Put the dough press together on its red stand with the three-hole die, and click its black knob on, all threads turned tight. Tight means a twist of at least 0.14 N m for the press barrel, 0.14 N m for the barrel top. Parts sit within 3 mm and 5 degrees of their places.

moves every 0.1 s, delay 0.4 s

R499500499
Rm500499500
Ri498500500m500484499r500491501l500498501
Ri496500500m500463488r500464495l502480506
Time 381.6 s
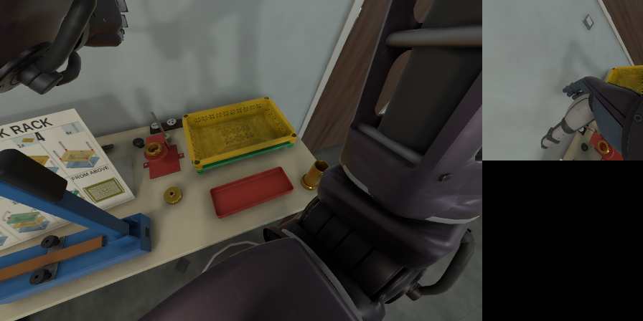C555 R450507317418512556557521579080t513490603i518589604m503590605r489590602l476588586e531475285

Ri496500500m501453468r502446473l505455497
Ri497500500m502464463r502456456l506448473
Rm502483472l504466460
hold
Rm500498494l500500487
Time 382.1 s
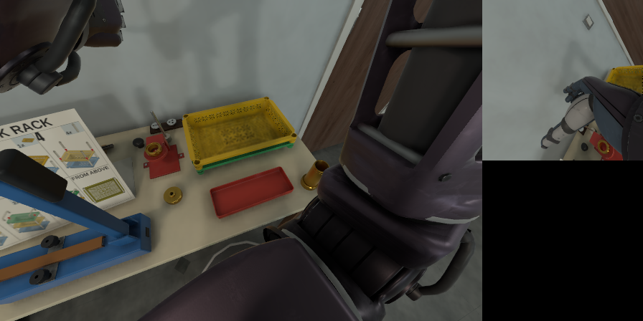C555 R450508316418512556557521579078t513490603i516589604m503572603r489577603l477583588e531475285

Rm500500496r500500498l501500498
R499498499r500500498l500500498
R499492499e500493500
R499484499r500500498e500484500
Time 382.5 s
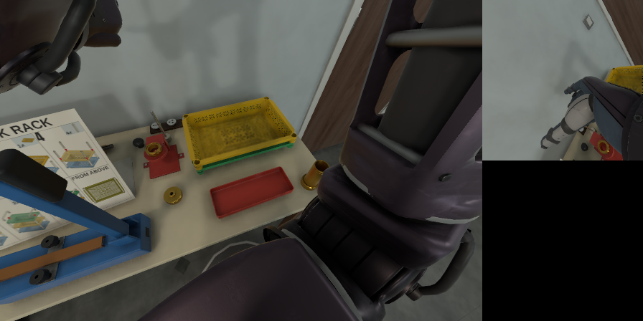C555 R450508316418512556557521579060t513489603i513589604m505536566r491533560l482532553e531475285

R499477500e500477500
R499472499e502476500
R499472499r500500499e502477500
R500475499e501478500
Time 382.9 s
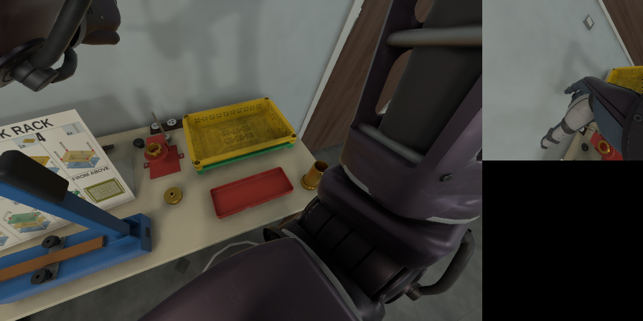C555 R450507316418512556557521579061t513489603i513589604m505537562r491533558l482532551e531475285

R500478500r500501499e500477500
R499477500e500477500
R499478499e500477500
R499478499e500477500
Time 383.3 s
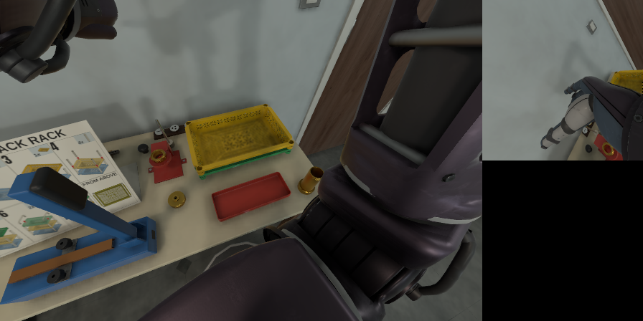C555 R450506316418512556557521579061t513489603i513589604m505537562r491533556l482532550e532476285

R499479499e499477500
R499477499e500477500
R499479499e499477500
R499484499e497478501
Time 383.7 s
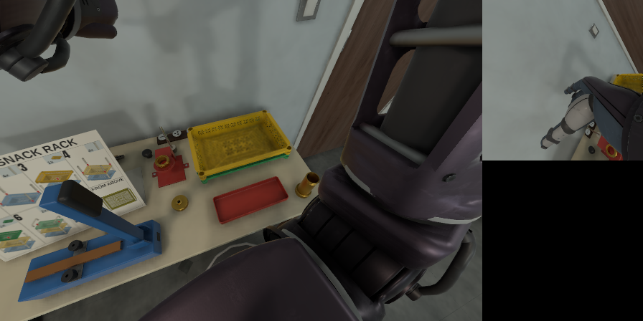C555 R450506317418512556557521579061t513489603i513589604m505537562r491534556l482532550e532476285

hold
hold
hold
hold
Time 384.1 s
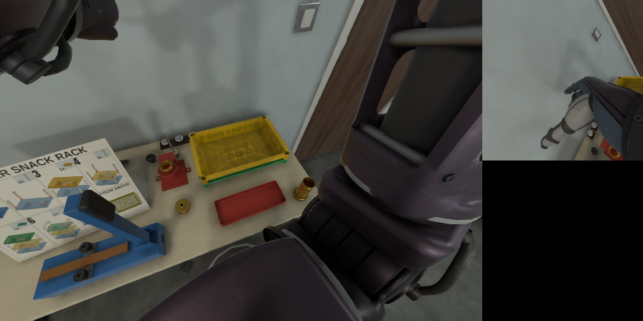C555 R450506316418512556557521579061t513489603i513589604m505537562r491534556l482532550e532476285

hold
hold
R499499499 B502502498
B507510492
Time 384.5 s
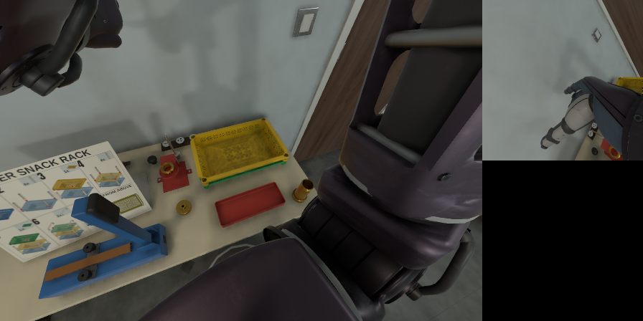C555 R450508316418512556557521579061t513489603i513589604m505537562r491534556l482532550e531475285

B516521483
B525532475
B532540469
B536546464
B538547462
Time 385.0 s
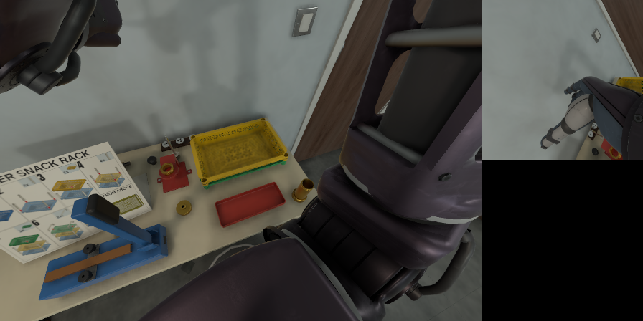C555 R450507316418512556557522579061t513489603i513589604m505537562r491534556l482532550e530475285

B537545463
B532540467
B525533474
B518523482
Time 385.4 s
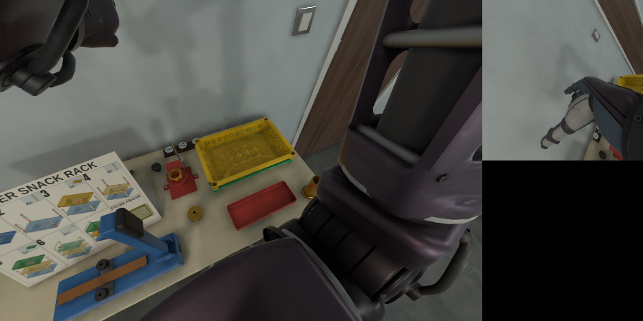C555 R450508316418512556557521580061t513489603i513589604m505537562r491534556l482532550e531475285

B509511491
hold
hold
hold
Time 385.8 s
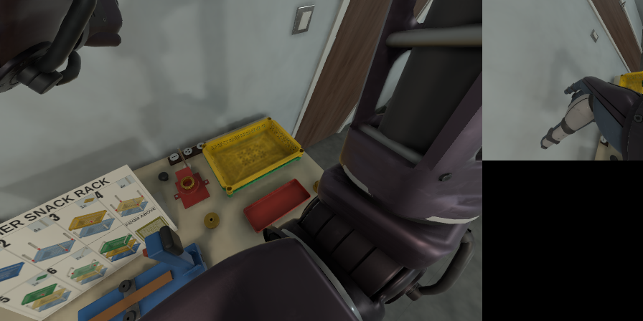C555 R450508317418513556557521579061t513489603i513589604m505537562r491534556l482532550e533475285

hold
hold
hold
hold
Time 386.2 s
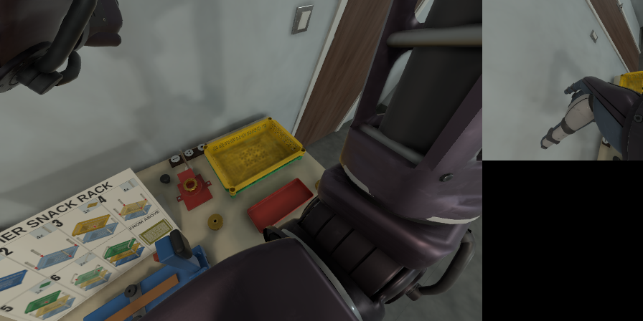C555 R450507316418512556557521579061t513489603i513589604m505537562r491534556l482532550e531475285

hold
hold
R498503498498499500500
R497509497493498500500
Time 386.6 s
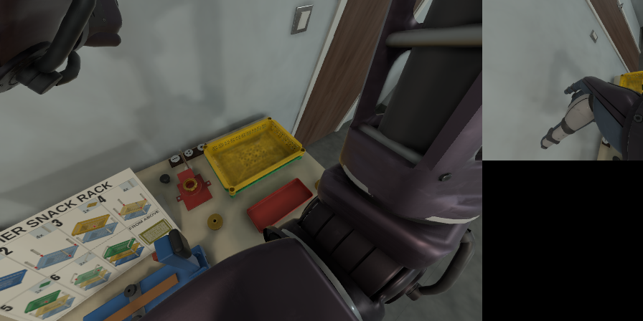C555 R450507316418512556557521579061t513489603i513589604m505537562r491534556l482532550e532475285

R496517494487497500500e502503508
R494525490480495500500e504504510
R493532484474493500500e505506514
R492536477467491501500e507508519
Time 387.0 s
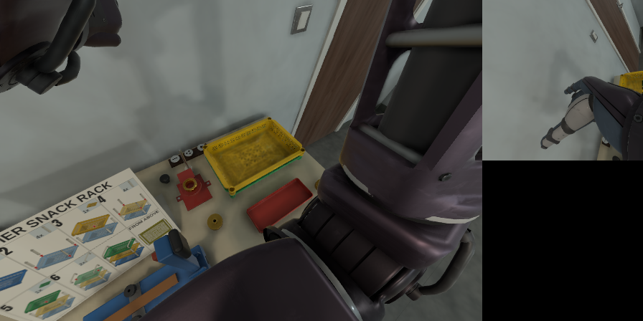C555 R450508316418513555557522580061t513489603i513589604m505537562r491534556l482532550e531475285

R491536467461489503500e509510523
R490532457456488506500e510513525
R490525448451488508500e511516528
R490512440446488511500e513519530
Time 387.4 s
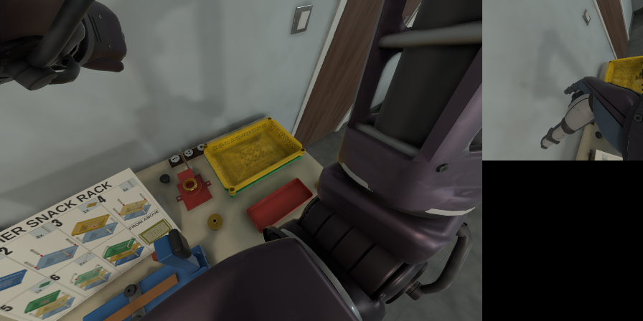C555 R448517313414525545552541575061t513489603i513589604m505537562r491534556l482532550e532476289

R491495436442489515500e515522531
R493475438439491518500e516525531
R496456448437495520500e517527531
R498438463435499522500e518530531
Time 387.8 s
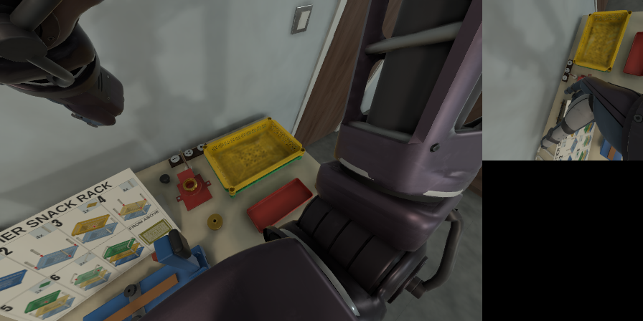C555 R445530296408536514538580547061t513489603i513589604m505537562r491534556l482532550e536481298

R499435482435503521500e516532530
R498444502436508516500e511533528
R495459521439512510500e506533526
R492472538441517506500e505534524
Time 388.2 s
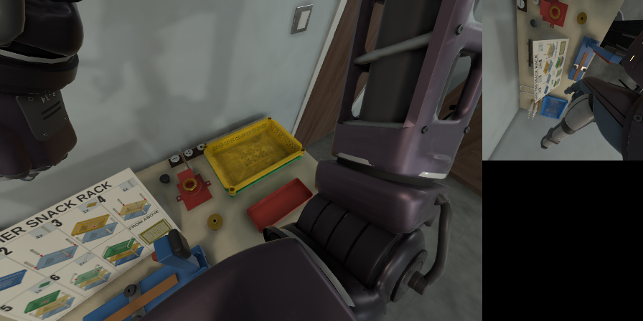C555 R442522272402511482516595475061t513489603i513589604m505537562r491534556l482532550e541489309

R492486552443521501500e505534521
R494502561447525496500e507533519
R498518563451526492500e507531516
R501533560456526488500e507528513
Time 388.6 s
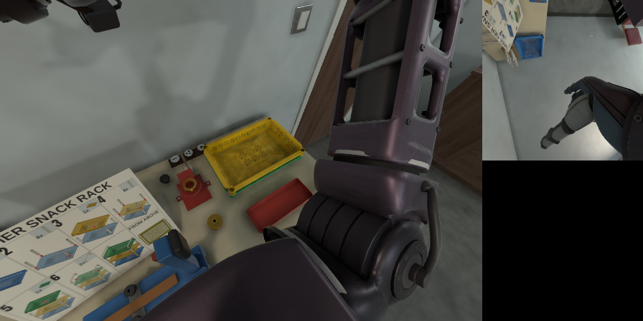C555 R442499271402479498492544411061t513489603i513589604m505537562r491534556l482532550e546500319

R505543553461524485500e508526510
R509549544466522482500e508523508
R513552534471519481500e508521506
R515549525475516481500e507518505
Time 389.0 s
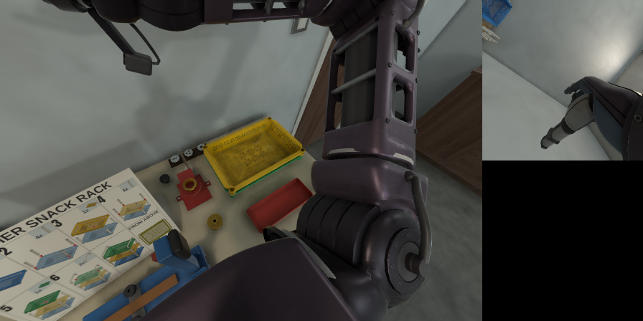C555 R440499295408497540462477410061t513489603i513589604m505537562r491534556l482532550e548512326

R516545517479513482500e506516504
R515537511483510485500e505512502
R512529505488507488500e505508501
R509520502492505491500e503506501
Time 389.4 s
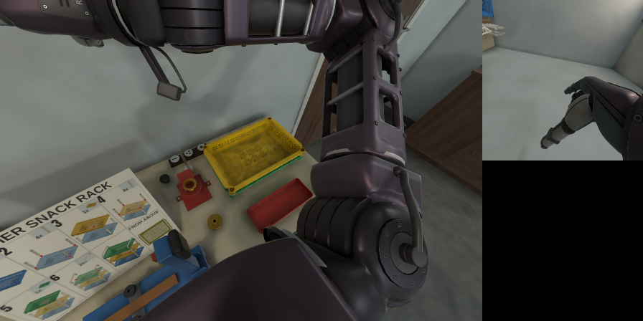C555 R444518314427539556431453444061t513489603i513589604m505537562r491534556l482532550e551522330

R505511500495503494500e502503501
Re501500500
hold
R499500499
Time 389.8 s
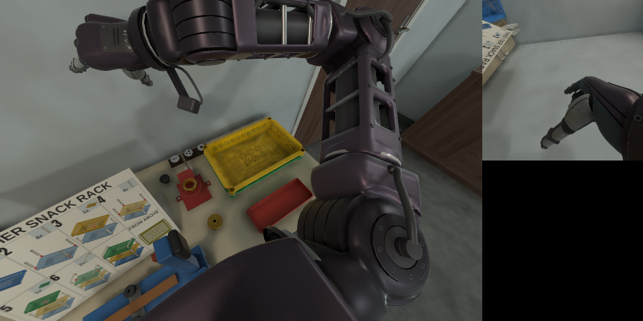C555 R450534319446566553416458466061t513489603i513589604m505537562r491534556l482532550e553527331

hold
hold
hold
R499499498
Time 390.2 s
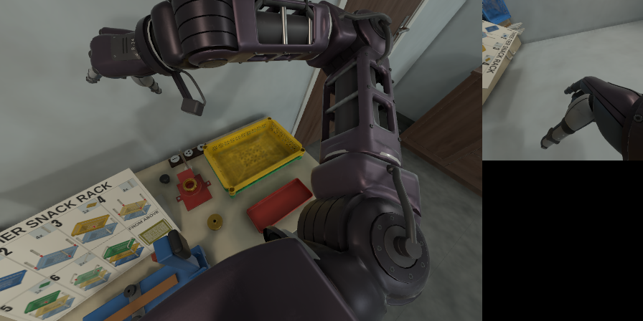C555 R452538320451571551413462470061t513489603i513589604m505537562r491534556l482532550e553528331

R498499497
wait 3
R500505501t500502501i500498501
R499511504500500499500t500509500i499491499
R497521509499501497500t500512496i500489497
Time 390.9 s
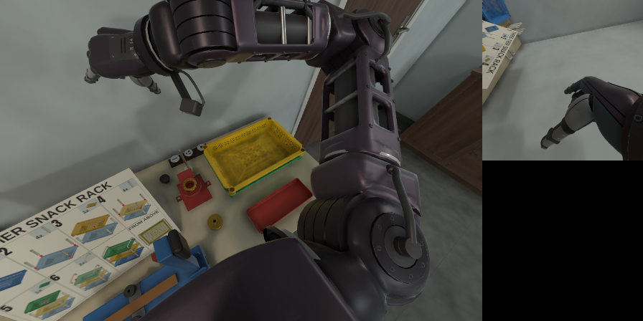C555 R451538319451571551413462470061t513489603i513589604m505537562r491534556l482532550e553528331

R495530514498501496500t500512494i500488491
R494541519497502495500i500490487
R493548523497502494500i500497494
R492552523497502493500i500497495
R492553523497503493500t498495490e494521504
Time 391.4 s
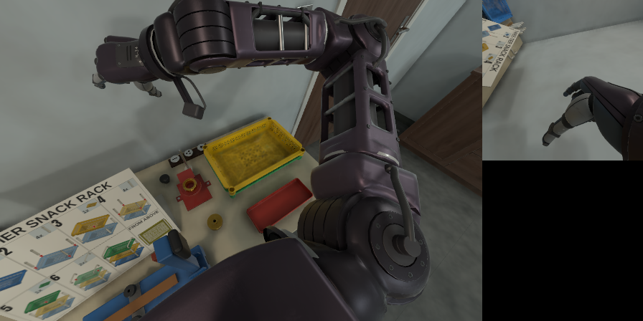C555 R451540321452571551412462470054t513493604i512582605m505537562r491534556l482532550e553530332

R492553523496503493500t499499489e492518503
R492552524496503493500t500502493
R492552524497502493500t500502497
R492552524497502493500t500505501i501495499m500500499r500500499l500501499
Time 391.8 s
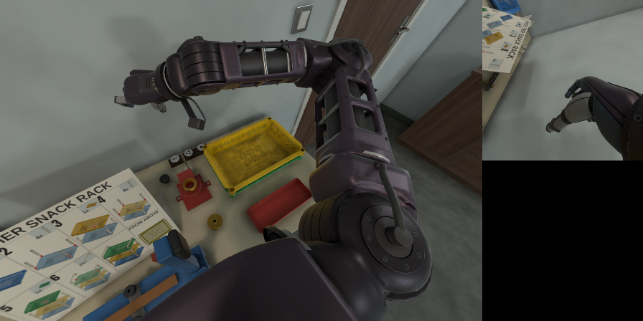C555 R449560330460577549409469474033t514508605i513571594m505537562r491534556l482532550e551539334

R491553524497503494500t500500499i500500499m499500500r500499500
R492552524496503494500t500503498i500498499m499500500r500499500
R492552523496503493500t500499497i500503501m500500501l501500500
R492551523496503493500i500502501
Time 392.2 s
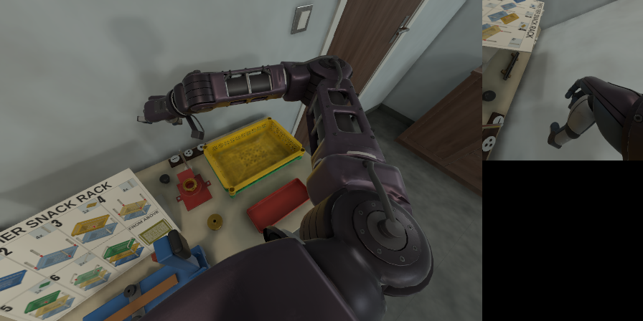C555 R446581340469583546405476479033t513508593i513569592m505537562r491534556l482532550e547547335

R492552524497503493500r500501500e475514499
R492553524497502494500e471513498
R492552524497502494500e469515496
R492551523497503494500e465518494
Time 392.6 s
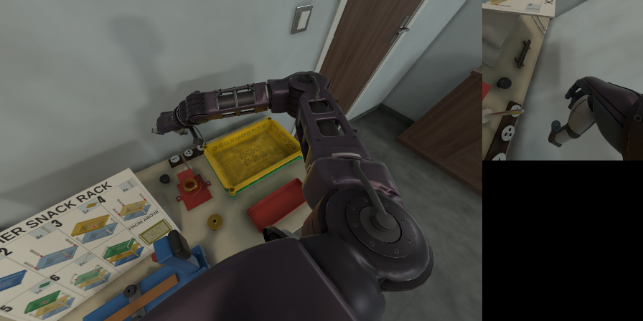C555 R443602349478588542403484483029t513510592i513568591m505537562r491533555l482533549e541554335

R493545521497503494500e465520492
R494538518497502495500
R495527513498501496500
R497518508
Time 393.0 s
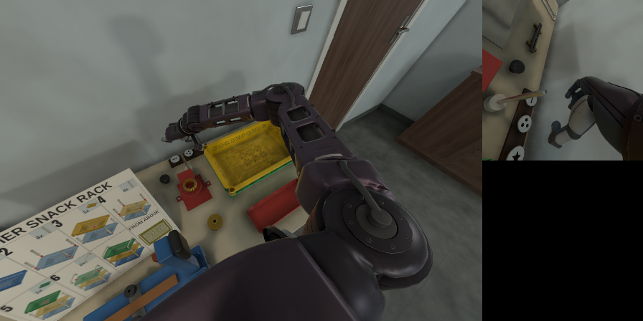C555 R441623359488592538401492487031t513509591i513570592m505537563r492534555l482533550e529560334

R498508503
hold
hold
R500499499
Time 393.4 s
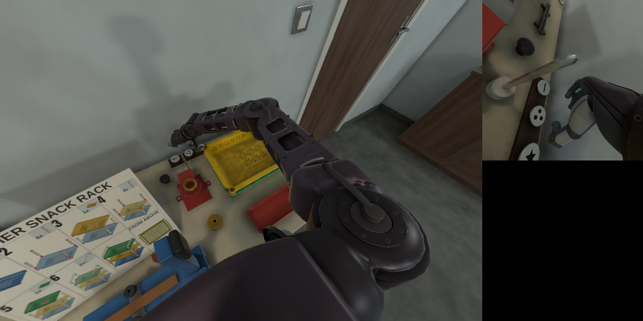C555 R439639366496594534400499490031t513509591i513570592m505537563r492534555l482533550e518569330

hold
R500501499
R501506499
R502512500
R504520501
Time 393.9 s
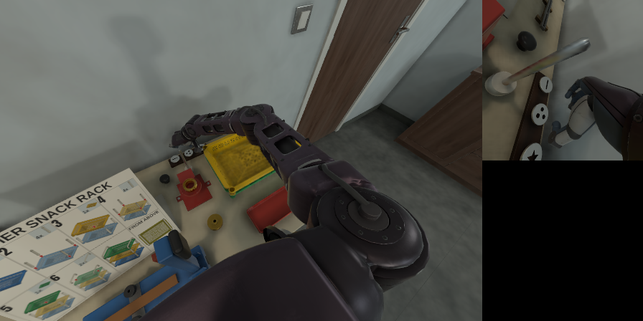C555 R438641367496594534400500490031t513509591i513570592m505537563r492534555l482533550e516571329

R504523501
R503524500
R501518500
R501512500
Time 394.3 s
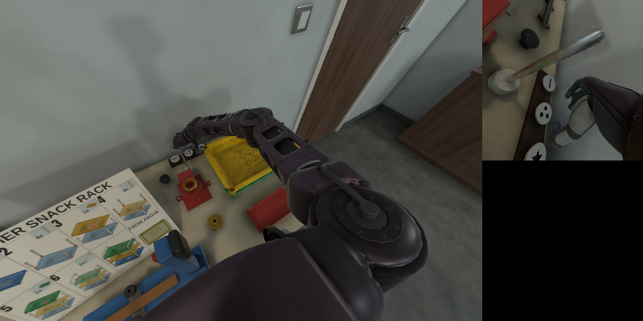C555 R439644368496594534400500490031t513509591i513570592m505537563r492534555l482533550e515573328

R500506499
hold
hold
hold
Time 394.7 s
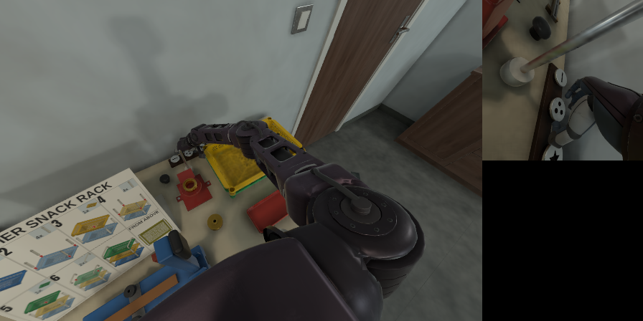C555 R440653368496594534400500490031t513509591i513570592m505537563r492534555l482533550e513580324

Rt500505499i500495500
hold
Ri500495500
Rt501505500i501495500
Ri501495500
Ri501495500
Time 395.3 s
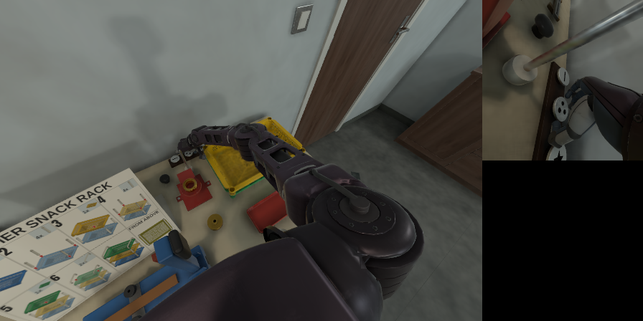C555 R440654368496594534400500490030t513510591i513569592m505537563r492534555l482533550e512581323

Rt500501499i500497499m500500499
Rt500505498i501494497m500500497r500500498l500500499
Rt500510497i501490496l500500498
R500500499m500500497r500500497
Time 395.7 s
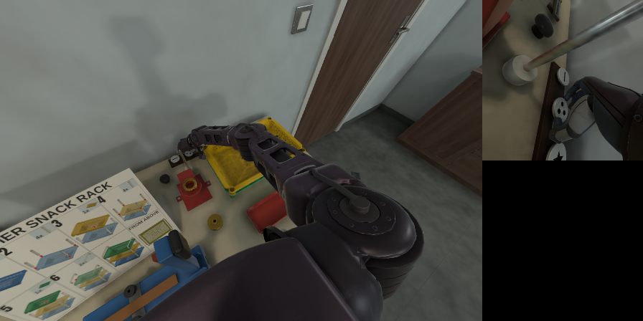C555 R440654368496594534400499490022t514515591i514563592m505537563r492534555l482533550e512581323

Rt501512497i502488496m500500497l501500498
Rr500500498l501500498
Rm500500497r500500498
Rr500500498l500500498
hold
Rm500500498r500500498l500500498
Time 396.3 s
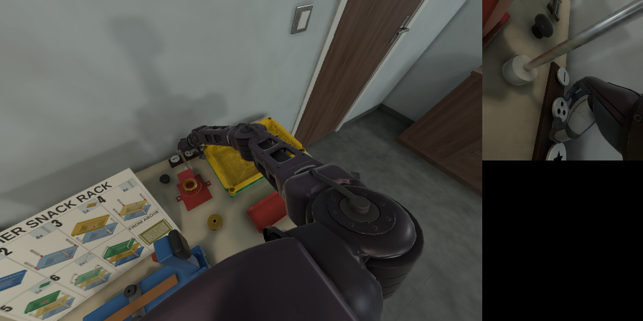C555 R440654369496594534400499490022t513515591i514562591m505537558r492534553l482533547e512581323

R500497499
R500492498
R500483498m500501498r500501498l500501499
R501475498500499500500
R503466495500497500500e517471516
R506458492500495500500e522465518
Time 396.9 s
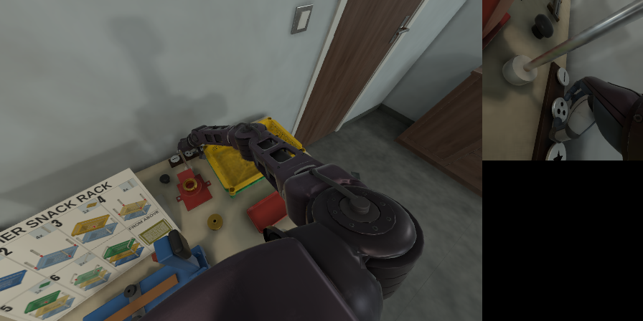C555 R440654368496594534400500490022t514515591i514562591m505537555r492534549l482533544e512581323

R509451490500493500500
R511448487499491499500
R512446486499489500500
R512448483500488500500
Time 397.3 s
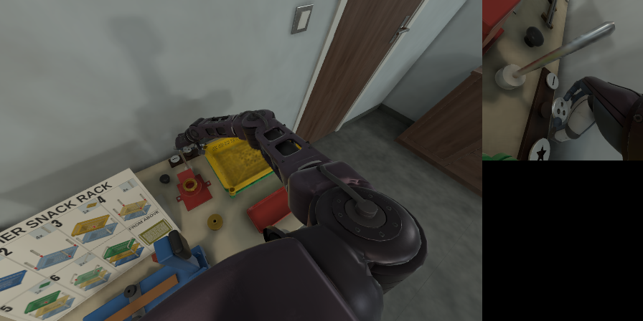C555 R440645368496594535401500488022t514515591i514562591m505538553r492534548l482534543e517574328

R513455478500487500500e527475505
R513464471500486500500e525479503
R514478462499484500500e524487501
R514489455499483499500
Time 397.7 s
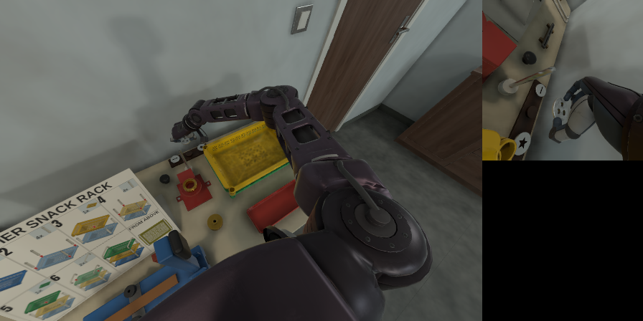C555 R445624363491594533403500476023t514515591i514562591m505538553r492534548l482534543e528561334

R512501450500483499500
R510510447500484500500
R508518446500486500500
R507520448499488500500
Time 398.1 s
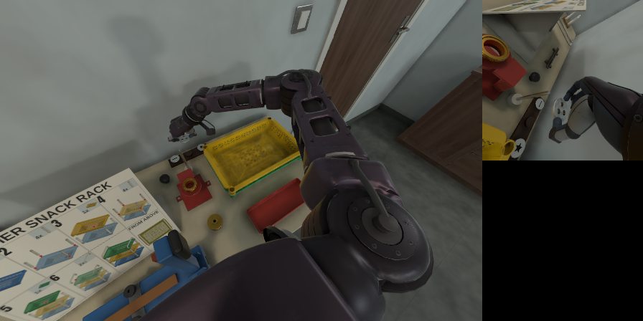C555 R449612354486594532408500460023t514515591i514562591m505538553r492534548l482534543e538552335

R505519453499489500500e499508499
R504517460499491500500e496508499
R503512471500494500500e498504500
R502508481500496500500e500504500
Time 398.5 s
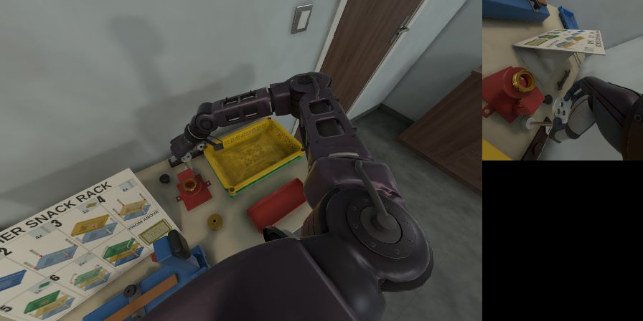C555 R454616332479594528420500440022t514515591i514562591m505538553r492534548l482534543e543554335

R501503490
hold
hold
hold
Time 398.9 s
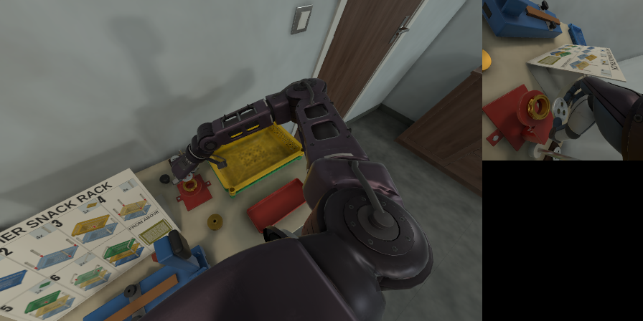C555 R456622318476594525427500432022t514515591i514562591m505538553r492534548l482534543e543557335

R499503500
R499507500
R499513499
R498517499
R498519499
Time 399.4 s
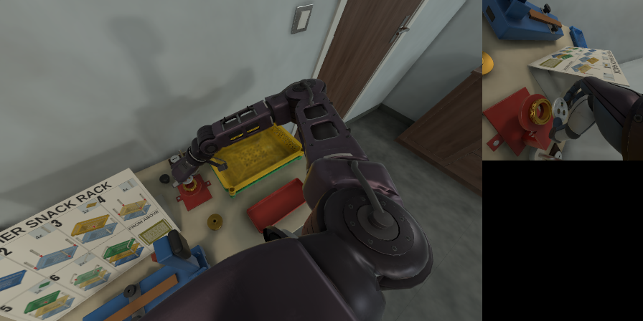C555 R456622316476594525428500431022t514515591i514562591m505538553r492534548l482534543e543557335

R498517500
R499513499
R500509499
R500505499
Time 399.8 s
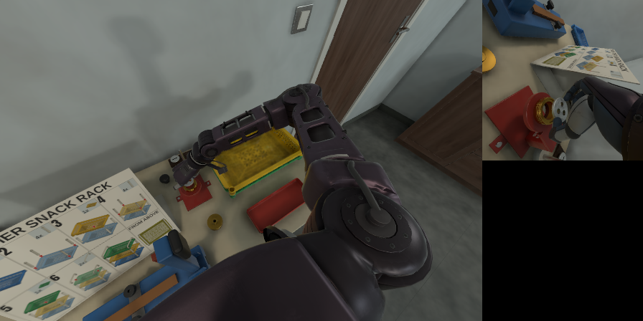C555 R456628317476594525427500431022t514515591i514562591m505538553r492534548l482534543e542560334

R500503499t500509497i501491498r500501499
Rt500503499i500497499r500501500
Rt500499500i500501500r500499500
Rt499496500i500503500r500499500
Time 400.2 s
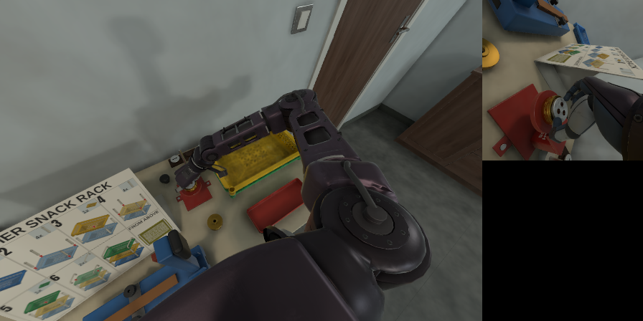C555 R455633317476594525428500431022t514515591i514562591m505538553r492534548l482534543e540563334

Rt499494500i499505500
Rt499493500i499507500m500499504r500500503l500499502
Rt498495500i499508500m500500505l500499504
Rt500499500m500500505r499501505l500499504
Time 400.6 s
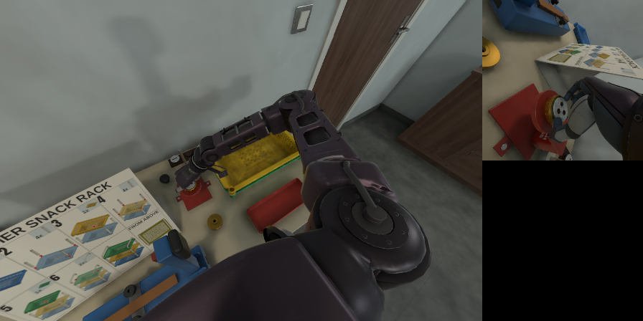C555 R455633317476594525428500431023t513515591i514562591m505538553r492534548l482534543e540564334

Rt501501500i500501500m500500505r500500504
Rt501502500i500498500m500499504r500500504
Rm500499503r500499503l500500501
Rt500501500m500500502r500500502l500500501
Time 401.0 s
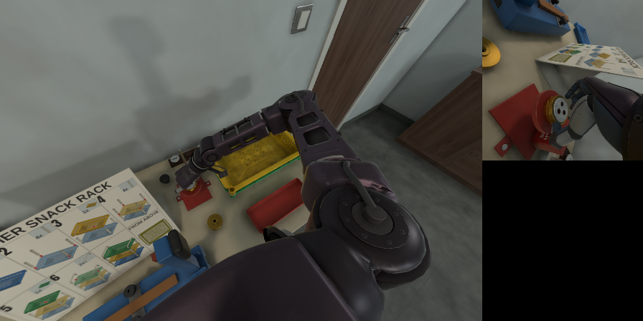C555 R455633317476594525428500431033t512508591i513570591m505537557r492534550l482533546e540564334

Rl500500501
Rl500500501
R500498499l501500502
R500495499
R500489499
R499483499501500500500
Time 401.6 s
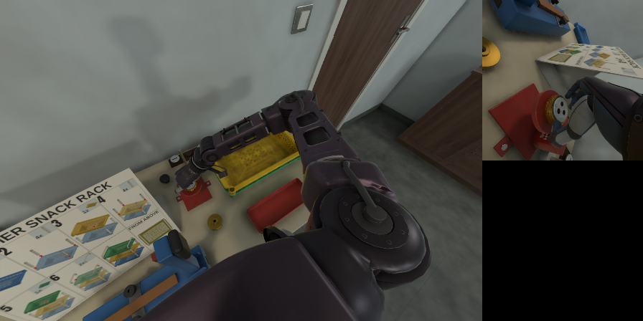C555 R455633317476594525428500431030t512510591i513569591m505537562r492534555l482533549e540564334

R500475500502499502500
R500468501504498505500
R501463502507497508500
R502460504509496510500
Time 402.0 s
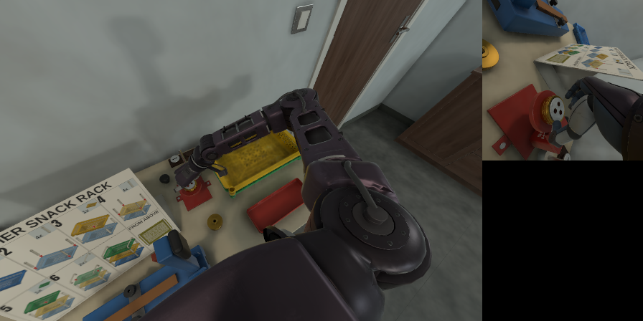C555 R456631317476594525427500431030t512510591i513569591m505537562r492534556l482533550e541563334

R502460505510495512500e520483498
R502459505511494513500e521484497
R502462505511494513500e521487496
R502467504510495512500e518490496
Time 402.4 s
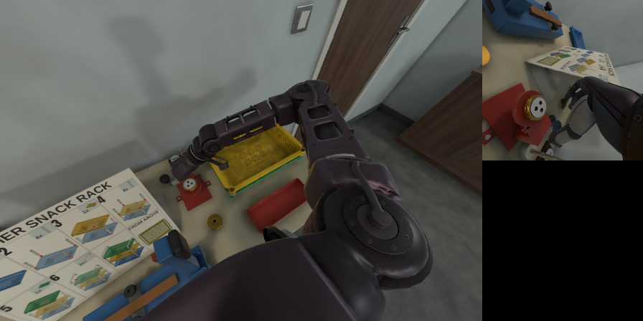C555 R456618318468590531430499429030t512510591i513569591m505537562r492534556l482533550e545558334

R501474504507497510500
R500483502505498506500
R499489501503499504500
hold
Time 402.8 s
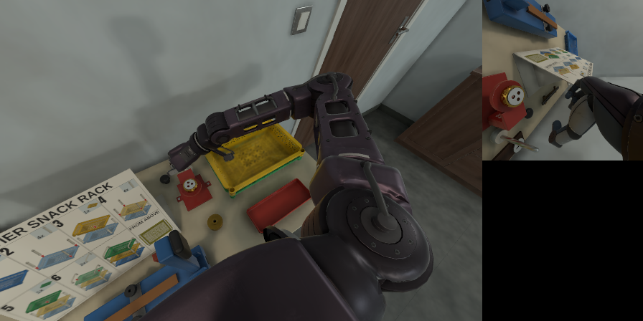C555 R456603321451578539435498424030t512510591i513569591m505537562r492534556l482533550e553553333

hold
R500500499
hold
hold
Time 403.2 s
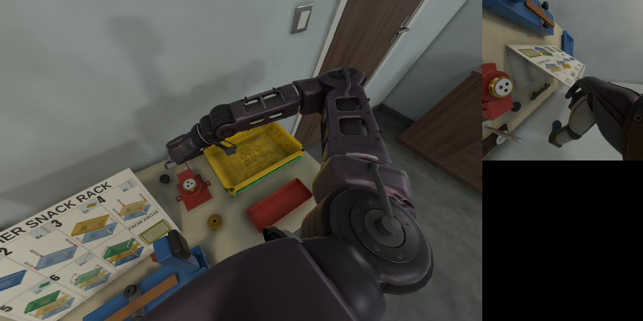C555 R456596322444571543438497422030t512510591i513569591m505537562r492534556l482533550e557550332

Rt501499503i500502505m500500504
Rt502494509i502509511m499504519
Rt503486512i502516512m499521535
Rt500483509i504517507m500541536
Rt499487504i505508503m501543524
Rt498492501i505503501m501534509
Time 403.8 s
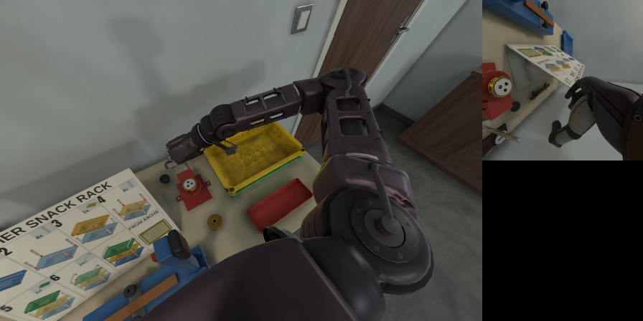C555 R456596322443571543438497422031t513509593i513570594m505537565r492534556l482533550e558550332

Ri503501500m501518501
hold
hold
B500499500
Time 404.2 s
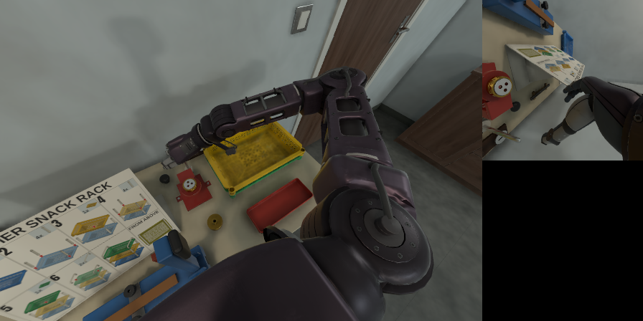C555 R456596322444571543438497422078t514492604i518588604m505577605r492534556l482533550e558550332

Rm500501500 B497494497
B491485491
B484474484
B478464478
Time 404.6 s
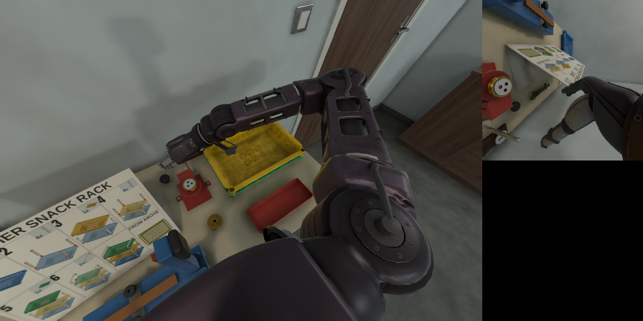C555 R456596322444571543438497422080t513490603i519586605m505589605r492534556l482533550e558550332

B474456473
B470451469
B468447466
B466445465
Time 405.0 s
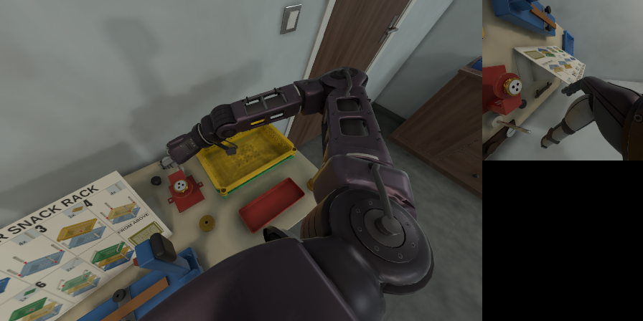C555 R457596322444571543437497422080t513490603i519586605m505590605r492534556l482533550e556550333

B467445466
B468447467
B471452470
B475460475
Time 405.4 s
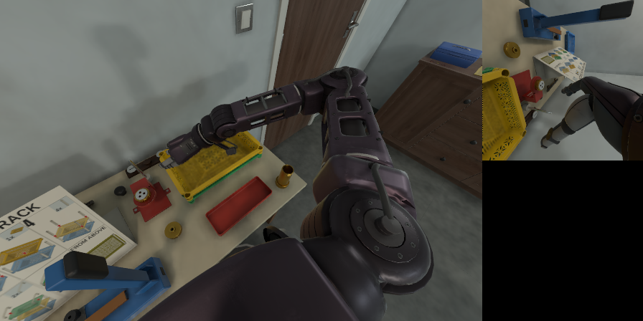C555 R456596322444571543438497422080t513490603i519586605m505590605r492534556l482533550e553550332

B481468480
B487478486
B494489493
hold
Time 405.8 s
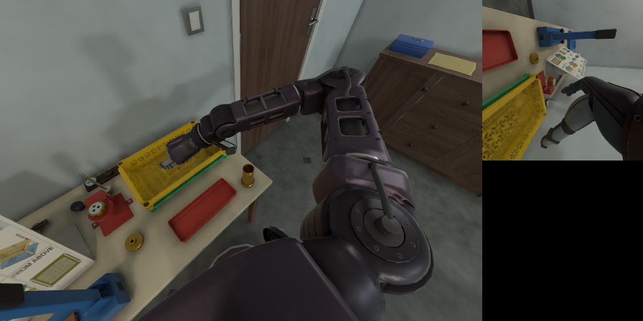C555 R456596322443571543438497422080t513490603i519586605m505590605r492534556l482533550e553550332

hold
hold
hold
hold
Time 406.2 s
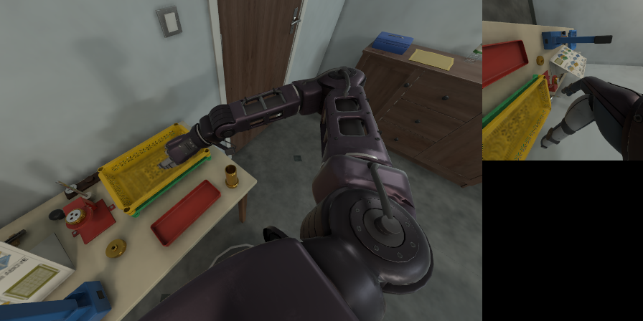C555 R455595322443570543438497422080t513490603i519586605m505590605r492534556l482533550e556550332

hold
hold
R499500499t500502500i501501499m500498500
R503501500499500498500t500509501i501491500m500488500
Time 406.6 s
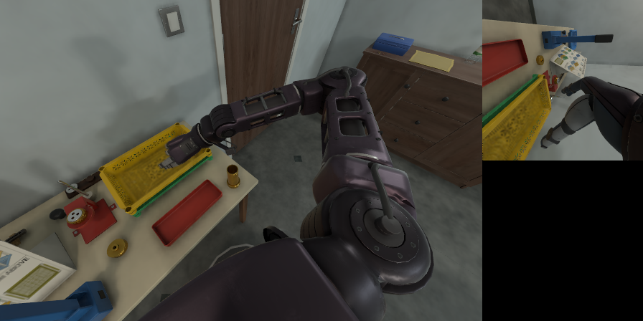C555 R456596322443571543438497422080t513490603i519586605m505590605r492534556l482533550e558550332

R507503501498500497500m500488500
R513507502495500494500t500508501i500493499m500495500
R518511504493501491500t500505500i500499499m500496500
R525515506491501487500t500505500i500501500l500500499
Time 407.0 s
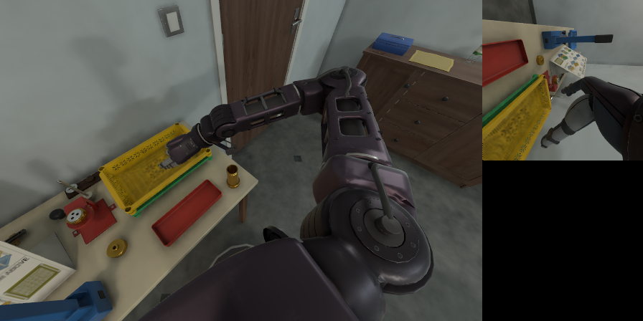C555 R456596322444571543438497422080t513491604i520585606m505589605r492534556l482533550e558550332

R529518507489501485500t500511501i500497501m500493500r500500498l500500498
R531519507488501485500t500501500i500499500m500499500r500499500l500499500
R531520507488501485500t500498500i500500499l500500501
R532520507488501484500i500502499r500500501l500500501
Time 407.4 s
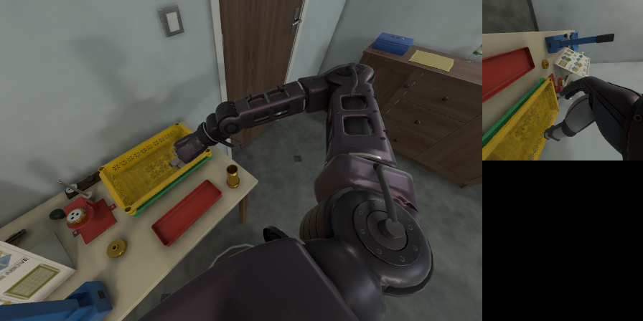C555 R461598323449577539437497422065t513500605i520576605m505579605r492534556l482533550e560548332

R532519507487501484500
R531520508487501484500
R530520508488501485500e500501500
R527518507489501486500e498500501
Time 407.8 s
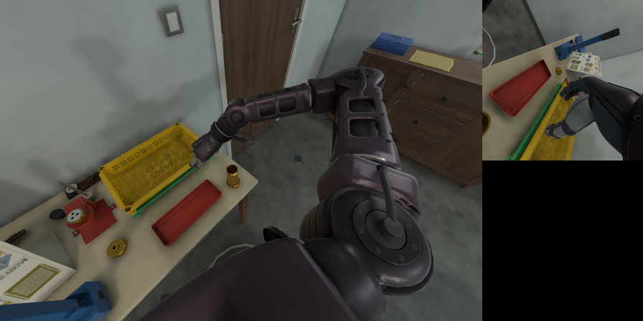C555 R475607326469592525436498424060t513504605i520576605m505576605r492533555l482533550e565549330

R523514506491500488500e497504501
R516510504494500491500e500503500
R510507502496500494500
R505504500
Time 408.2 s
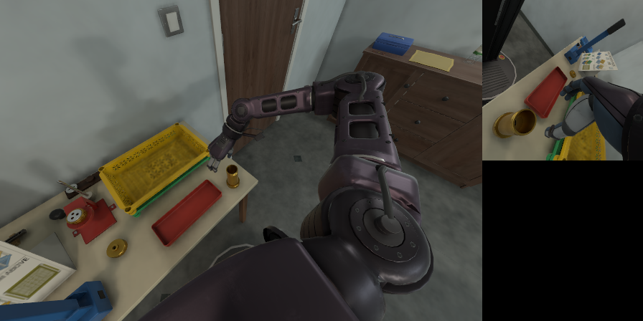C555 R488616329489599508434499425062t513502605i520577605m505576605r492534556l482533550e566551329

hold
R500500499
hold
hold
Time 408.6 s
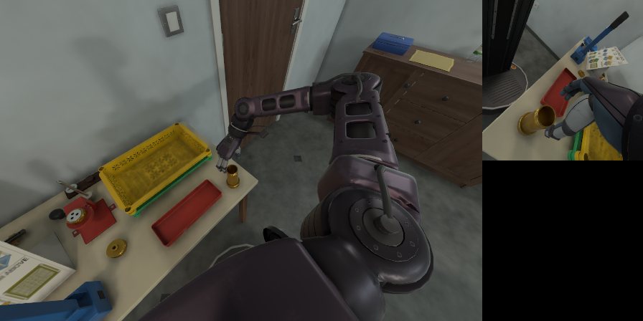C555 R495619331500600500434500425062t513502605i520577605m505576605r492534556l482533550e565551329

R499503500
R500507500
R500513500
R499517500
R499520500
R499520500
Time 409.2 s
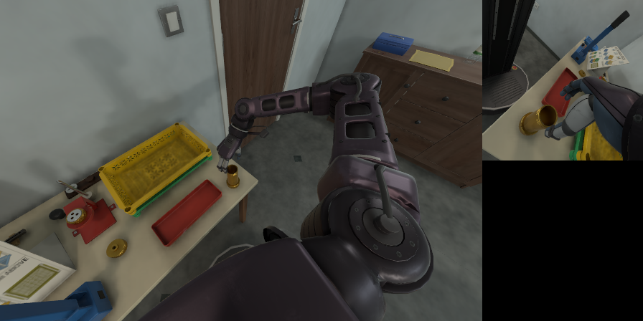C555 R495620331500600500434500425062t513502605i520577605m505576605r492534556l482533550e565551330

R500517500
R500515499
R499510499
R499507499
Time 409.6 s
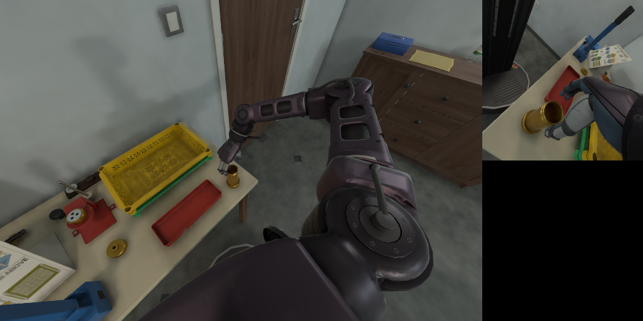C555 R495626331500600500434500425062t513502605i520577605m505576605r492534556l482533550e564555330

hold
hold
hold
Rt500504500i500494500m500495500
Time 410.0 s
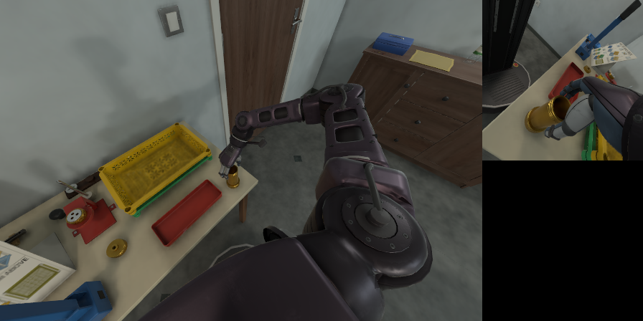C555 R495632332500600500434500425062t513502605i520577605m505576605r492534556l482533550e562558330

hold
Rt500504500i500493500m500495500
Rt500504500i500494500m500495500
Rt500504500i500494500m500495500
Rt500504500i500495500m500495500
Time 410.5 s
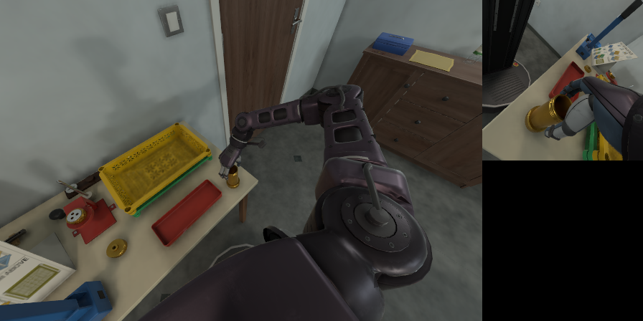C555 R495633332500600500434500425060t513503605i520576605m505576605r492534556l482533550e562558330

Rt500504500i500500501m500495500
R500500499t500504500i500501500m500495500
Rt500504500m500501500
Rt500504500m500501500
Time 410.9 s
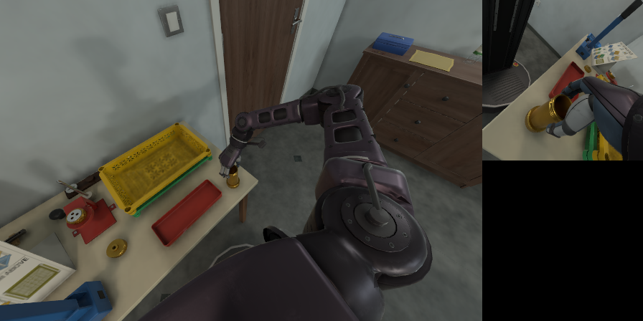C555 R495633332500600500434500425048t513508605i520568605m505569605r492534556l482533550e562558330

Rt500502500i500499500m500498500
Rt500507499i499495500m500493499r500500499l500500499
Rt501513498i499492500m500490498r500500497l500500498
Rt501515497i499491499m500489497l501500498
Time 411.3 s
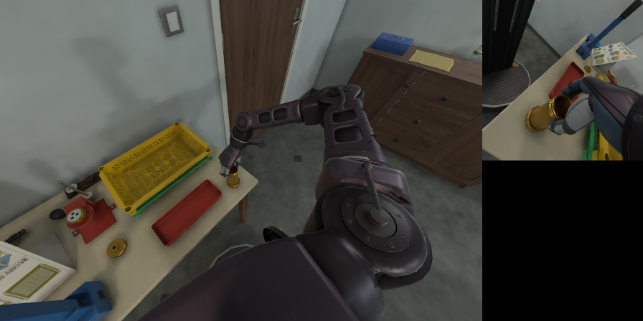C555 R495633332500600500434500425043t513512605i520568605m505566606r492534556l482533550e562558330

Rt501517497i499491499m500489497l501500498
Rt500511498i500494499m500492498r500500498l501500498
Rr500500498l500500498
Rr500500498l500500498
Rt501512498r500500498l500500498
R500499499
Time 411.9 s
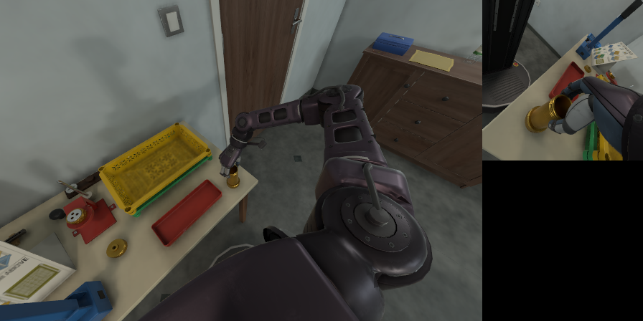C555 R495633332500600500434500425039t513514604i520566605m505565605r492534553l483533548e562558330

R500496499r500500498l500500498
R499492499
R498485499t502513498r499501498l500501499
R496477498500499500500t501515498i499493499m500491498l500501499e501488501
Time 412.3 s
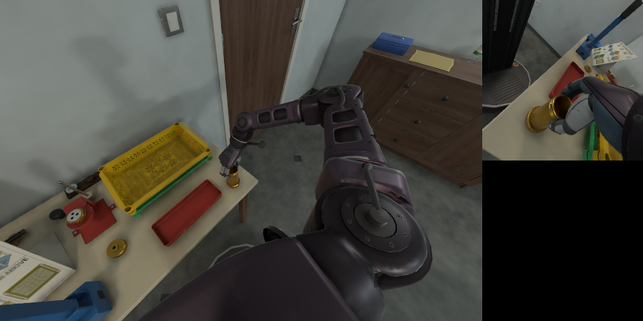C555 R495633332500600500434500425040t512513604i521566605m505565605r492534551l482533546e562558330

R492468497500497500500t501516497m500490498e499483502
R487459496500495500500t501517497i499492499r500501499l500501499
R482454495500492500500
R478452494500490500500r500501499
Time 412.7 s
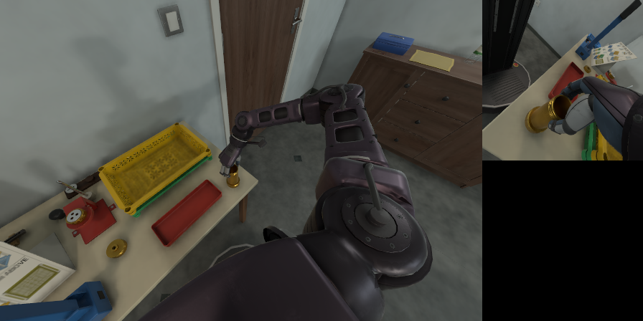C555 R495631331500600500434500425040t513513604i521566605m505565605r492534549l482533544e562557330

R475452494500489500500
R473452493500489500500
R476457494500490500500e475481506
R480464494500491500500e478481504
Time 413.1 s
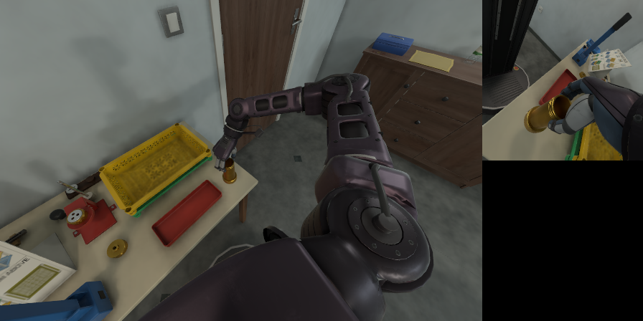C555 R491620331500600500438500422039t513513605i521565605m505565606r491535547l482534543e561552331

R486473496500493500500
R491482496500496500500
hold
hold
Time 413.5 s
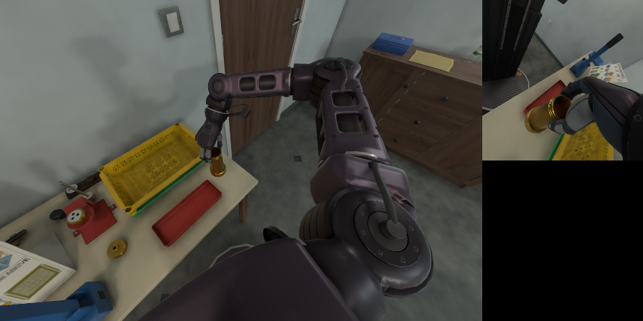C555 R481601329500600500451500413039t513513605i521565605m505565606r492535547l482535543e552545334

hold
hold
hold
B501500503
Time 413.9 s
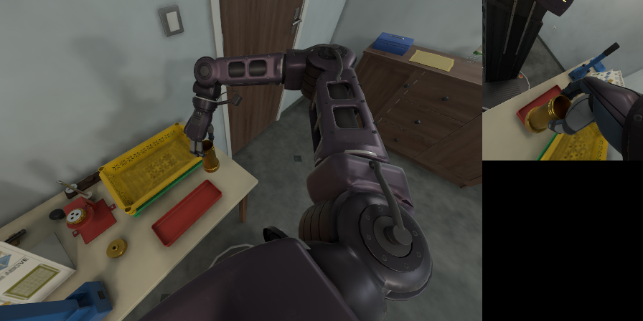C555 R477593328500600500457500410039t513513605i521565605m505565606r492535547l482535543e547540334

B504501511
R499497499 B509502522
B514503534
B519505545
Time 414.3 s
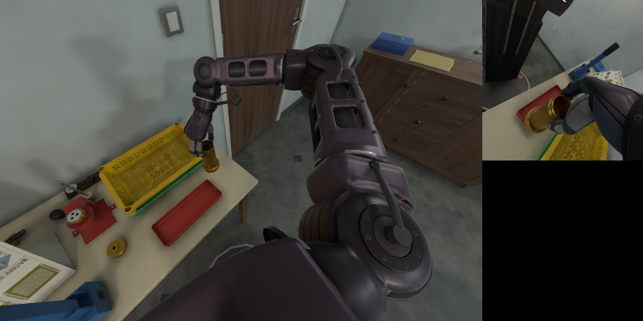C555 R477593328500600500457500410039t513513605i521565605m505565606r492535547l482535543e547541334

R498499500 B522506555
B525507563
B527507570
B529508574
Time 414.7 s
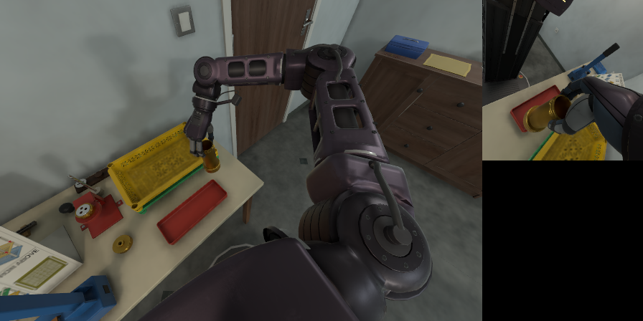C555 R477593328500600500457500410039t513513605i521565605m505565606r492535547l482535543e546541335

B531508577
B532509579
B531508579
B529508576
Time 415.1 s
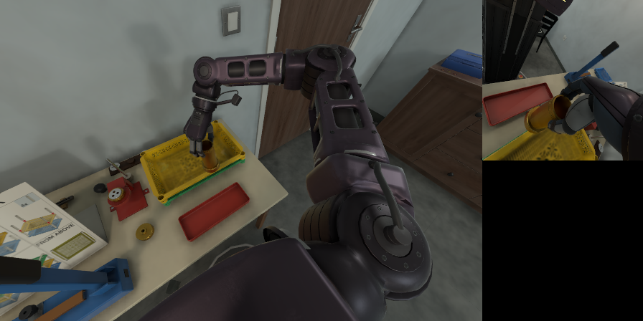C555 R477593328500600500457500410039t513513605i521565605m505565606r492535547l482535543e547541334

B528508571
B526507564
B523506557
B518505548
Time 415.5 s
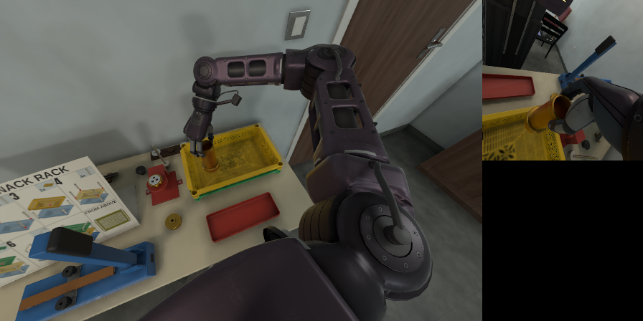C555 R477593328500600500457500410039t513513605i521565605m505565606r492535547l482535543e547541334

B514503537
B510502526
B506501514
hold
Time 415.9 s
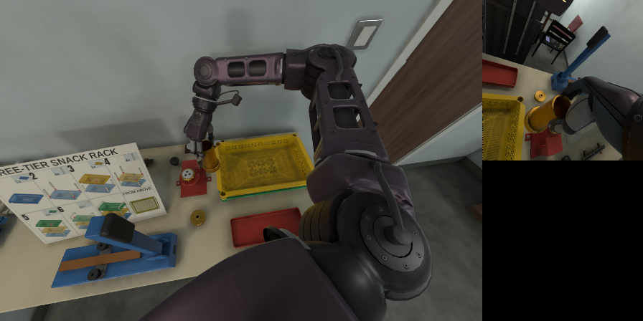C555 R477593328500600500457500410039t513513605i521565605m505565606r492535547l482535543e545540335

hold
hold
hold
hold
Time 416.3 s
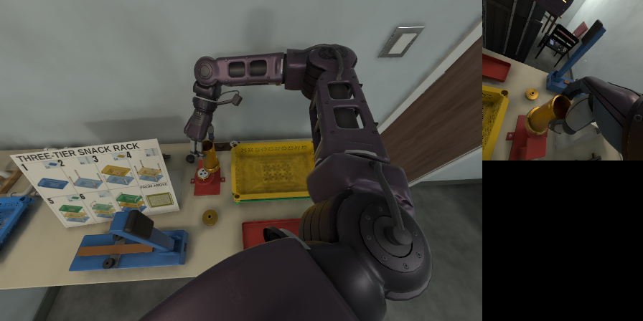C555 R477593328500600500457500410039t513513605i521565605m505565606r492535547l482535543e548540334

R494501499500499500500
R489504499500497500500
R483508499500495500500
R479510500501494500500
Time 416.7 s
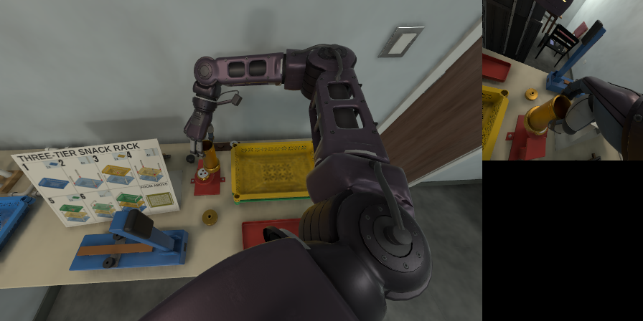C555 R477593328500600500457500410039t513513605i521565605m505565606r492535547l482535543e547541334

R479509500501495500500
R484507500500496500500
R491503499
hold
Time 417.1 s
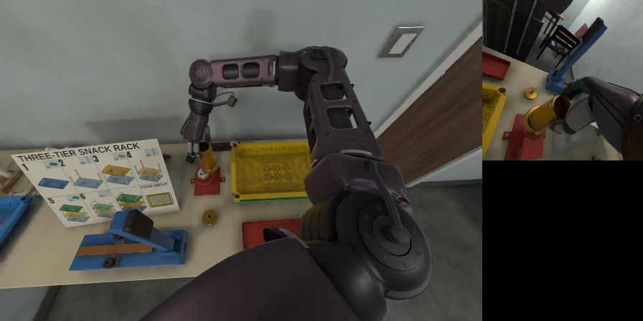C555 R473595328500600499460500408039t513513605i521565605m505565606r492535547l482535543e543542335

hold
hold
hold
R501505504496500502500
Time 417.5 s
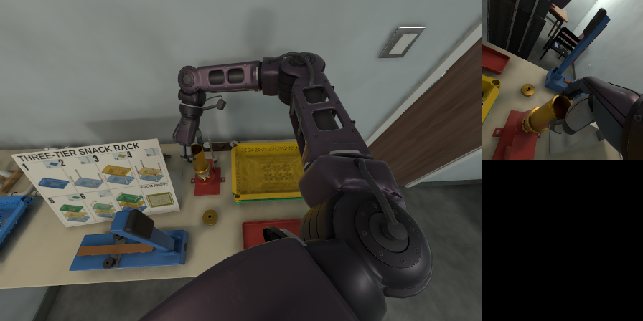C555 R467599329500600499465500406039t513513605i521565605m505565606r492535547l482535543e535544335

R503513508492500503500
R504517510491500504500
R503515507493500503500
R502509503496500502500
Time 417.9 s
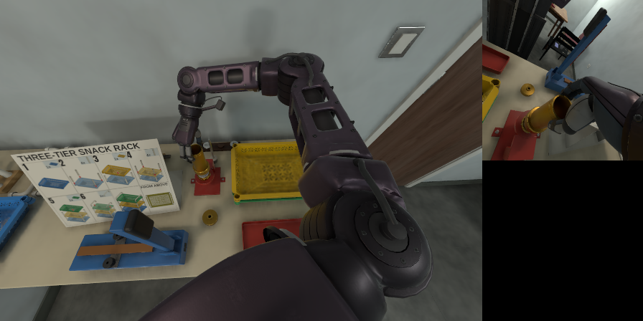C555 R467599329500600500465500406039t513513605i521565605m505565606r492535547l482535543e535545335

R500504499
R498501495501500500500e497498501
R497500492503500499500e500495500
R497500489507500497500e498492501
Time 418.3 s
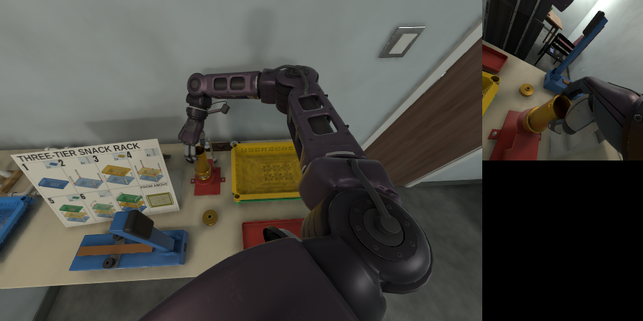C555 R468605332496599489466488407039t513513605i521565605m505565606r492535547l482535543e535551335

R496500488510500496500e500489500
R497503490509500497500e497493501
R498503495505500498500e499498500
R500503498502500499500e500501500
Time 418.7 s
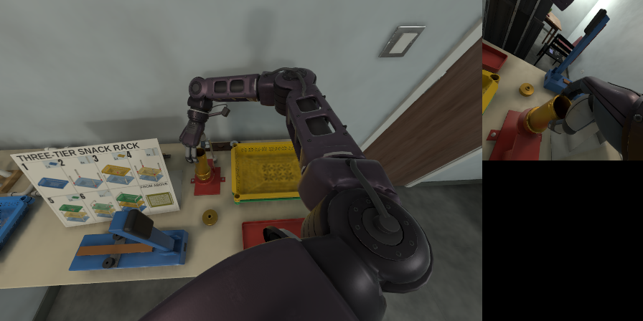C555 R468607331496599489466488407039t513513605i521565605m505565606r492535547l482535543e534552335

Re500499500
hold
hold
hold
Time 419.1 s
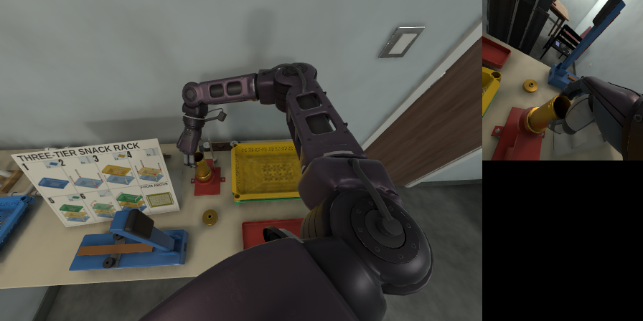C555 R467609329500600500466500406039t513513605i521565605m505564606r492535547l482535543e534549335

R500499498500509500500t500522495i498490498m500488496r500501500
R499500499500520500500t500523495
R499500499500535500500e527493500
R499500499501546500500
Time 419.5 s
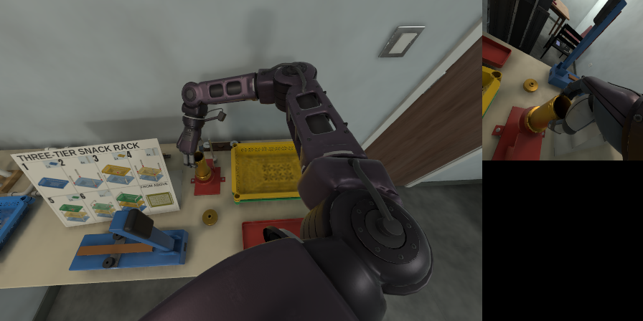C555 R467609329500600500466500406039t513513605i521565605m505565606r492535547l482535543e533549335

R499499500500553500500
R500500500500552500500t502524495e524477496
R499500500500546501500
R499500500500539501500
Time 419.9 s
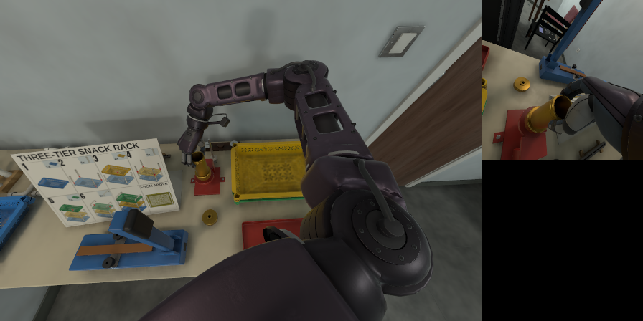C555 R467609329500600500438500422039t512513605i520565605m506564605r492536547l482535543e539548335

R499500499499534500500
R499500499499534500500
R499500499500538500500
R499500500500543500500
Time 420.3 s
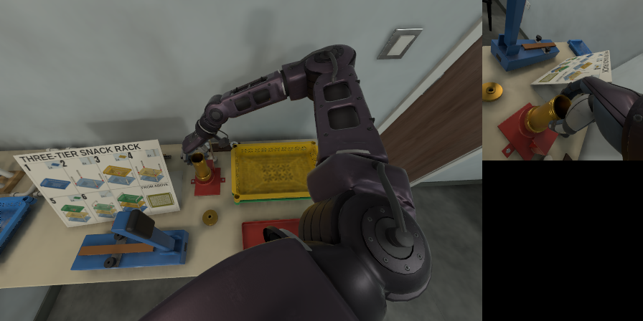C555 R467611329501600501405501470039t513513605i520565605m506564605r492536547l482535543e548541334

R499499500501548500500
R499499501501551501500t504524495e482519504
R499499501501545501500
R499501500501534500500t503519496i499492499m500490497e475504503
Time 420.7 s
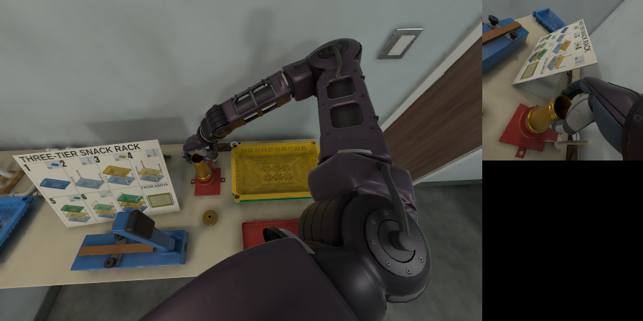C555 R467611329501600500403501523039t511513605i520565605m506564605r492536547l482535543e550538334

R499501500500519500500t501508499i500497500m500496499
Rt500499500i500501500m500501500
R499501500500501499500t500498500i500504500m500503500
R499501500500498499500t500496500i500506500m500505500
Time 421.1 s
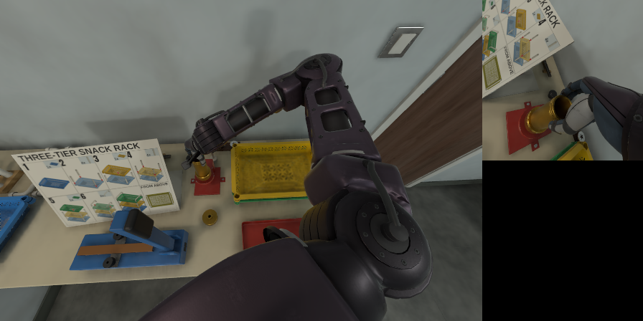C555 R467610329500600500434500575039t512513605i520565605m506564605r492536547l482535543e544545335

R500500499500492500500t501493500i500509500m500509500r500500501l500498502
R500499498500484500500i500505500m500507500r500498505l500499504e514494499
R500499498500468500500t501497500m500504500r500499504
R500500498500454499500t501500500r500497504l500500502
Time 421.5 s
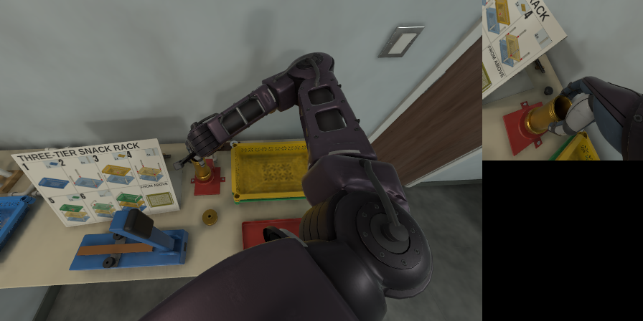C555 R467610329500600500442500581044t511510605i520567605m506566605r492536547l482535543e540545335

R501501499500448500500r500498503l500500501e519481495
R500500498500449500500l500500501
R499499499500455501500r500500502e485458495
R498497501500466501500r500501502l501499503e485471497
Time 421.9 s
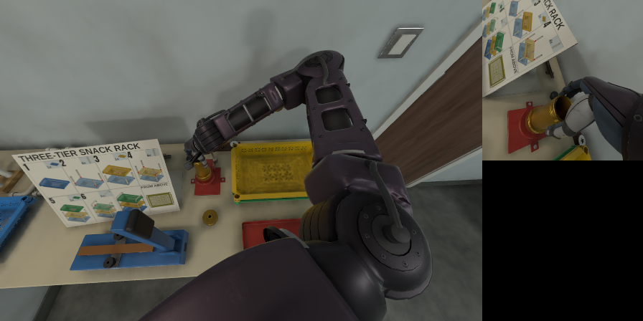C555 R467610329500600499426501567056t512504605i520573605m506573605r492535551l482534546e545543335

R498497503501473501500r500501502e498499500
R499499499500475501500l500500501e509529504
R501500498500473500500l500500501
R501500499500465500500
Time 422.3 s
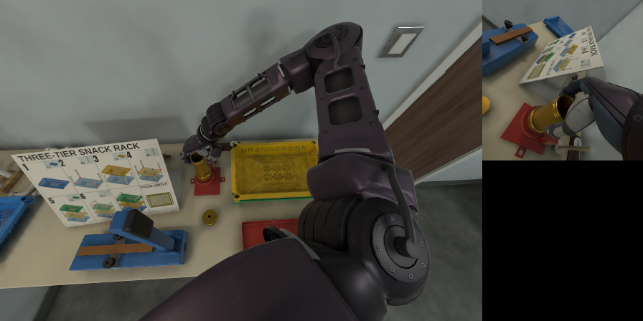C555 R467610328501600500400501500055t513505605i520573605m506573605r492533554l481534547e547532333

R499500498500454500500
R498500498500446500500
R499499498500443500500t500503500i500495500m500496500e464516503
R500499498500452500500t500504500i500494500m500495500
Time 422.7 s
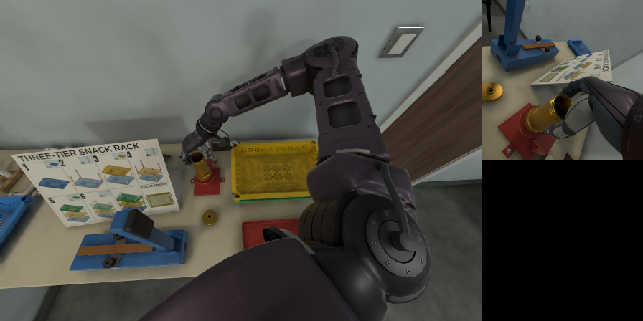C555 R467610329500600500404500470055t513505605i520573605m506573605r492534555l482533549e548537334

R500499498500466500500t500504500i500494500m500495500
R500500499500481500500t500504500i500495500m500495500
R500500499500492500500t500504500i500495500m500495500
Rt500504500i499500500m500495500
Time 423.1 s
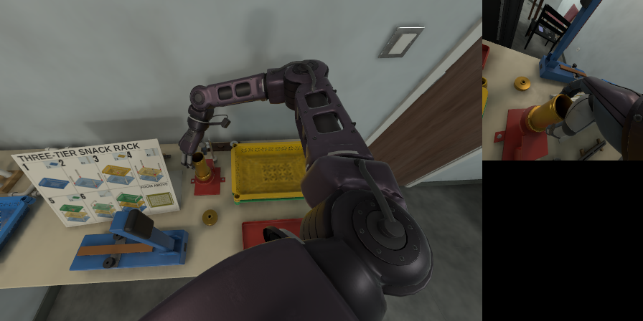C555 R467610329500600500451500413052t513506605i520571605m506572605r492534556l482533550e539548335

R500500499501499500500t500504500m500499500
Rt500501500i500499500m500499500
Rt500510499i500493500m500494499r500500499l500500499
R500500499500507500500t501518497i499489499m499490497r500500497l501500498
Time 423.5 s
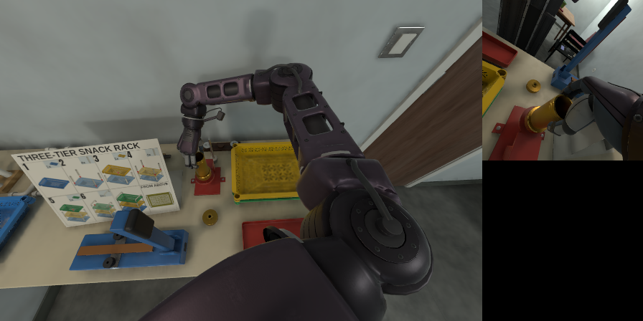C555 R467610329500600499473499404043t513511605i520566605m506566605r492534556l482533550e532549335

R500500499500517500500t501522495i499487498m499488496e513495501
R500500499500533500500l501500498
R500500499500546499500t502522495i499487498m500488497r500500498l501500498
R500499500500554500500r500500498
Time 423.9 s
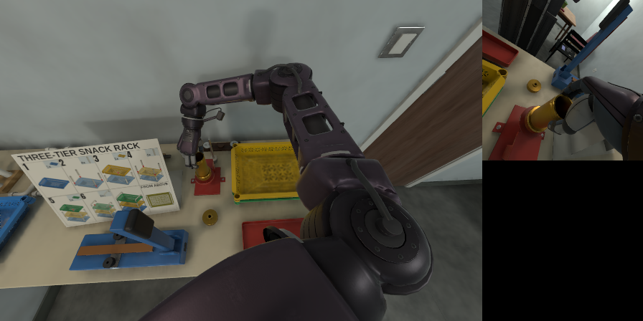C555 R467610329500600500474500404040t513513605i520566605m506565605r492534555l482533550e531549335

R500500500501556500500r500500498l500500498e530476496
R500500499501549501500
R500500499500540501500r500500498l500500498e504466496
R500500499499533501500e500473496
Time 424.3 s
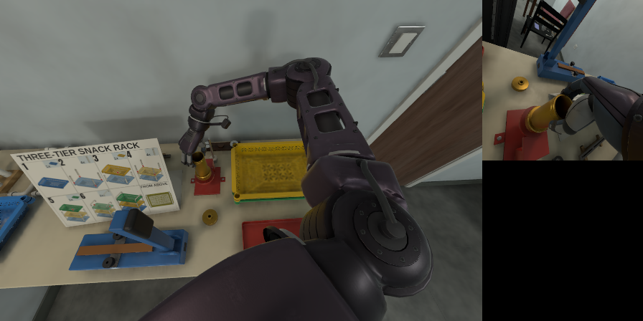C555 R467610329501600500433501426038t512513604i520565605m505564605r492534552l483533547e540547335

R500500498499531500500e503488497
R500500498500533499500r500501498l500501499
R500500498500536500500
R500500499500539500500t505522495
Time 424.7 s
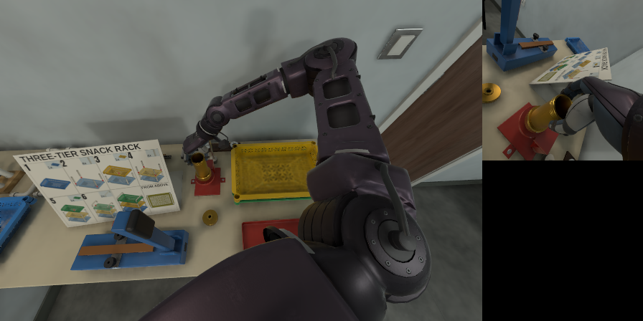C555 R467611329500600501402500479038t512513604i520565605m505564605r492533550l482533545e548538334

R500500499500546500500
R499500499501552500500
R499499499501546500500r499501499l500501499
R499499499501534500500e474502503
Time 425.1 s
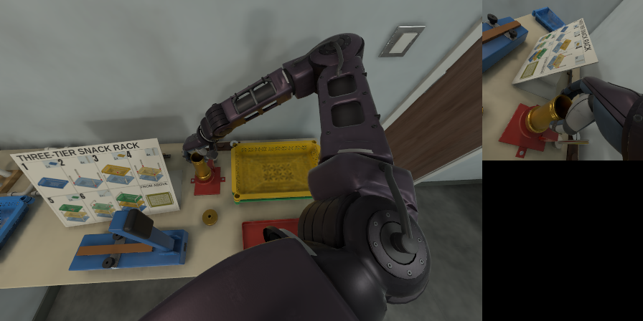C555 R467610329501600500401501517038t511513604i520565605m505565605r492534548l482534544e550536333

R499499499500520500500
hold
hold
hold
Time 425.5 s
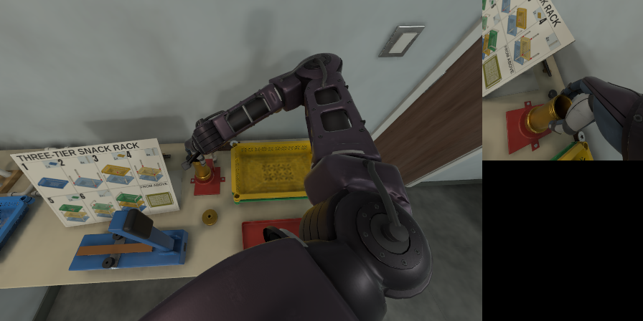C555 R467610329500600500433500575039t513513604i520565605m505564605r492535548l482534543e544545335

Rt502513498i499493499m500494499r500501500
Rt500501500i500499500m500499500r500501500
R499500498500499500500t500498500i500502500m500502500r500499500
R499500498500497500500t500496500i500504500m500504500r500499500
R500500498500491500500t501493500i500509500m500509500r500499501l500500501
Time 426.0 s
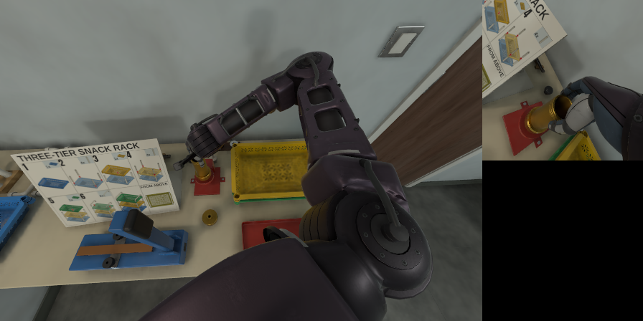C555 R467610329500600500443500582039t513513604i520564605m505564605r491535547l482535543e540544335

R500499499500482499500m500508500r500500502l500499503
R500500499500466499500t500497500i500505500m500505500r500499505e523491497
R500500499500454500500i500501500r500499504l500499505
R500499499500451500500t500501500l500500503e518480495
R500499499500454500500r500500502
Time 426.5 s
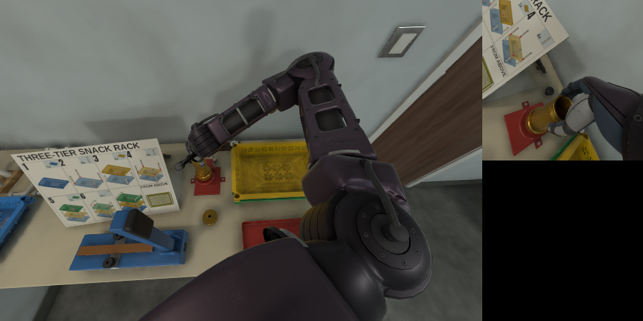C555 R467610329500600500439500579048t512508605i520569606m505568605r491535547l482535543e541544335

R499499499500459501500r500500502l500500501e489465496
R499498500500466501500e487471497
R498498502501472501500r500500502e496495500
R499499500500474500500l501500501e508522503
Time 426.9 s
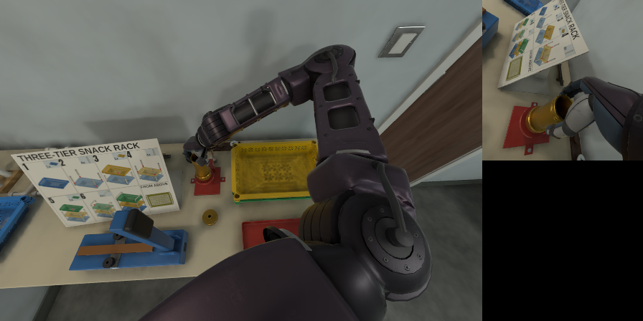C555 R467610329501600500410501544056t513505605i520574606m505573605r492534552l482533547e549540334

R500500498500473500500e512536504
R501500498500465500500
R500500498500454500500l500499501
R499500498499445500500
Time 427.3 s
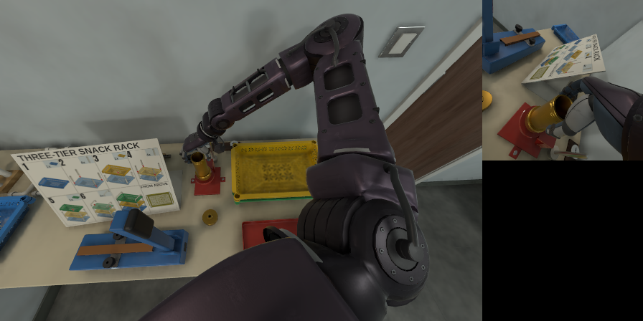C555 R467610329501600501401501490055t513505605i520573606m505573605r492533554l481533549e546530333

R498499498499442500500t500502500i500499500m500498500
R499499498500451501500t500505500i500496500m500495500e463507502
R500499498500463501500
R501500499501478500500t500504500i500496500m500495500
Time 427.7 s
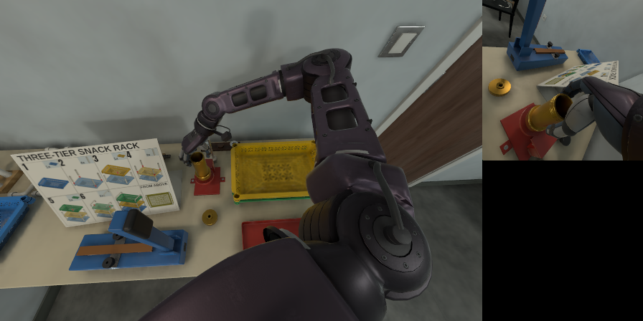C555 R467610329501600501415501447055t513505605i520573606m505573605r492533555l482533550e546544335

Rt500504500i500495500m500495500
Rt500504500m500495500
Rt500504500i500495500m500499500
R499499499500499500500t500501500i500499500m500498500
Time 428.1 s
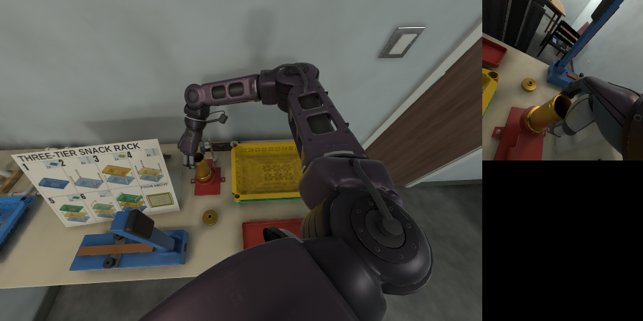C555 R467610329499600500466499406048t513509605i520571606m505569605r492533555l482533550e534549335

Rt500509499i499495499m500494498r500501499l500500499
R500500499500506500500t501518496i499491498m500490497r500500498l501500498
R500500499501516500500t501523495i499488498m500488497r500500497
R500499499501531500500l501501498e526493501
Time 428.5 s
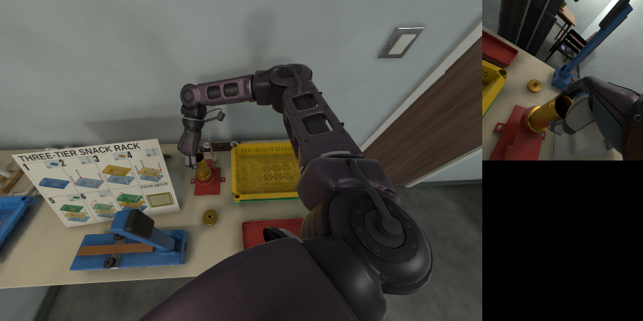C555 R467610329500600500474500404042t513512605i520567606m505567606r492533555l482533550e531550335

R500499499500545500500t502523495i499488498m500487497r500500498l501500498
R500499499500554500500r500500498l501500498
R500500499500556500500i498488498r500500498l500500498e531479496
R500500499500550500500
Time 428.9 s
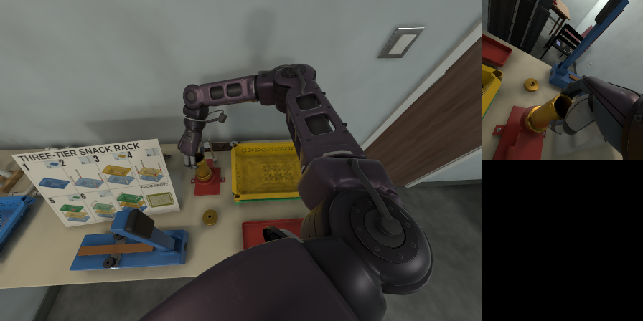C555 R467611329500600500462500408039t512514604i520565605m505565605r492534553l482533548e534550335

R500499499500540501500r500500498l500500498
R500500499500533501500
R500500499500531500500e498482497
R500500498499533500500t503523495r500501498l500501499
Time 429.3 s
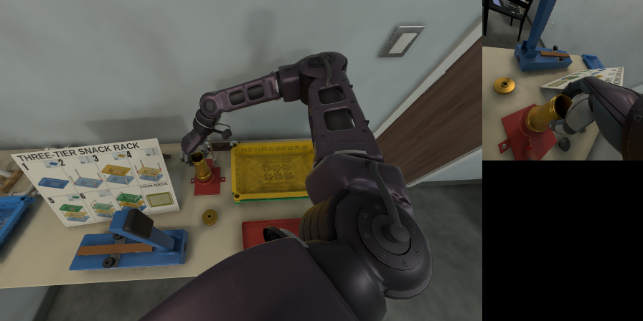C555 R467611329501600501411501454039t512514604i521565605m506565605r492534551l483533546e546544335

R499500498500536500500t503520495i499489498m499489497
R499500499500539500500t504523495i499488498m499488497l500501499
R499499499500545500500r500501499l500501499
R499499499500551500500e480519504
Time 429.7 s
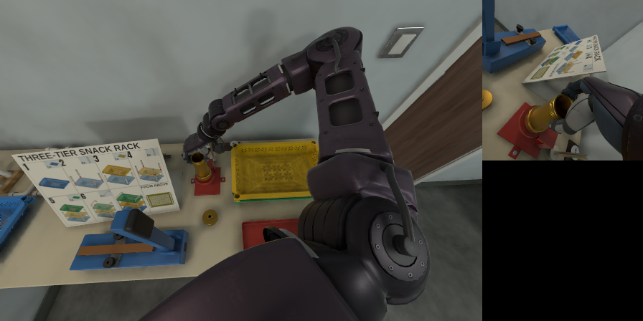C555 R467610329501600500400501498039t512513604i520565605m506565605r492533549l482533544e548534334

R499499499501547501500
R499499499501536500500e473503503
R499499499501521500500r499501500
hold
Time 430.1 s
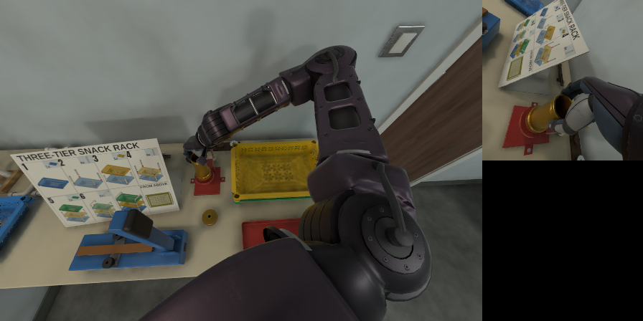C555 R467610329501600499410501543039t513513605i520565605m505565605r492534548l482534543e549541334

hold
hold
Rt501515497i499493499m500493498
Rt500503500i500499500m500499500
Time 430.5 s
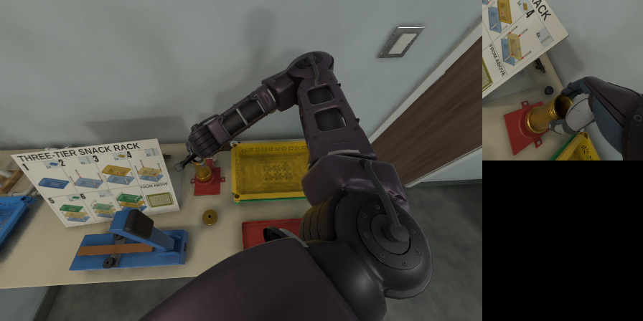C555 R467611329500600500442500582039t513513605i520565605m505564605r492535547l482535543e540544335

R499499499500499500500t500498500i500502500m500502500
R499499499500497500500t500497500i500504500m500504500
R499499499500491500500t500493500i500508500m500508500r500499501l500500501
R500500499500482500500t500493500r500499504l501498502
R500500499500467499500t500496500i500504500r500499503l500499504e522491497
R501500499500454499500r500499506l500499503
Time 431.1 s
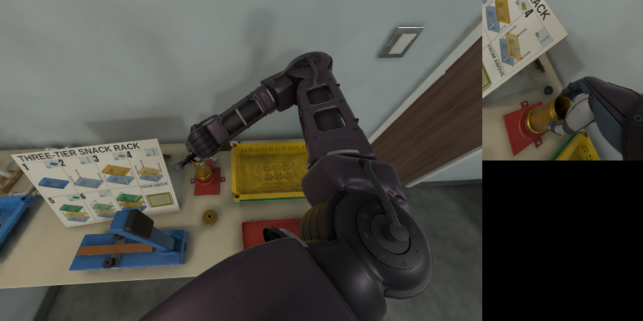C555 R467610329500600500442500581043t513510605i520566605m505566605r491536547l482535543e540544335

R500500499500451500500t500501500m501500500e516478495
R500500498499454501500l500500501
R499499498499459500500r500500502l501500501
R499498500500466501500l501500501e484471497
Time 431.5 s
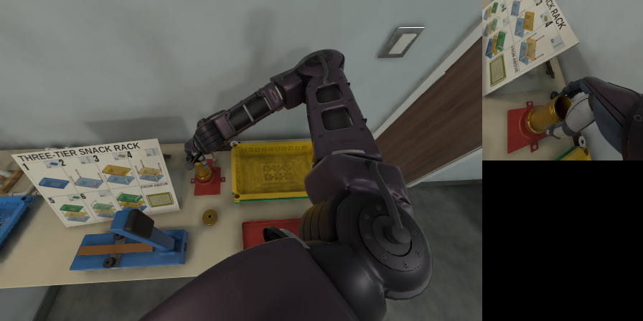C555 R467611329501600500419501559056t513504605i520573605m505573605r491534550l482533546e545543335

R498498502501473501500l500500501e494492500
R499499500501476501500l500500501
R500500498500476500500l500500501e513534504
R500500498500471500500l500500501e510542504
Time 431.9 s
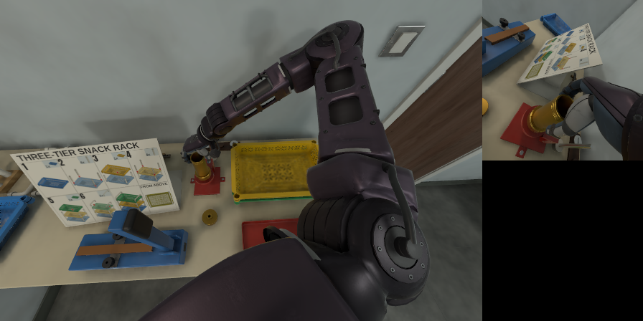C555 R467610328501600499400501503055t512505605i520573605m506573605r491534555l482533547e547532333

R500500499500460499500l500500501
R500500499500449500500
R499499498500443500500l501500501
R499499498500446501500t500504500i500495500m500495500
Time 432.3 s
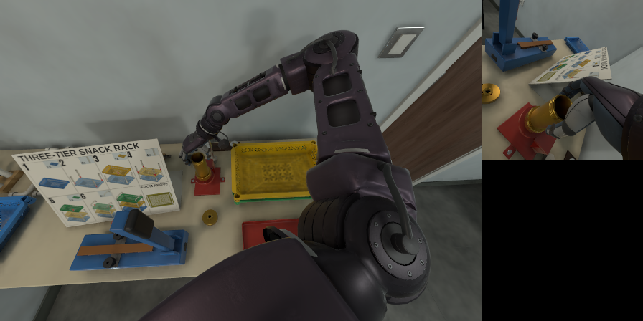C555 R467610329500600500404500471055t512505605i520573605m506573605r491534555l482533549e547535334

R499499498500458500500e465502501
R500500498500473500500t500504500i500495500m500495500
R500499498500487500500t500504500i500495500m500495500
R501500499500495500500t500504500i500495500m500495500
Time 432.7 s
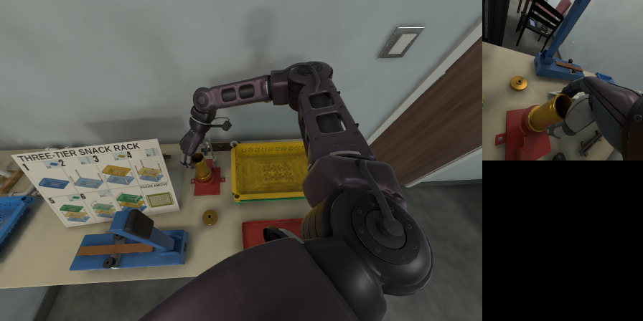C555 R467611329500600500436500423055t512505605i520573605m506573605r491534555l482533549e541548335

Rt500504500i500495500m500494500
Rt500504500i499500500m500500499
Rt500506500i499497500m500496499
R500500500501503500500t501514498i499492499m500492498r500500498l500500498
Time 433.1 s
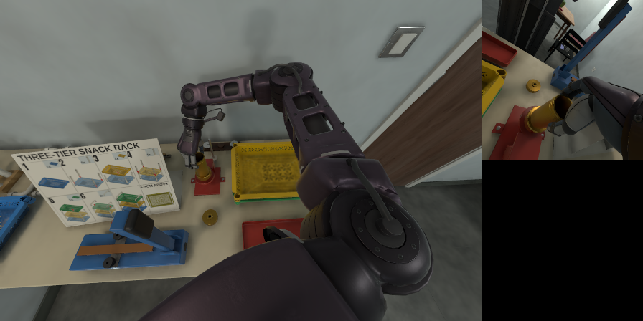C555 R467610329500600499473499404044t513510605i520567605m506567606r491534555l482533550e532549335

R500500499501511500500t502522495i499487498m499487497
R500500499501524500500r500500497e519494501
R500500499500540499500t502522494i499486497m499486496l501500498
R500500499500551500500t502522495m500486496r500500498
R500500500500556500500r500500498l501500498e536480496
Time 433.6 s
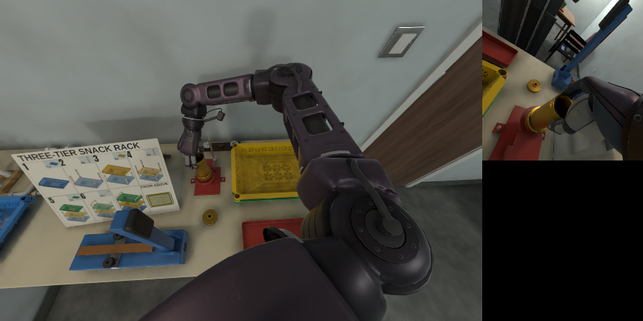C555 R467610329500600500473500404041t513513605i520566606m506566605r491534555l482533549e532549335

R500500500500553500500r500500498l500500498
R500500500500544500500
R500500499500536501500i498487498m500487497r500500498l500500498
R500500499500531500500e500479497
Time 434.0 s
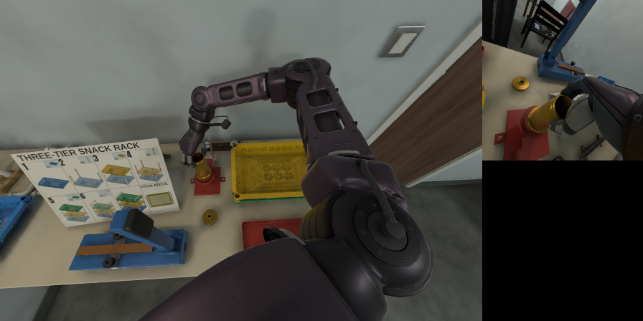C555 R467610329501600500433501426038t513513604i521565605m505565605r492534552l483533547e542546335

R500500498500530500500e506498499
R500500498500534500500r500501498l500501499
R500500499500537500500
R500500499500542500500
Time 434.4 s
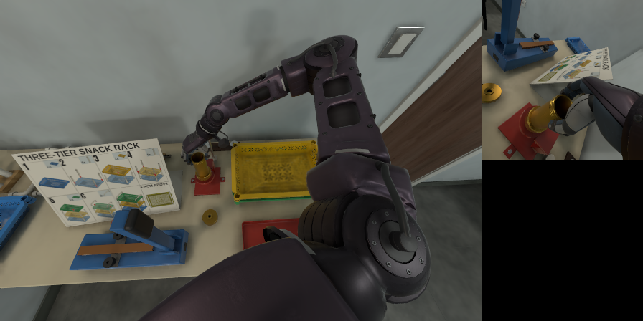C555 R467611329501600500404501473038t513513604i521564605m505564605r492534550l482533545e547536334

R500500499501549500500e488520504
R499500499501550500500
R499499499501541500500
R499499499500528500500e477501502
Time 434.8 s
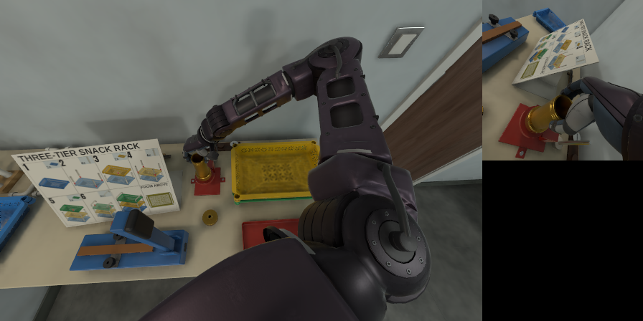C555 R467611329500600500403500522038t512513604i521564605m505565606r492534548l482534543e550539334

R500499499500514500500
hold
hold
Rt503521496i498490498m500490497r500501500l500501500
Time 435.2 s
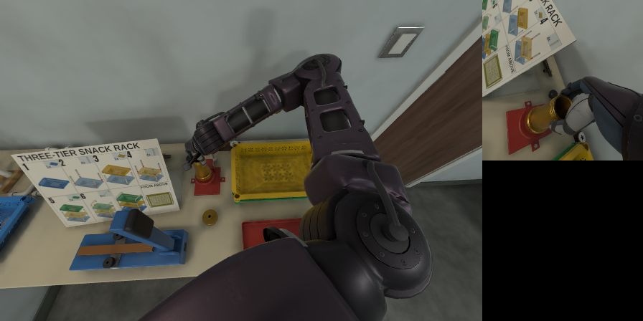C555 R467611329500600500433500574038t512513604i521564605m505564606r492534548l482534543e543545335

Rt501509499i499496499m500496499
R499500499500499500500t500499500i500501500m500501500r500499500l500499500
R499500499500497500500t500497500i500503500m500503500r500499500l500499500
R500500499500491500500t500496500i500505500m500505500
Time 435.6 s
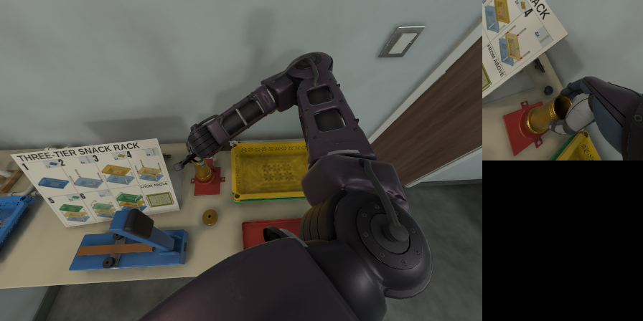C555 R467610329500600500443500582039t512512604i521564605m505564606r492534548l482534543e540544335

R500499499500482500500t500493500i500509500m500509500r500500503l500499503
R500500498500467499500i500507500m500507500e522492497
R500500499500454499500t500497500m500504500r500500506
R500500499500451500500t501500500i499501500l501500504e518478496
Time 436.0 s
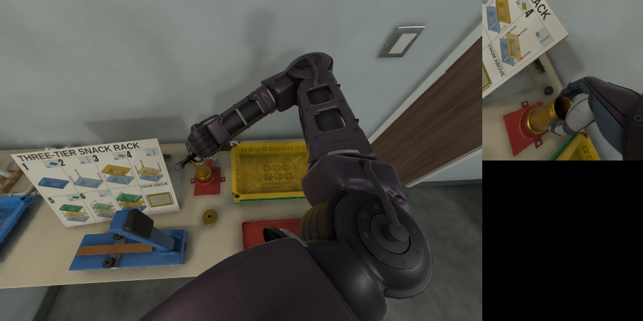C555 R467610329500600500441500581043t512510605i521565605m505566606r492534548l482534543e540544335

R500499498500454501500
R499499498499459500500r500500502
R498499499500466500500t500501500e486472497
R497498502501472501500l500500501e495494499
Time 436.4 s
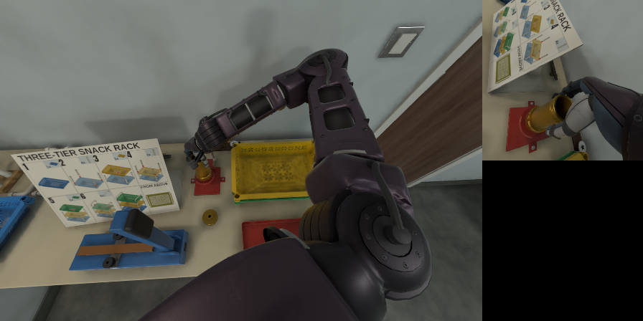C555 R467611329501600500415501552057t512504605i521573605m505574606r492534551l481533546e547542335

R499499500501475501500e509521502
R501499499500475500500e511536504
R501500498500467500500
R500500498500455500500
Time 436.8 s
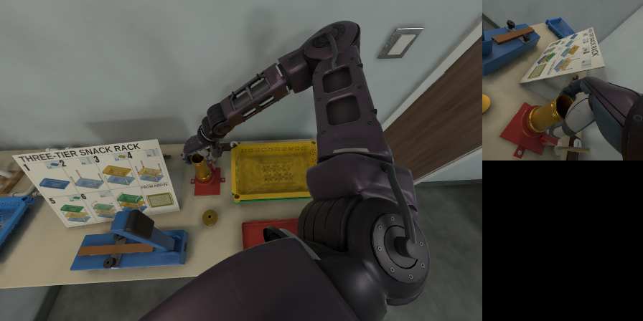C555 R467612328501600499400501503056t513505605i520574605m505574606r492534555l482533549e545531333

R499500498499445500500
R498499498499442500500i500499500m500499500
R499499498500449500500t500504500i500496500m500495500e462509502
R500499498500462500500
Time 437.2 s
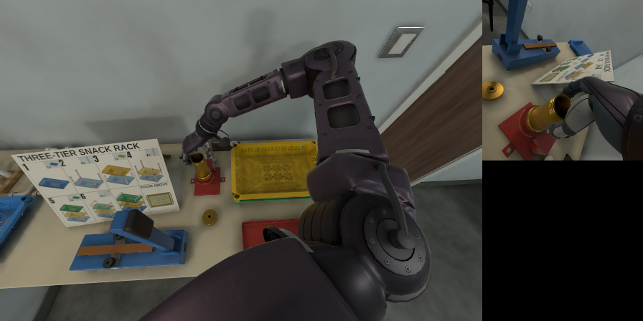C555 R467611329501600501405501469056t513505605i520574605m505574606r492534555l482533550e548541334

R500499499500477500500t500504500i500495500m500495500
Rt500504500i500495500m500494500
R501500499501497500500t500504500i500495500m500494500
Rt500504500i500495500m500494500
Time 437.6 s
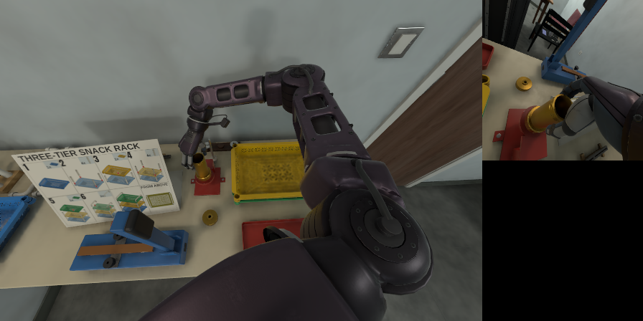C555 R467611329500600500454500411054t513506605i520572605m505572606r492534555l482533550e536550335

R500500499t500504500i500501500m500500499
Rt500501500i500499500m500498499
R500500499500505500500t500510499i500495499m500494498r500500499l500500499
R500500499500514500500t501518496i499489498m500489497r500500497l500500498e510496501
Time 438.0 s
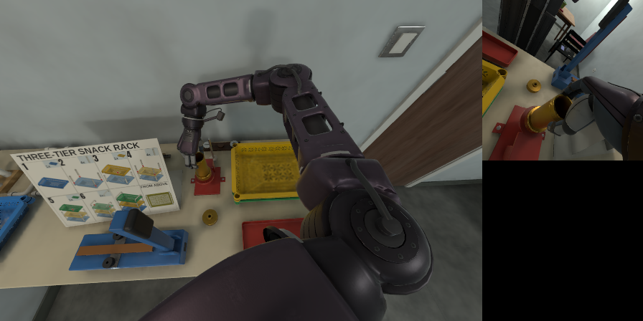C555 R467610329500600500474499404043t513511605i520567606m505566606r492534555l482533550e531550335

R500500499500529500500t502522495i499488498m500487497
R500500499501544500500l501500498
R500499499500553500500t502522495i499488498m500487497r500500498l501501498e539486497
R500500499500556500500r500500498
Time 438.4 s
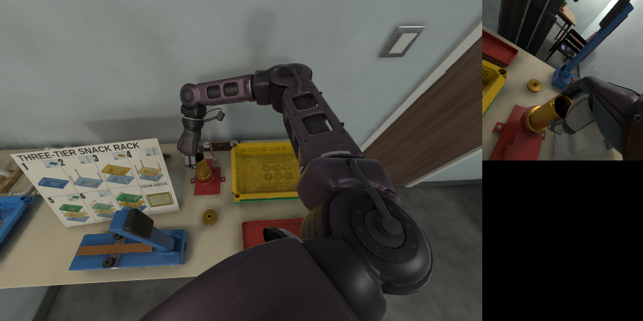C555 R467610329500600500472500404041t513512605i520567605m505566605r492534555l482533550e532550335

R500500499500550500500t503522495r500500498l500500498
R500499499500540501500e508468496
R500499499500533501500r500500498l500500498e500470496
R500500498500530500500e499479497
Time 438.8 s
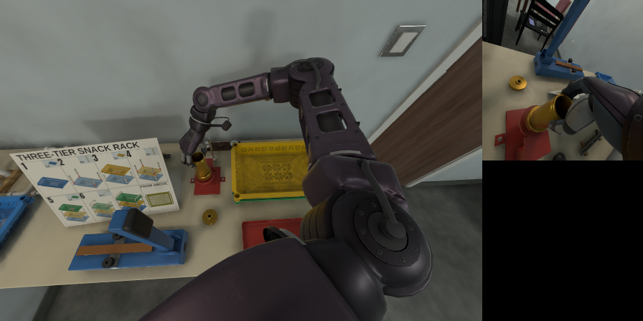C555 R467610329501600501428501430039t512514604i520566605m505565605r492534552l483533547e543546335

R500500497500531500500
R500500498500535500500r500501499l500501499
R500500498500538500500
R499500499500544500500
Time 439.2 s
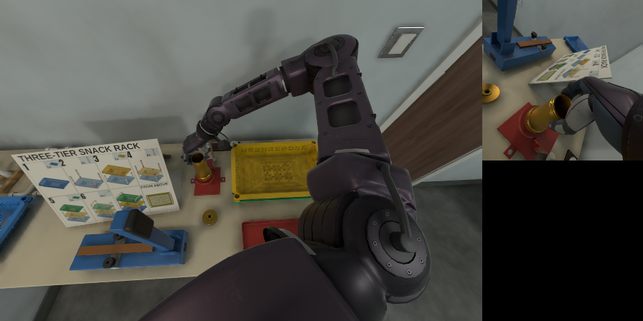C555 R467611329500600500402500481039t513514604i520565605m506564605r492534550l482533545e548535334

R499500499500551500500t504522495m499487496r499501499l500501499e482521504
R499499499500549501500
R499499499501539500500e475506504
R499499499501524500500e480499502
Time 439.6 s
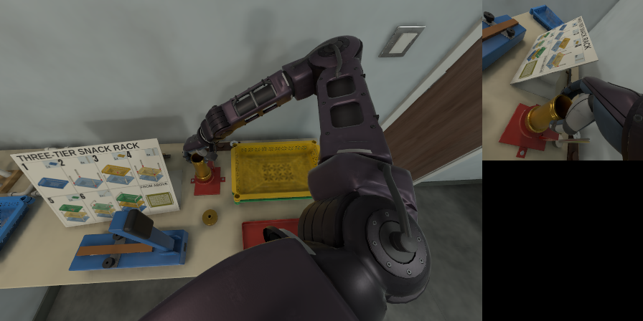C555 R467611329500600500402500519038t512514604i520565605m506564605r492534549l482534544e550538334

hold
hold
hold
Rm500489497r500501499
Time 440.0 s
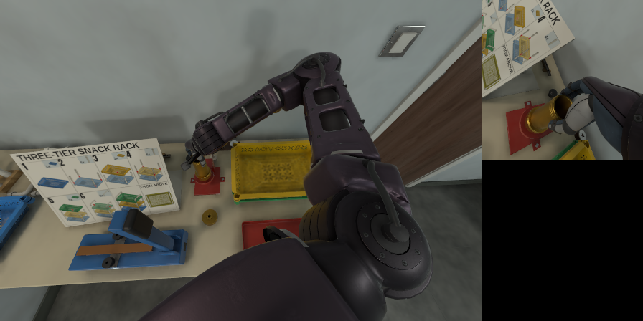C555 R467611329500600500435500576038t513513604i520565605m505564605r491535548l482535543e542545335

Rt502511499i499495500m500495499r500501500
Rt500499500i500501500m500501500r500499500
R499499499500499500500t500498500i500502500m500502500r500499500
R499500499500497500500t500496500i500504500m500504500
R500500499500491500500t500493500i500508500m500509500r500500502l500499502
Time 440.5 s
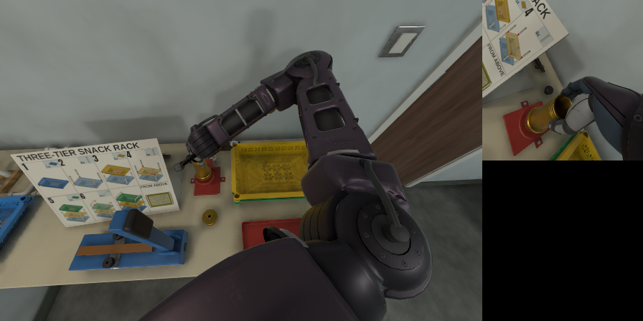C555 R467611329500600500442500582039t513512605i520565605m504564605r491536547l482535543e539544335

R500500499500483499500i500506500r500499505
R500500499500467499500t500497500m501505500l501498505e522492497
R500500499500454499500l500499503
R500499499500450500500r500500502l500500503e518479495
R500499498499452501500r500500502l500500501
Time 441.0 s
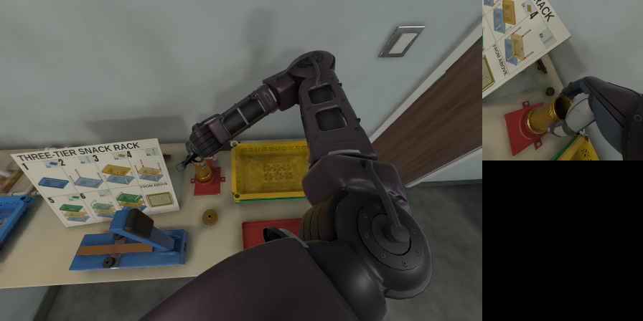C555 R467611329500600500438500579048t512508605i520569605m504569606r492535548l482535543e541544335

R499499498499458501500l500500501
R499498500500467501500r500500502l500500501
R498498502501475501500
R499499500501478500500
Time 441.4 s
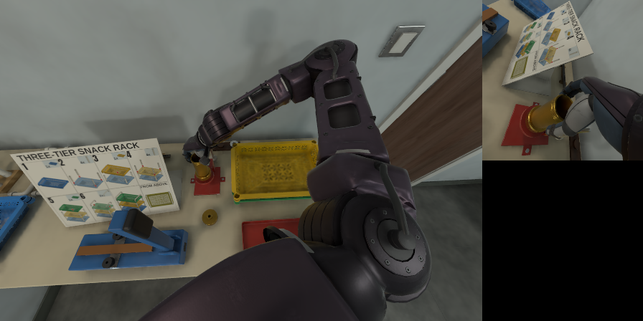C555 R467611329501600500407501536055t512505605i520573605m505573605r492534552l482534547e548539334

R500500498500477500500r500500501e515534505
R500500498500473500500e513543505
R500500499500462500500l501499501
R500500498500450500500
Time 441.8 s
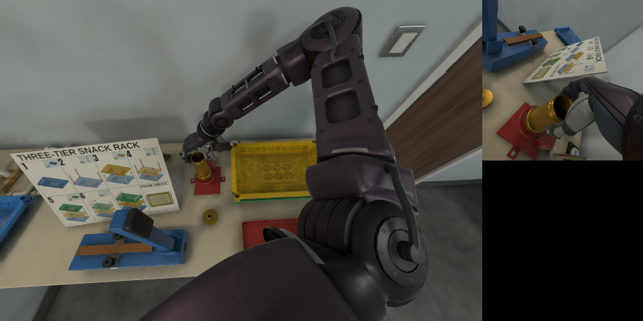C555 R467610329500600500401500487055t512505605i520573605m505573605r492534555l482534549e544528333

R499500498500442500500
R499499498500445500500t500504500i500495500m500495500e460510503
R499499498500457500500
R500499499500472500500t500504500i500495500m500495500
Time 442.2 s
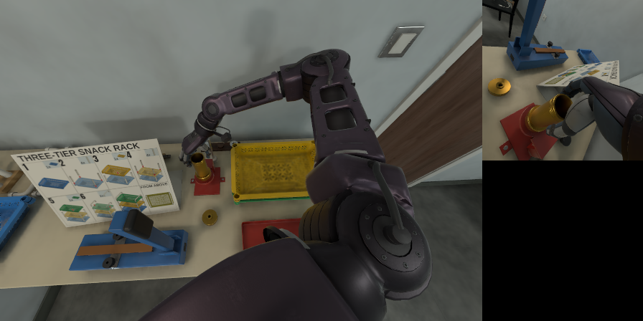C555 R467611329501600500415501447055t512505605i520573605m505573605r492534556l482533549e547543335

R501500499500485500500t500504500i500495500m500495500
Rt500504500i500495500m500495500
Rt500504500i499500500m500494500
Rt500504500i500501500m500500499
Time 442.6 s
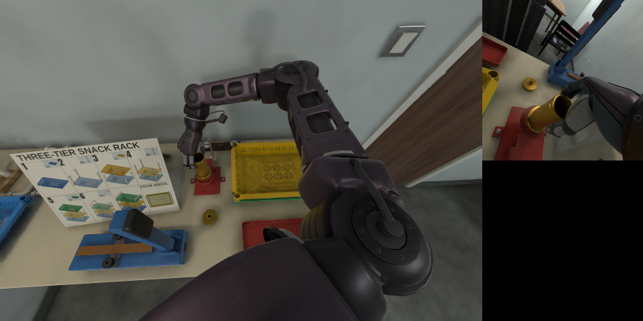C555 R467610329500600500465500406048t512508605i520569605m505569606r492534556l482533550e535548335

R500500499501499500500t500501500i500498500m500498499
R500500499501502500500t501510498i500493499m500494498r500500498l500500499
R499499499500510500500t501518497i499489499m500489498l500500498e509495500
R500499499500523500500t502522495i499488498m500487497r500500497
R500500499500540500500l501500498
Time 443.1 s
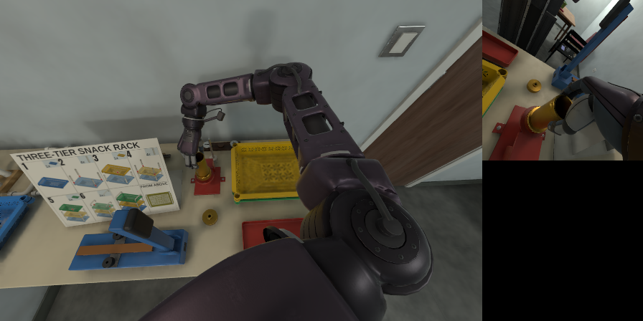C555 R467610329500600499474499404042t512512605i520567605m505566606r492534556l482533550e531549336

R500500499501552500500t502522495i499487498m499487497r500500498l501500498
R500499499500556500500r500500498e536478496
R500500499500554500500t502522495r500500498l500500498
R500500499500545500500
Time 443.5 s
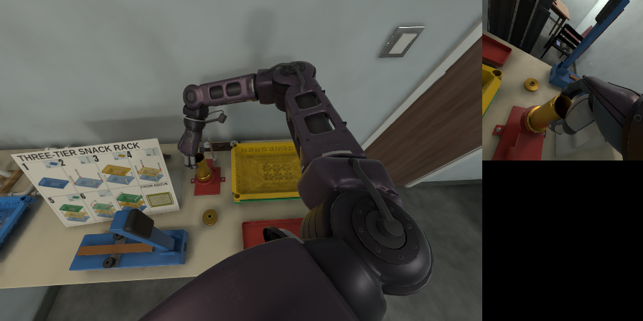C555 R467611329500600500461500408039t512513604i520566605m506565605r492534554l482533548e535548336

R500499499500536501500r500500498l500500498
R500500499500529500500e498477497
R500500498499528500500e504498499
R500501498499532500500t504523495i498488498r500501498l500501499e514525501
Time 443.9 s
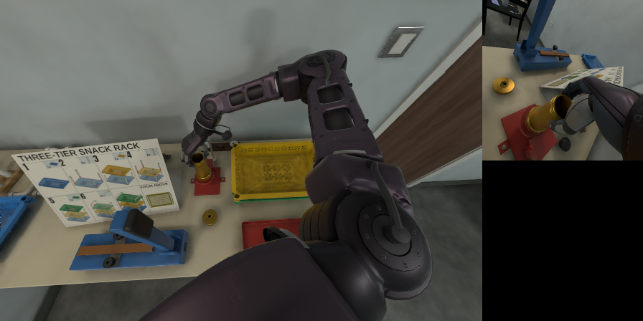C555 R467611329501600501411501455038t512514604i521565605m505565605r492533551l483533546e546542335

R500500499500543500500
R500500501501551500500t509523495m500487496
R499499501501548500500
R499499500501539501500t512523495i497489498m499486496r500501499l500501499
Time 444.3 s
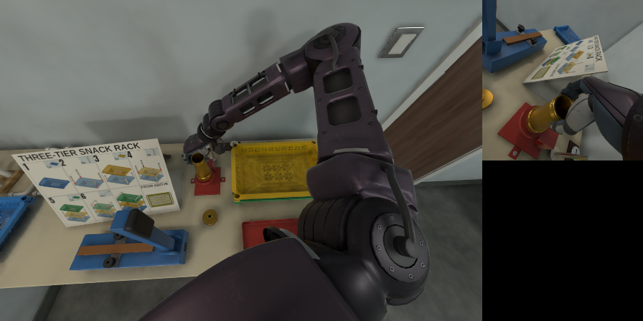C555 R467611329500600500400501492038t510513604i521565605m505565605r492533550l482533544e547533334

R500499500501527500500
R500499499500517500500t514523495
R499499498500509500500t515523495i497488498m500489497r499501499
hold
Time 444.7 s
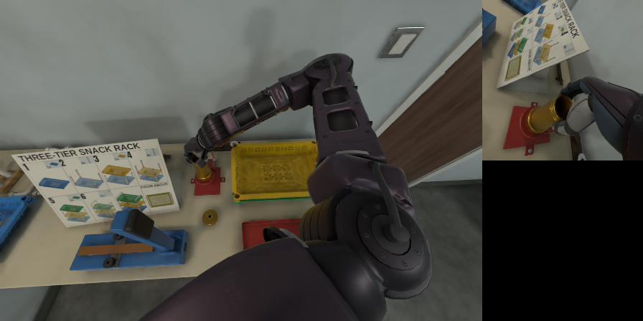C555 R467611329500600500411500546038t506514604i522564605m506565605r492534548l482534544e549545334

R498499496t517523494m500491497e496495501
Re496493500
hold
hold
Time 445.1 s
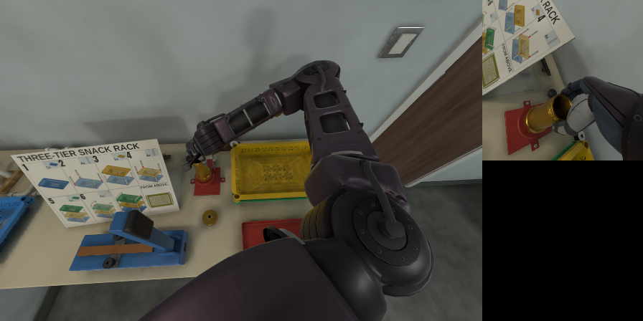C555 R467611329500600500431499573036t506514604i520564605m505562605r492535547l482535543e545548335

Rt514521496i498489498m499492498
Rt507509499i499495499m500496499
Rt500499500i500501500m500501500
Rt500497500i500503500m500503500
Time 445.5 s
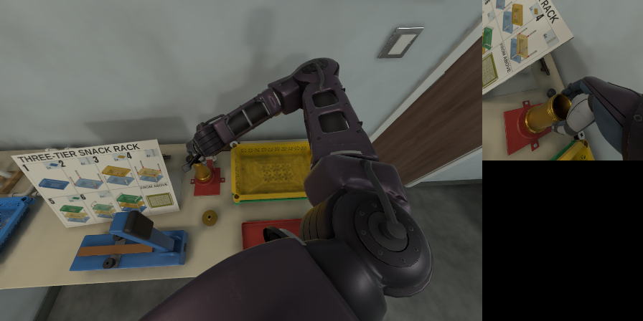C555 R467612329499600501432499573036t507514604i520564605m505562605r491536547l482535543e544547335

Rt501496500i500504500m500504500
Rt504491500i500510500m500510500r500499502l500500501
Rt506492501i500506500m501510500r500499505l500498505
Rt505495501m500506500r500499504l500499504
Rt503500501l501498503
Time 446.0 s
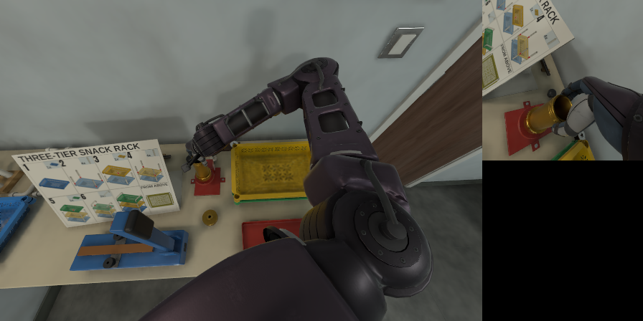C555 R467612329499600501432499573040t505512604i519566605m505564605r491536547l482535543e544547335

R499498499500499499500t502502500m500499500r500498503l501499503
R499494499500498500500
R499487499500496500500
R500481500500493500500t500502500i500499500m500498500r500501502l500500502
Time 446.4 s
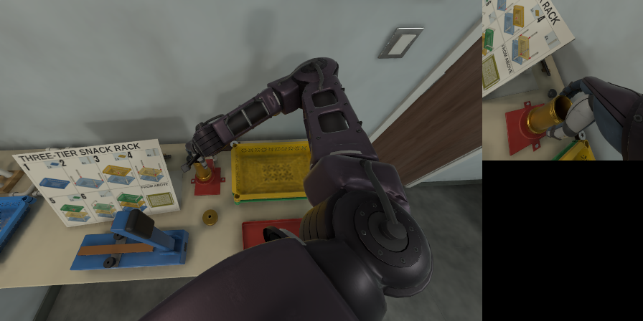C555 R467611329500600500432499573057t511503605i519573606m505574605r491534551l481534546e544547335

R502475504502492501500t500512500i500489500m500488500r500501502
R503470509504492503500m500488500
R505467518507494506500t500511500i500489500m500489500
R507467526509497509500t500503500m500495500
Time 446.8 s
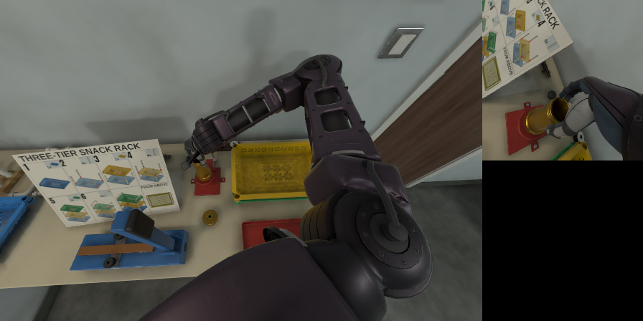C555 R467609329500600500430500571055t512505605i519573606m505573605r491533554l482532549e545545335

R508471533511500510500i500499500m500499500
R509477537511501510500t501505499i500496499m500496499r500500499l500500499
R506490536508501507500t500501500i500499500m500499500r500501500e518503494
R504504532503501503500t500501500m500501500e509503497
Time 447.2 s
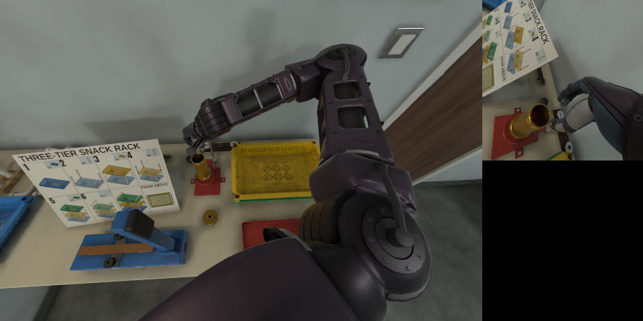C555 R468597334494600506423491563031t512517605i519561606m505561605r491533555l482532550e552540334

R501522528497501497500m500502500r500500501l501500500e494504502
R499536524491501492500m500501500e483505506
R497541520489501490500e476505508
R496540516489501490500e476504507
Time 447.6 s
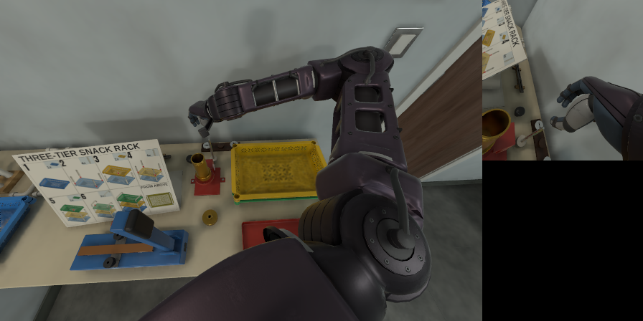C555 R471590349483597518425475562026t513519604i519559605m505558605r491534555l482532550e562540331

R497531511492500492500
R498520507495500494500
R499509504497500497500
hold
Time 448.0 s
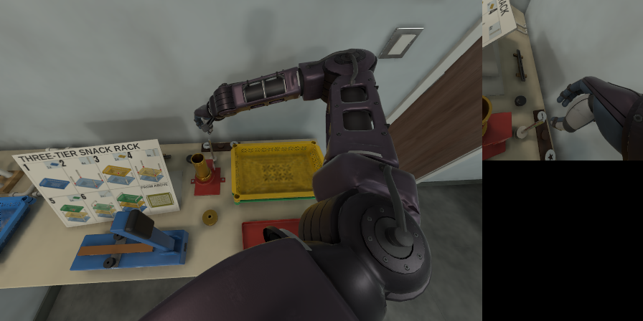C555 R471603358493599507424490565028t513519605i519559606m505560605r492534556l482532550e557541332

R500501499
hold
hold
R500504498
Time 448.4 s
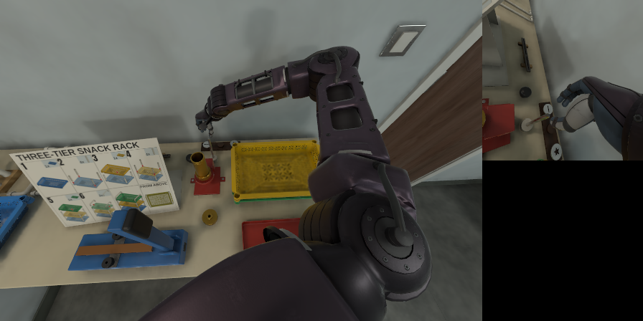C555 R470609361500600500424500565028t513519605i519559606m505560605r492534556l482532550e550541334

R501510498
R501517498
R501521499
R500522498
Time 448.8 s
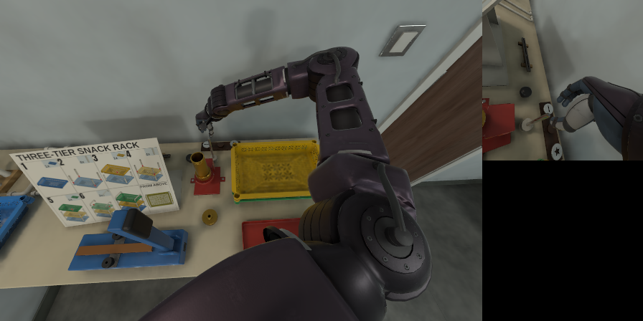C555 R470610361500600500424500565028t513519605i519559606m505560605r492534556l482532550e550542334

R500520499
R500515499
R500510499
R499504498
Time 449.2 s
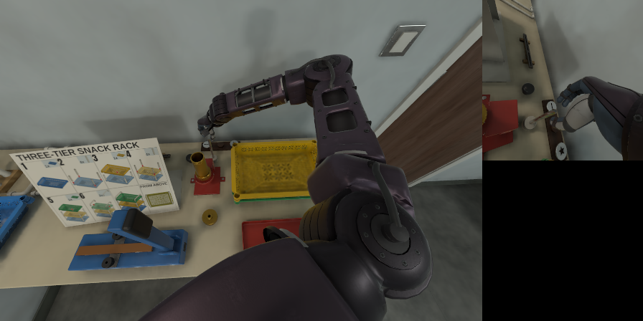C555 R471617361500600500424500565028t513519605i519559606m505560605r492534556l482532550e550545334

hold
hold
R500500499t500505500i500494500m500495500
hold
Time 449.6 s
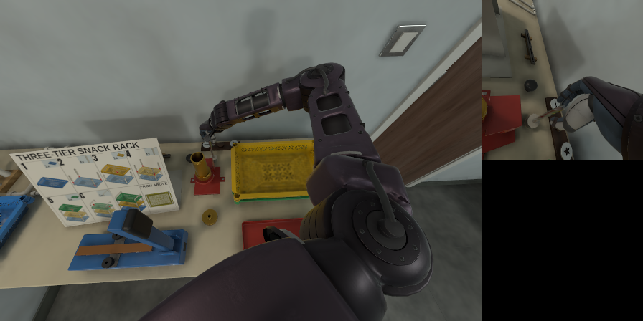C555 R471622361500600500424500565028t513519605i519559606m505560605r492534556l482532550e549549334

Rt500505500i500494500m500495500
Rt500505500i500494500m500495500
Rt500504500i500494500m500495500
Rt500505500i500494500m500495500
Rt500505500i500493500m500495500
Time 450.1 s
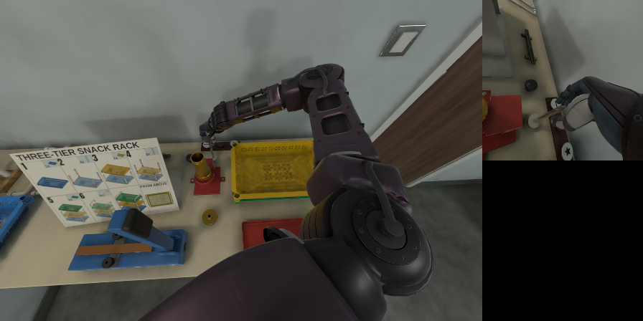C555 R471623361500600500424500565021t513522605i520555606m505556605r492534556l482532550e549549334

Rt500505500i500493500m500495500
Rt500505500i500496499m500495500
Rt500500499i500498499m500495500
Rt500505498i499495498m500499499
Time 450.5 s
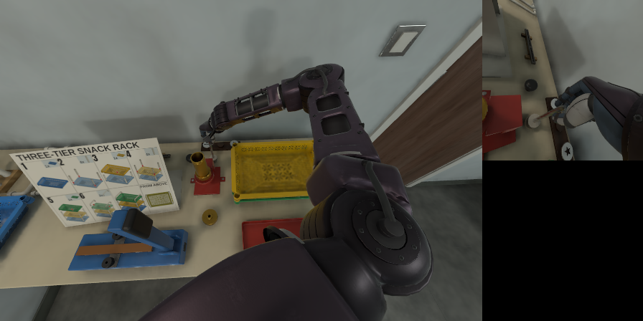C555 R471623361500600500424500565010t513527605i520549606m505550605r492534556l482532550e549549334

Rt502511496i499495498m500498498r500500498l500501499
Rt502514496i499495498l500500498
Ri499497499m500498498r500500497
Rt503512497m499497499l501500498
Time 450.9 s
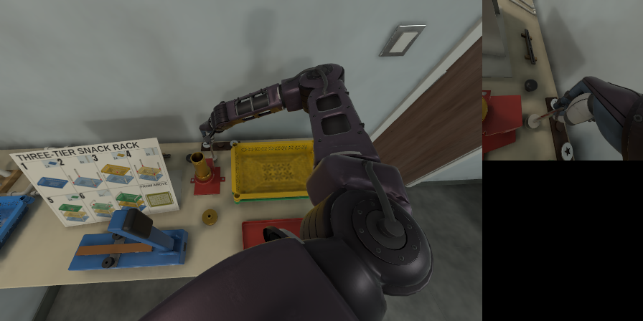C555 R471623361500600500424500565003t512528605i520544606m505545606r492534556l482532550e549549334

Rr500500498l501500498
Rt503508498i500498499m500497499r500500498
Rr500500498l500500498
R500499499r500500498
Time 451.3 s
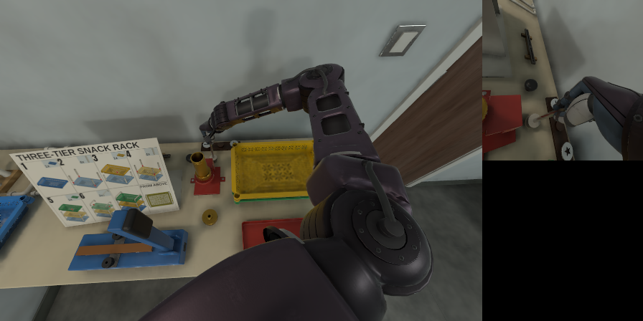C555 R471623361500600500424500565001t511529605i520541605m506546605r492534554l482533548e549549334

R500498499r500501498l500501499
R500497499
R499495499t503509497
R499491499
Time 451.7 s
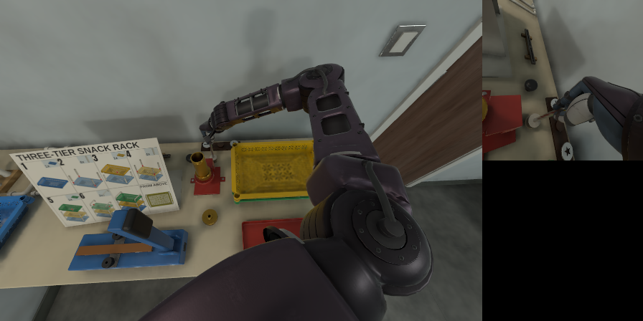C555 R471623361500600500424500565001t512530605i520542605m505546605r492533551l483533546e549549334

R499486499
R500479500500501500500
R500472501e503482499
R500465503500502500500t504511497i499498499m499496498r500501499l500501499e504477498
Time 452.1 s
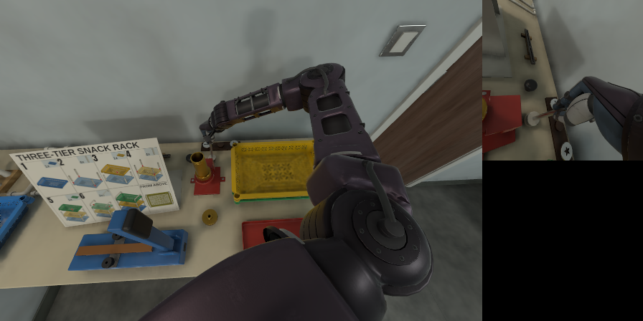C555 R471622361500600500424500565001t512530605i521542605m506546605r492534550l482534545e549549334

R499458504500502500500t504512497
R499452505500503500500t504512496i499497499r500501498l500501499
R499447506500504500500l500500499
R499445507500504500500m500496498l500500499
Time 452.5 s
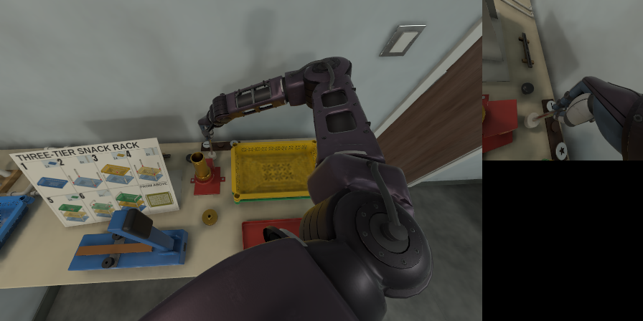C555 R471616361500600500425500566001t512530605i521542605m506546605r492534550l482534545e550545334

R499444506500504499500r500501499e501474495
R498445503e499475495
R497449499e500477494
R497455492500499500500e502481494
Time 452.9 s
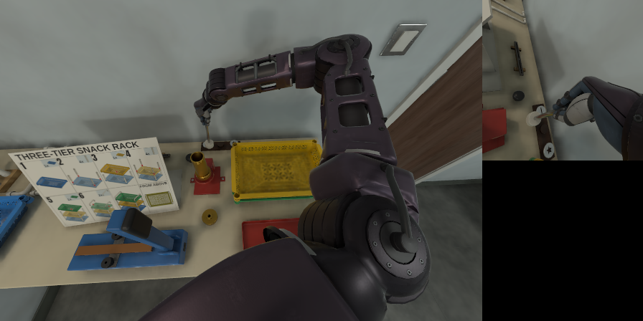C555 R471597364500600500427500569000t513531605i521542605m505546605r492535548l482535544e552535333

R497462485501496500500e504484494
R497471476500492500500e506489495
R497480467500489500500e508492495
R496487460500487500500t501510497e508495496
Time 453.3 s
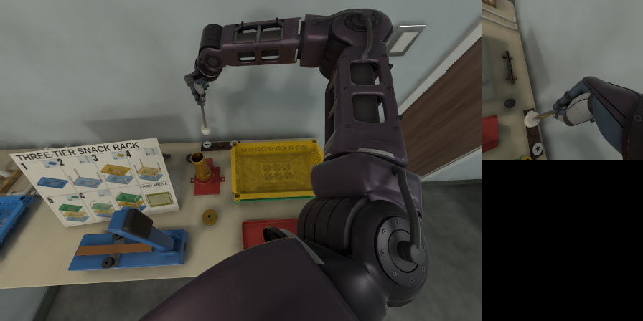C555 R470576365500600500430500571000t514531604i521542605m505546605r492536547l482535543e552526331

R495493456500485500500e508496496
R495498455500484500500
R496502456500484500500
R496503460500485500500
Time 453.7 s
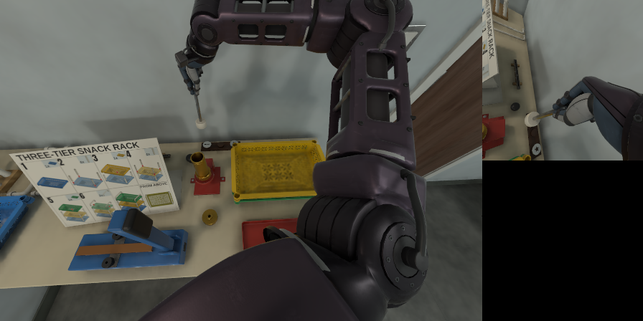C555 R469565359500600500425500566000t514531604i521542605m505546605r492536547l482535543e553521329

R497504467499488500500
R497504474499491500500
R498504482499494500500
R498504488500496500500
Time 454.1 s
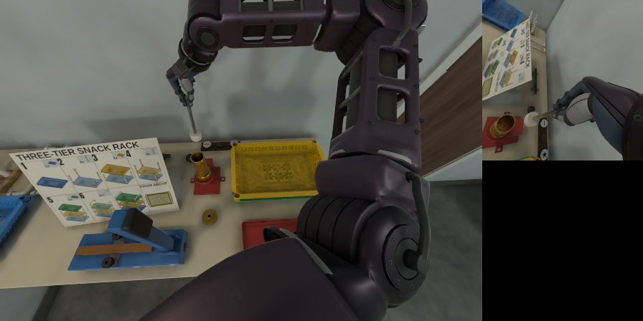C555 R468563343500600501413500550000t513531605i521542605m505546605r492536547l482535543e556520328

R499503492500497500500
R499503495
R499503497
R499503499
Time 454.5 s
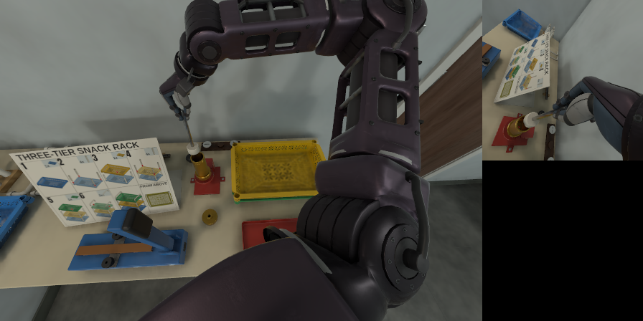C555 R467565331500600500407500535000t513531605i521542605m505546605r492536547l482535543e556521328

R500502499
R500501499
R500501499
hold
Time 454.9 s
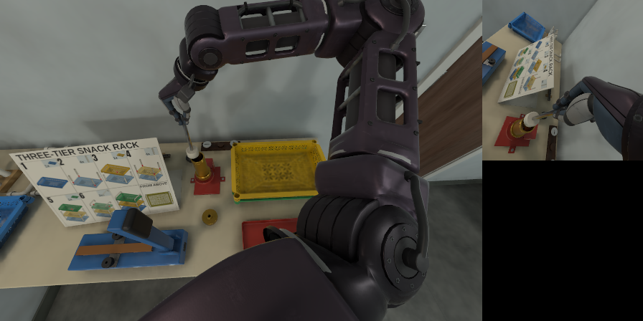C555 R467566329500600500406500533000t513531605i521542605m505546605r492536547l482535543e556521328

hold
R499500498
hold
Rt501511496i498497499m500495497
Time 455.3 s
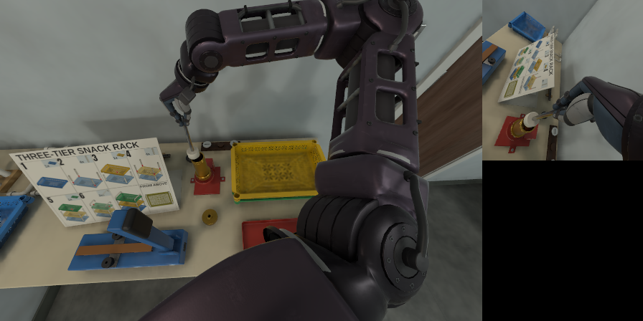C555 R467567329500600500406500533000t513531605i521542605m505546605r492536547l482535543e556522328

hold
hold
R500500499
R500501499
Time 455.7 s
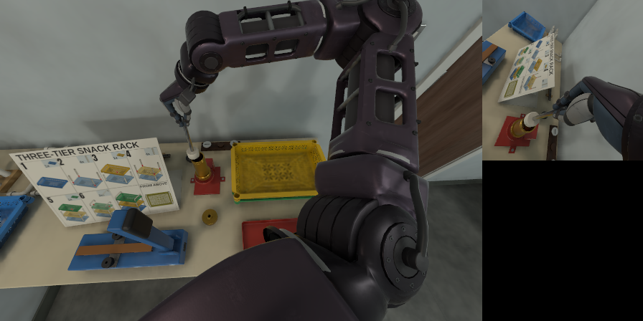C555 R467567329500600500406500533000t513531605i521542605m505546605r492536547l482535543e556522328

R500502500
R500502500
R501502500
R502502500
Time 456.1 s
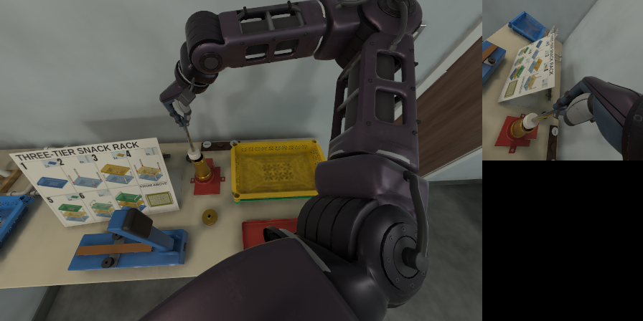C555 R467568329500600500406500533000t513532604i520543606m505546605r492536547l482535543e556522328

R502502501
R502501501
R501501501
R501502500
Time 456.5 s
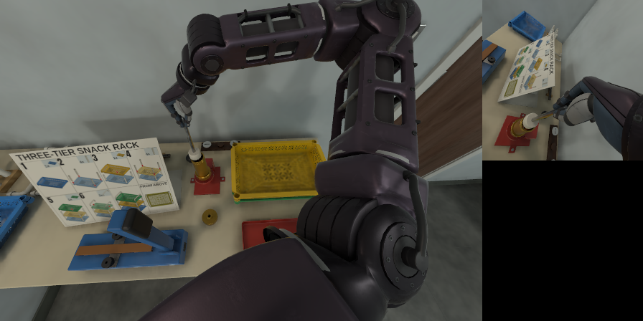C555 R467569329500600500406500533000t513532604i520543606m505546605r492536547l482535543e556522329

hold
R500501499
hold
hold
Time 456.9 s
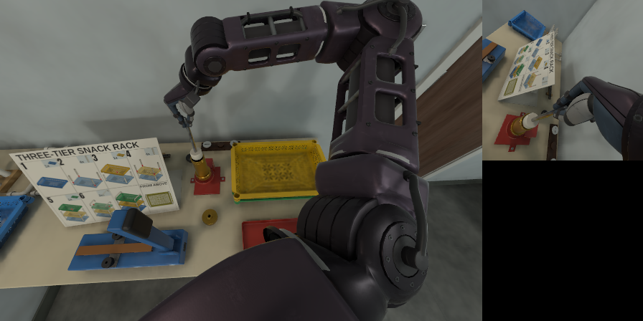C555 R468569330500600500406500533000t513532604i520543606m505546605r492536547l482535543e557523328

hold
R499500499
hold
hold
hold
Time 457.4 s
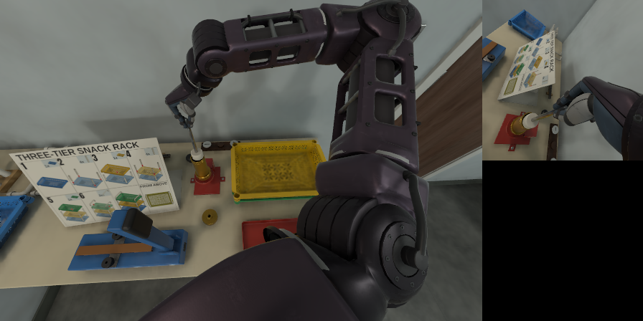C555 R468570330500600500406500533000t513532604i520543606m505546605r492536547l482535543e558524329

R498499498
R497499499
Re498495499
R498500499
hold
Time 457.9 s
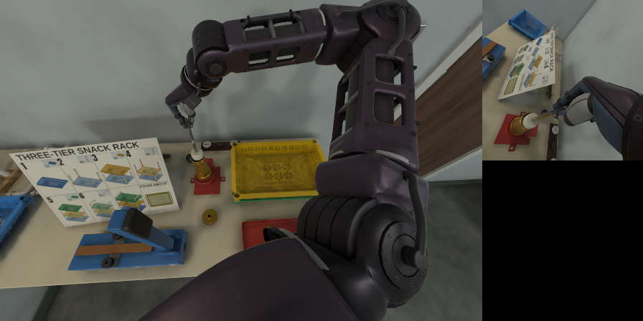C555 R468570330500600500406500533000t513532604i520543606m505546605r492536547l482535543e557524329

hold
hold
hold
R499500499
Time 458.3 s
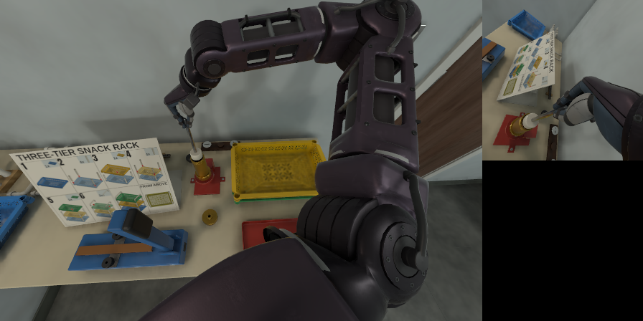C555 R468571330500600500406500533000t513532604i520543606m505547605r492536547l482535543e557523328

hold
R499501499
R500503499
R500505499
R500506499
R499505499
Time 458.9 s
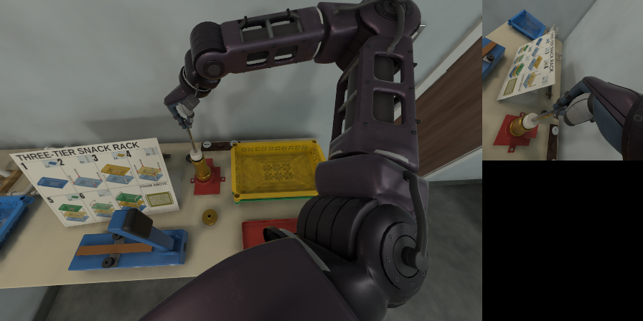C555 R467571330500600500406500533000t513532604i520543606m505547605r492536547l482535543e556523329

R499503499
hold
hold
hold
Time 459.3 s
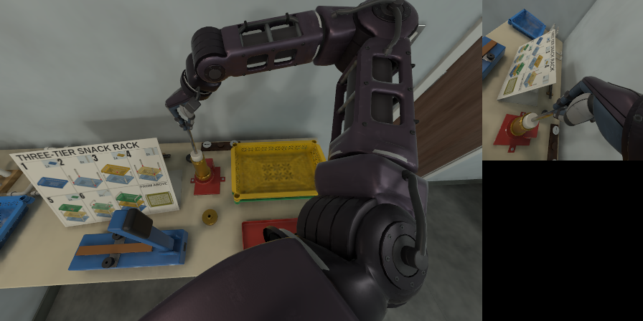C555 R467573330500600500406500533000t513532604i520543606m505547605r492536547l482535543e556524329

R500501497
R499504496
R499510495
R499516495
R499525495
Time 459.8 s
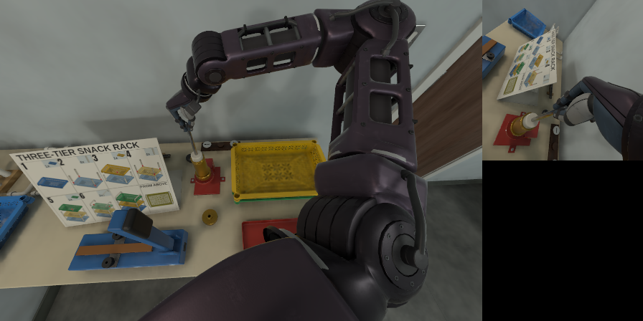C555 R467574331500600500406500533000t513532604i520543606m505547605r492536547l482535543e556524329

R499531497t501509497
R500535497
R500534498
R500528498
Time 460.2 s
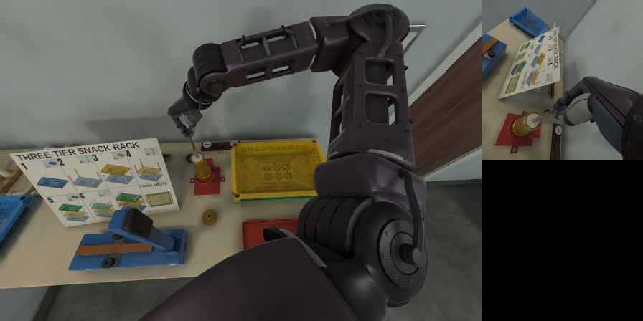C555 R467579329500600500406500533000t513532604i520543606m505547605r492536547l482535543e556526330

R499520499
R499512499
R499507499t500507498i499497499m500495498
Rt500502499i500499499m500498499e500498500
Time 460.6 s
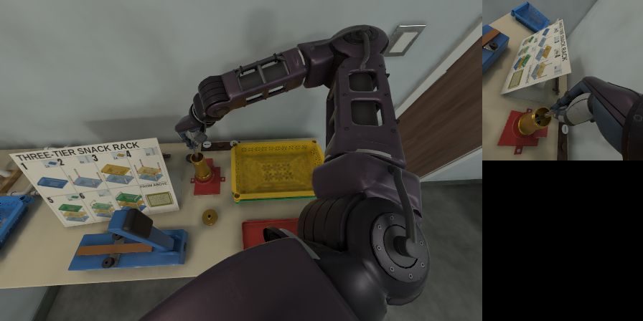C555 R467592329500600500406500533001t513531604i520543606m505547605r492536547l482535543e555533332

Rt500499500i500501500m500501500
R500501499t500497500i500504501m500504500
R500501499t501496500i500507501m500506500
Rt501488499i500519499m500514500r500498502l500500501
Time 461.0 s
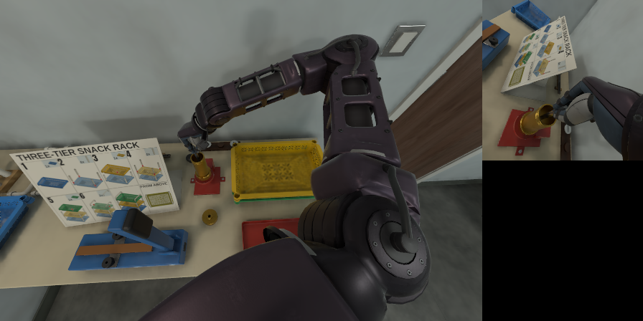C555 R467596329500600500406499533001t512531604i520542606m505547605r492536547l482535543e554536333

Rt500491500i500519500m500511501r500499502l500498504
Rt500495500i500513498m500506500r500498506l500499504
Ri500504499l500499502
Rm500499500l500500501
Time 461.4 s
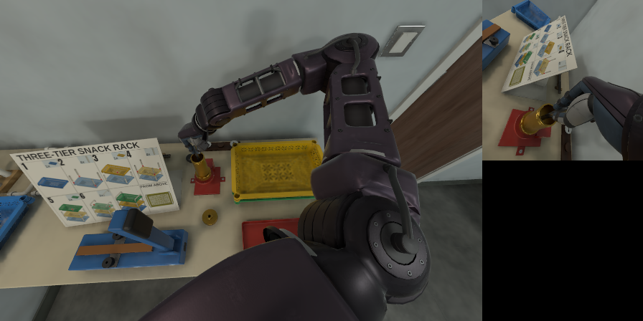C555 R467597329500600500406500533008t513527605i520544606m505551605r492536547l482535543e554536333

Ri500499500l501499502
Rr500500502l501499503
hold
hold
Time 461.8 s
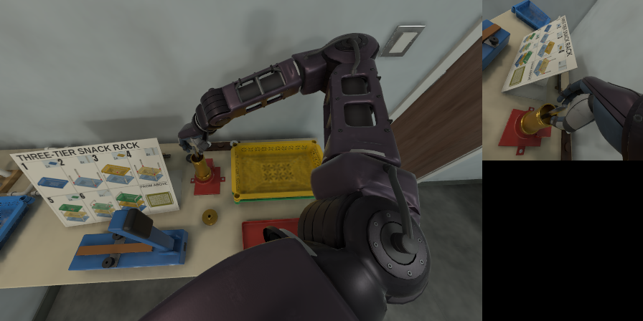C555 R467597329500600500406500533027t513520604i520560605m505559605r492534553l482533547e554536333

R500496499
R500492499
R499485498
R498480496t500494500i500506500m500506500
R495479491498498501500t500482500i500518500m500518500
R491481483495497503500t500477500i500523500m500523500
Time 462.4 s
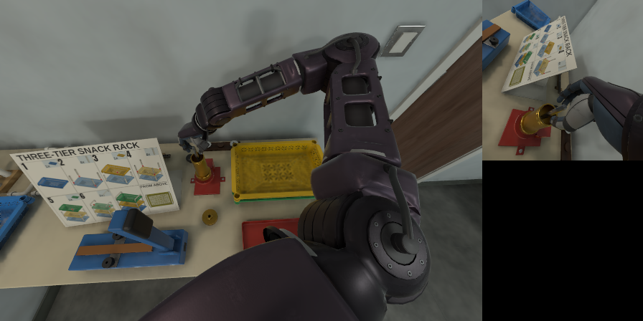C555 R467596329500600500406500533026t513520604i520559605m505559605r492534555l482532550e554535332

R485488473492495506500
R481495464490493508500
R477503457488491509500e485509505
R476508454487490510500e480513505
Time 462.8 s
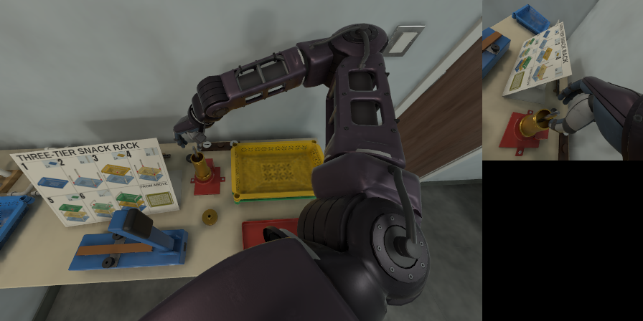C555 R466589327499600498405499532047t513510605i520570606m505570606r492534555l482532550e554532332

R479514455489490508500
R486520461492489506500
R496529470496488503500
R506537479501486501500
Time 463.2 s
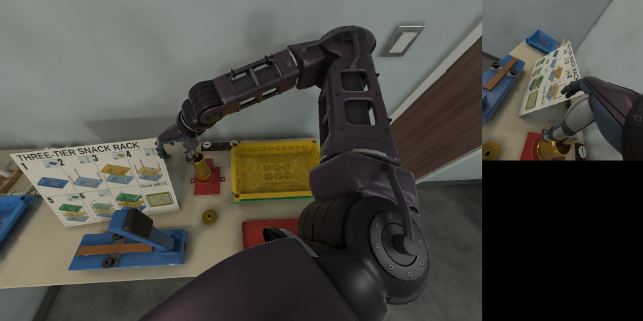C555 R458588312489598484403493523074t513496604i520583605m505583605r492534555l482532550e550533333

R514545486505485498500
R519549490509485497500
R522552492510484496500e499520500
R523552493511484497500e499520499
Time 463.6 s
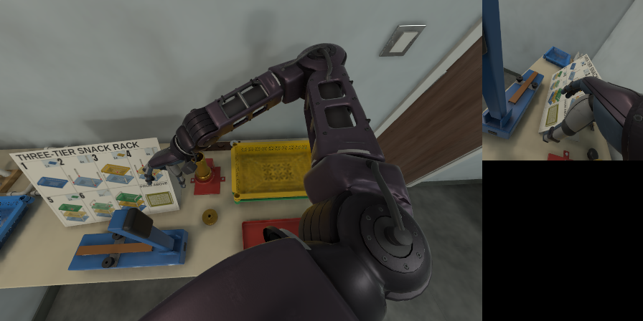C555 R454594299486595473401488511074t513496604i520583605m505583605r492534555l482532550e543540335

R523552494511484498500e500520499
R523552493511485498500
R521546493510486498500
R517539494509488498500
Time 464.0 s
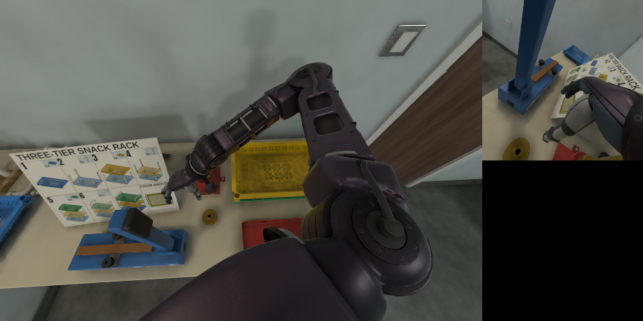C555 R462616295495598482401492486074t513496604i520583605m505583605r492534555l482532550e543549335

R512528496506491499500
R508519497504495499500
R504509498502498500500
hold
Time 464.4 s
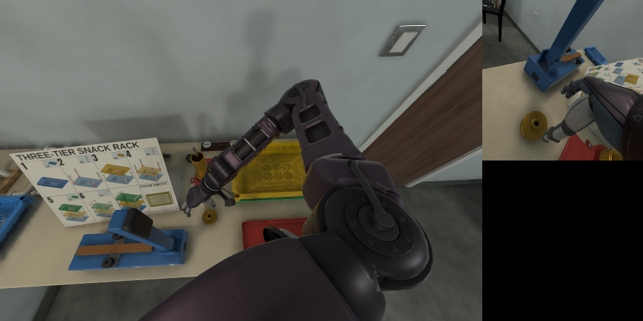C555 R471635293499600495406498466074t513496604i520583605m505583605r492534555l482532550e542558334

hold
hold
hold
R499504500
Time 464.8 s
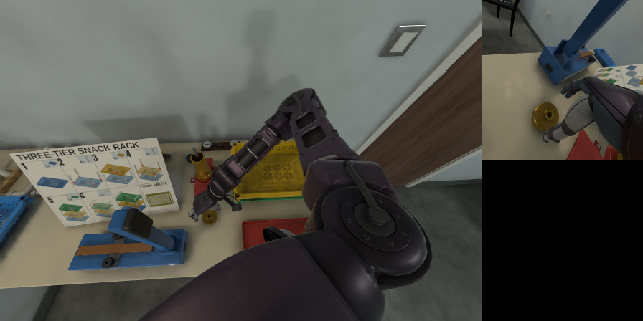C555 R474642292500600500408500460074t513496604i520583605m505583605r492534555l482532550e543563334

R499509500
R500516500
R500520500
R500521500
R499519499
R499514499
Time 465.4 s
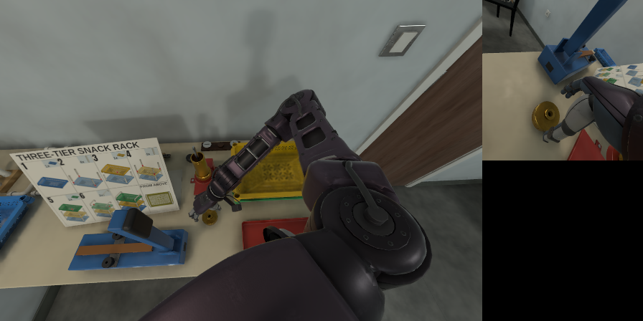C555 R474644293500600500408500460074t513496604i520583605m505583605r492534555l482532550e542564333

R500509499
R500504499
hold
hold
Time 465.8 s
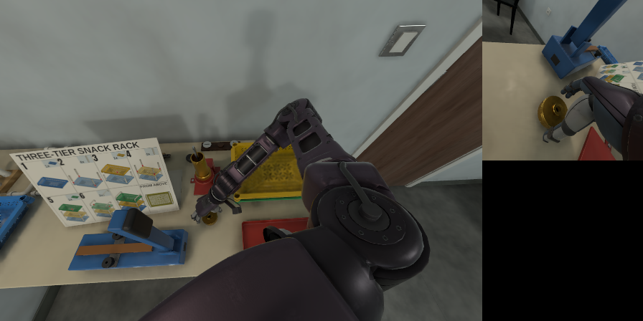C555 R474650293500600500408500460074t513496604i520583605m505583605r492534555l482532550e542570332

Rt500505500i500495500m500495500
hold
Rt500505500i500495500m500495500
Rt500505500i500495500m500495500
Rt500505500i500495500m500495500
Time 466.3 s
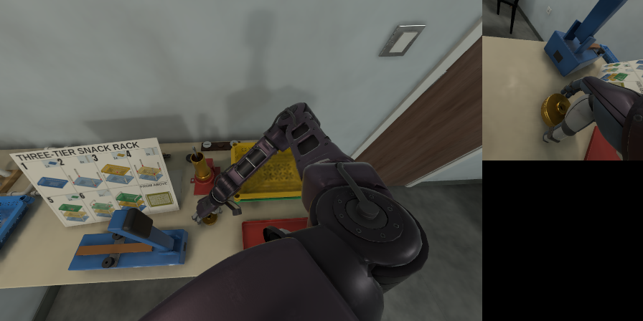C555 R474654293500600500408500460074t513496604i520583605m505583605r492534555l482532550e542572331

Rt500505500i500495500m500495500
Rt500505500i500495500m500495500
Rt500504500i500499500m500495500
Rt500503500i500498500m500499500
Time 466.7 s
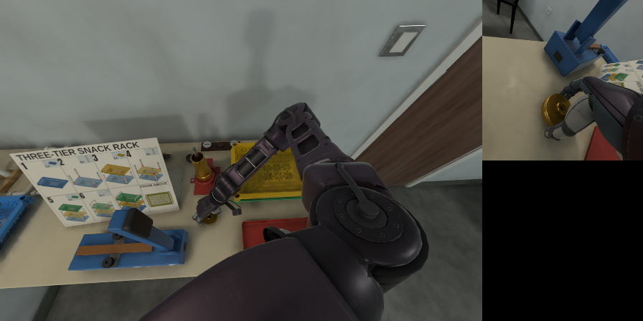C555 R474654293500600500408500460062t513502605i520577605m505577605r492534555l482532550e542572331

Rt500509500i500495500m500497499r500500499l500501499
Rt500516499i499492500m500494499r500500497l500500498
Rt501517499i499491500m500492499l501500498
Rt501518498i499490500m500491499l501500498
Rr500500498l501500498
Rr500500498l500500498
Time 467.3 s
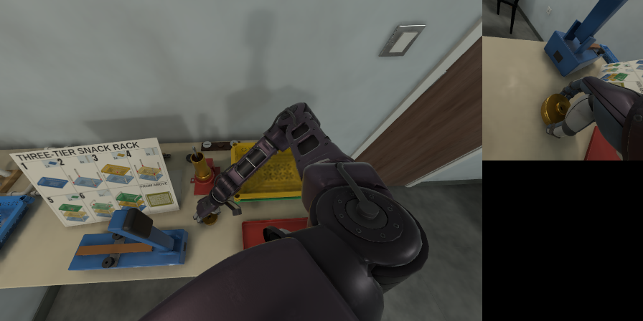C555 R474654293500600500408500460053t513506605i520573605m505572605r492534555l482532549e542572331

Rr500500498l500500498
hold
Rr500500498l500501498
R500498499
R500495499
R499487500r499501498l500501499
R498478500
R495467501
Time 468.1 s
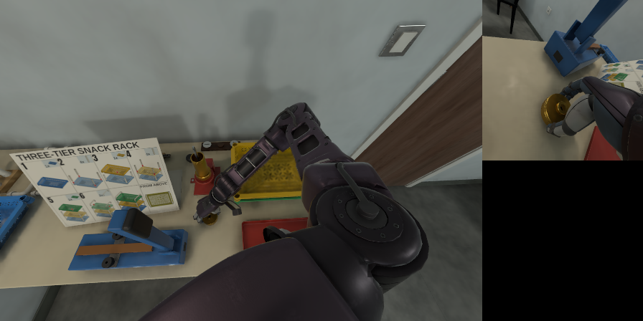C555 R474654293500600500408500460051t513508605i520572606m505572605r492534550l483533545e542572331

R493457502500501500500
R490449504e494457508
R487444505500502500500
R485442505
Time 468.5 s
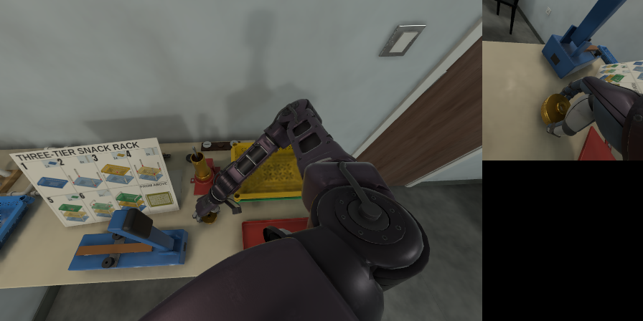C555 R474649293500600500408500460051t513508605i520572606m505572605r492534548l482534543e542569332

R484441505500502499500
R484441506500502499500r500501499l500501500
R484441506500502500500
R484441506500502500500e500453491
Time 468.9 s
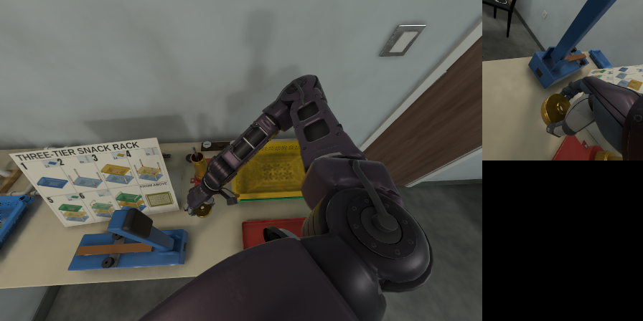C555 R470631295499600500408500461051t513508605i520572606m505572605r491534548l482534543e540554335

R485441505500502500500
R485443507
R485446510
R484454517500497500500
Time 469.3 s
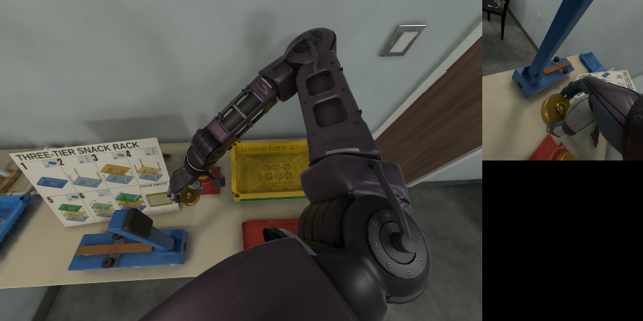C555 R465608298500600500407500464051t513508605i520572606m505572605r491535547l482535543e537532334

R485463527500493500500
R489478536499488500500
R493489544499484500500
R501500543500481500500
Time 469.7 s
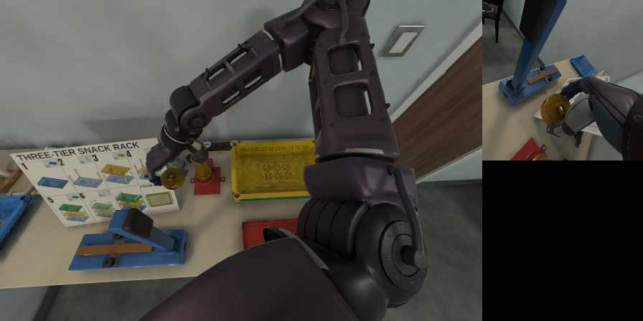C555 R459586301500600501406500465051t513508605i520572606m505572605r491535547l482535543e539519330

R512507538501479500500
R522511528501480500500e508520504
R528513519501482500500e514515502
R526511510501486500500e515508500
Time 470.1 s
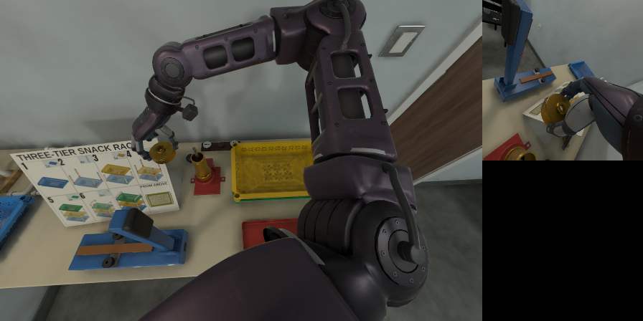C555 R454576314500600500412500453051t513508605i520572606m505572605r491535547l482535543e539525332

R520509505500490500500e510505500
R512505502500494500500e508501499
hold
hold
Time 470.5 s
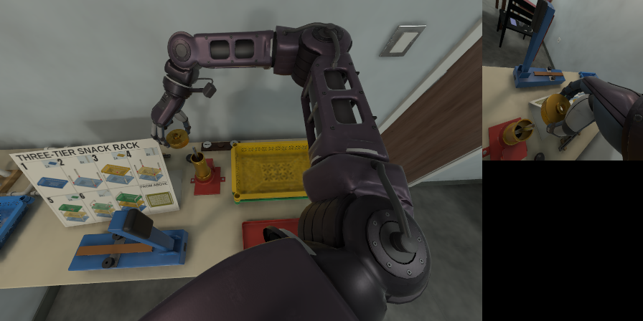C555 R460579326500600500426500433051t513508605i520572606m505572605r491535547l482535543e541533334

hold
R499508498
R499518498
R499523499
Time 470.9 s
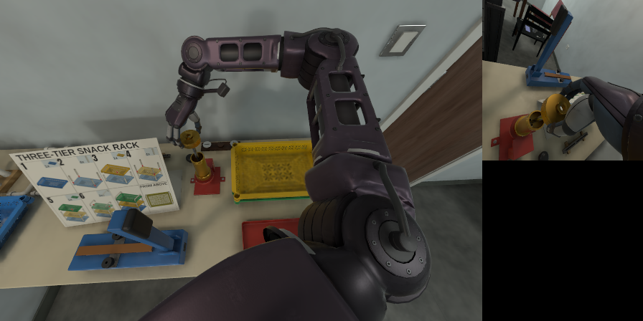C555 R467582329499600500435499424051t513508605i520572606m505572605r491535547l482535543e544534334

R499522499
R500519499
R500517498
R501517499498500502500
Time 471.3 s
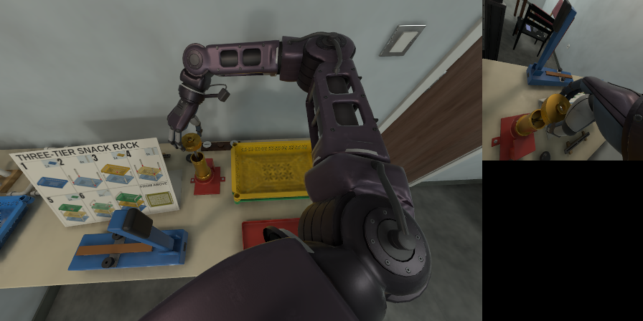C555 R467585329500600500435500424051t513508605i520572606m505572605r491535547l482535543e544536334

R502518501495500505500e506513500
R503517502493501506500e507516500
R503514502494501505500
R501509500497500503500
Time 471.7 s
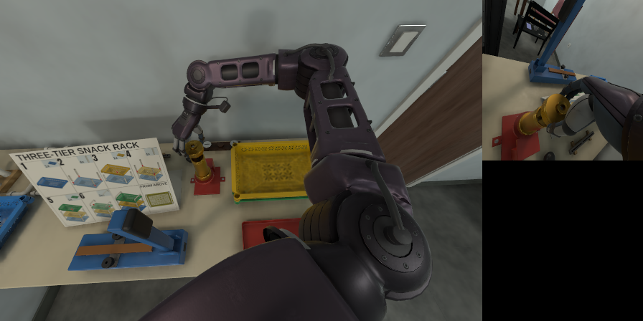C555 R467595329500600500435499424051t513508605i520572606m505572605r491535547l482535543e544540335

R499505498
R497502496
R497500495502500499500
R497501496505500496500
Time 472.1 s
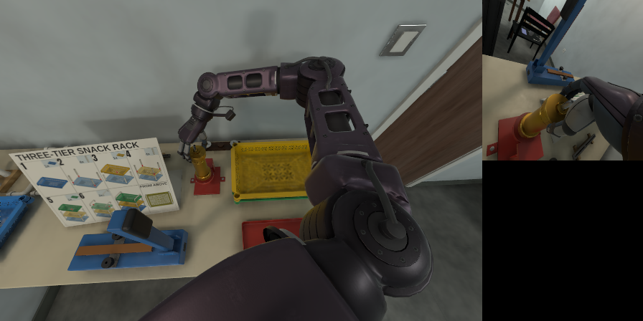C555 R468601330493599491434489425051t513508605i520572606m505572605r491535547l482535543e545546335

R498502497507500494500
R499504497506500494500
R499504498504500496500
R500503499
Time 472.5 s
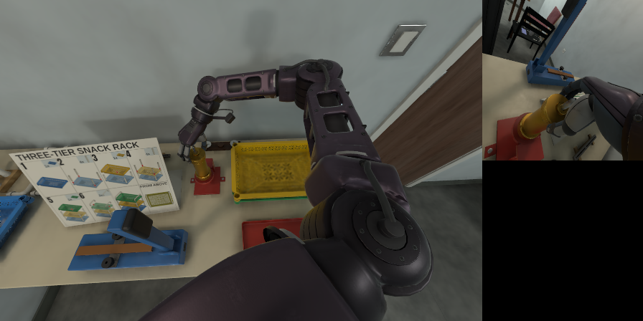C555 R467602329493599493435490425051t513507605i520572606m505571605r491535547l482535543e545547335

Ri498491499r500501500
hold
hold
R499500499500509500500t501520497i499490499
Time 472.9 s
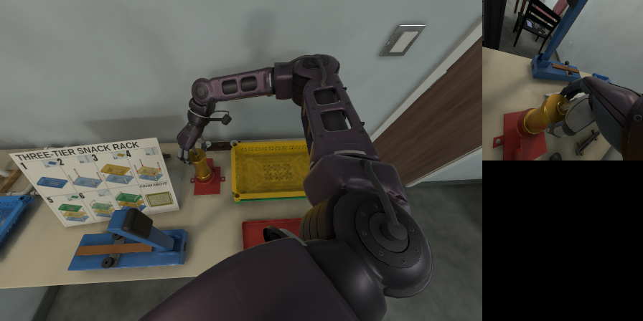C555 R467604329500600500434500425051t513507605i520571606m505571605r491535547l482535543e543545335

R499500499500520500500t501521497i499489499m501491498e514492498
R500500499501534500500
R500501499501544499500
R499501499500545500500e511471495
R500500499500541500500e506473495
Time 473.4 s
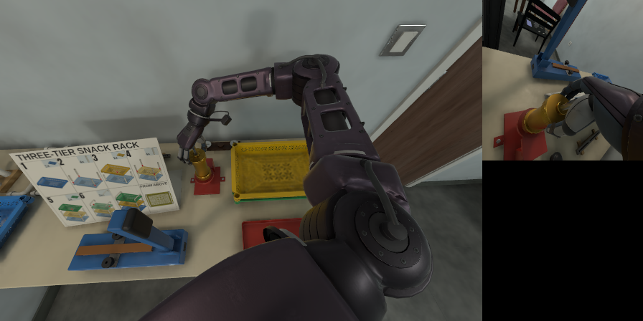C555 R467604329500600500432500427051t513507605i520572605m505571605r492536547l482535543e543545335

R500500498499537500500e505489497
R500501498499538500500
R499501499500541500500
R499500500501545500500t505520497m500490499
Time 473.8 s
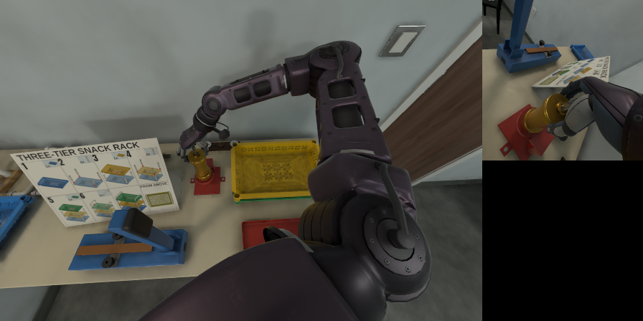C555 R467605329500600501404501471051t513507604i520571605m506571605r492536547l482535543e549537334

R499500500501551500500
R499500500500555500500
R499500499500548500500e464502504
R499501499501536500500t502518498i498491499m500492499e466489502
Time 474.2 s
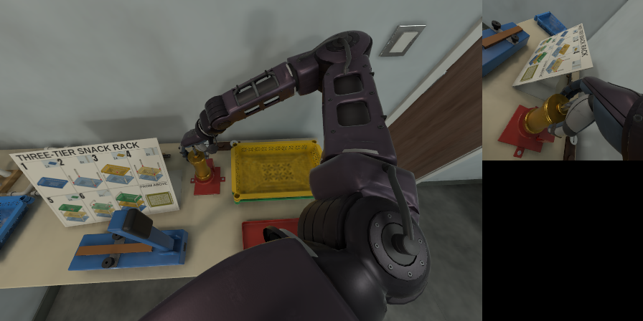C555 R467605329500600500401501514051t511508604i520571605m506572605r492536547l482535543e551536333

R499500499501521500500t501508500i499496500m500497500e476484500
Rt500499500i500501500m500501500
R499500500500502499500t501497500i501503500m500503500e495493499
R499500500500499499500t501496500i500505500m500505500
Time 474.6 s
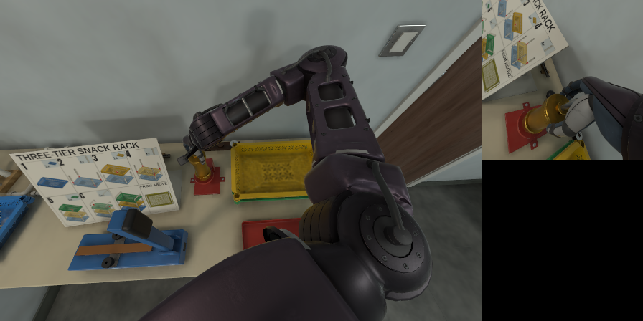C555 R467605329500600499436500577051t513507604i520571605m506571605r492536547l482535543e543541335

R499500499500493499500t501493500i500508500m500508500r500498502l500498502
R500500499500485500500i500505500m500505500r500497503l500499502
R500500499500469500500t500497500i500502500r500499505l500498504
R500500499500454500500r500500504l500500503e533493496
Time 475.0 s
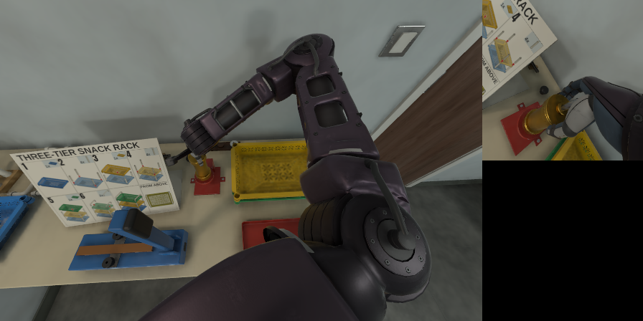C555 R467605329499600500451500587055t512505604i520573605m505573605r492536547l482535543e537536335

R501500499500448499500t500501500r500500503l500500502
R500500498500448500500l500500501
R499499498500453500500r500500502l500500501e497469493
R498498500500463501500r500500502e489470494
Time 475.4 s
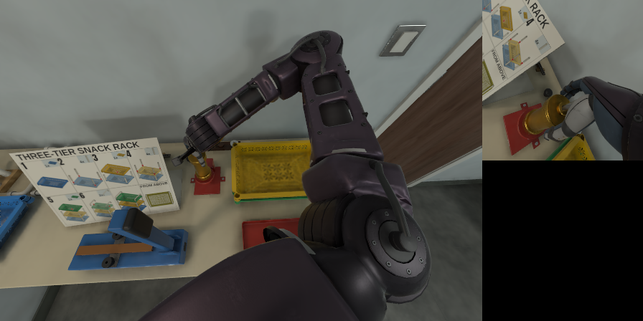C555 R467605329500600500439500580067t513499604i520579605m505579605r492534549l482534545e542536335

R498497501500472501500l501500501e493487497
R498499500500476501500r500500501l501500501e506515503
R500500499500475500500r500500501l501499502e515534506
R501500499500466500500l500500501e511549508
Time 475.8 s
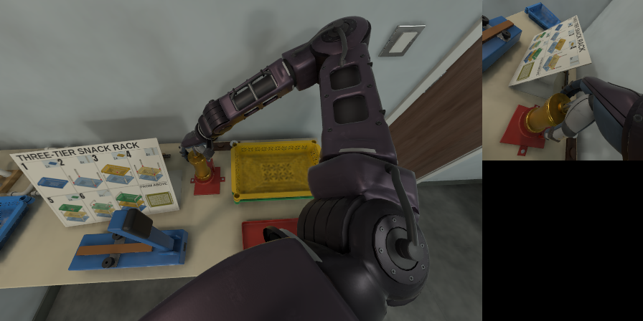C555 R467606328501600500403501524067t513499604i520579605m505579605r492534553l481534547e547529332

R501500499500455500500l500500501
R500500498500446500500
R498500498500442500500t500503500i500498500m500499500
R498499498500449501500t500506500i500494500m500495500
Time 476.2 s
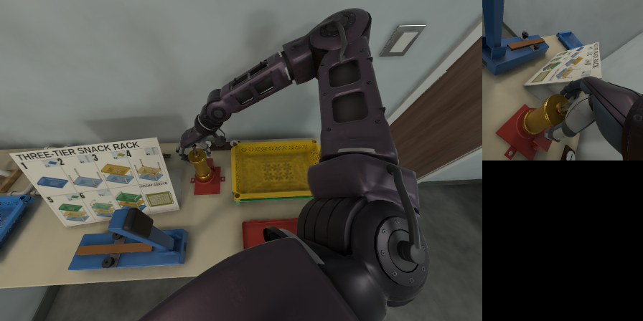C555 R467605329500600500402500481067t513500604i520579605m505579605r492534555l482533549e548530333

R499499498500462501500t500506500i500494500
R501499498500477500500t500506500i500494500m500495500e482501501
Rt500506500i500494500m500495500
R500500499501497499500t500501500i500499500m500495500
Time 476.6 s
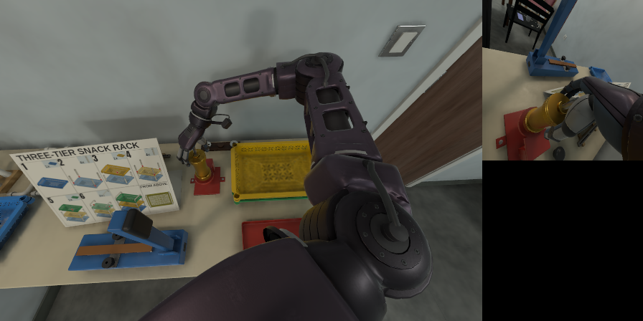C555 R467605329501600500427501431067t513500604i520579605m505579605r492534555l482533550e542545335

Rm500495500
R500500499500499500500t500506500i500497500m500498500
Rt500515499i499492500m500495499r500500498l500500498
R500500499500505500500t501522498i499489500m500492499
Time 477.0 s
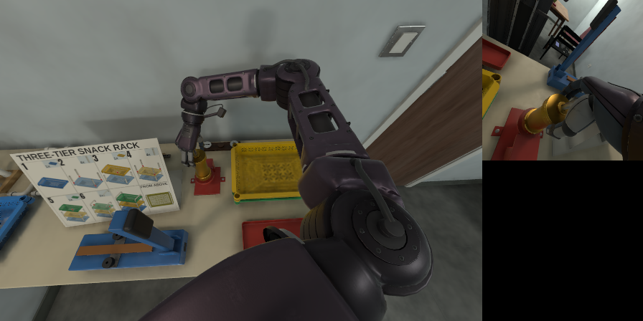C555 R467605329500600499466499406054t513506604i520572605m505573605r492534555l482533550e534547335

R500500499501515500500i499489499m500491498r500500497l501500498
R500500499501529500500t501521497i499488499m500490498l501500498
R500500499500544500500r500500498
R500500499500552500500r500500498l500500498e534483496
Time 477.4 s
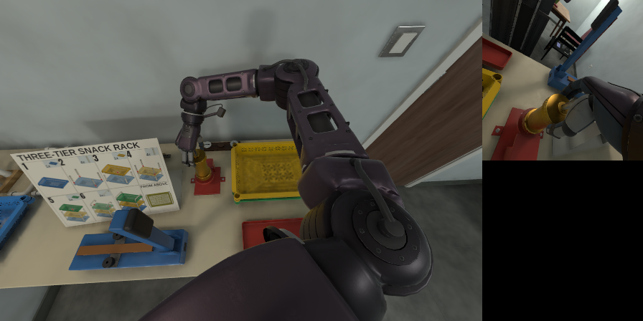C555 R467605329500600500467499405052t513507604i520572605m505572605r492534555l482533550e534547336

R500500499500554500500r500500498l500500498
R499500499500550500500
R499500499500544500500t502521497r500500498l500500498
R500500498500538500500e504480496
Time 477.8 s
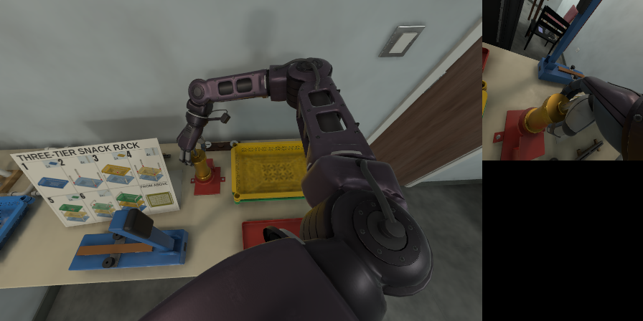C555 R467606329500600500437501423051t512508604i520572605m505571605r492534552l483533547e542547335

R500500498500535500500e504496498
R500500498500539500500r500501498l500501499
R499500499500544500500
R499500500500549500500
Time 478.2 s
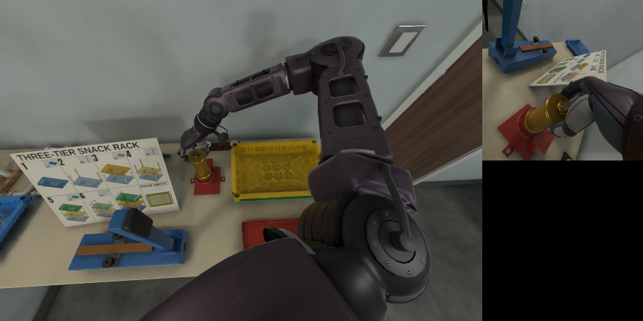C555 R467605329501600501402501479051t512508604i520571605m505571605r492534550l482533545e550536334

R499500500501554500500
R499500499501552500500e468507506
R499500499501542500500t504521497r499501499l500501499e464494503
R499499499501527500500e473486501
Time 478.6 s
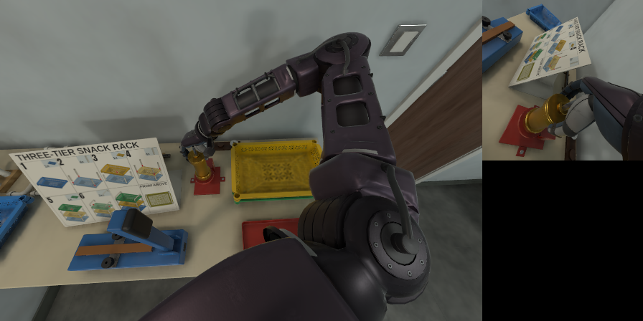C555 R467605328501600500404501530051t511508604i520571605m505571605r492534548l482534543e551537333

R499499500
R499499500500505499500
hold
hold
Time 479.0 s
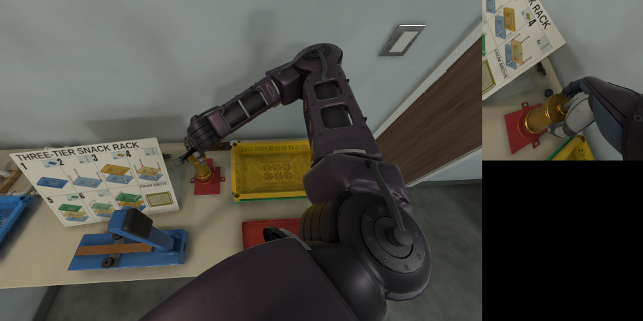C555 R467605329500600500437500578051t511508604i520571605m505571605r492534548l482534543e540540335

Rt502518498i499491500m500493499r500501500e500496500
R499500499500499500500t501507500i500497500m500497500
Rt500499500i500501500m500501500r500499500e499494499
R499500499500497500500t500497500i500503500m500503500r500499500
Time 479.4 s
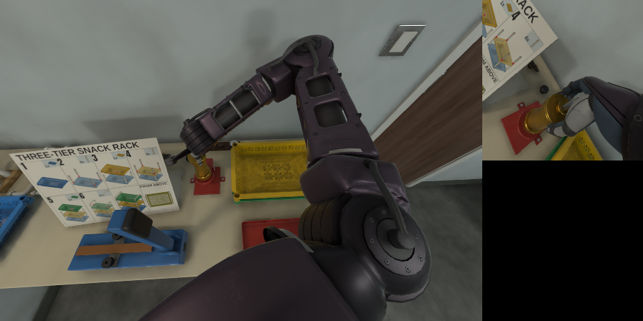C555 R467605329500600500452500588051t513507604i520571605m505571605r491535547l482535542e536537335

R499499499500491500500t500496500i500505500m500505500
R500499499501482499500t500493500i500508500m500508500r500499502l500499501
R500500499500467499500i500505500m500505500r500499505l500498504
R500500499500453500500t500497500i500502500r500499504l501497504e533492496
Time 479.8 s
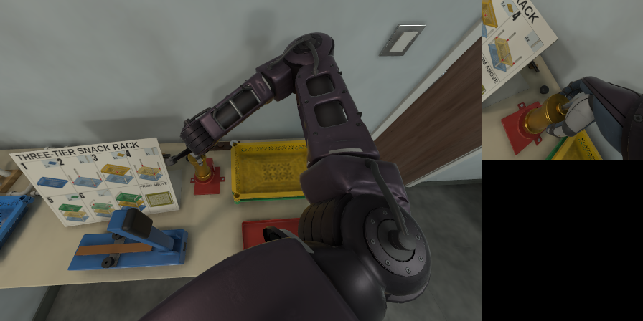C555 R467605329500600500451500587053t513506604i520572605m505571605r491536547l482535542e536536335

R500500499500447500500l501499505
R500500499500448500500t500501500r500501503
R499500499499456500500r500500504e494468493
R498498500500467501500l500500502e486469493
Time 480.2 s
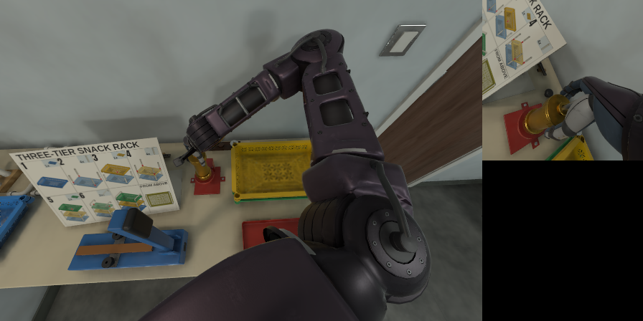C555 R467605329501600500432501573066t513500604i520579605m505579605r491534549l481534544e542535334

R498497501501474501500r500500502e493488497
R499499500501477501500
R500500499500476500500e516535507
R500500499500468500500e515549508
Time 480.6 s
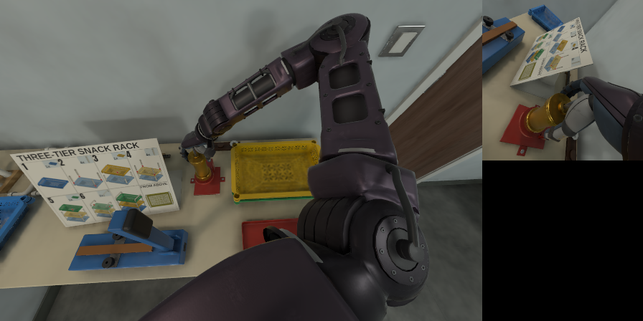C555 R467606328501600499401502514067t513500604i520579605m505579605r491534553l482533548e546528332

R500500499500457500500
R500500498500447500500
R499499498500443500500
R499499498499448500500t500505500i500495500m500495500
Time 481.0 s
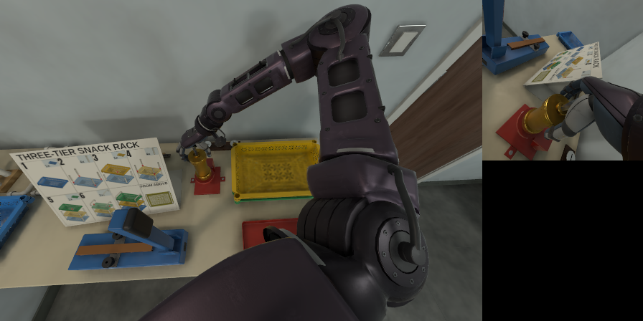C555 R467605329500600501402500481066t513500604i520579605m505579605r492534555l482533550e547529333

R499499498499461500500e468508502
R500500498500475500500t500505500i500495500m500495500
Rt500505500i500495500m500495500
R501500499501496500500t500505500i500495500m500495500
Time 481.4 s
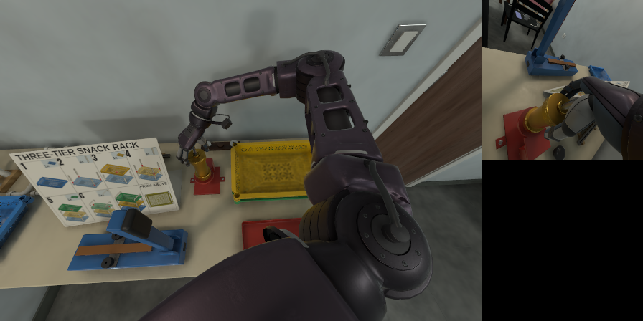C555 R467605329500600501433501426066t513500604i520579605m505579605r492534555l482533550e542544335

Rt500501500i500495500m500495500
Rt500503500i500498500m500499500
Rt501511500i500494500m500495499r500500499l500500499
R500499499500504500500t501519499i499491500m500492499r500500497l501500498
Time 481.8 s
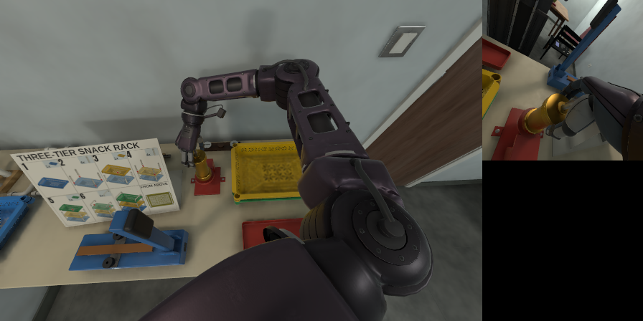C555 R467606329500600500466500406055t513505604i520573605m505573605r492534555l482533550e534547335

R500499499500513500500t501521497i499490499m500490498
R500500499500528500500i499489499m500489498l501500498
R500500499501543500500r500500498l500500498e533489497
R500500499500552500500i499489499r500500498
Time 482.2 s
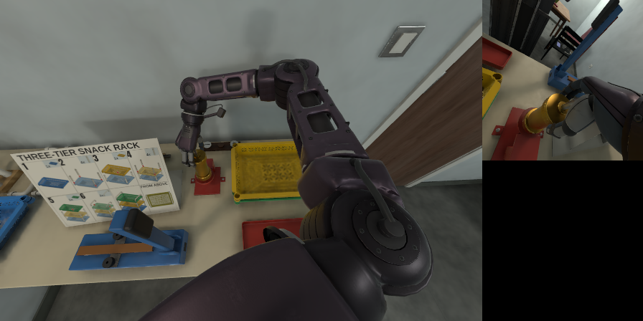C555 R467606329500600500467500406052t513507605i520572605m505571605r492534555l482533549e534547336

R500500499500554500500r500500498l500500498e529477495
R500500499500550500500
R500500499500543500500t502520498r500500498l500501498
R500500498500537500500e504479496
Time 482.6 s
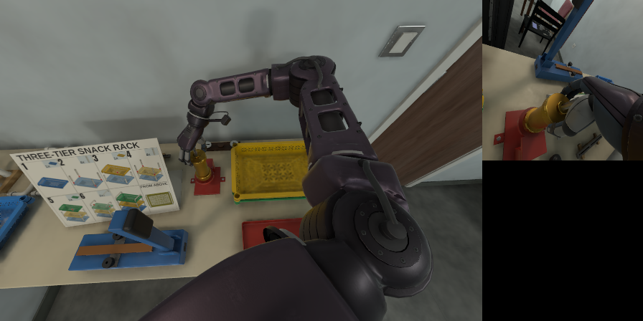C555 R467605329500600501431501427051t512508604i520572605m505571605r492534552l482533547e541545335

R500500498500534500500e505495498
R500500498500537500500r500501498l500501499
R500500498500543500500
R499500499500548500500
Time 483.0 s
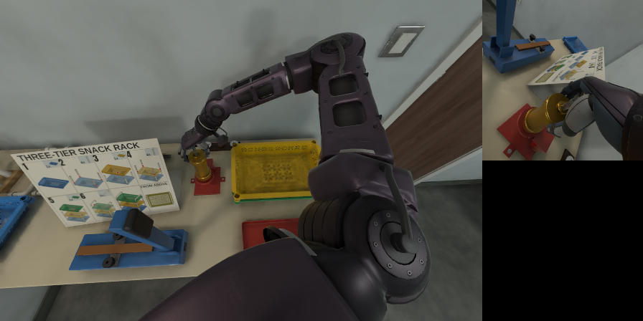C555 R467606329501600500401501483051t513508604i520571605m505571605r492534550l482534545e549536334

R499500499500553500500e478516505
R499499499501554500500e468508506
R499499499501544500500e464496503
R499499499501530500500e471488501
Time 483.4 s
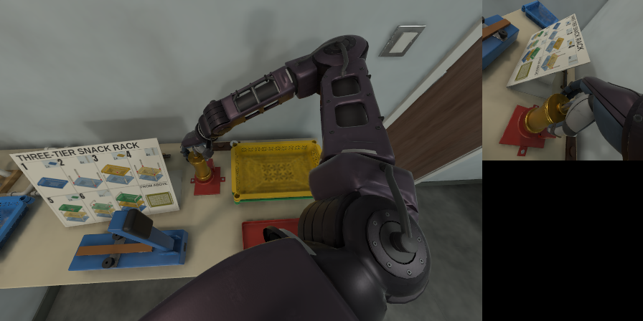C555 R467606328501600500406501534051t511508604i520571605m505571605r492535548l482535544e551537333

R499499499501515500500
hold
Rt505521497m500491498r500501499l500500499
R499499499500501499500
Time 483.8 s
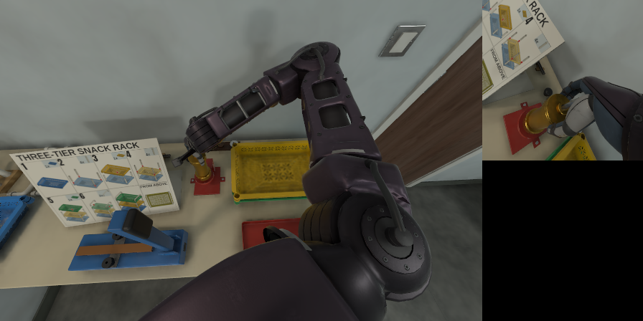C555 R467606329500600500444500583051t511507604i520571605m505570605r492535548l482535543e541540335

hold
hold
Rt503519498i499491500m500492499r500501500e500495500
Rt501509500i500496500m500496500
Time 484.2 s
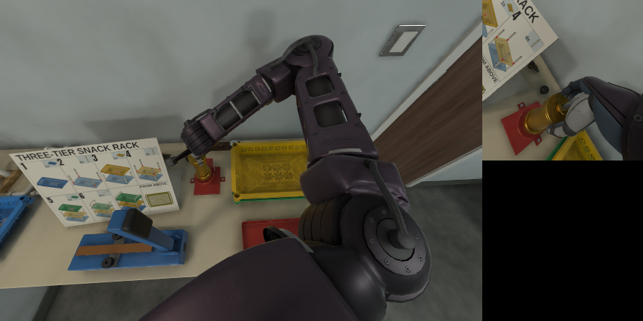C555 R467606329500600500451500587051t512507604i520571605m505570605r492535547l482535543e536537335

R499499499500499500500t500499500i500501500m500501500r500499500e499494499
R499499499500497500500t500497500i500502500m500502500r500499500
R499499499500491500500t500496500i500504500m500505500
R500500499500482499500t501494500i500507500m500508500r500500502l500500502
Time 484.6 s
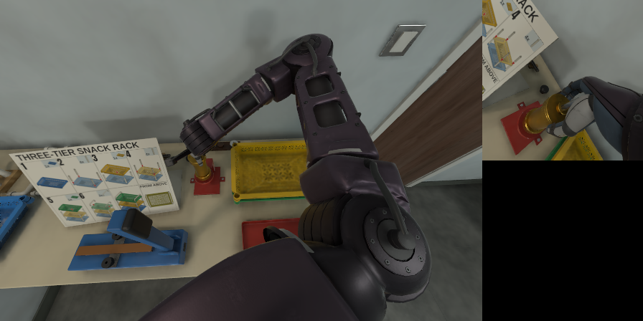C555 R467606329500600500452500587051t512507604i520571605m504570605r492536547l481535543e536537335

R500500499500466499500m501506500r500499503l500499503
R500500499500453500500t500497500i500503500r500499506l501498505e531490495
R501500499500446500500l500499503
R500500498500447500500t500501500l500500503
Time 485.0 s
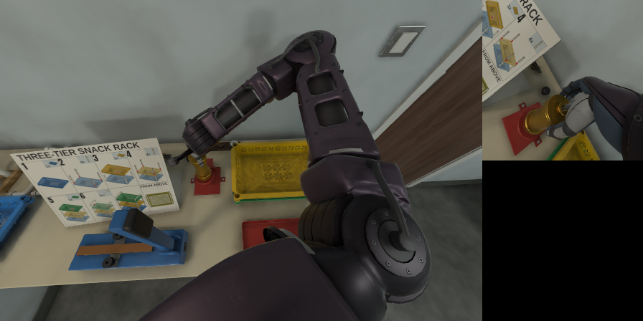C555 R467606329500600500445500583058t512503604i520574605m504574605r492535547l481535543e537536335

R499499499500456501500t500501500r500500502l500500502
R498498500500468501500r500500503l501499503
R498498501500477501500e489485497
R499499501501480500500
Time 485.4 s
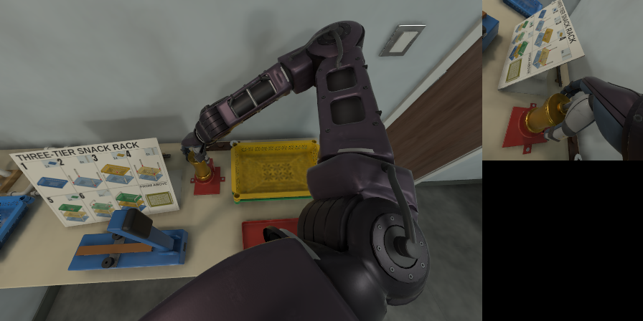C555 R467606328501600500407501536067t512499604i520579605m505579605r492534553l482533547e546532333

R500500499500479500500
R500500498500475500500e518544508
R500500498500464500500
R500500499500453500500
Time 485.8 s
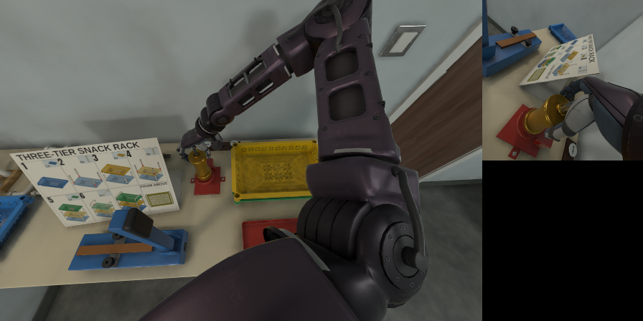C555 R467606329500600500400500494066t513500604i520579605m505579605r492534556l482532550e543522331

R500499499500444500500
R499499498500444500500t500505500i500495500m500495500
R499499498500453500500
R499499498500467500500t500505500i500495500m500495500
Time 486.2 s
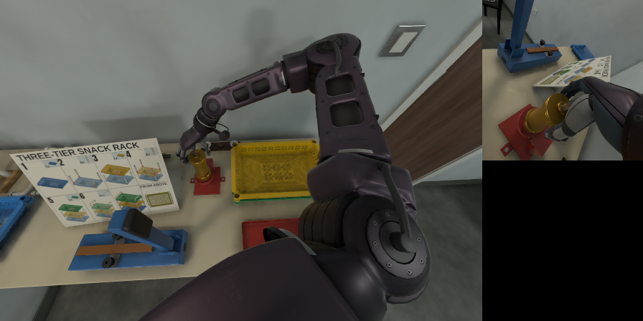C555 R467606329501600501410501456066t513500604i520579605m505579605r492534556l482532550e548536334

R500499498500483500500t500505500i500495500m500495500
R501500498500493500500t500505500i500495500m500495500
Rt499500500i500495500m500495500
R500500499t500504500i500498500m500499500
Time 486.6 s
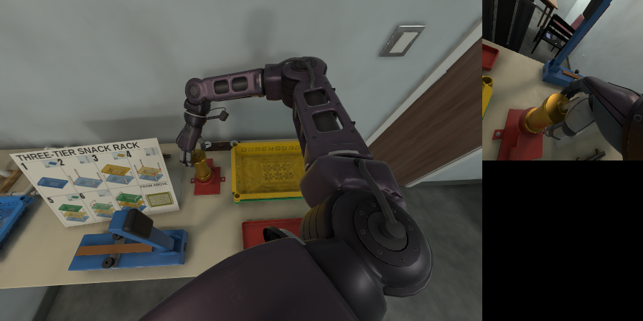C555 R467606329500600500457500410058t513504604i520574605m505575605r492534556l482532550e537546335

Rt501512500i500495500m500495499r500500498l500501498
R500500500501501500500t502520498i500491499m500492498l501500498
R500500499500508500500t502521498i499490500m500491499r500500497l501500498
R500500499500519500500t502521497i499489499m500489498l501500498
R500500499500536500500r500500498l500500498
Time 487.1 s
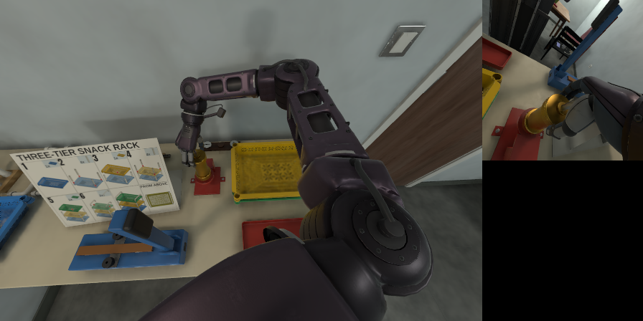C555 R467606329500600500467500406054t512505604i520572605m505571605r492534556l482532550e534547336

R500500499501549500500i499488499r500500498l500500498
R500500499500554500500r500500498l500500498e534475495
R500500499500553500500
R500500499500547500500r500500498l500500498
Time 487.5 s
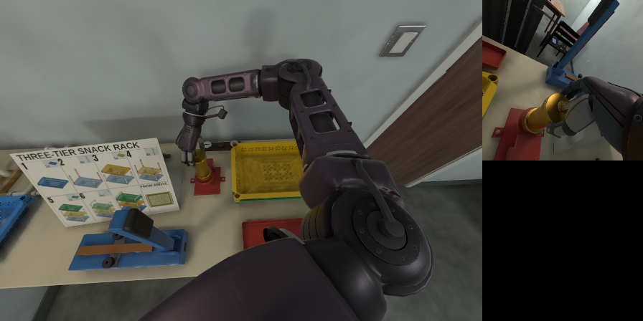C555 R467606329500600500457500410051t513507605i520571605m505571605r492534553l483533548e537547336

R500500498500539500500
R500500498500534500500r499500498l500501498e503484497
R500500498499533500500
R500500498500538500500
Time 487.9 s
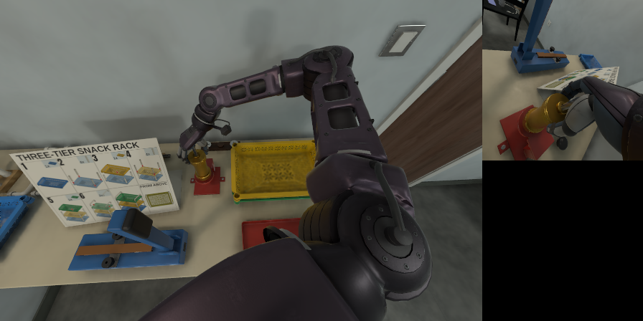C555 R467606329501600500410501457051t513508604i520571605m505571605r492534551l483533546e548539334

R500500498500543500500i499489499r500501499l500501499
R499500499501549500500
R499500499501554500500
R499500499501551500500e466506505
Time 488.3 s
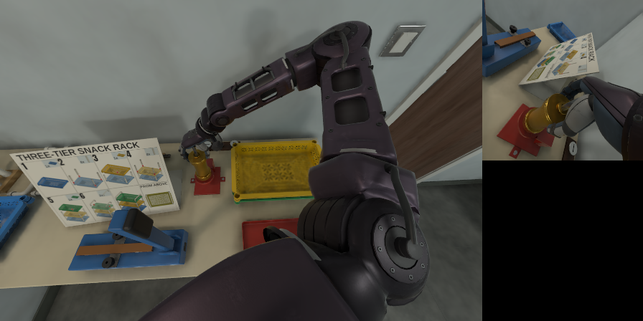C555 R467606329501600500400501504051t512507604i520571605m505571605r492534549l482534544e550532333

R499500499500540500500r500501499l500501500e465492502
R499499499500526500500e473487500
hold
Rt505521498r500501500
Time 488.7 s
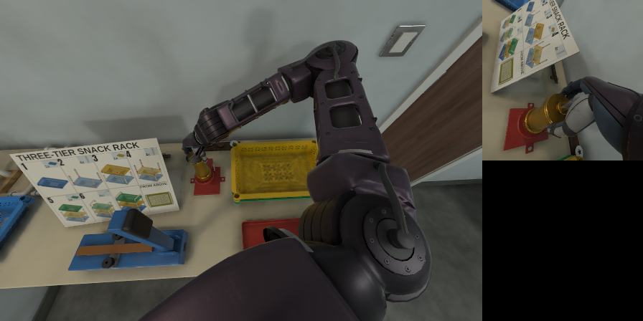C555 R467606329500600500421500562051t512507604i520571605m505571605r492535548l482534543e546540334

R499499499501501499500
hold
hold
R499499499500500500500t502516499i499492500m500493499e499496499
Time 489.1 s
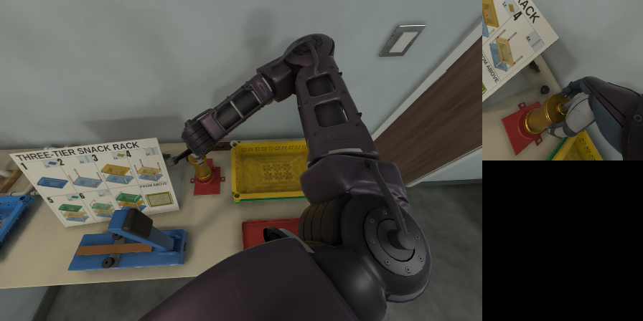C555 R467606329499600500451500587051t511507604i520571605m505571605r492535547l482535543e537537335

Rt501505500i500497500m500498500e499494499
R499500499500499500500t500499500i500501500m500501500
R499500499500497500500t500497500i500503500m500503500
R499499499500491499500t500495500i500505500m500505500
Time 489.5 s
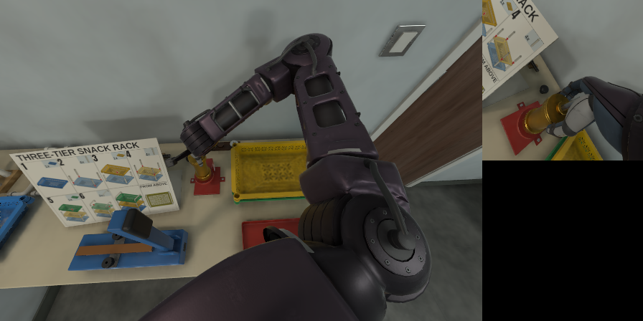C555 R467606329500600500452500587051t513507604i520571605m505570605r492536547l482535543e536537335

R499499499500482499500t501494500i500507500m500507500r500498502l500498502
R500500499500467500500t500496500r500498503l500499502e525495497
R501500499500453500500r500499505l500498505
R501500499500447500500r500499504l500499503
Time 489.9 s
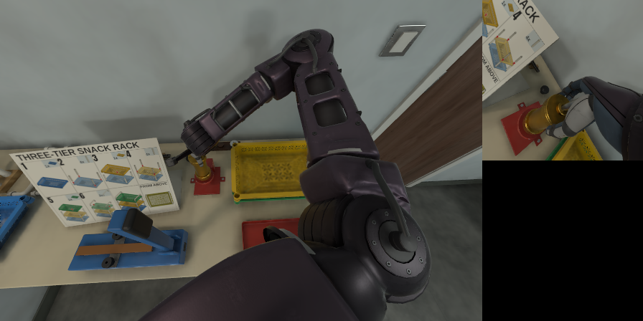C555 R467606329499600500450500587055t512504604i520572605m505572605r492536547l482535543e536535335

R500500498499447500500t500501500
R499499498499456500500r500500502l501499502
R498498500500467501500r500500503l501500503e488475495
R498498501501475501500r500500502l501500501e495491498
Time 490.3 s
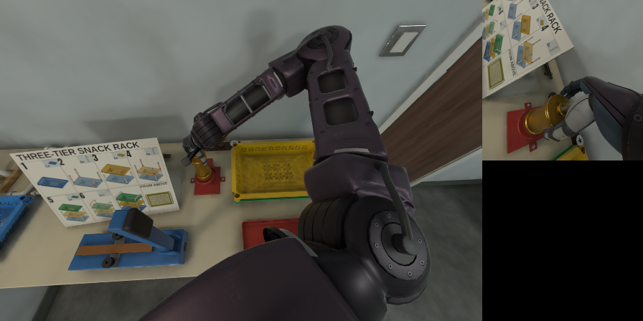C555 R467606329501600500420501560067t513499604i520579605m505579605r492534550l482534545e544533334

R499500501501478501500l500500501
R500500499500478500500l500500501e515532506
R500500499500470500500e515548508
R500500499500458500500
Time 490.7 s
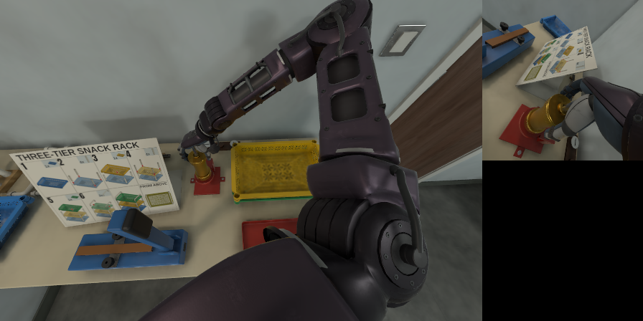C555 R467606328501600499400501504066t513500604i520579605m505579605r492534554l482532549e544524331

R500500499500448500500
R499499498500442500500
R499499497500447501500t500505500i500494500m500495500
R499499498500459501500e468509502
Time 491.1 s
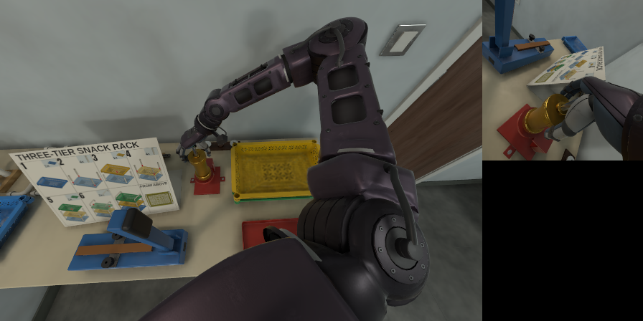C555 R467606329500600500403501478066t513500604i520579605m505579605r492534555l482533550e548533333

R500500498500474500500t500505500m500495500
R501500498500487499500t500505500i500495500m500495500
R501500499t500505500i500495500m500495500
R500499499501499500500t500499500i500495500m500495500
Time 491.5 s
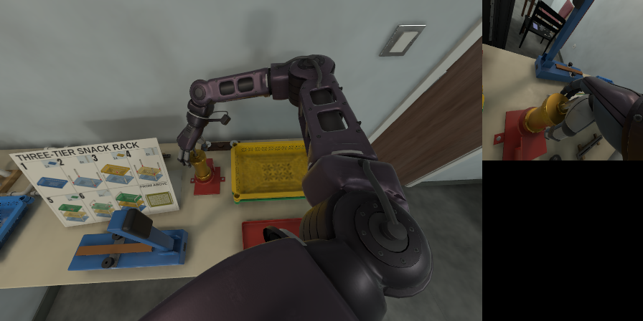C555 R467606329500600500445500416064t513501605i520578605m505578605r492534555l482533550e539546335

Rt500504500i500498500m500498500
Rt500512500i500494500m500495499r500500499l500500498
R500500500500504500500t501521498i499491499m500492498r500500497
R500500499500512500500t501521497i499490499m500491498l501500498
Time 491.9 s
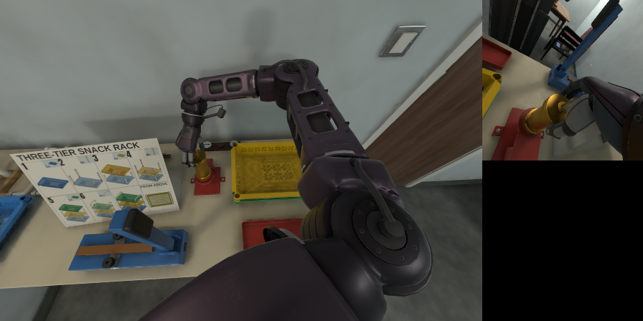C555 R467606329500600499467499406054t513506604i520572605m505572605r492534555l482533550e534547336

R500500499500526500500t501521497i499489499m500490498l501500498
R500500499500542500500r500500498
R500500499500551500500r500500498l500500498e536483496
R500500499500553500500r500500498l500500498
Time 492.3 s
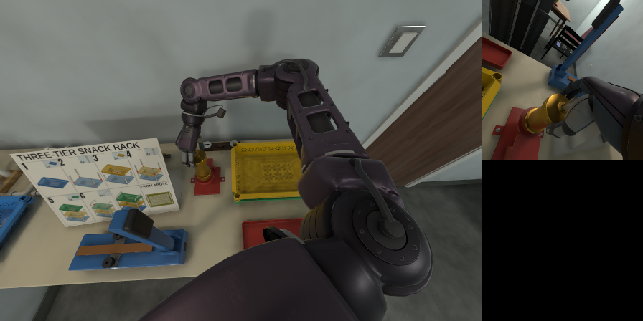C555 R467606329500600500467500406052t513506605i520572605m505571605r492534554l482533549e534547336

R499500499500551500500
R499500499500544500500i499488500r500500498l500501498
R500500499500537500500e502475496
R500500498500534500500e504492498
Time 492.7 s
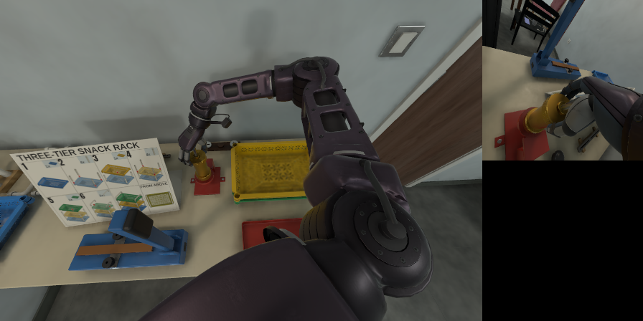C555 R467606329500600500432500427051t513508604i520571605m505571605r492534552l483533547e545545335

R500500498500537500500r500501499l500501499
R499500499500542500500
R499500500500547500500t504520498m500489499l500501499
R499500500500553500500
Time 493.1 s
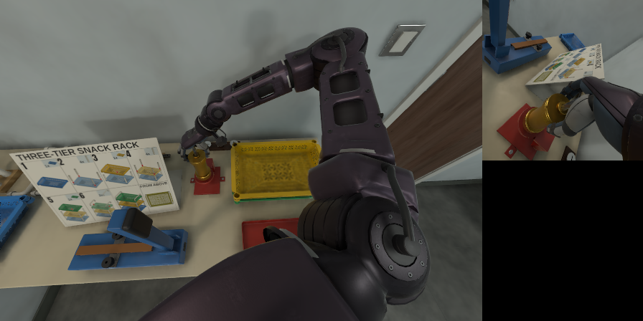C555 R467606329501600501401501488051t513508604i520571605m505571605r492533549l482534544e549533333

R499500500501555500500i498489499r499501499e469510506
R499500499501545500500e465498504
R499499499501532500500e468487501
R499499499500517499500
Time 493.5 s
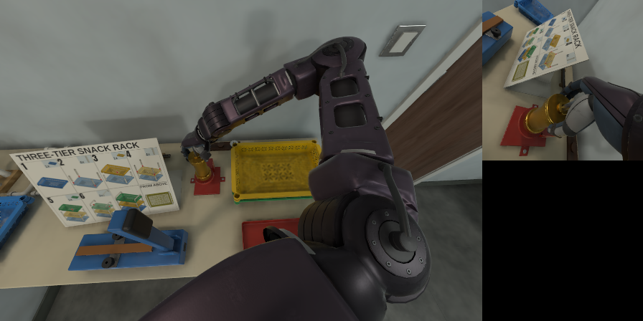C555 R467606329501600500408501540051t511508604i520571606m505571605r492534548l482535544e550538334

R500499499500507499500
hold
hold
R499500499i499490499m500491498r500501500
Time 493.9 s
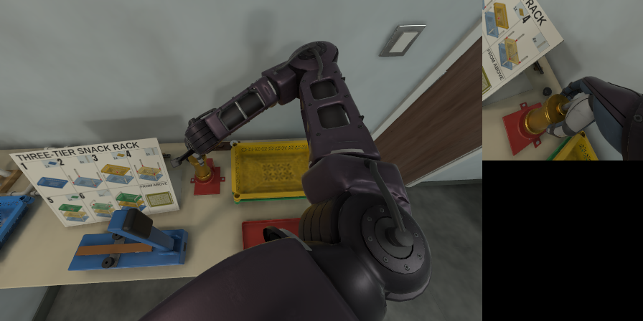C555 R467606329499600500446500584051t512507605i520570605m505571605r491535547l482535543e539539335

Rt501510500i500495500m500496500e499496500
Rt500499500i500501500m500501500r500499500
R499499499500499500500t500498500i500503500m500503500r500499500e499494499
R499500499500497500500t500496500i500504500m500504500
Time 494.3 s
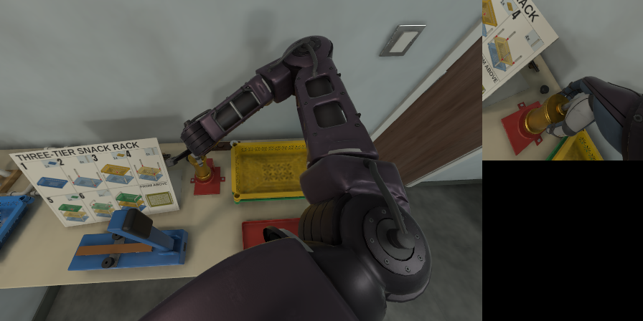C555 R467606329500600500451500587051t513507605i520571605m505571605r491535547l482535543e537538335

R500500499500491500500t500494500i500507500m500507500r500500502l500500501
R500500499500482500500r500499503l501498503
R500499499500466500500t500498500i500503500l500498504e526495497
R500499499500453499500r500499505l500499502
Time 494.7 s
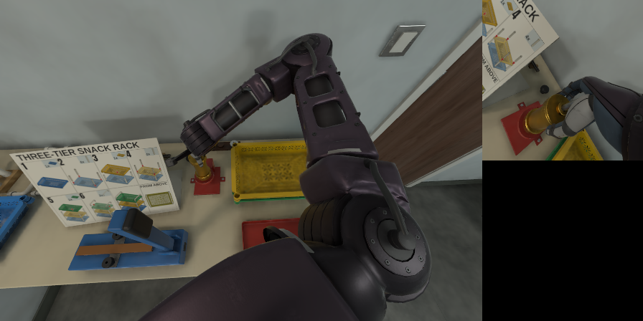C555 R467606329500600500451500587054t513505605i520572605m505572606r491535547l482535543e536536335

R501500499500447499500m501500500l500500501e525484494
R500500498500447500500l500500501
R499499499500457501500r500500502e491464492
R498498500500469501500l500500501e483466493
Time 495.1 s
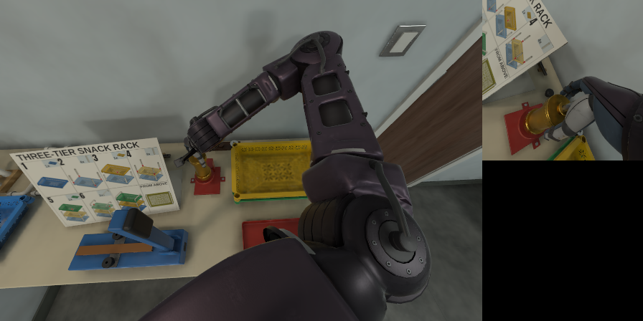C555 R467606329500600500437500578066t512499605i520578606m505578606r492534550l482534545e542535334

R499498501500478501500l500500501e487480495
R499499500500481501500l501500501
R499500499500481500500l501500501
R500500498500479500500l500500501e519539508
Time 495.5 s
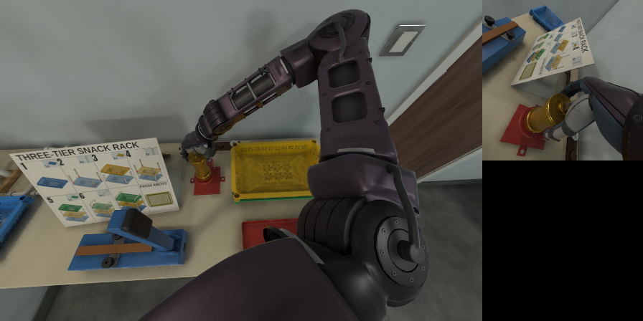C555 R467606328501600500401501514066t512500605i520578606m506579606r492533554l482533547e545526332

R500500499500471500500r500500501l500500502e515548508
R500500499500459500500
R500500499500448500500
R499499498500443500500
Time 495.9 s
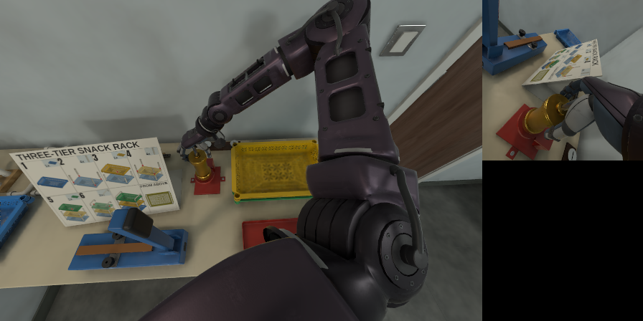C555 R467606329500600500401500486066t512500605i520578606m506579606r492533555l482533548e545525332

R499499498500449501500t500504500i500496500m500495500e466513503
R499499498500461501500
R500499498500476500500t500504500i500496500
R501499498501488499500t500504500i500496500m500495500
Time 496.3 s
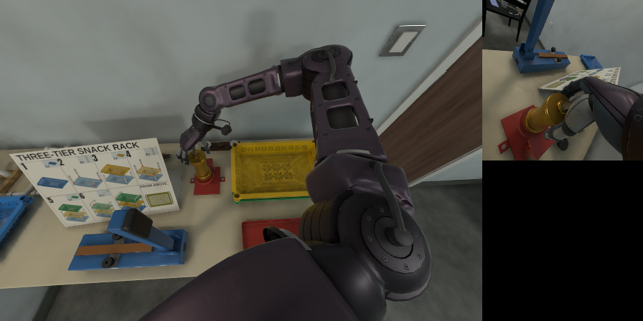C555 R467606329501600500420501440066t512500605i520578606m506579606r492533556l482533550e545542335

Rt500504500i500496500m500495500
R500500499501499500500t500504500i500496500m500495500
Rt500501500i500501500m500500499
Rt500507500i500498500m500497499r500501499l500500499
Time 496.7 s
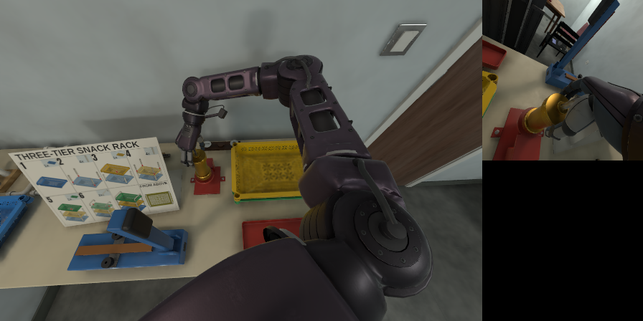C555 R467605329500600499464499407058t513503605i520575606m506574606r492533556l482533550e534546335

R500500500500505500500t501515499i500494500m500493499r500500498l500500498
R499500499500513500500t501520498i499490499m499489498r500500497l501500498
R499500499500526500500l501500498
R500500499500538500500t501520497i499489499m499487498r500500498l501500498e531490498
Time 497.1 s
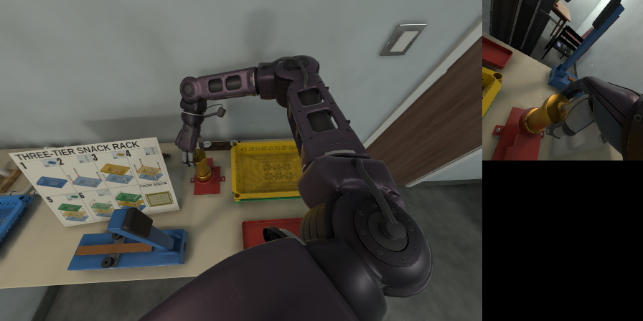C555 R467605329500600500467500405055t513505605i520573606m506572605r492533556l482533550e533546336

R500499499500546500500m500488498r500500498
R500500499500549500500r500500498l500500498
R499500499500547500500r500500498l500500498
R499500499500540501500e510471495
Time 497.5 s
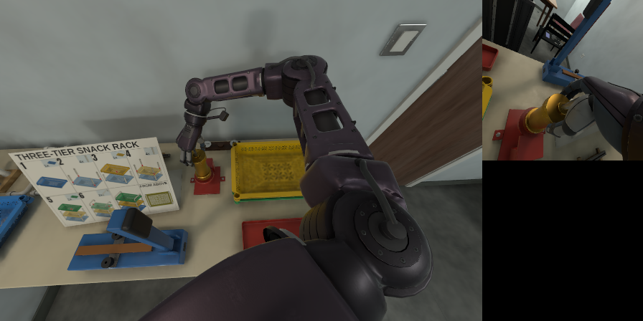C555 R467606329500600500446500416051t513508605i520572605m505572605r492533553l483533548e537546336

R499499499500534500500r500500498l500500498
R500500499500532500500e499476496
R500500498499531500500e505497498
R500500499499532500500r500501499l500501499
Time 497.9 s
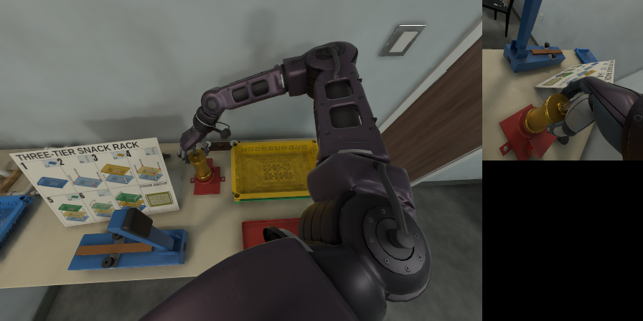C555 R467606329501600500407501464051t513508604i520571605m505571605r492533551l482533545e548539334

R500500500500535500500
R499500500501542500500
R499499500501546500500t506520498r500501499l500501499
R499499500501544501500
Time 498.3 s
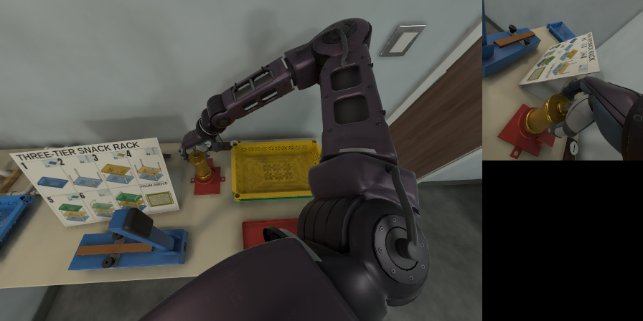C555 R467606329500600500400500500051t511508604i520571605m506571605r492533549l482533544e549531333

R499499500500536501500t511520498i497490499
R499499498500526500500t514520498r499501499
R498499496500517500500t517520498i497490499m499492499
R496499495500509500500
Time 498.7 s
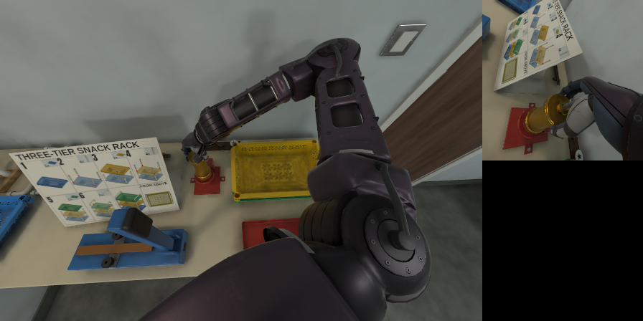C555 R467606329500600500417500556050t506508604i521571605m506571605r492534548l482535543e548538334

Rt519520498r500501500
R497499496
hold
Rt516518499
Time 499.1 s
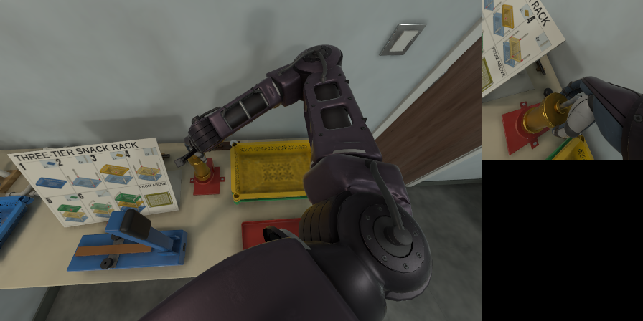C555 R467606329500600501438499579047t503509603i520570605m505569605r491535547l482535543e542541335

Rt508508501i499496500m500496500
Rt500499500i500501500m500501500
Rt500498500i500503500m500503500
Rt501496500i500505500m500504500
Rt506491501i500509500m500509500r500500501l500500501
Rt510491501i500506500m500509500r500497503l500498504
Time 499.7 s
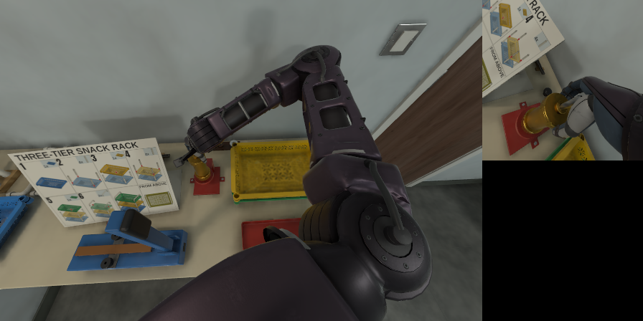C555 R467606329500600501439499579048t503509603i520570605m505569605r491536547l482535543e541541335

Rt508495501i500503500m500505500r500499504l500499503
Rt505500500r500499505l501499505
R499497499500499500500t502502500r500500504e501493500
R499493499500497500500t502501500r500499504l501499503e502491499
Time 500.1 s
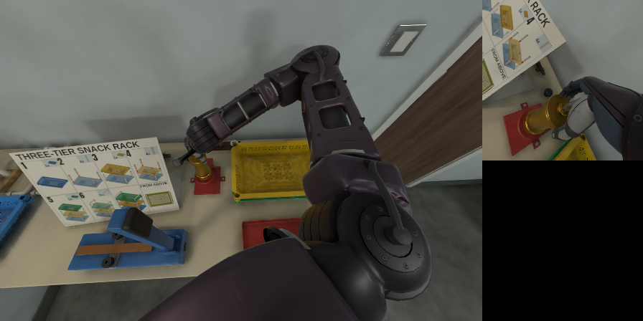C555 R467606329499600500440499580056t502505603i520574605m505573605r491536547l482535543e541541335

R499485499500493499500
R500478498500489499500t501500500l500500501
R500470499500485500500l500500501
R500466499500483500500t500503500i500497500m500498500
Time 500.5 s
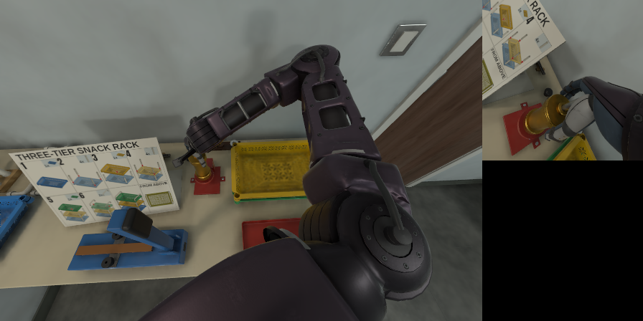C555 R467606329500600500439500580067t511500604i520579605m505579605r492534553l482533548e541541335

R501467503500482501500t500506500i500494500m500495500
R501471508500482503500t500505500
R503481518499483507500t500501500i500499500m501500500
R506491528498485511500t500507500i500496500m500497499
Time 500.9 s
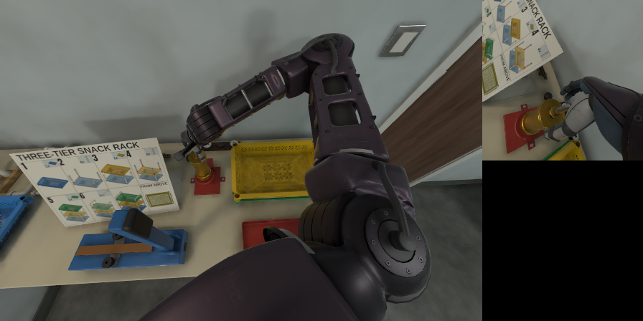C555 R467598329500600500429500571067t512500604i520579605m505579605r492534555l482533550e545535334

R508502537497486514500t500501500i500499500m500498500
R510509544497487515500
R509513547496488516500
R507514547497489516500
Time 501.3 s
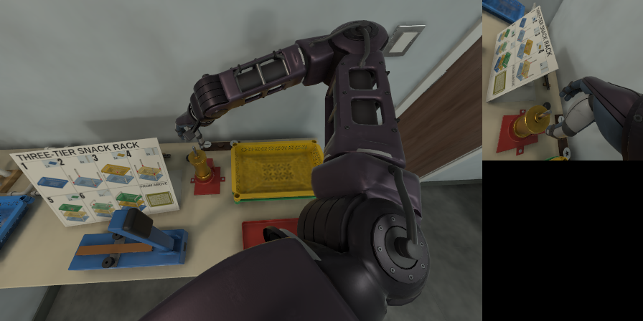C555 R467588331498600500416498554057t513505604i520574605m505575605r492534555l482533550e555531332

R502518541498489513500
R495525532499488508500
R484534519501488501500
R474541507504488495500
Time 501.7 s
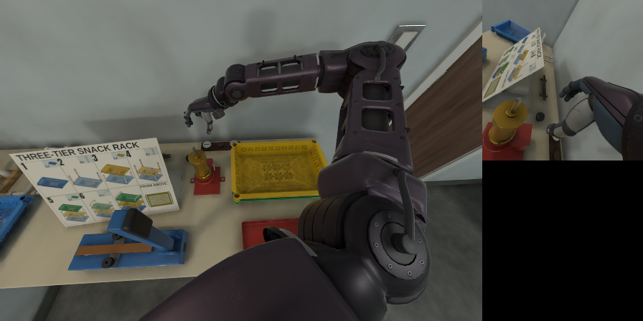C555 R470590348478597491409482537054t512506604i520573605m505573605r492534555l482533550e565539329

R468546499507488490500
R465549496508488488500
R465551495508488488500
R465551495509489488500e444521499
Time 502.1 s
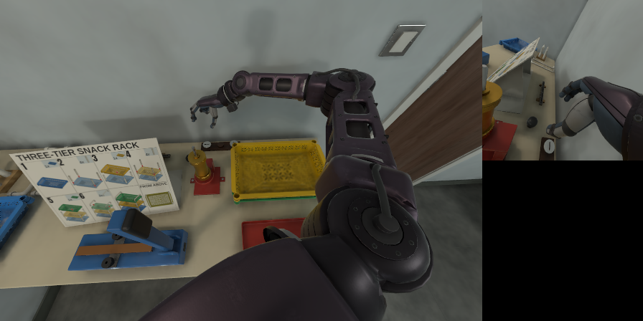C555 R468599362468594485407472523054t512506604i520573605m505573605r492534555l482533550e559552331

R467547495508490489500e444518495
R470541495508491491500
R478531496506493493500
R485522497505495495500
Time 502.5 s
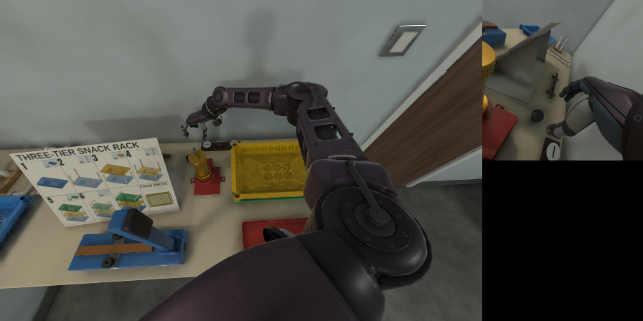C555 R456618361484598489401485505054t512506604i520573605m505573605r492534555l482533550e540561334

R492511499
R497504499502499499500
hold
hold
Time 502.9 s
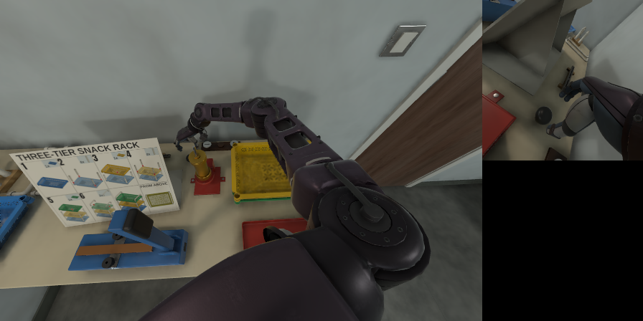C555 R446635360498600497400497492054t512506604i520573605m505573605r492534555l482533550e521568331

hold
hold
R500503499
R500508499
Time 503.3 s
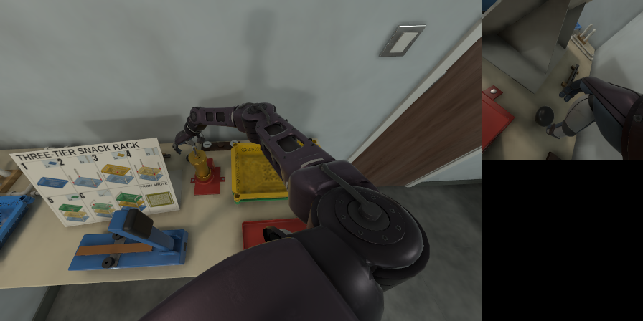C555 R444638360500600500401500489054t512506604i520573605m505573605r492534555l482533550e517570330

R500516498
R500520498
R500521499
R500519499
R500514498
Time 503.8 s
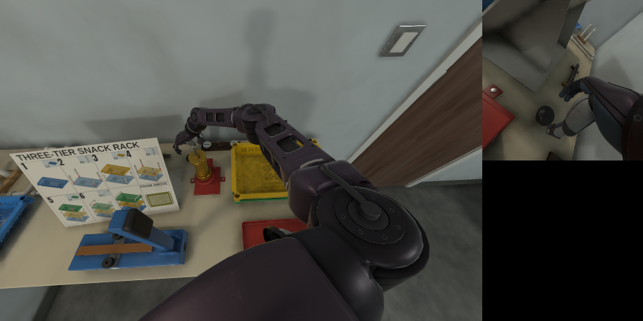C555 R444639360500600500401500490054t512506604i520573605m505573605r492534555l482533550e516571329

R500508498
R501504499
R500501499
hold
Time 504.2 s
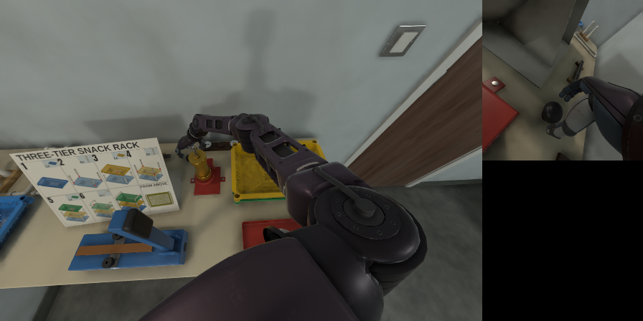C555 R444647360500600500401500490054t512506604i520573605m505573605r492534555l482533550e512577326

Rt500505500i500494500m500495500
hold
Rt500505500m500495500
Rt500505500i500495500m500495500
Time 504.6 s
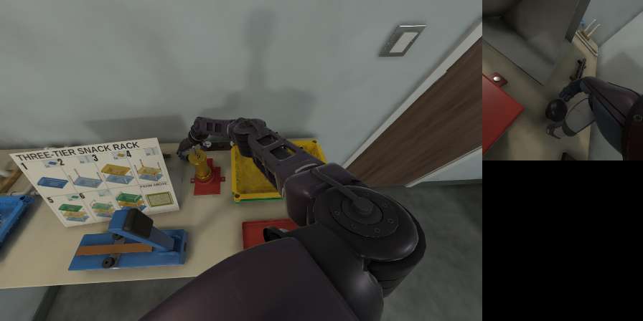C555 R444650360500600500401500490054t512506604i520573605m505573605r492534555l482533550e511578324

Rt500504500i500495500m500495500
Rt500504500i500495500m500495500
Rt500504500i500498500m500495500
Rt500499500i500501500m500495500
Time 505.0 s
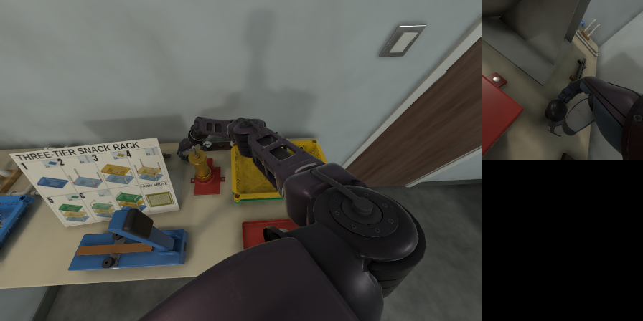C555 R444650360500600500401500490044t513511604i520567605m505568606r492534555l482533550e511578324

Rt500502500i500498500m500499500
Rt501509499i499495500m500497499r500500499l500500499
Rt501513498i499494499m500496498r500500497l501500498
Rt501510498i499496499
Rt500510499i500495499l501500498
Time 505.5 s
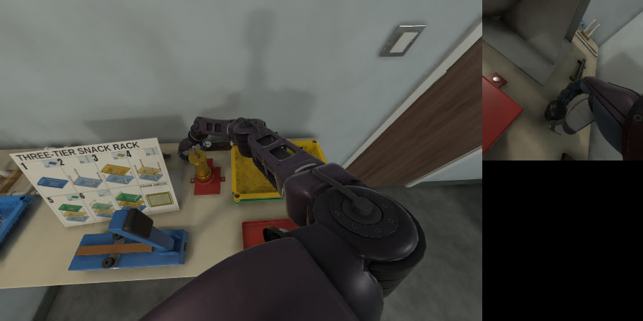C555 R444650360500600500401500490038t513512605i520564605m505562606r492534555l482533550e511578324

Rm500495499r500500498l501500498
Rt500511499r500500498
Rr500500498l500500498
Rt501511498i499494499r500500498l500500498
Rm500494498r500500498
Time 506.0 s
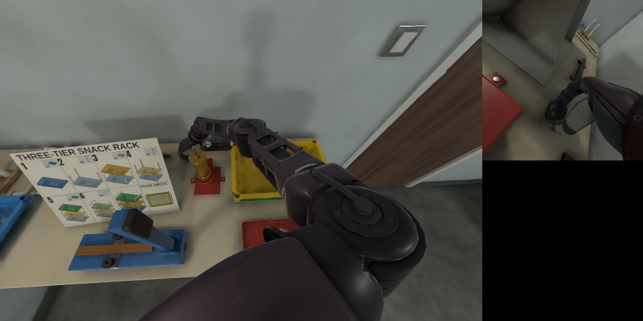C555 R444650360500600500401500490036t513514604i520563605m505562605r492533553l483533548e511578324

R500497499t501512498r500500498l500501498
R500494499r500501498
R500486499
R501477499t501513498l500501499
R503466498500499500500i499493499r500501499e518474516
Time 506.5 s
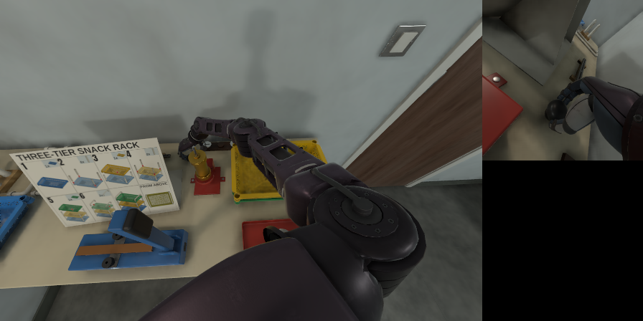C555 R444650360500600500401500490036t512514604i520563605m505563605r492533550l482533545e511578324

R505455498500498500500
R507447498500496500500t501514497m500493498l500501500
R509441498500496500500r499501499
R510438497499495500500
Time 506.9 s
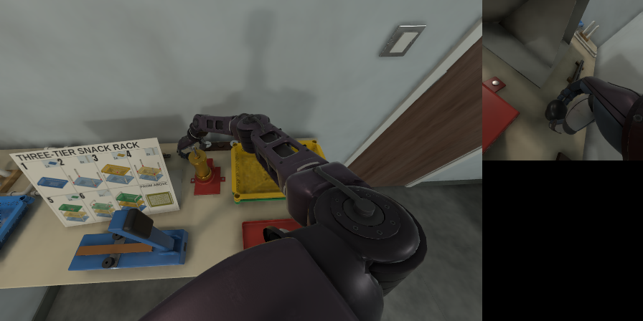C555 R444645360500600500401500489036t512514604i520563605m505562605r492534548l482534543e514575327

R510438497499495500500e519464507
R510438497500495500500e517464505
R510438497500495500500e514467504
R510440495500496500500e514469501
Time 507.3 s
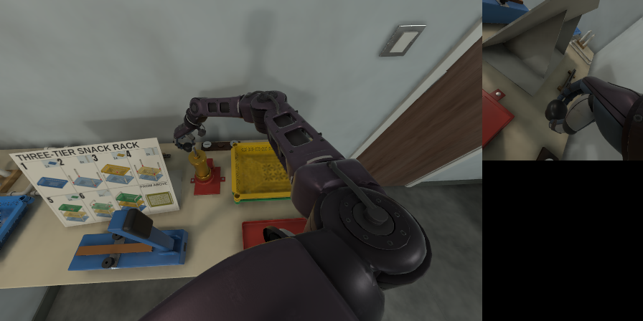C555 R446626360500600501401500486035t512514604i520563605m505562605r492535547l482535543e523562333

R511443493499496500500e512470500
R513452485e517474499
R515463475500500500500
R518475463500503499500
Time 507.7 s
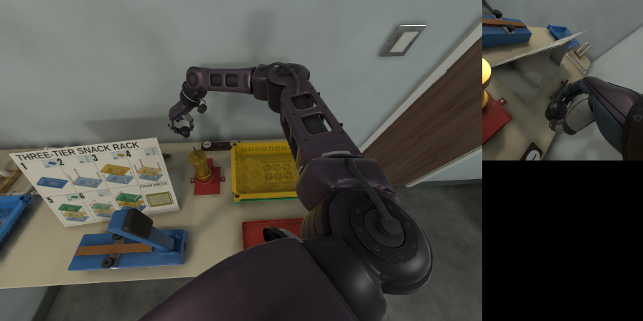C555 R450605359500600501402500480035t512514604i520563605m505562605r491536547l482535543e530548335

R521485453500505499500
R521492449499505500500
R520496450499505500500e532488492
R515497460499505500500
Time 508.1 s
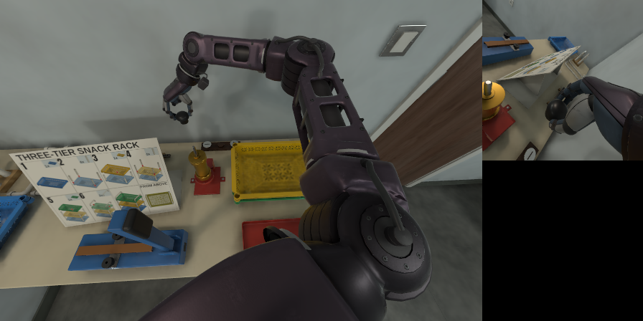C555 R456583354500600500403500476035t512514604i520563605m505562605r491536547l482535543e538537335

R510498472
R505499483500502500500
hold
R500500497
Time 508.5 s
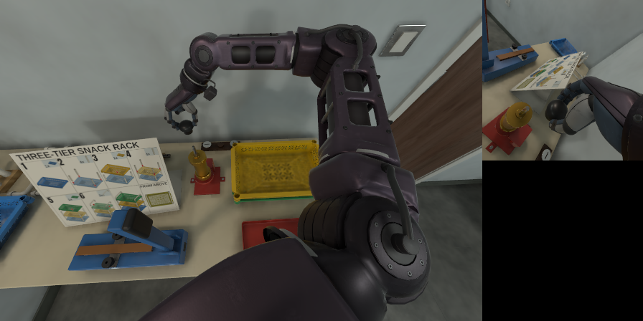C555 R463579339500600500402500482035t512514604i520563605m505562605r491536547l482535543e552532332

hold
hold
R500503499t503525494i498487497m500488497r500500501
R500508499t504538485i498480494m500482493
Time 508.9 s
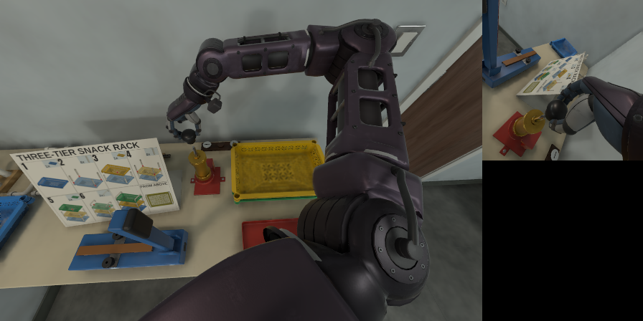C555 R467579329500600501401500486035t512514604i520563605m505562605r491536547l482535543e556530331

R499513499t505541483i498478493m499480492
R499516498t505542481i497476492m499478491r500501500
R499517498r500501499
R500516498
R500513499
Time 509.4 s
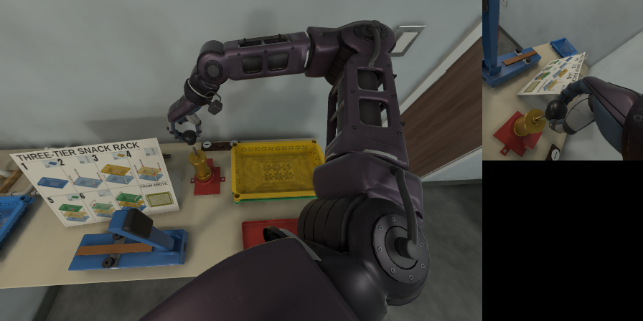C555 R467580329500600500401500486034t513515604i520562605m505562605r491535547l482535543e556531331

R500511499
R499510499
R499512499
R500514499e497504501
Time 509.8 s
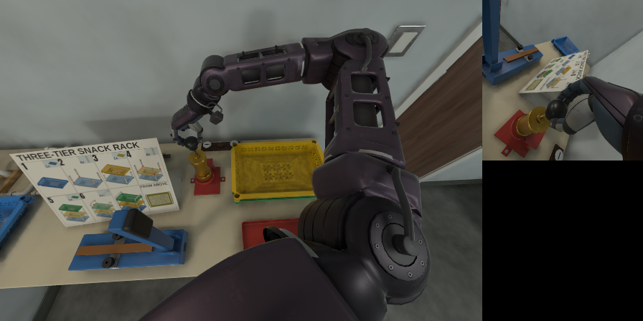C555 R467587329500600500401500486033t513516604i520562605m504562605r491536547l482535543e555534332

R500517500e498504501
R500518500
hold
R500517500
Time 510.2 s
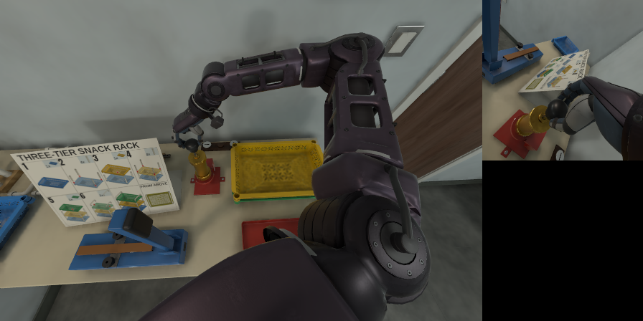C555 R466589329499600501401499486033t513516604i519562605m504561605r491536547l482535543e555536333

hold
Ri498478493
hold
hold
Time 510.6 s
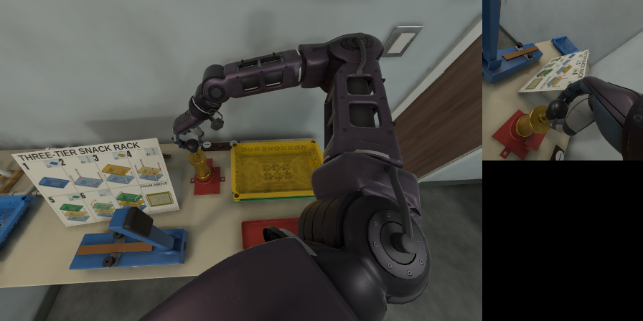C555 R466590329498600501401498486033t512515604i519561604m504560604r491536547l482535543e554536333

R501512500
R501507500
R501498500
R501487500
R500477500
R500471499
R500476498
R500484498
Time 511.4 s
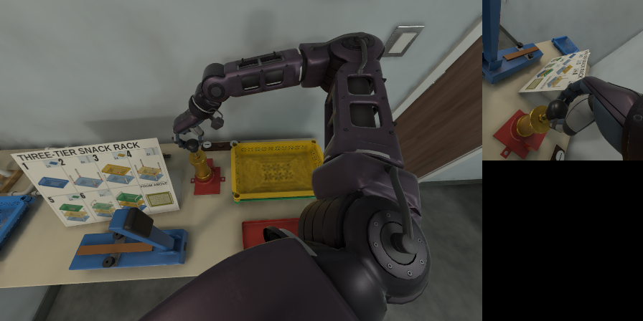C555 R467589329499600501401499486033t513515604i519561605m504560604r491536547l482535543e555535332

R499491499
hold
hold
R500499498
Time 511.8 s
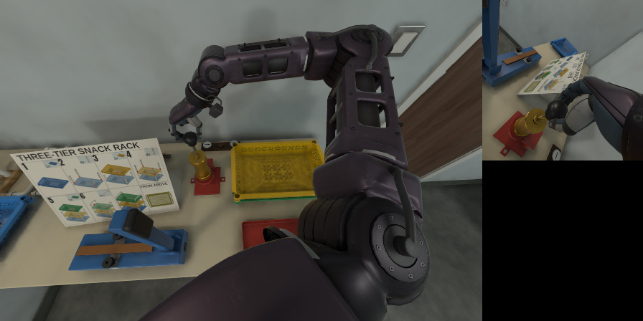C555 R467581329499600500401499486033t513515604i519561605m504560605r491536547l482535543e556532331

R500499498500500499500
hold
hold
R500503499e501498499
R500508499
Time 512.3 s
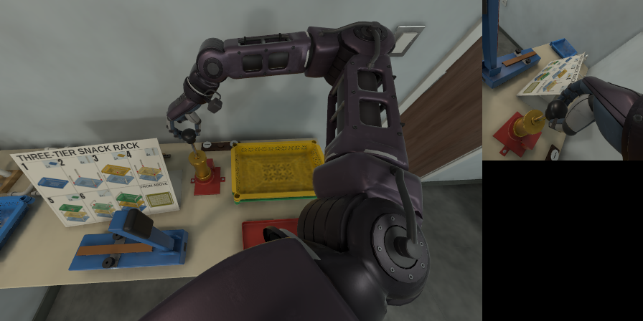C555 R467578329500600500401500486033t513515604i519561605m504560605r491536547l482535543e556531331

R500516499
R500521499
R500521499
R500518499
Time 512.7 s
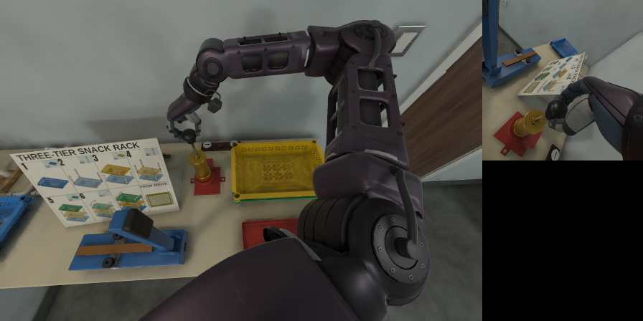C555 R467579329500600500401500486033t513515604i519561605m504560604r491536547l482535543e556531331

R500512498
R500507498t502534489i499483496m501484495
Rt500512498i500494499m500494499
Rt500499500i500501500m500501500
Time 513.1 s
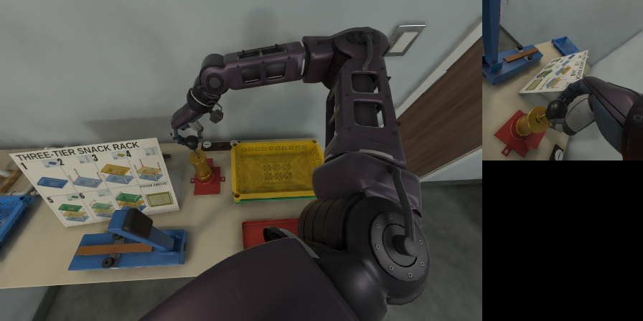C555 R467586329500600500401500486033t513515604i519561605m504560604r491536547l482535543e555533332

Rt500497500i499503500m499503500
Rt500496499i499505500m500505500
Rt500488499i500514500m501513500r500498502l500498502
Rt500492500r500497503l500499502
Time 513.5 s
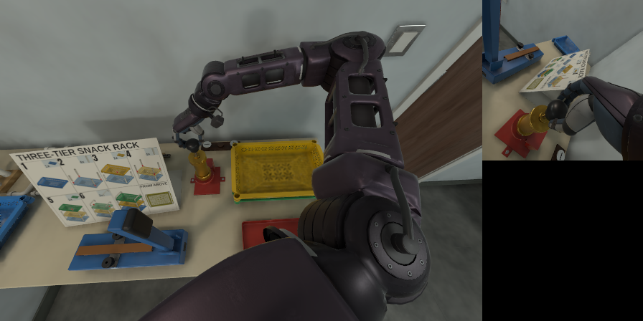C555 R467589329500600500401500486035t513514604i520562605m504561605r491536547l482535543e555535332

Rt500496500i501506500m501506500r500498506l500498504
Ri501499500m501500500
Rt500502500l500500501
Rr500500502l501500501
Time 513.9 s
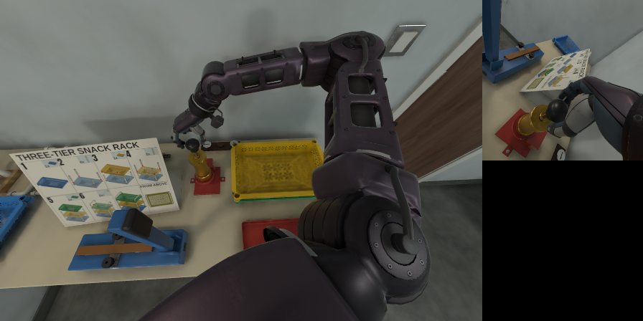C555 R467589329500600500401500486046t513509604i519568605m504567605r491536547l482535543e555535332

Ri500499500r500500502l501500501
hold
Rl500500501
R499498499r500500501l500500501
R499495499l500500501
R500489499l500500501
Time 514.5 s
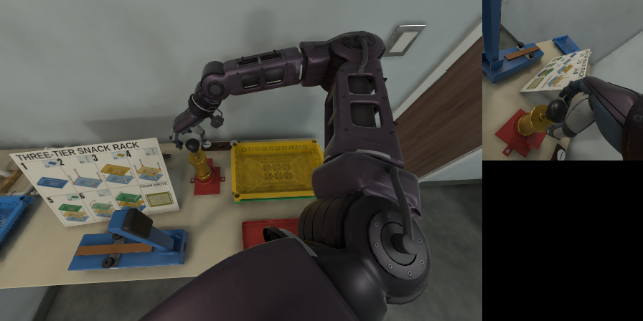C555 R467589329500600500401500486055t513505604i520573605m505572605r491534554l482533548e555535332

R500483498500500501500l500500501
R501477495499500502500e506492497
R502473491497500504500e511490495
R504473485495500507500
R506475479493500511500
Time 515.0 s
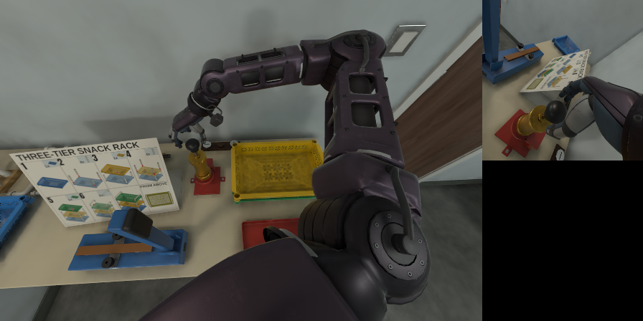C555 R467588329500600500401500486055t513505604i520573605m505572605r491534555l482533549e555534332

R508477475491500514500
R509480472489500515500
R508482472490500515500
R507485475491500513500
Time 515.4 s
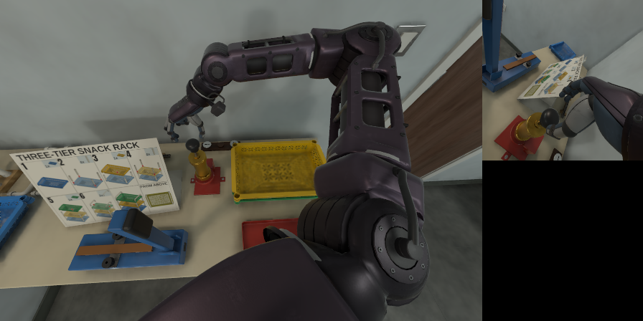C555 R467579327496600498401496486055t513505604i520573605m505572605r491534555l482533550e559531330

R505488480493499511500
R503492486494499507500
R501495492497500504500
hold
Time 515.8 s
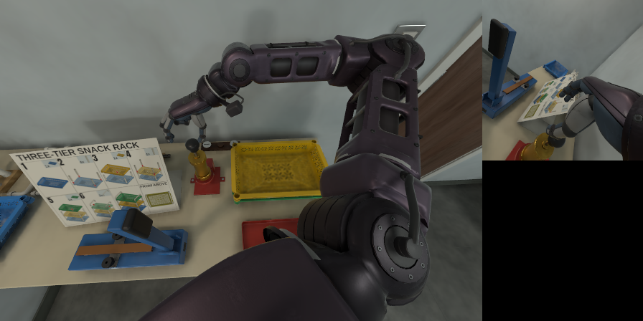C555 R470569316476596484404474489054t513505604i520573605m505572605r491534555l482533550e569535327

hold
hold
hold
hold
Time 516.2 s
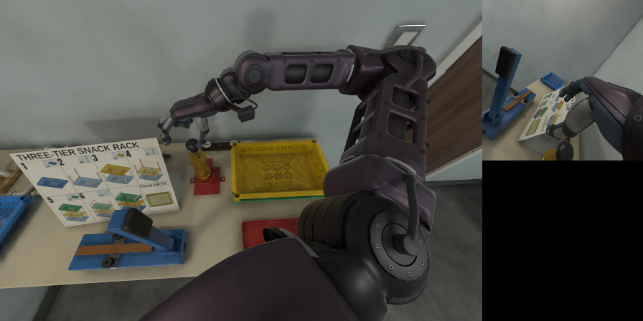C555 R472565310466591477408463490054t513505604i520573605m505572605r491534555l482533550e574538325

hold
hold
hold
hold
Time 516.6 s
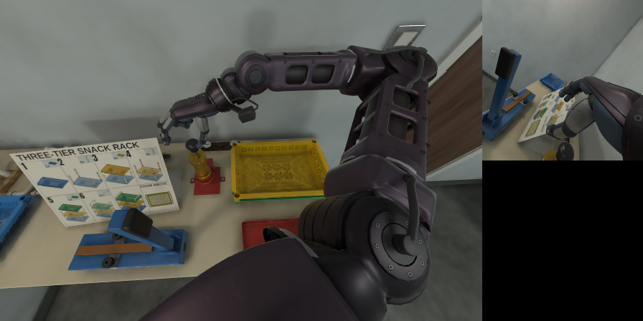C555 R472565310465591477408462491054t513505604i520573605m505572605r491534555l482533550e574538325

hold
hold
hold
hold
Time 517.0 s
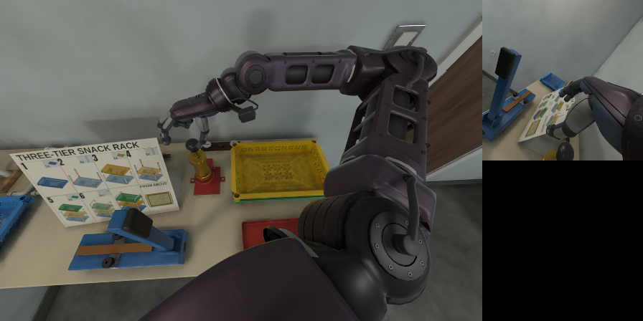C555 R472565310465591477408462491054t513505604i520573605m505572605r491534555l482533550e574538325

done
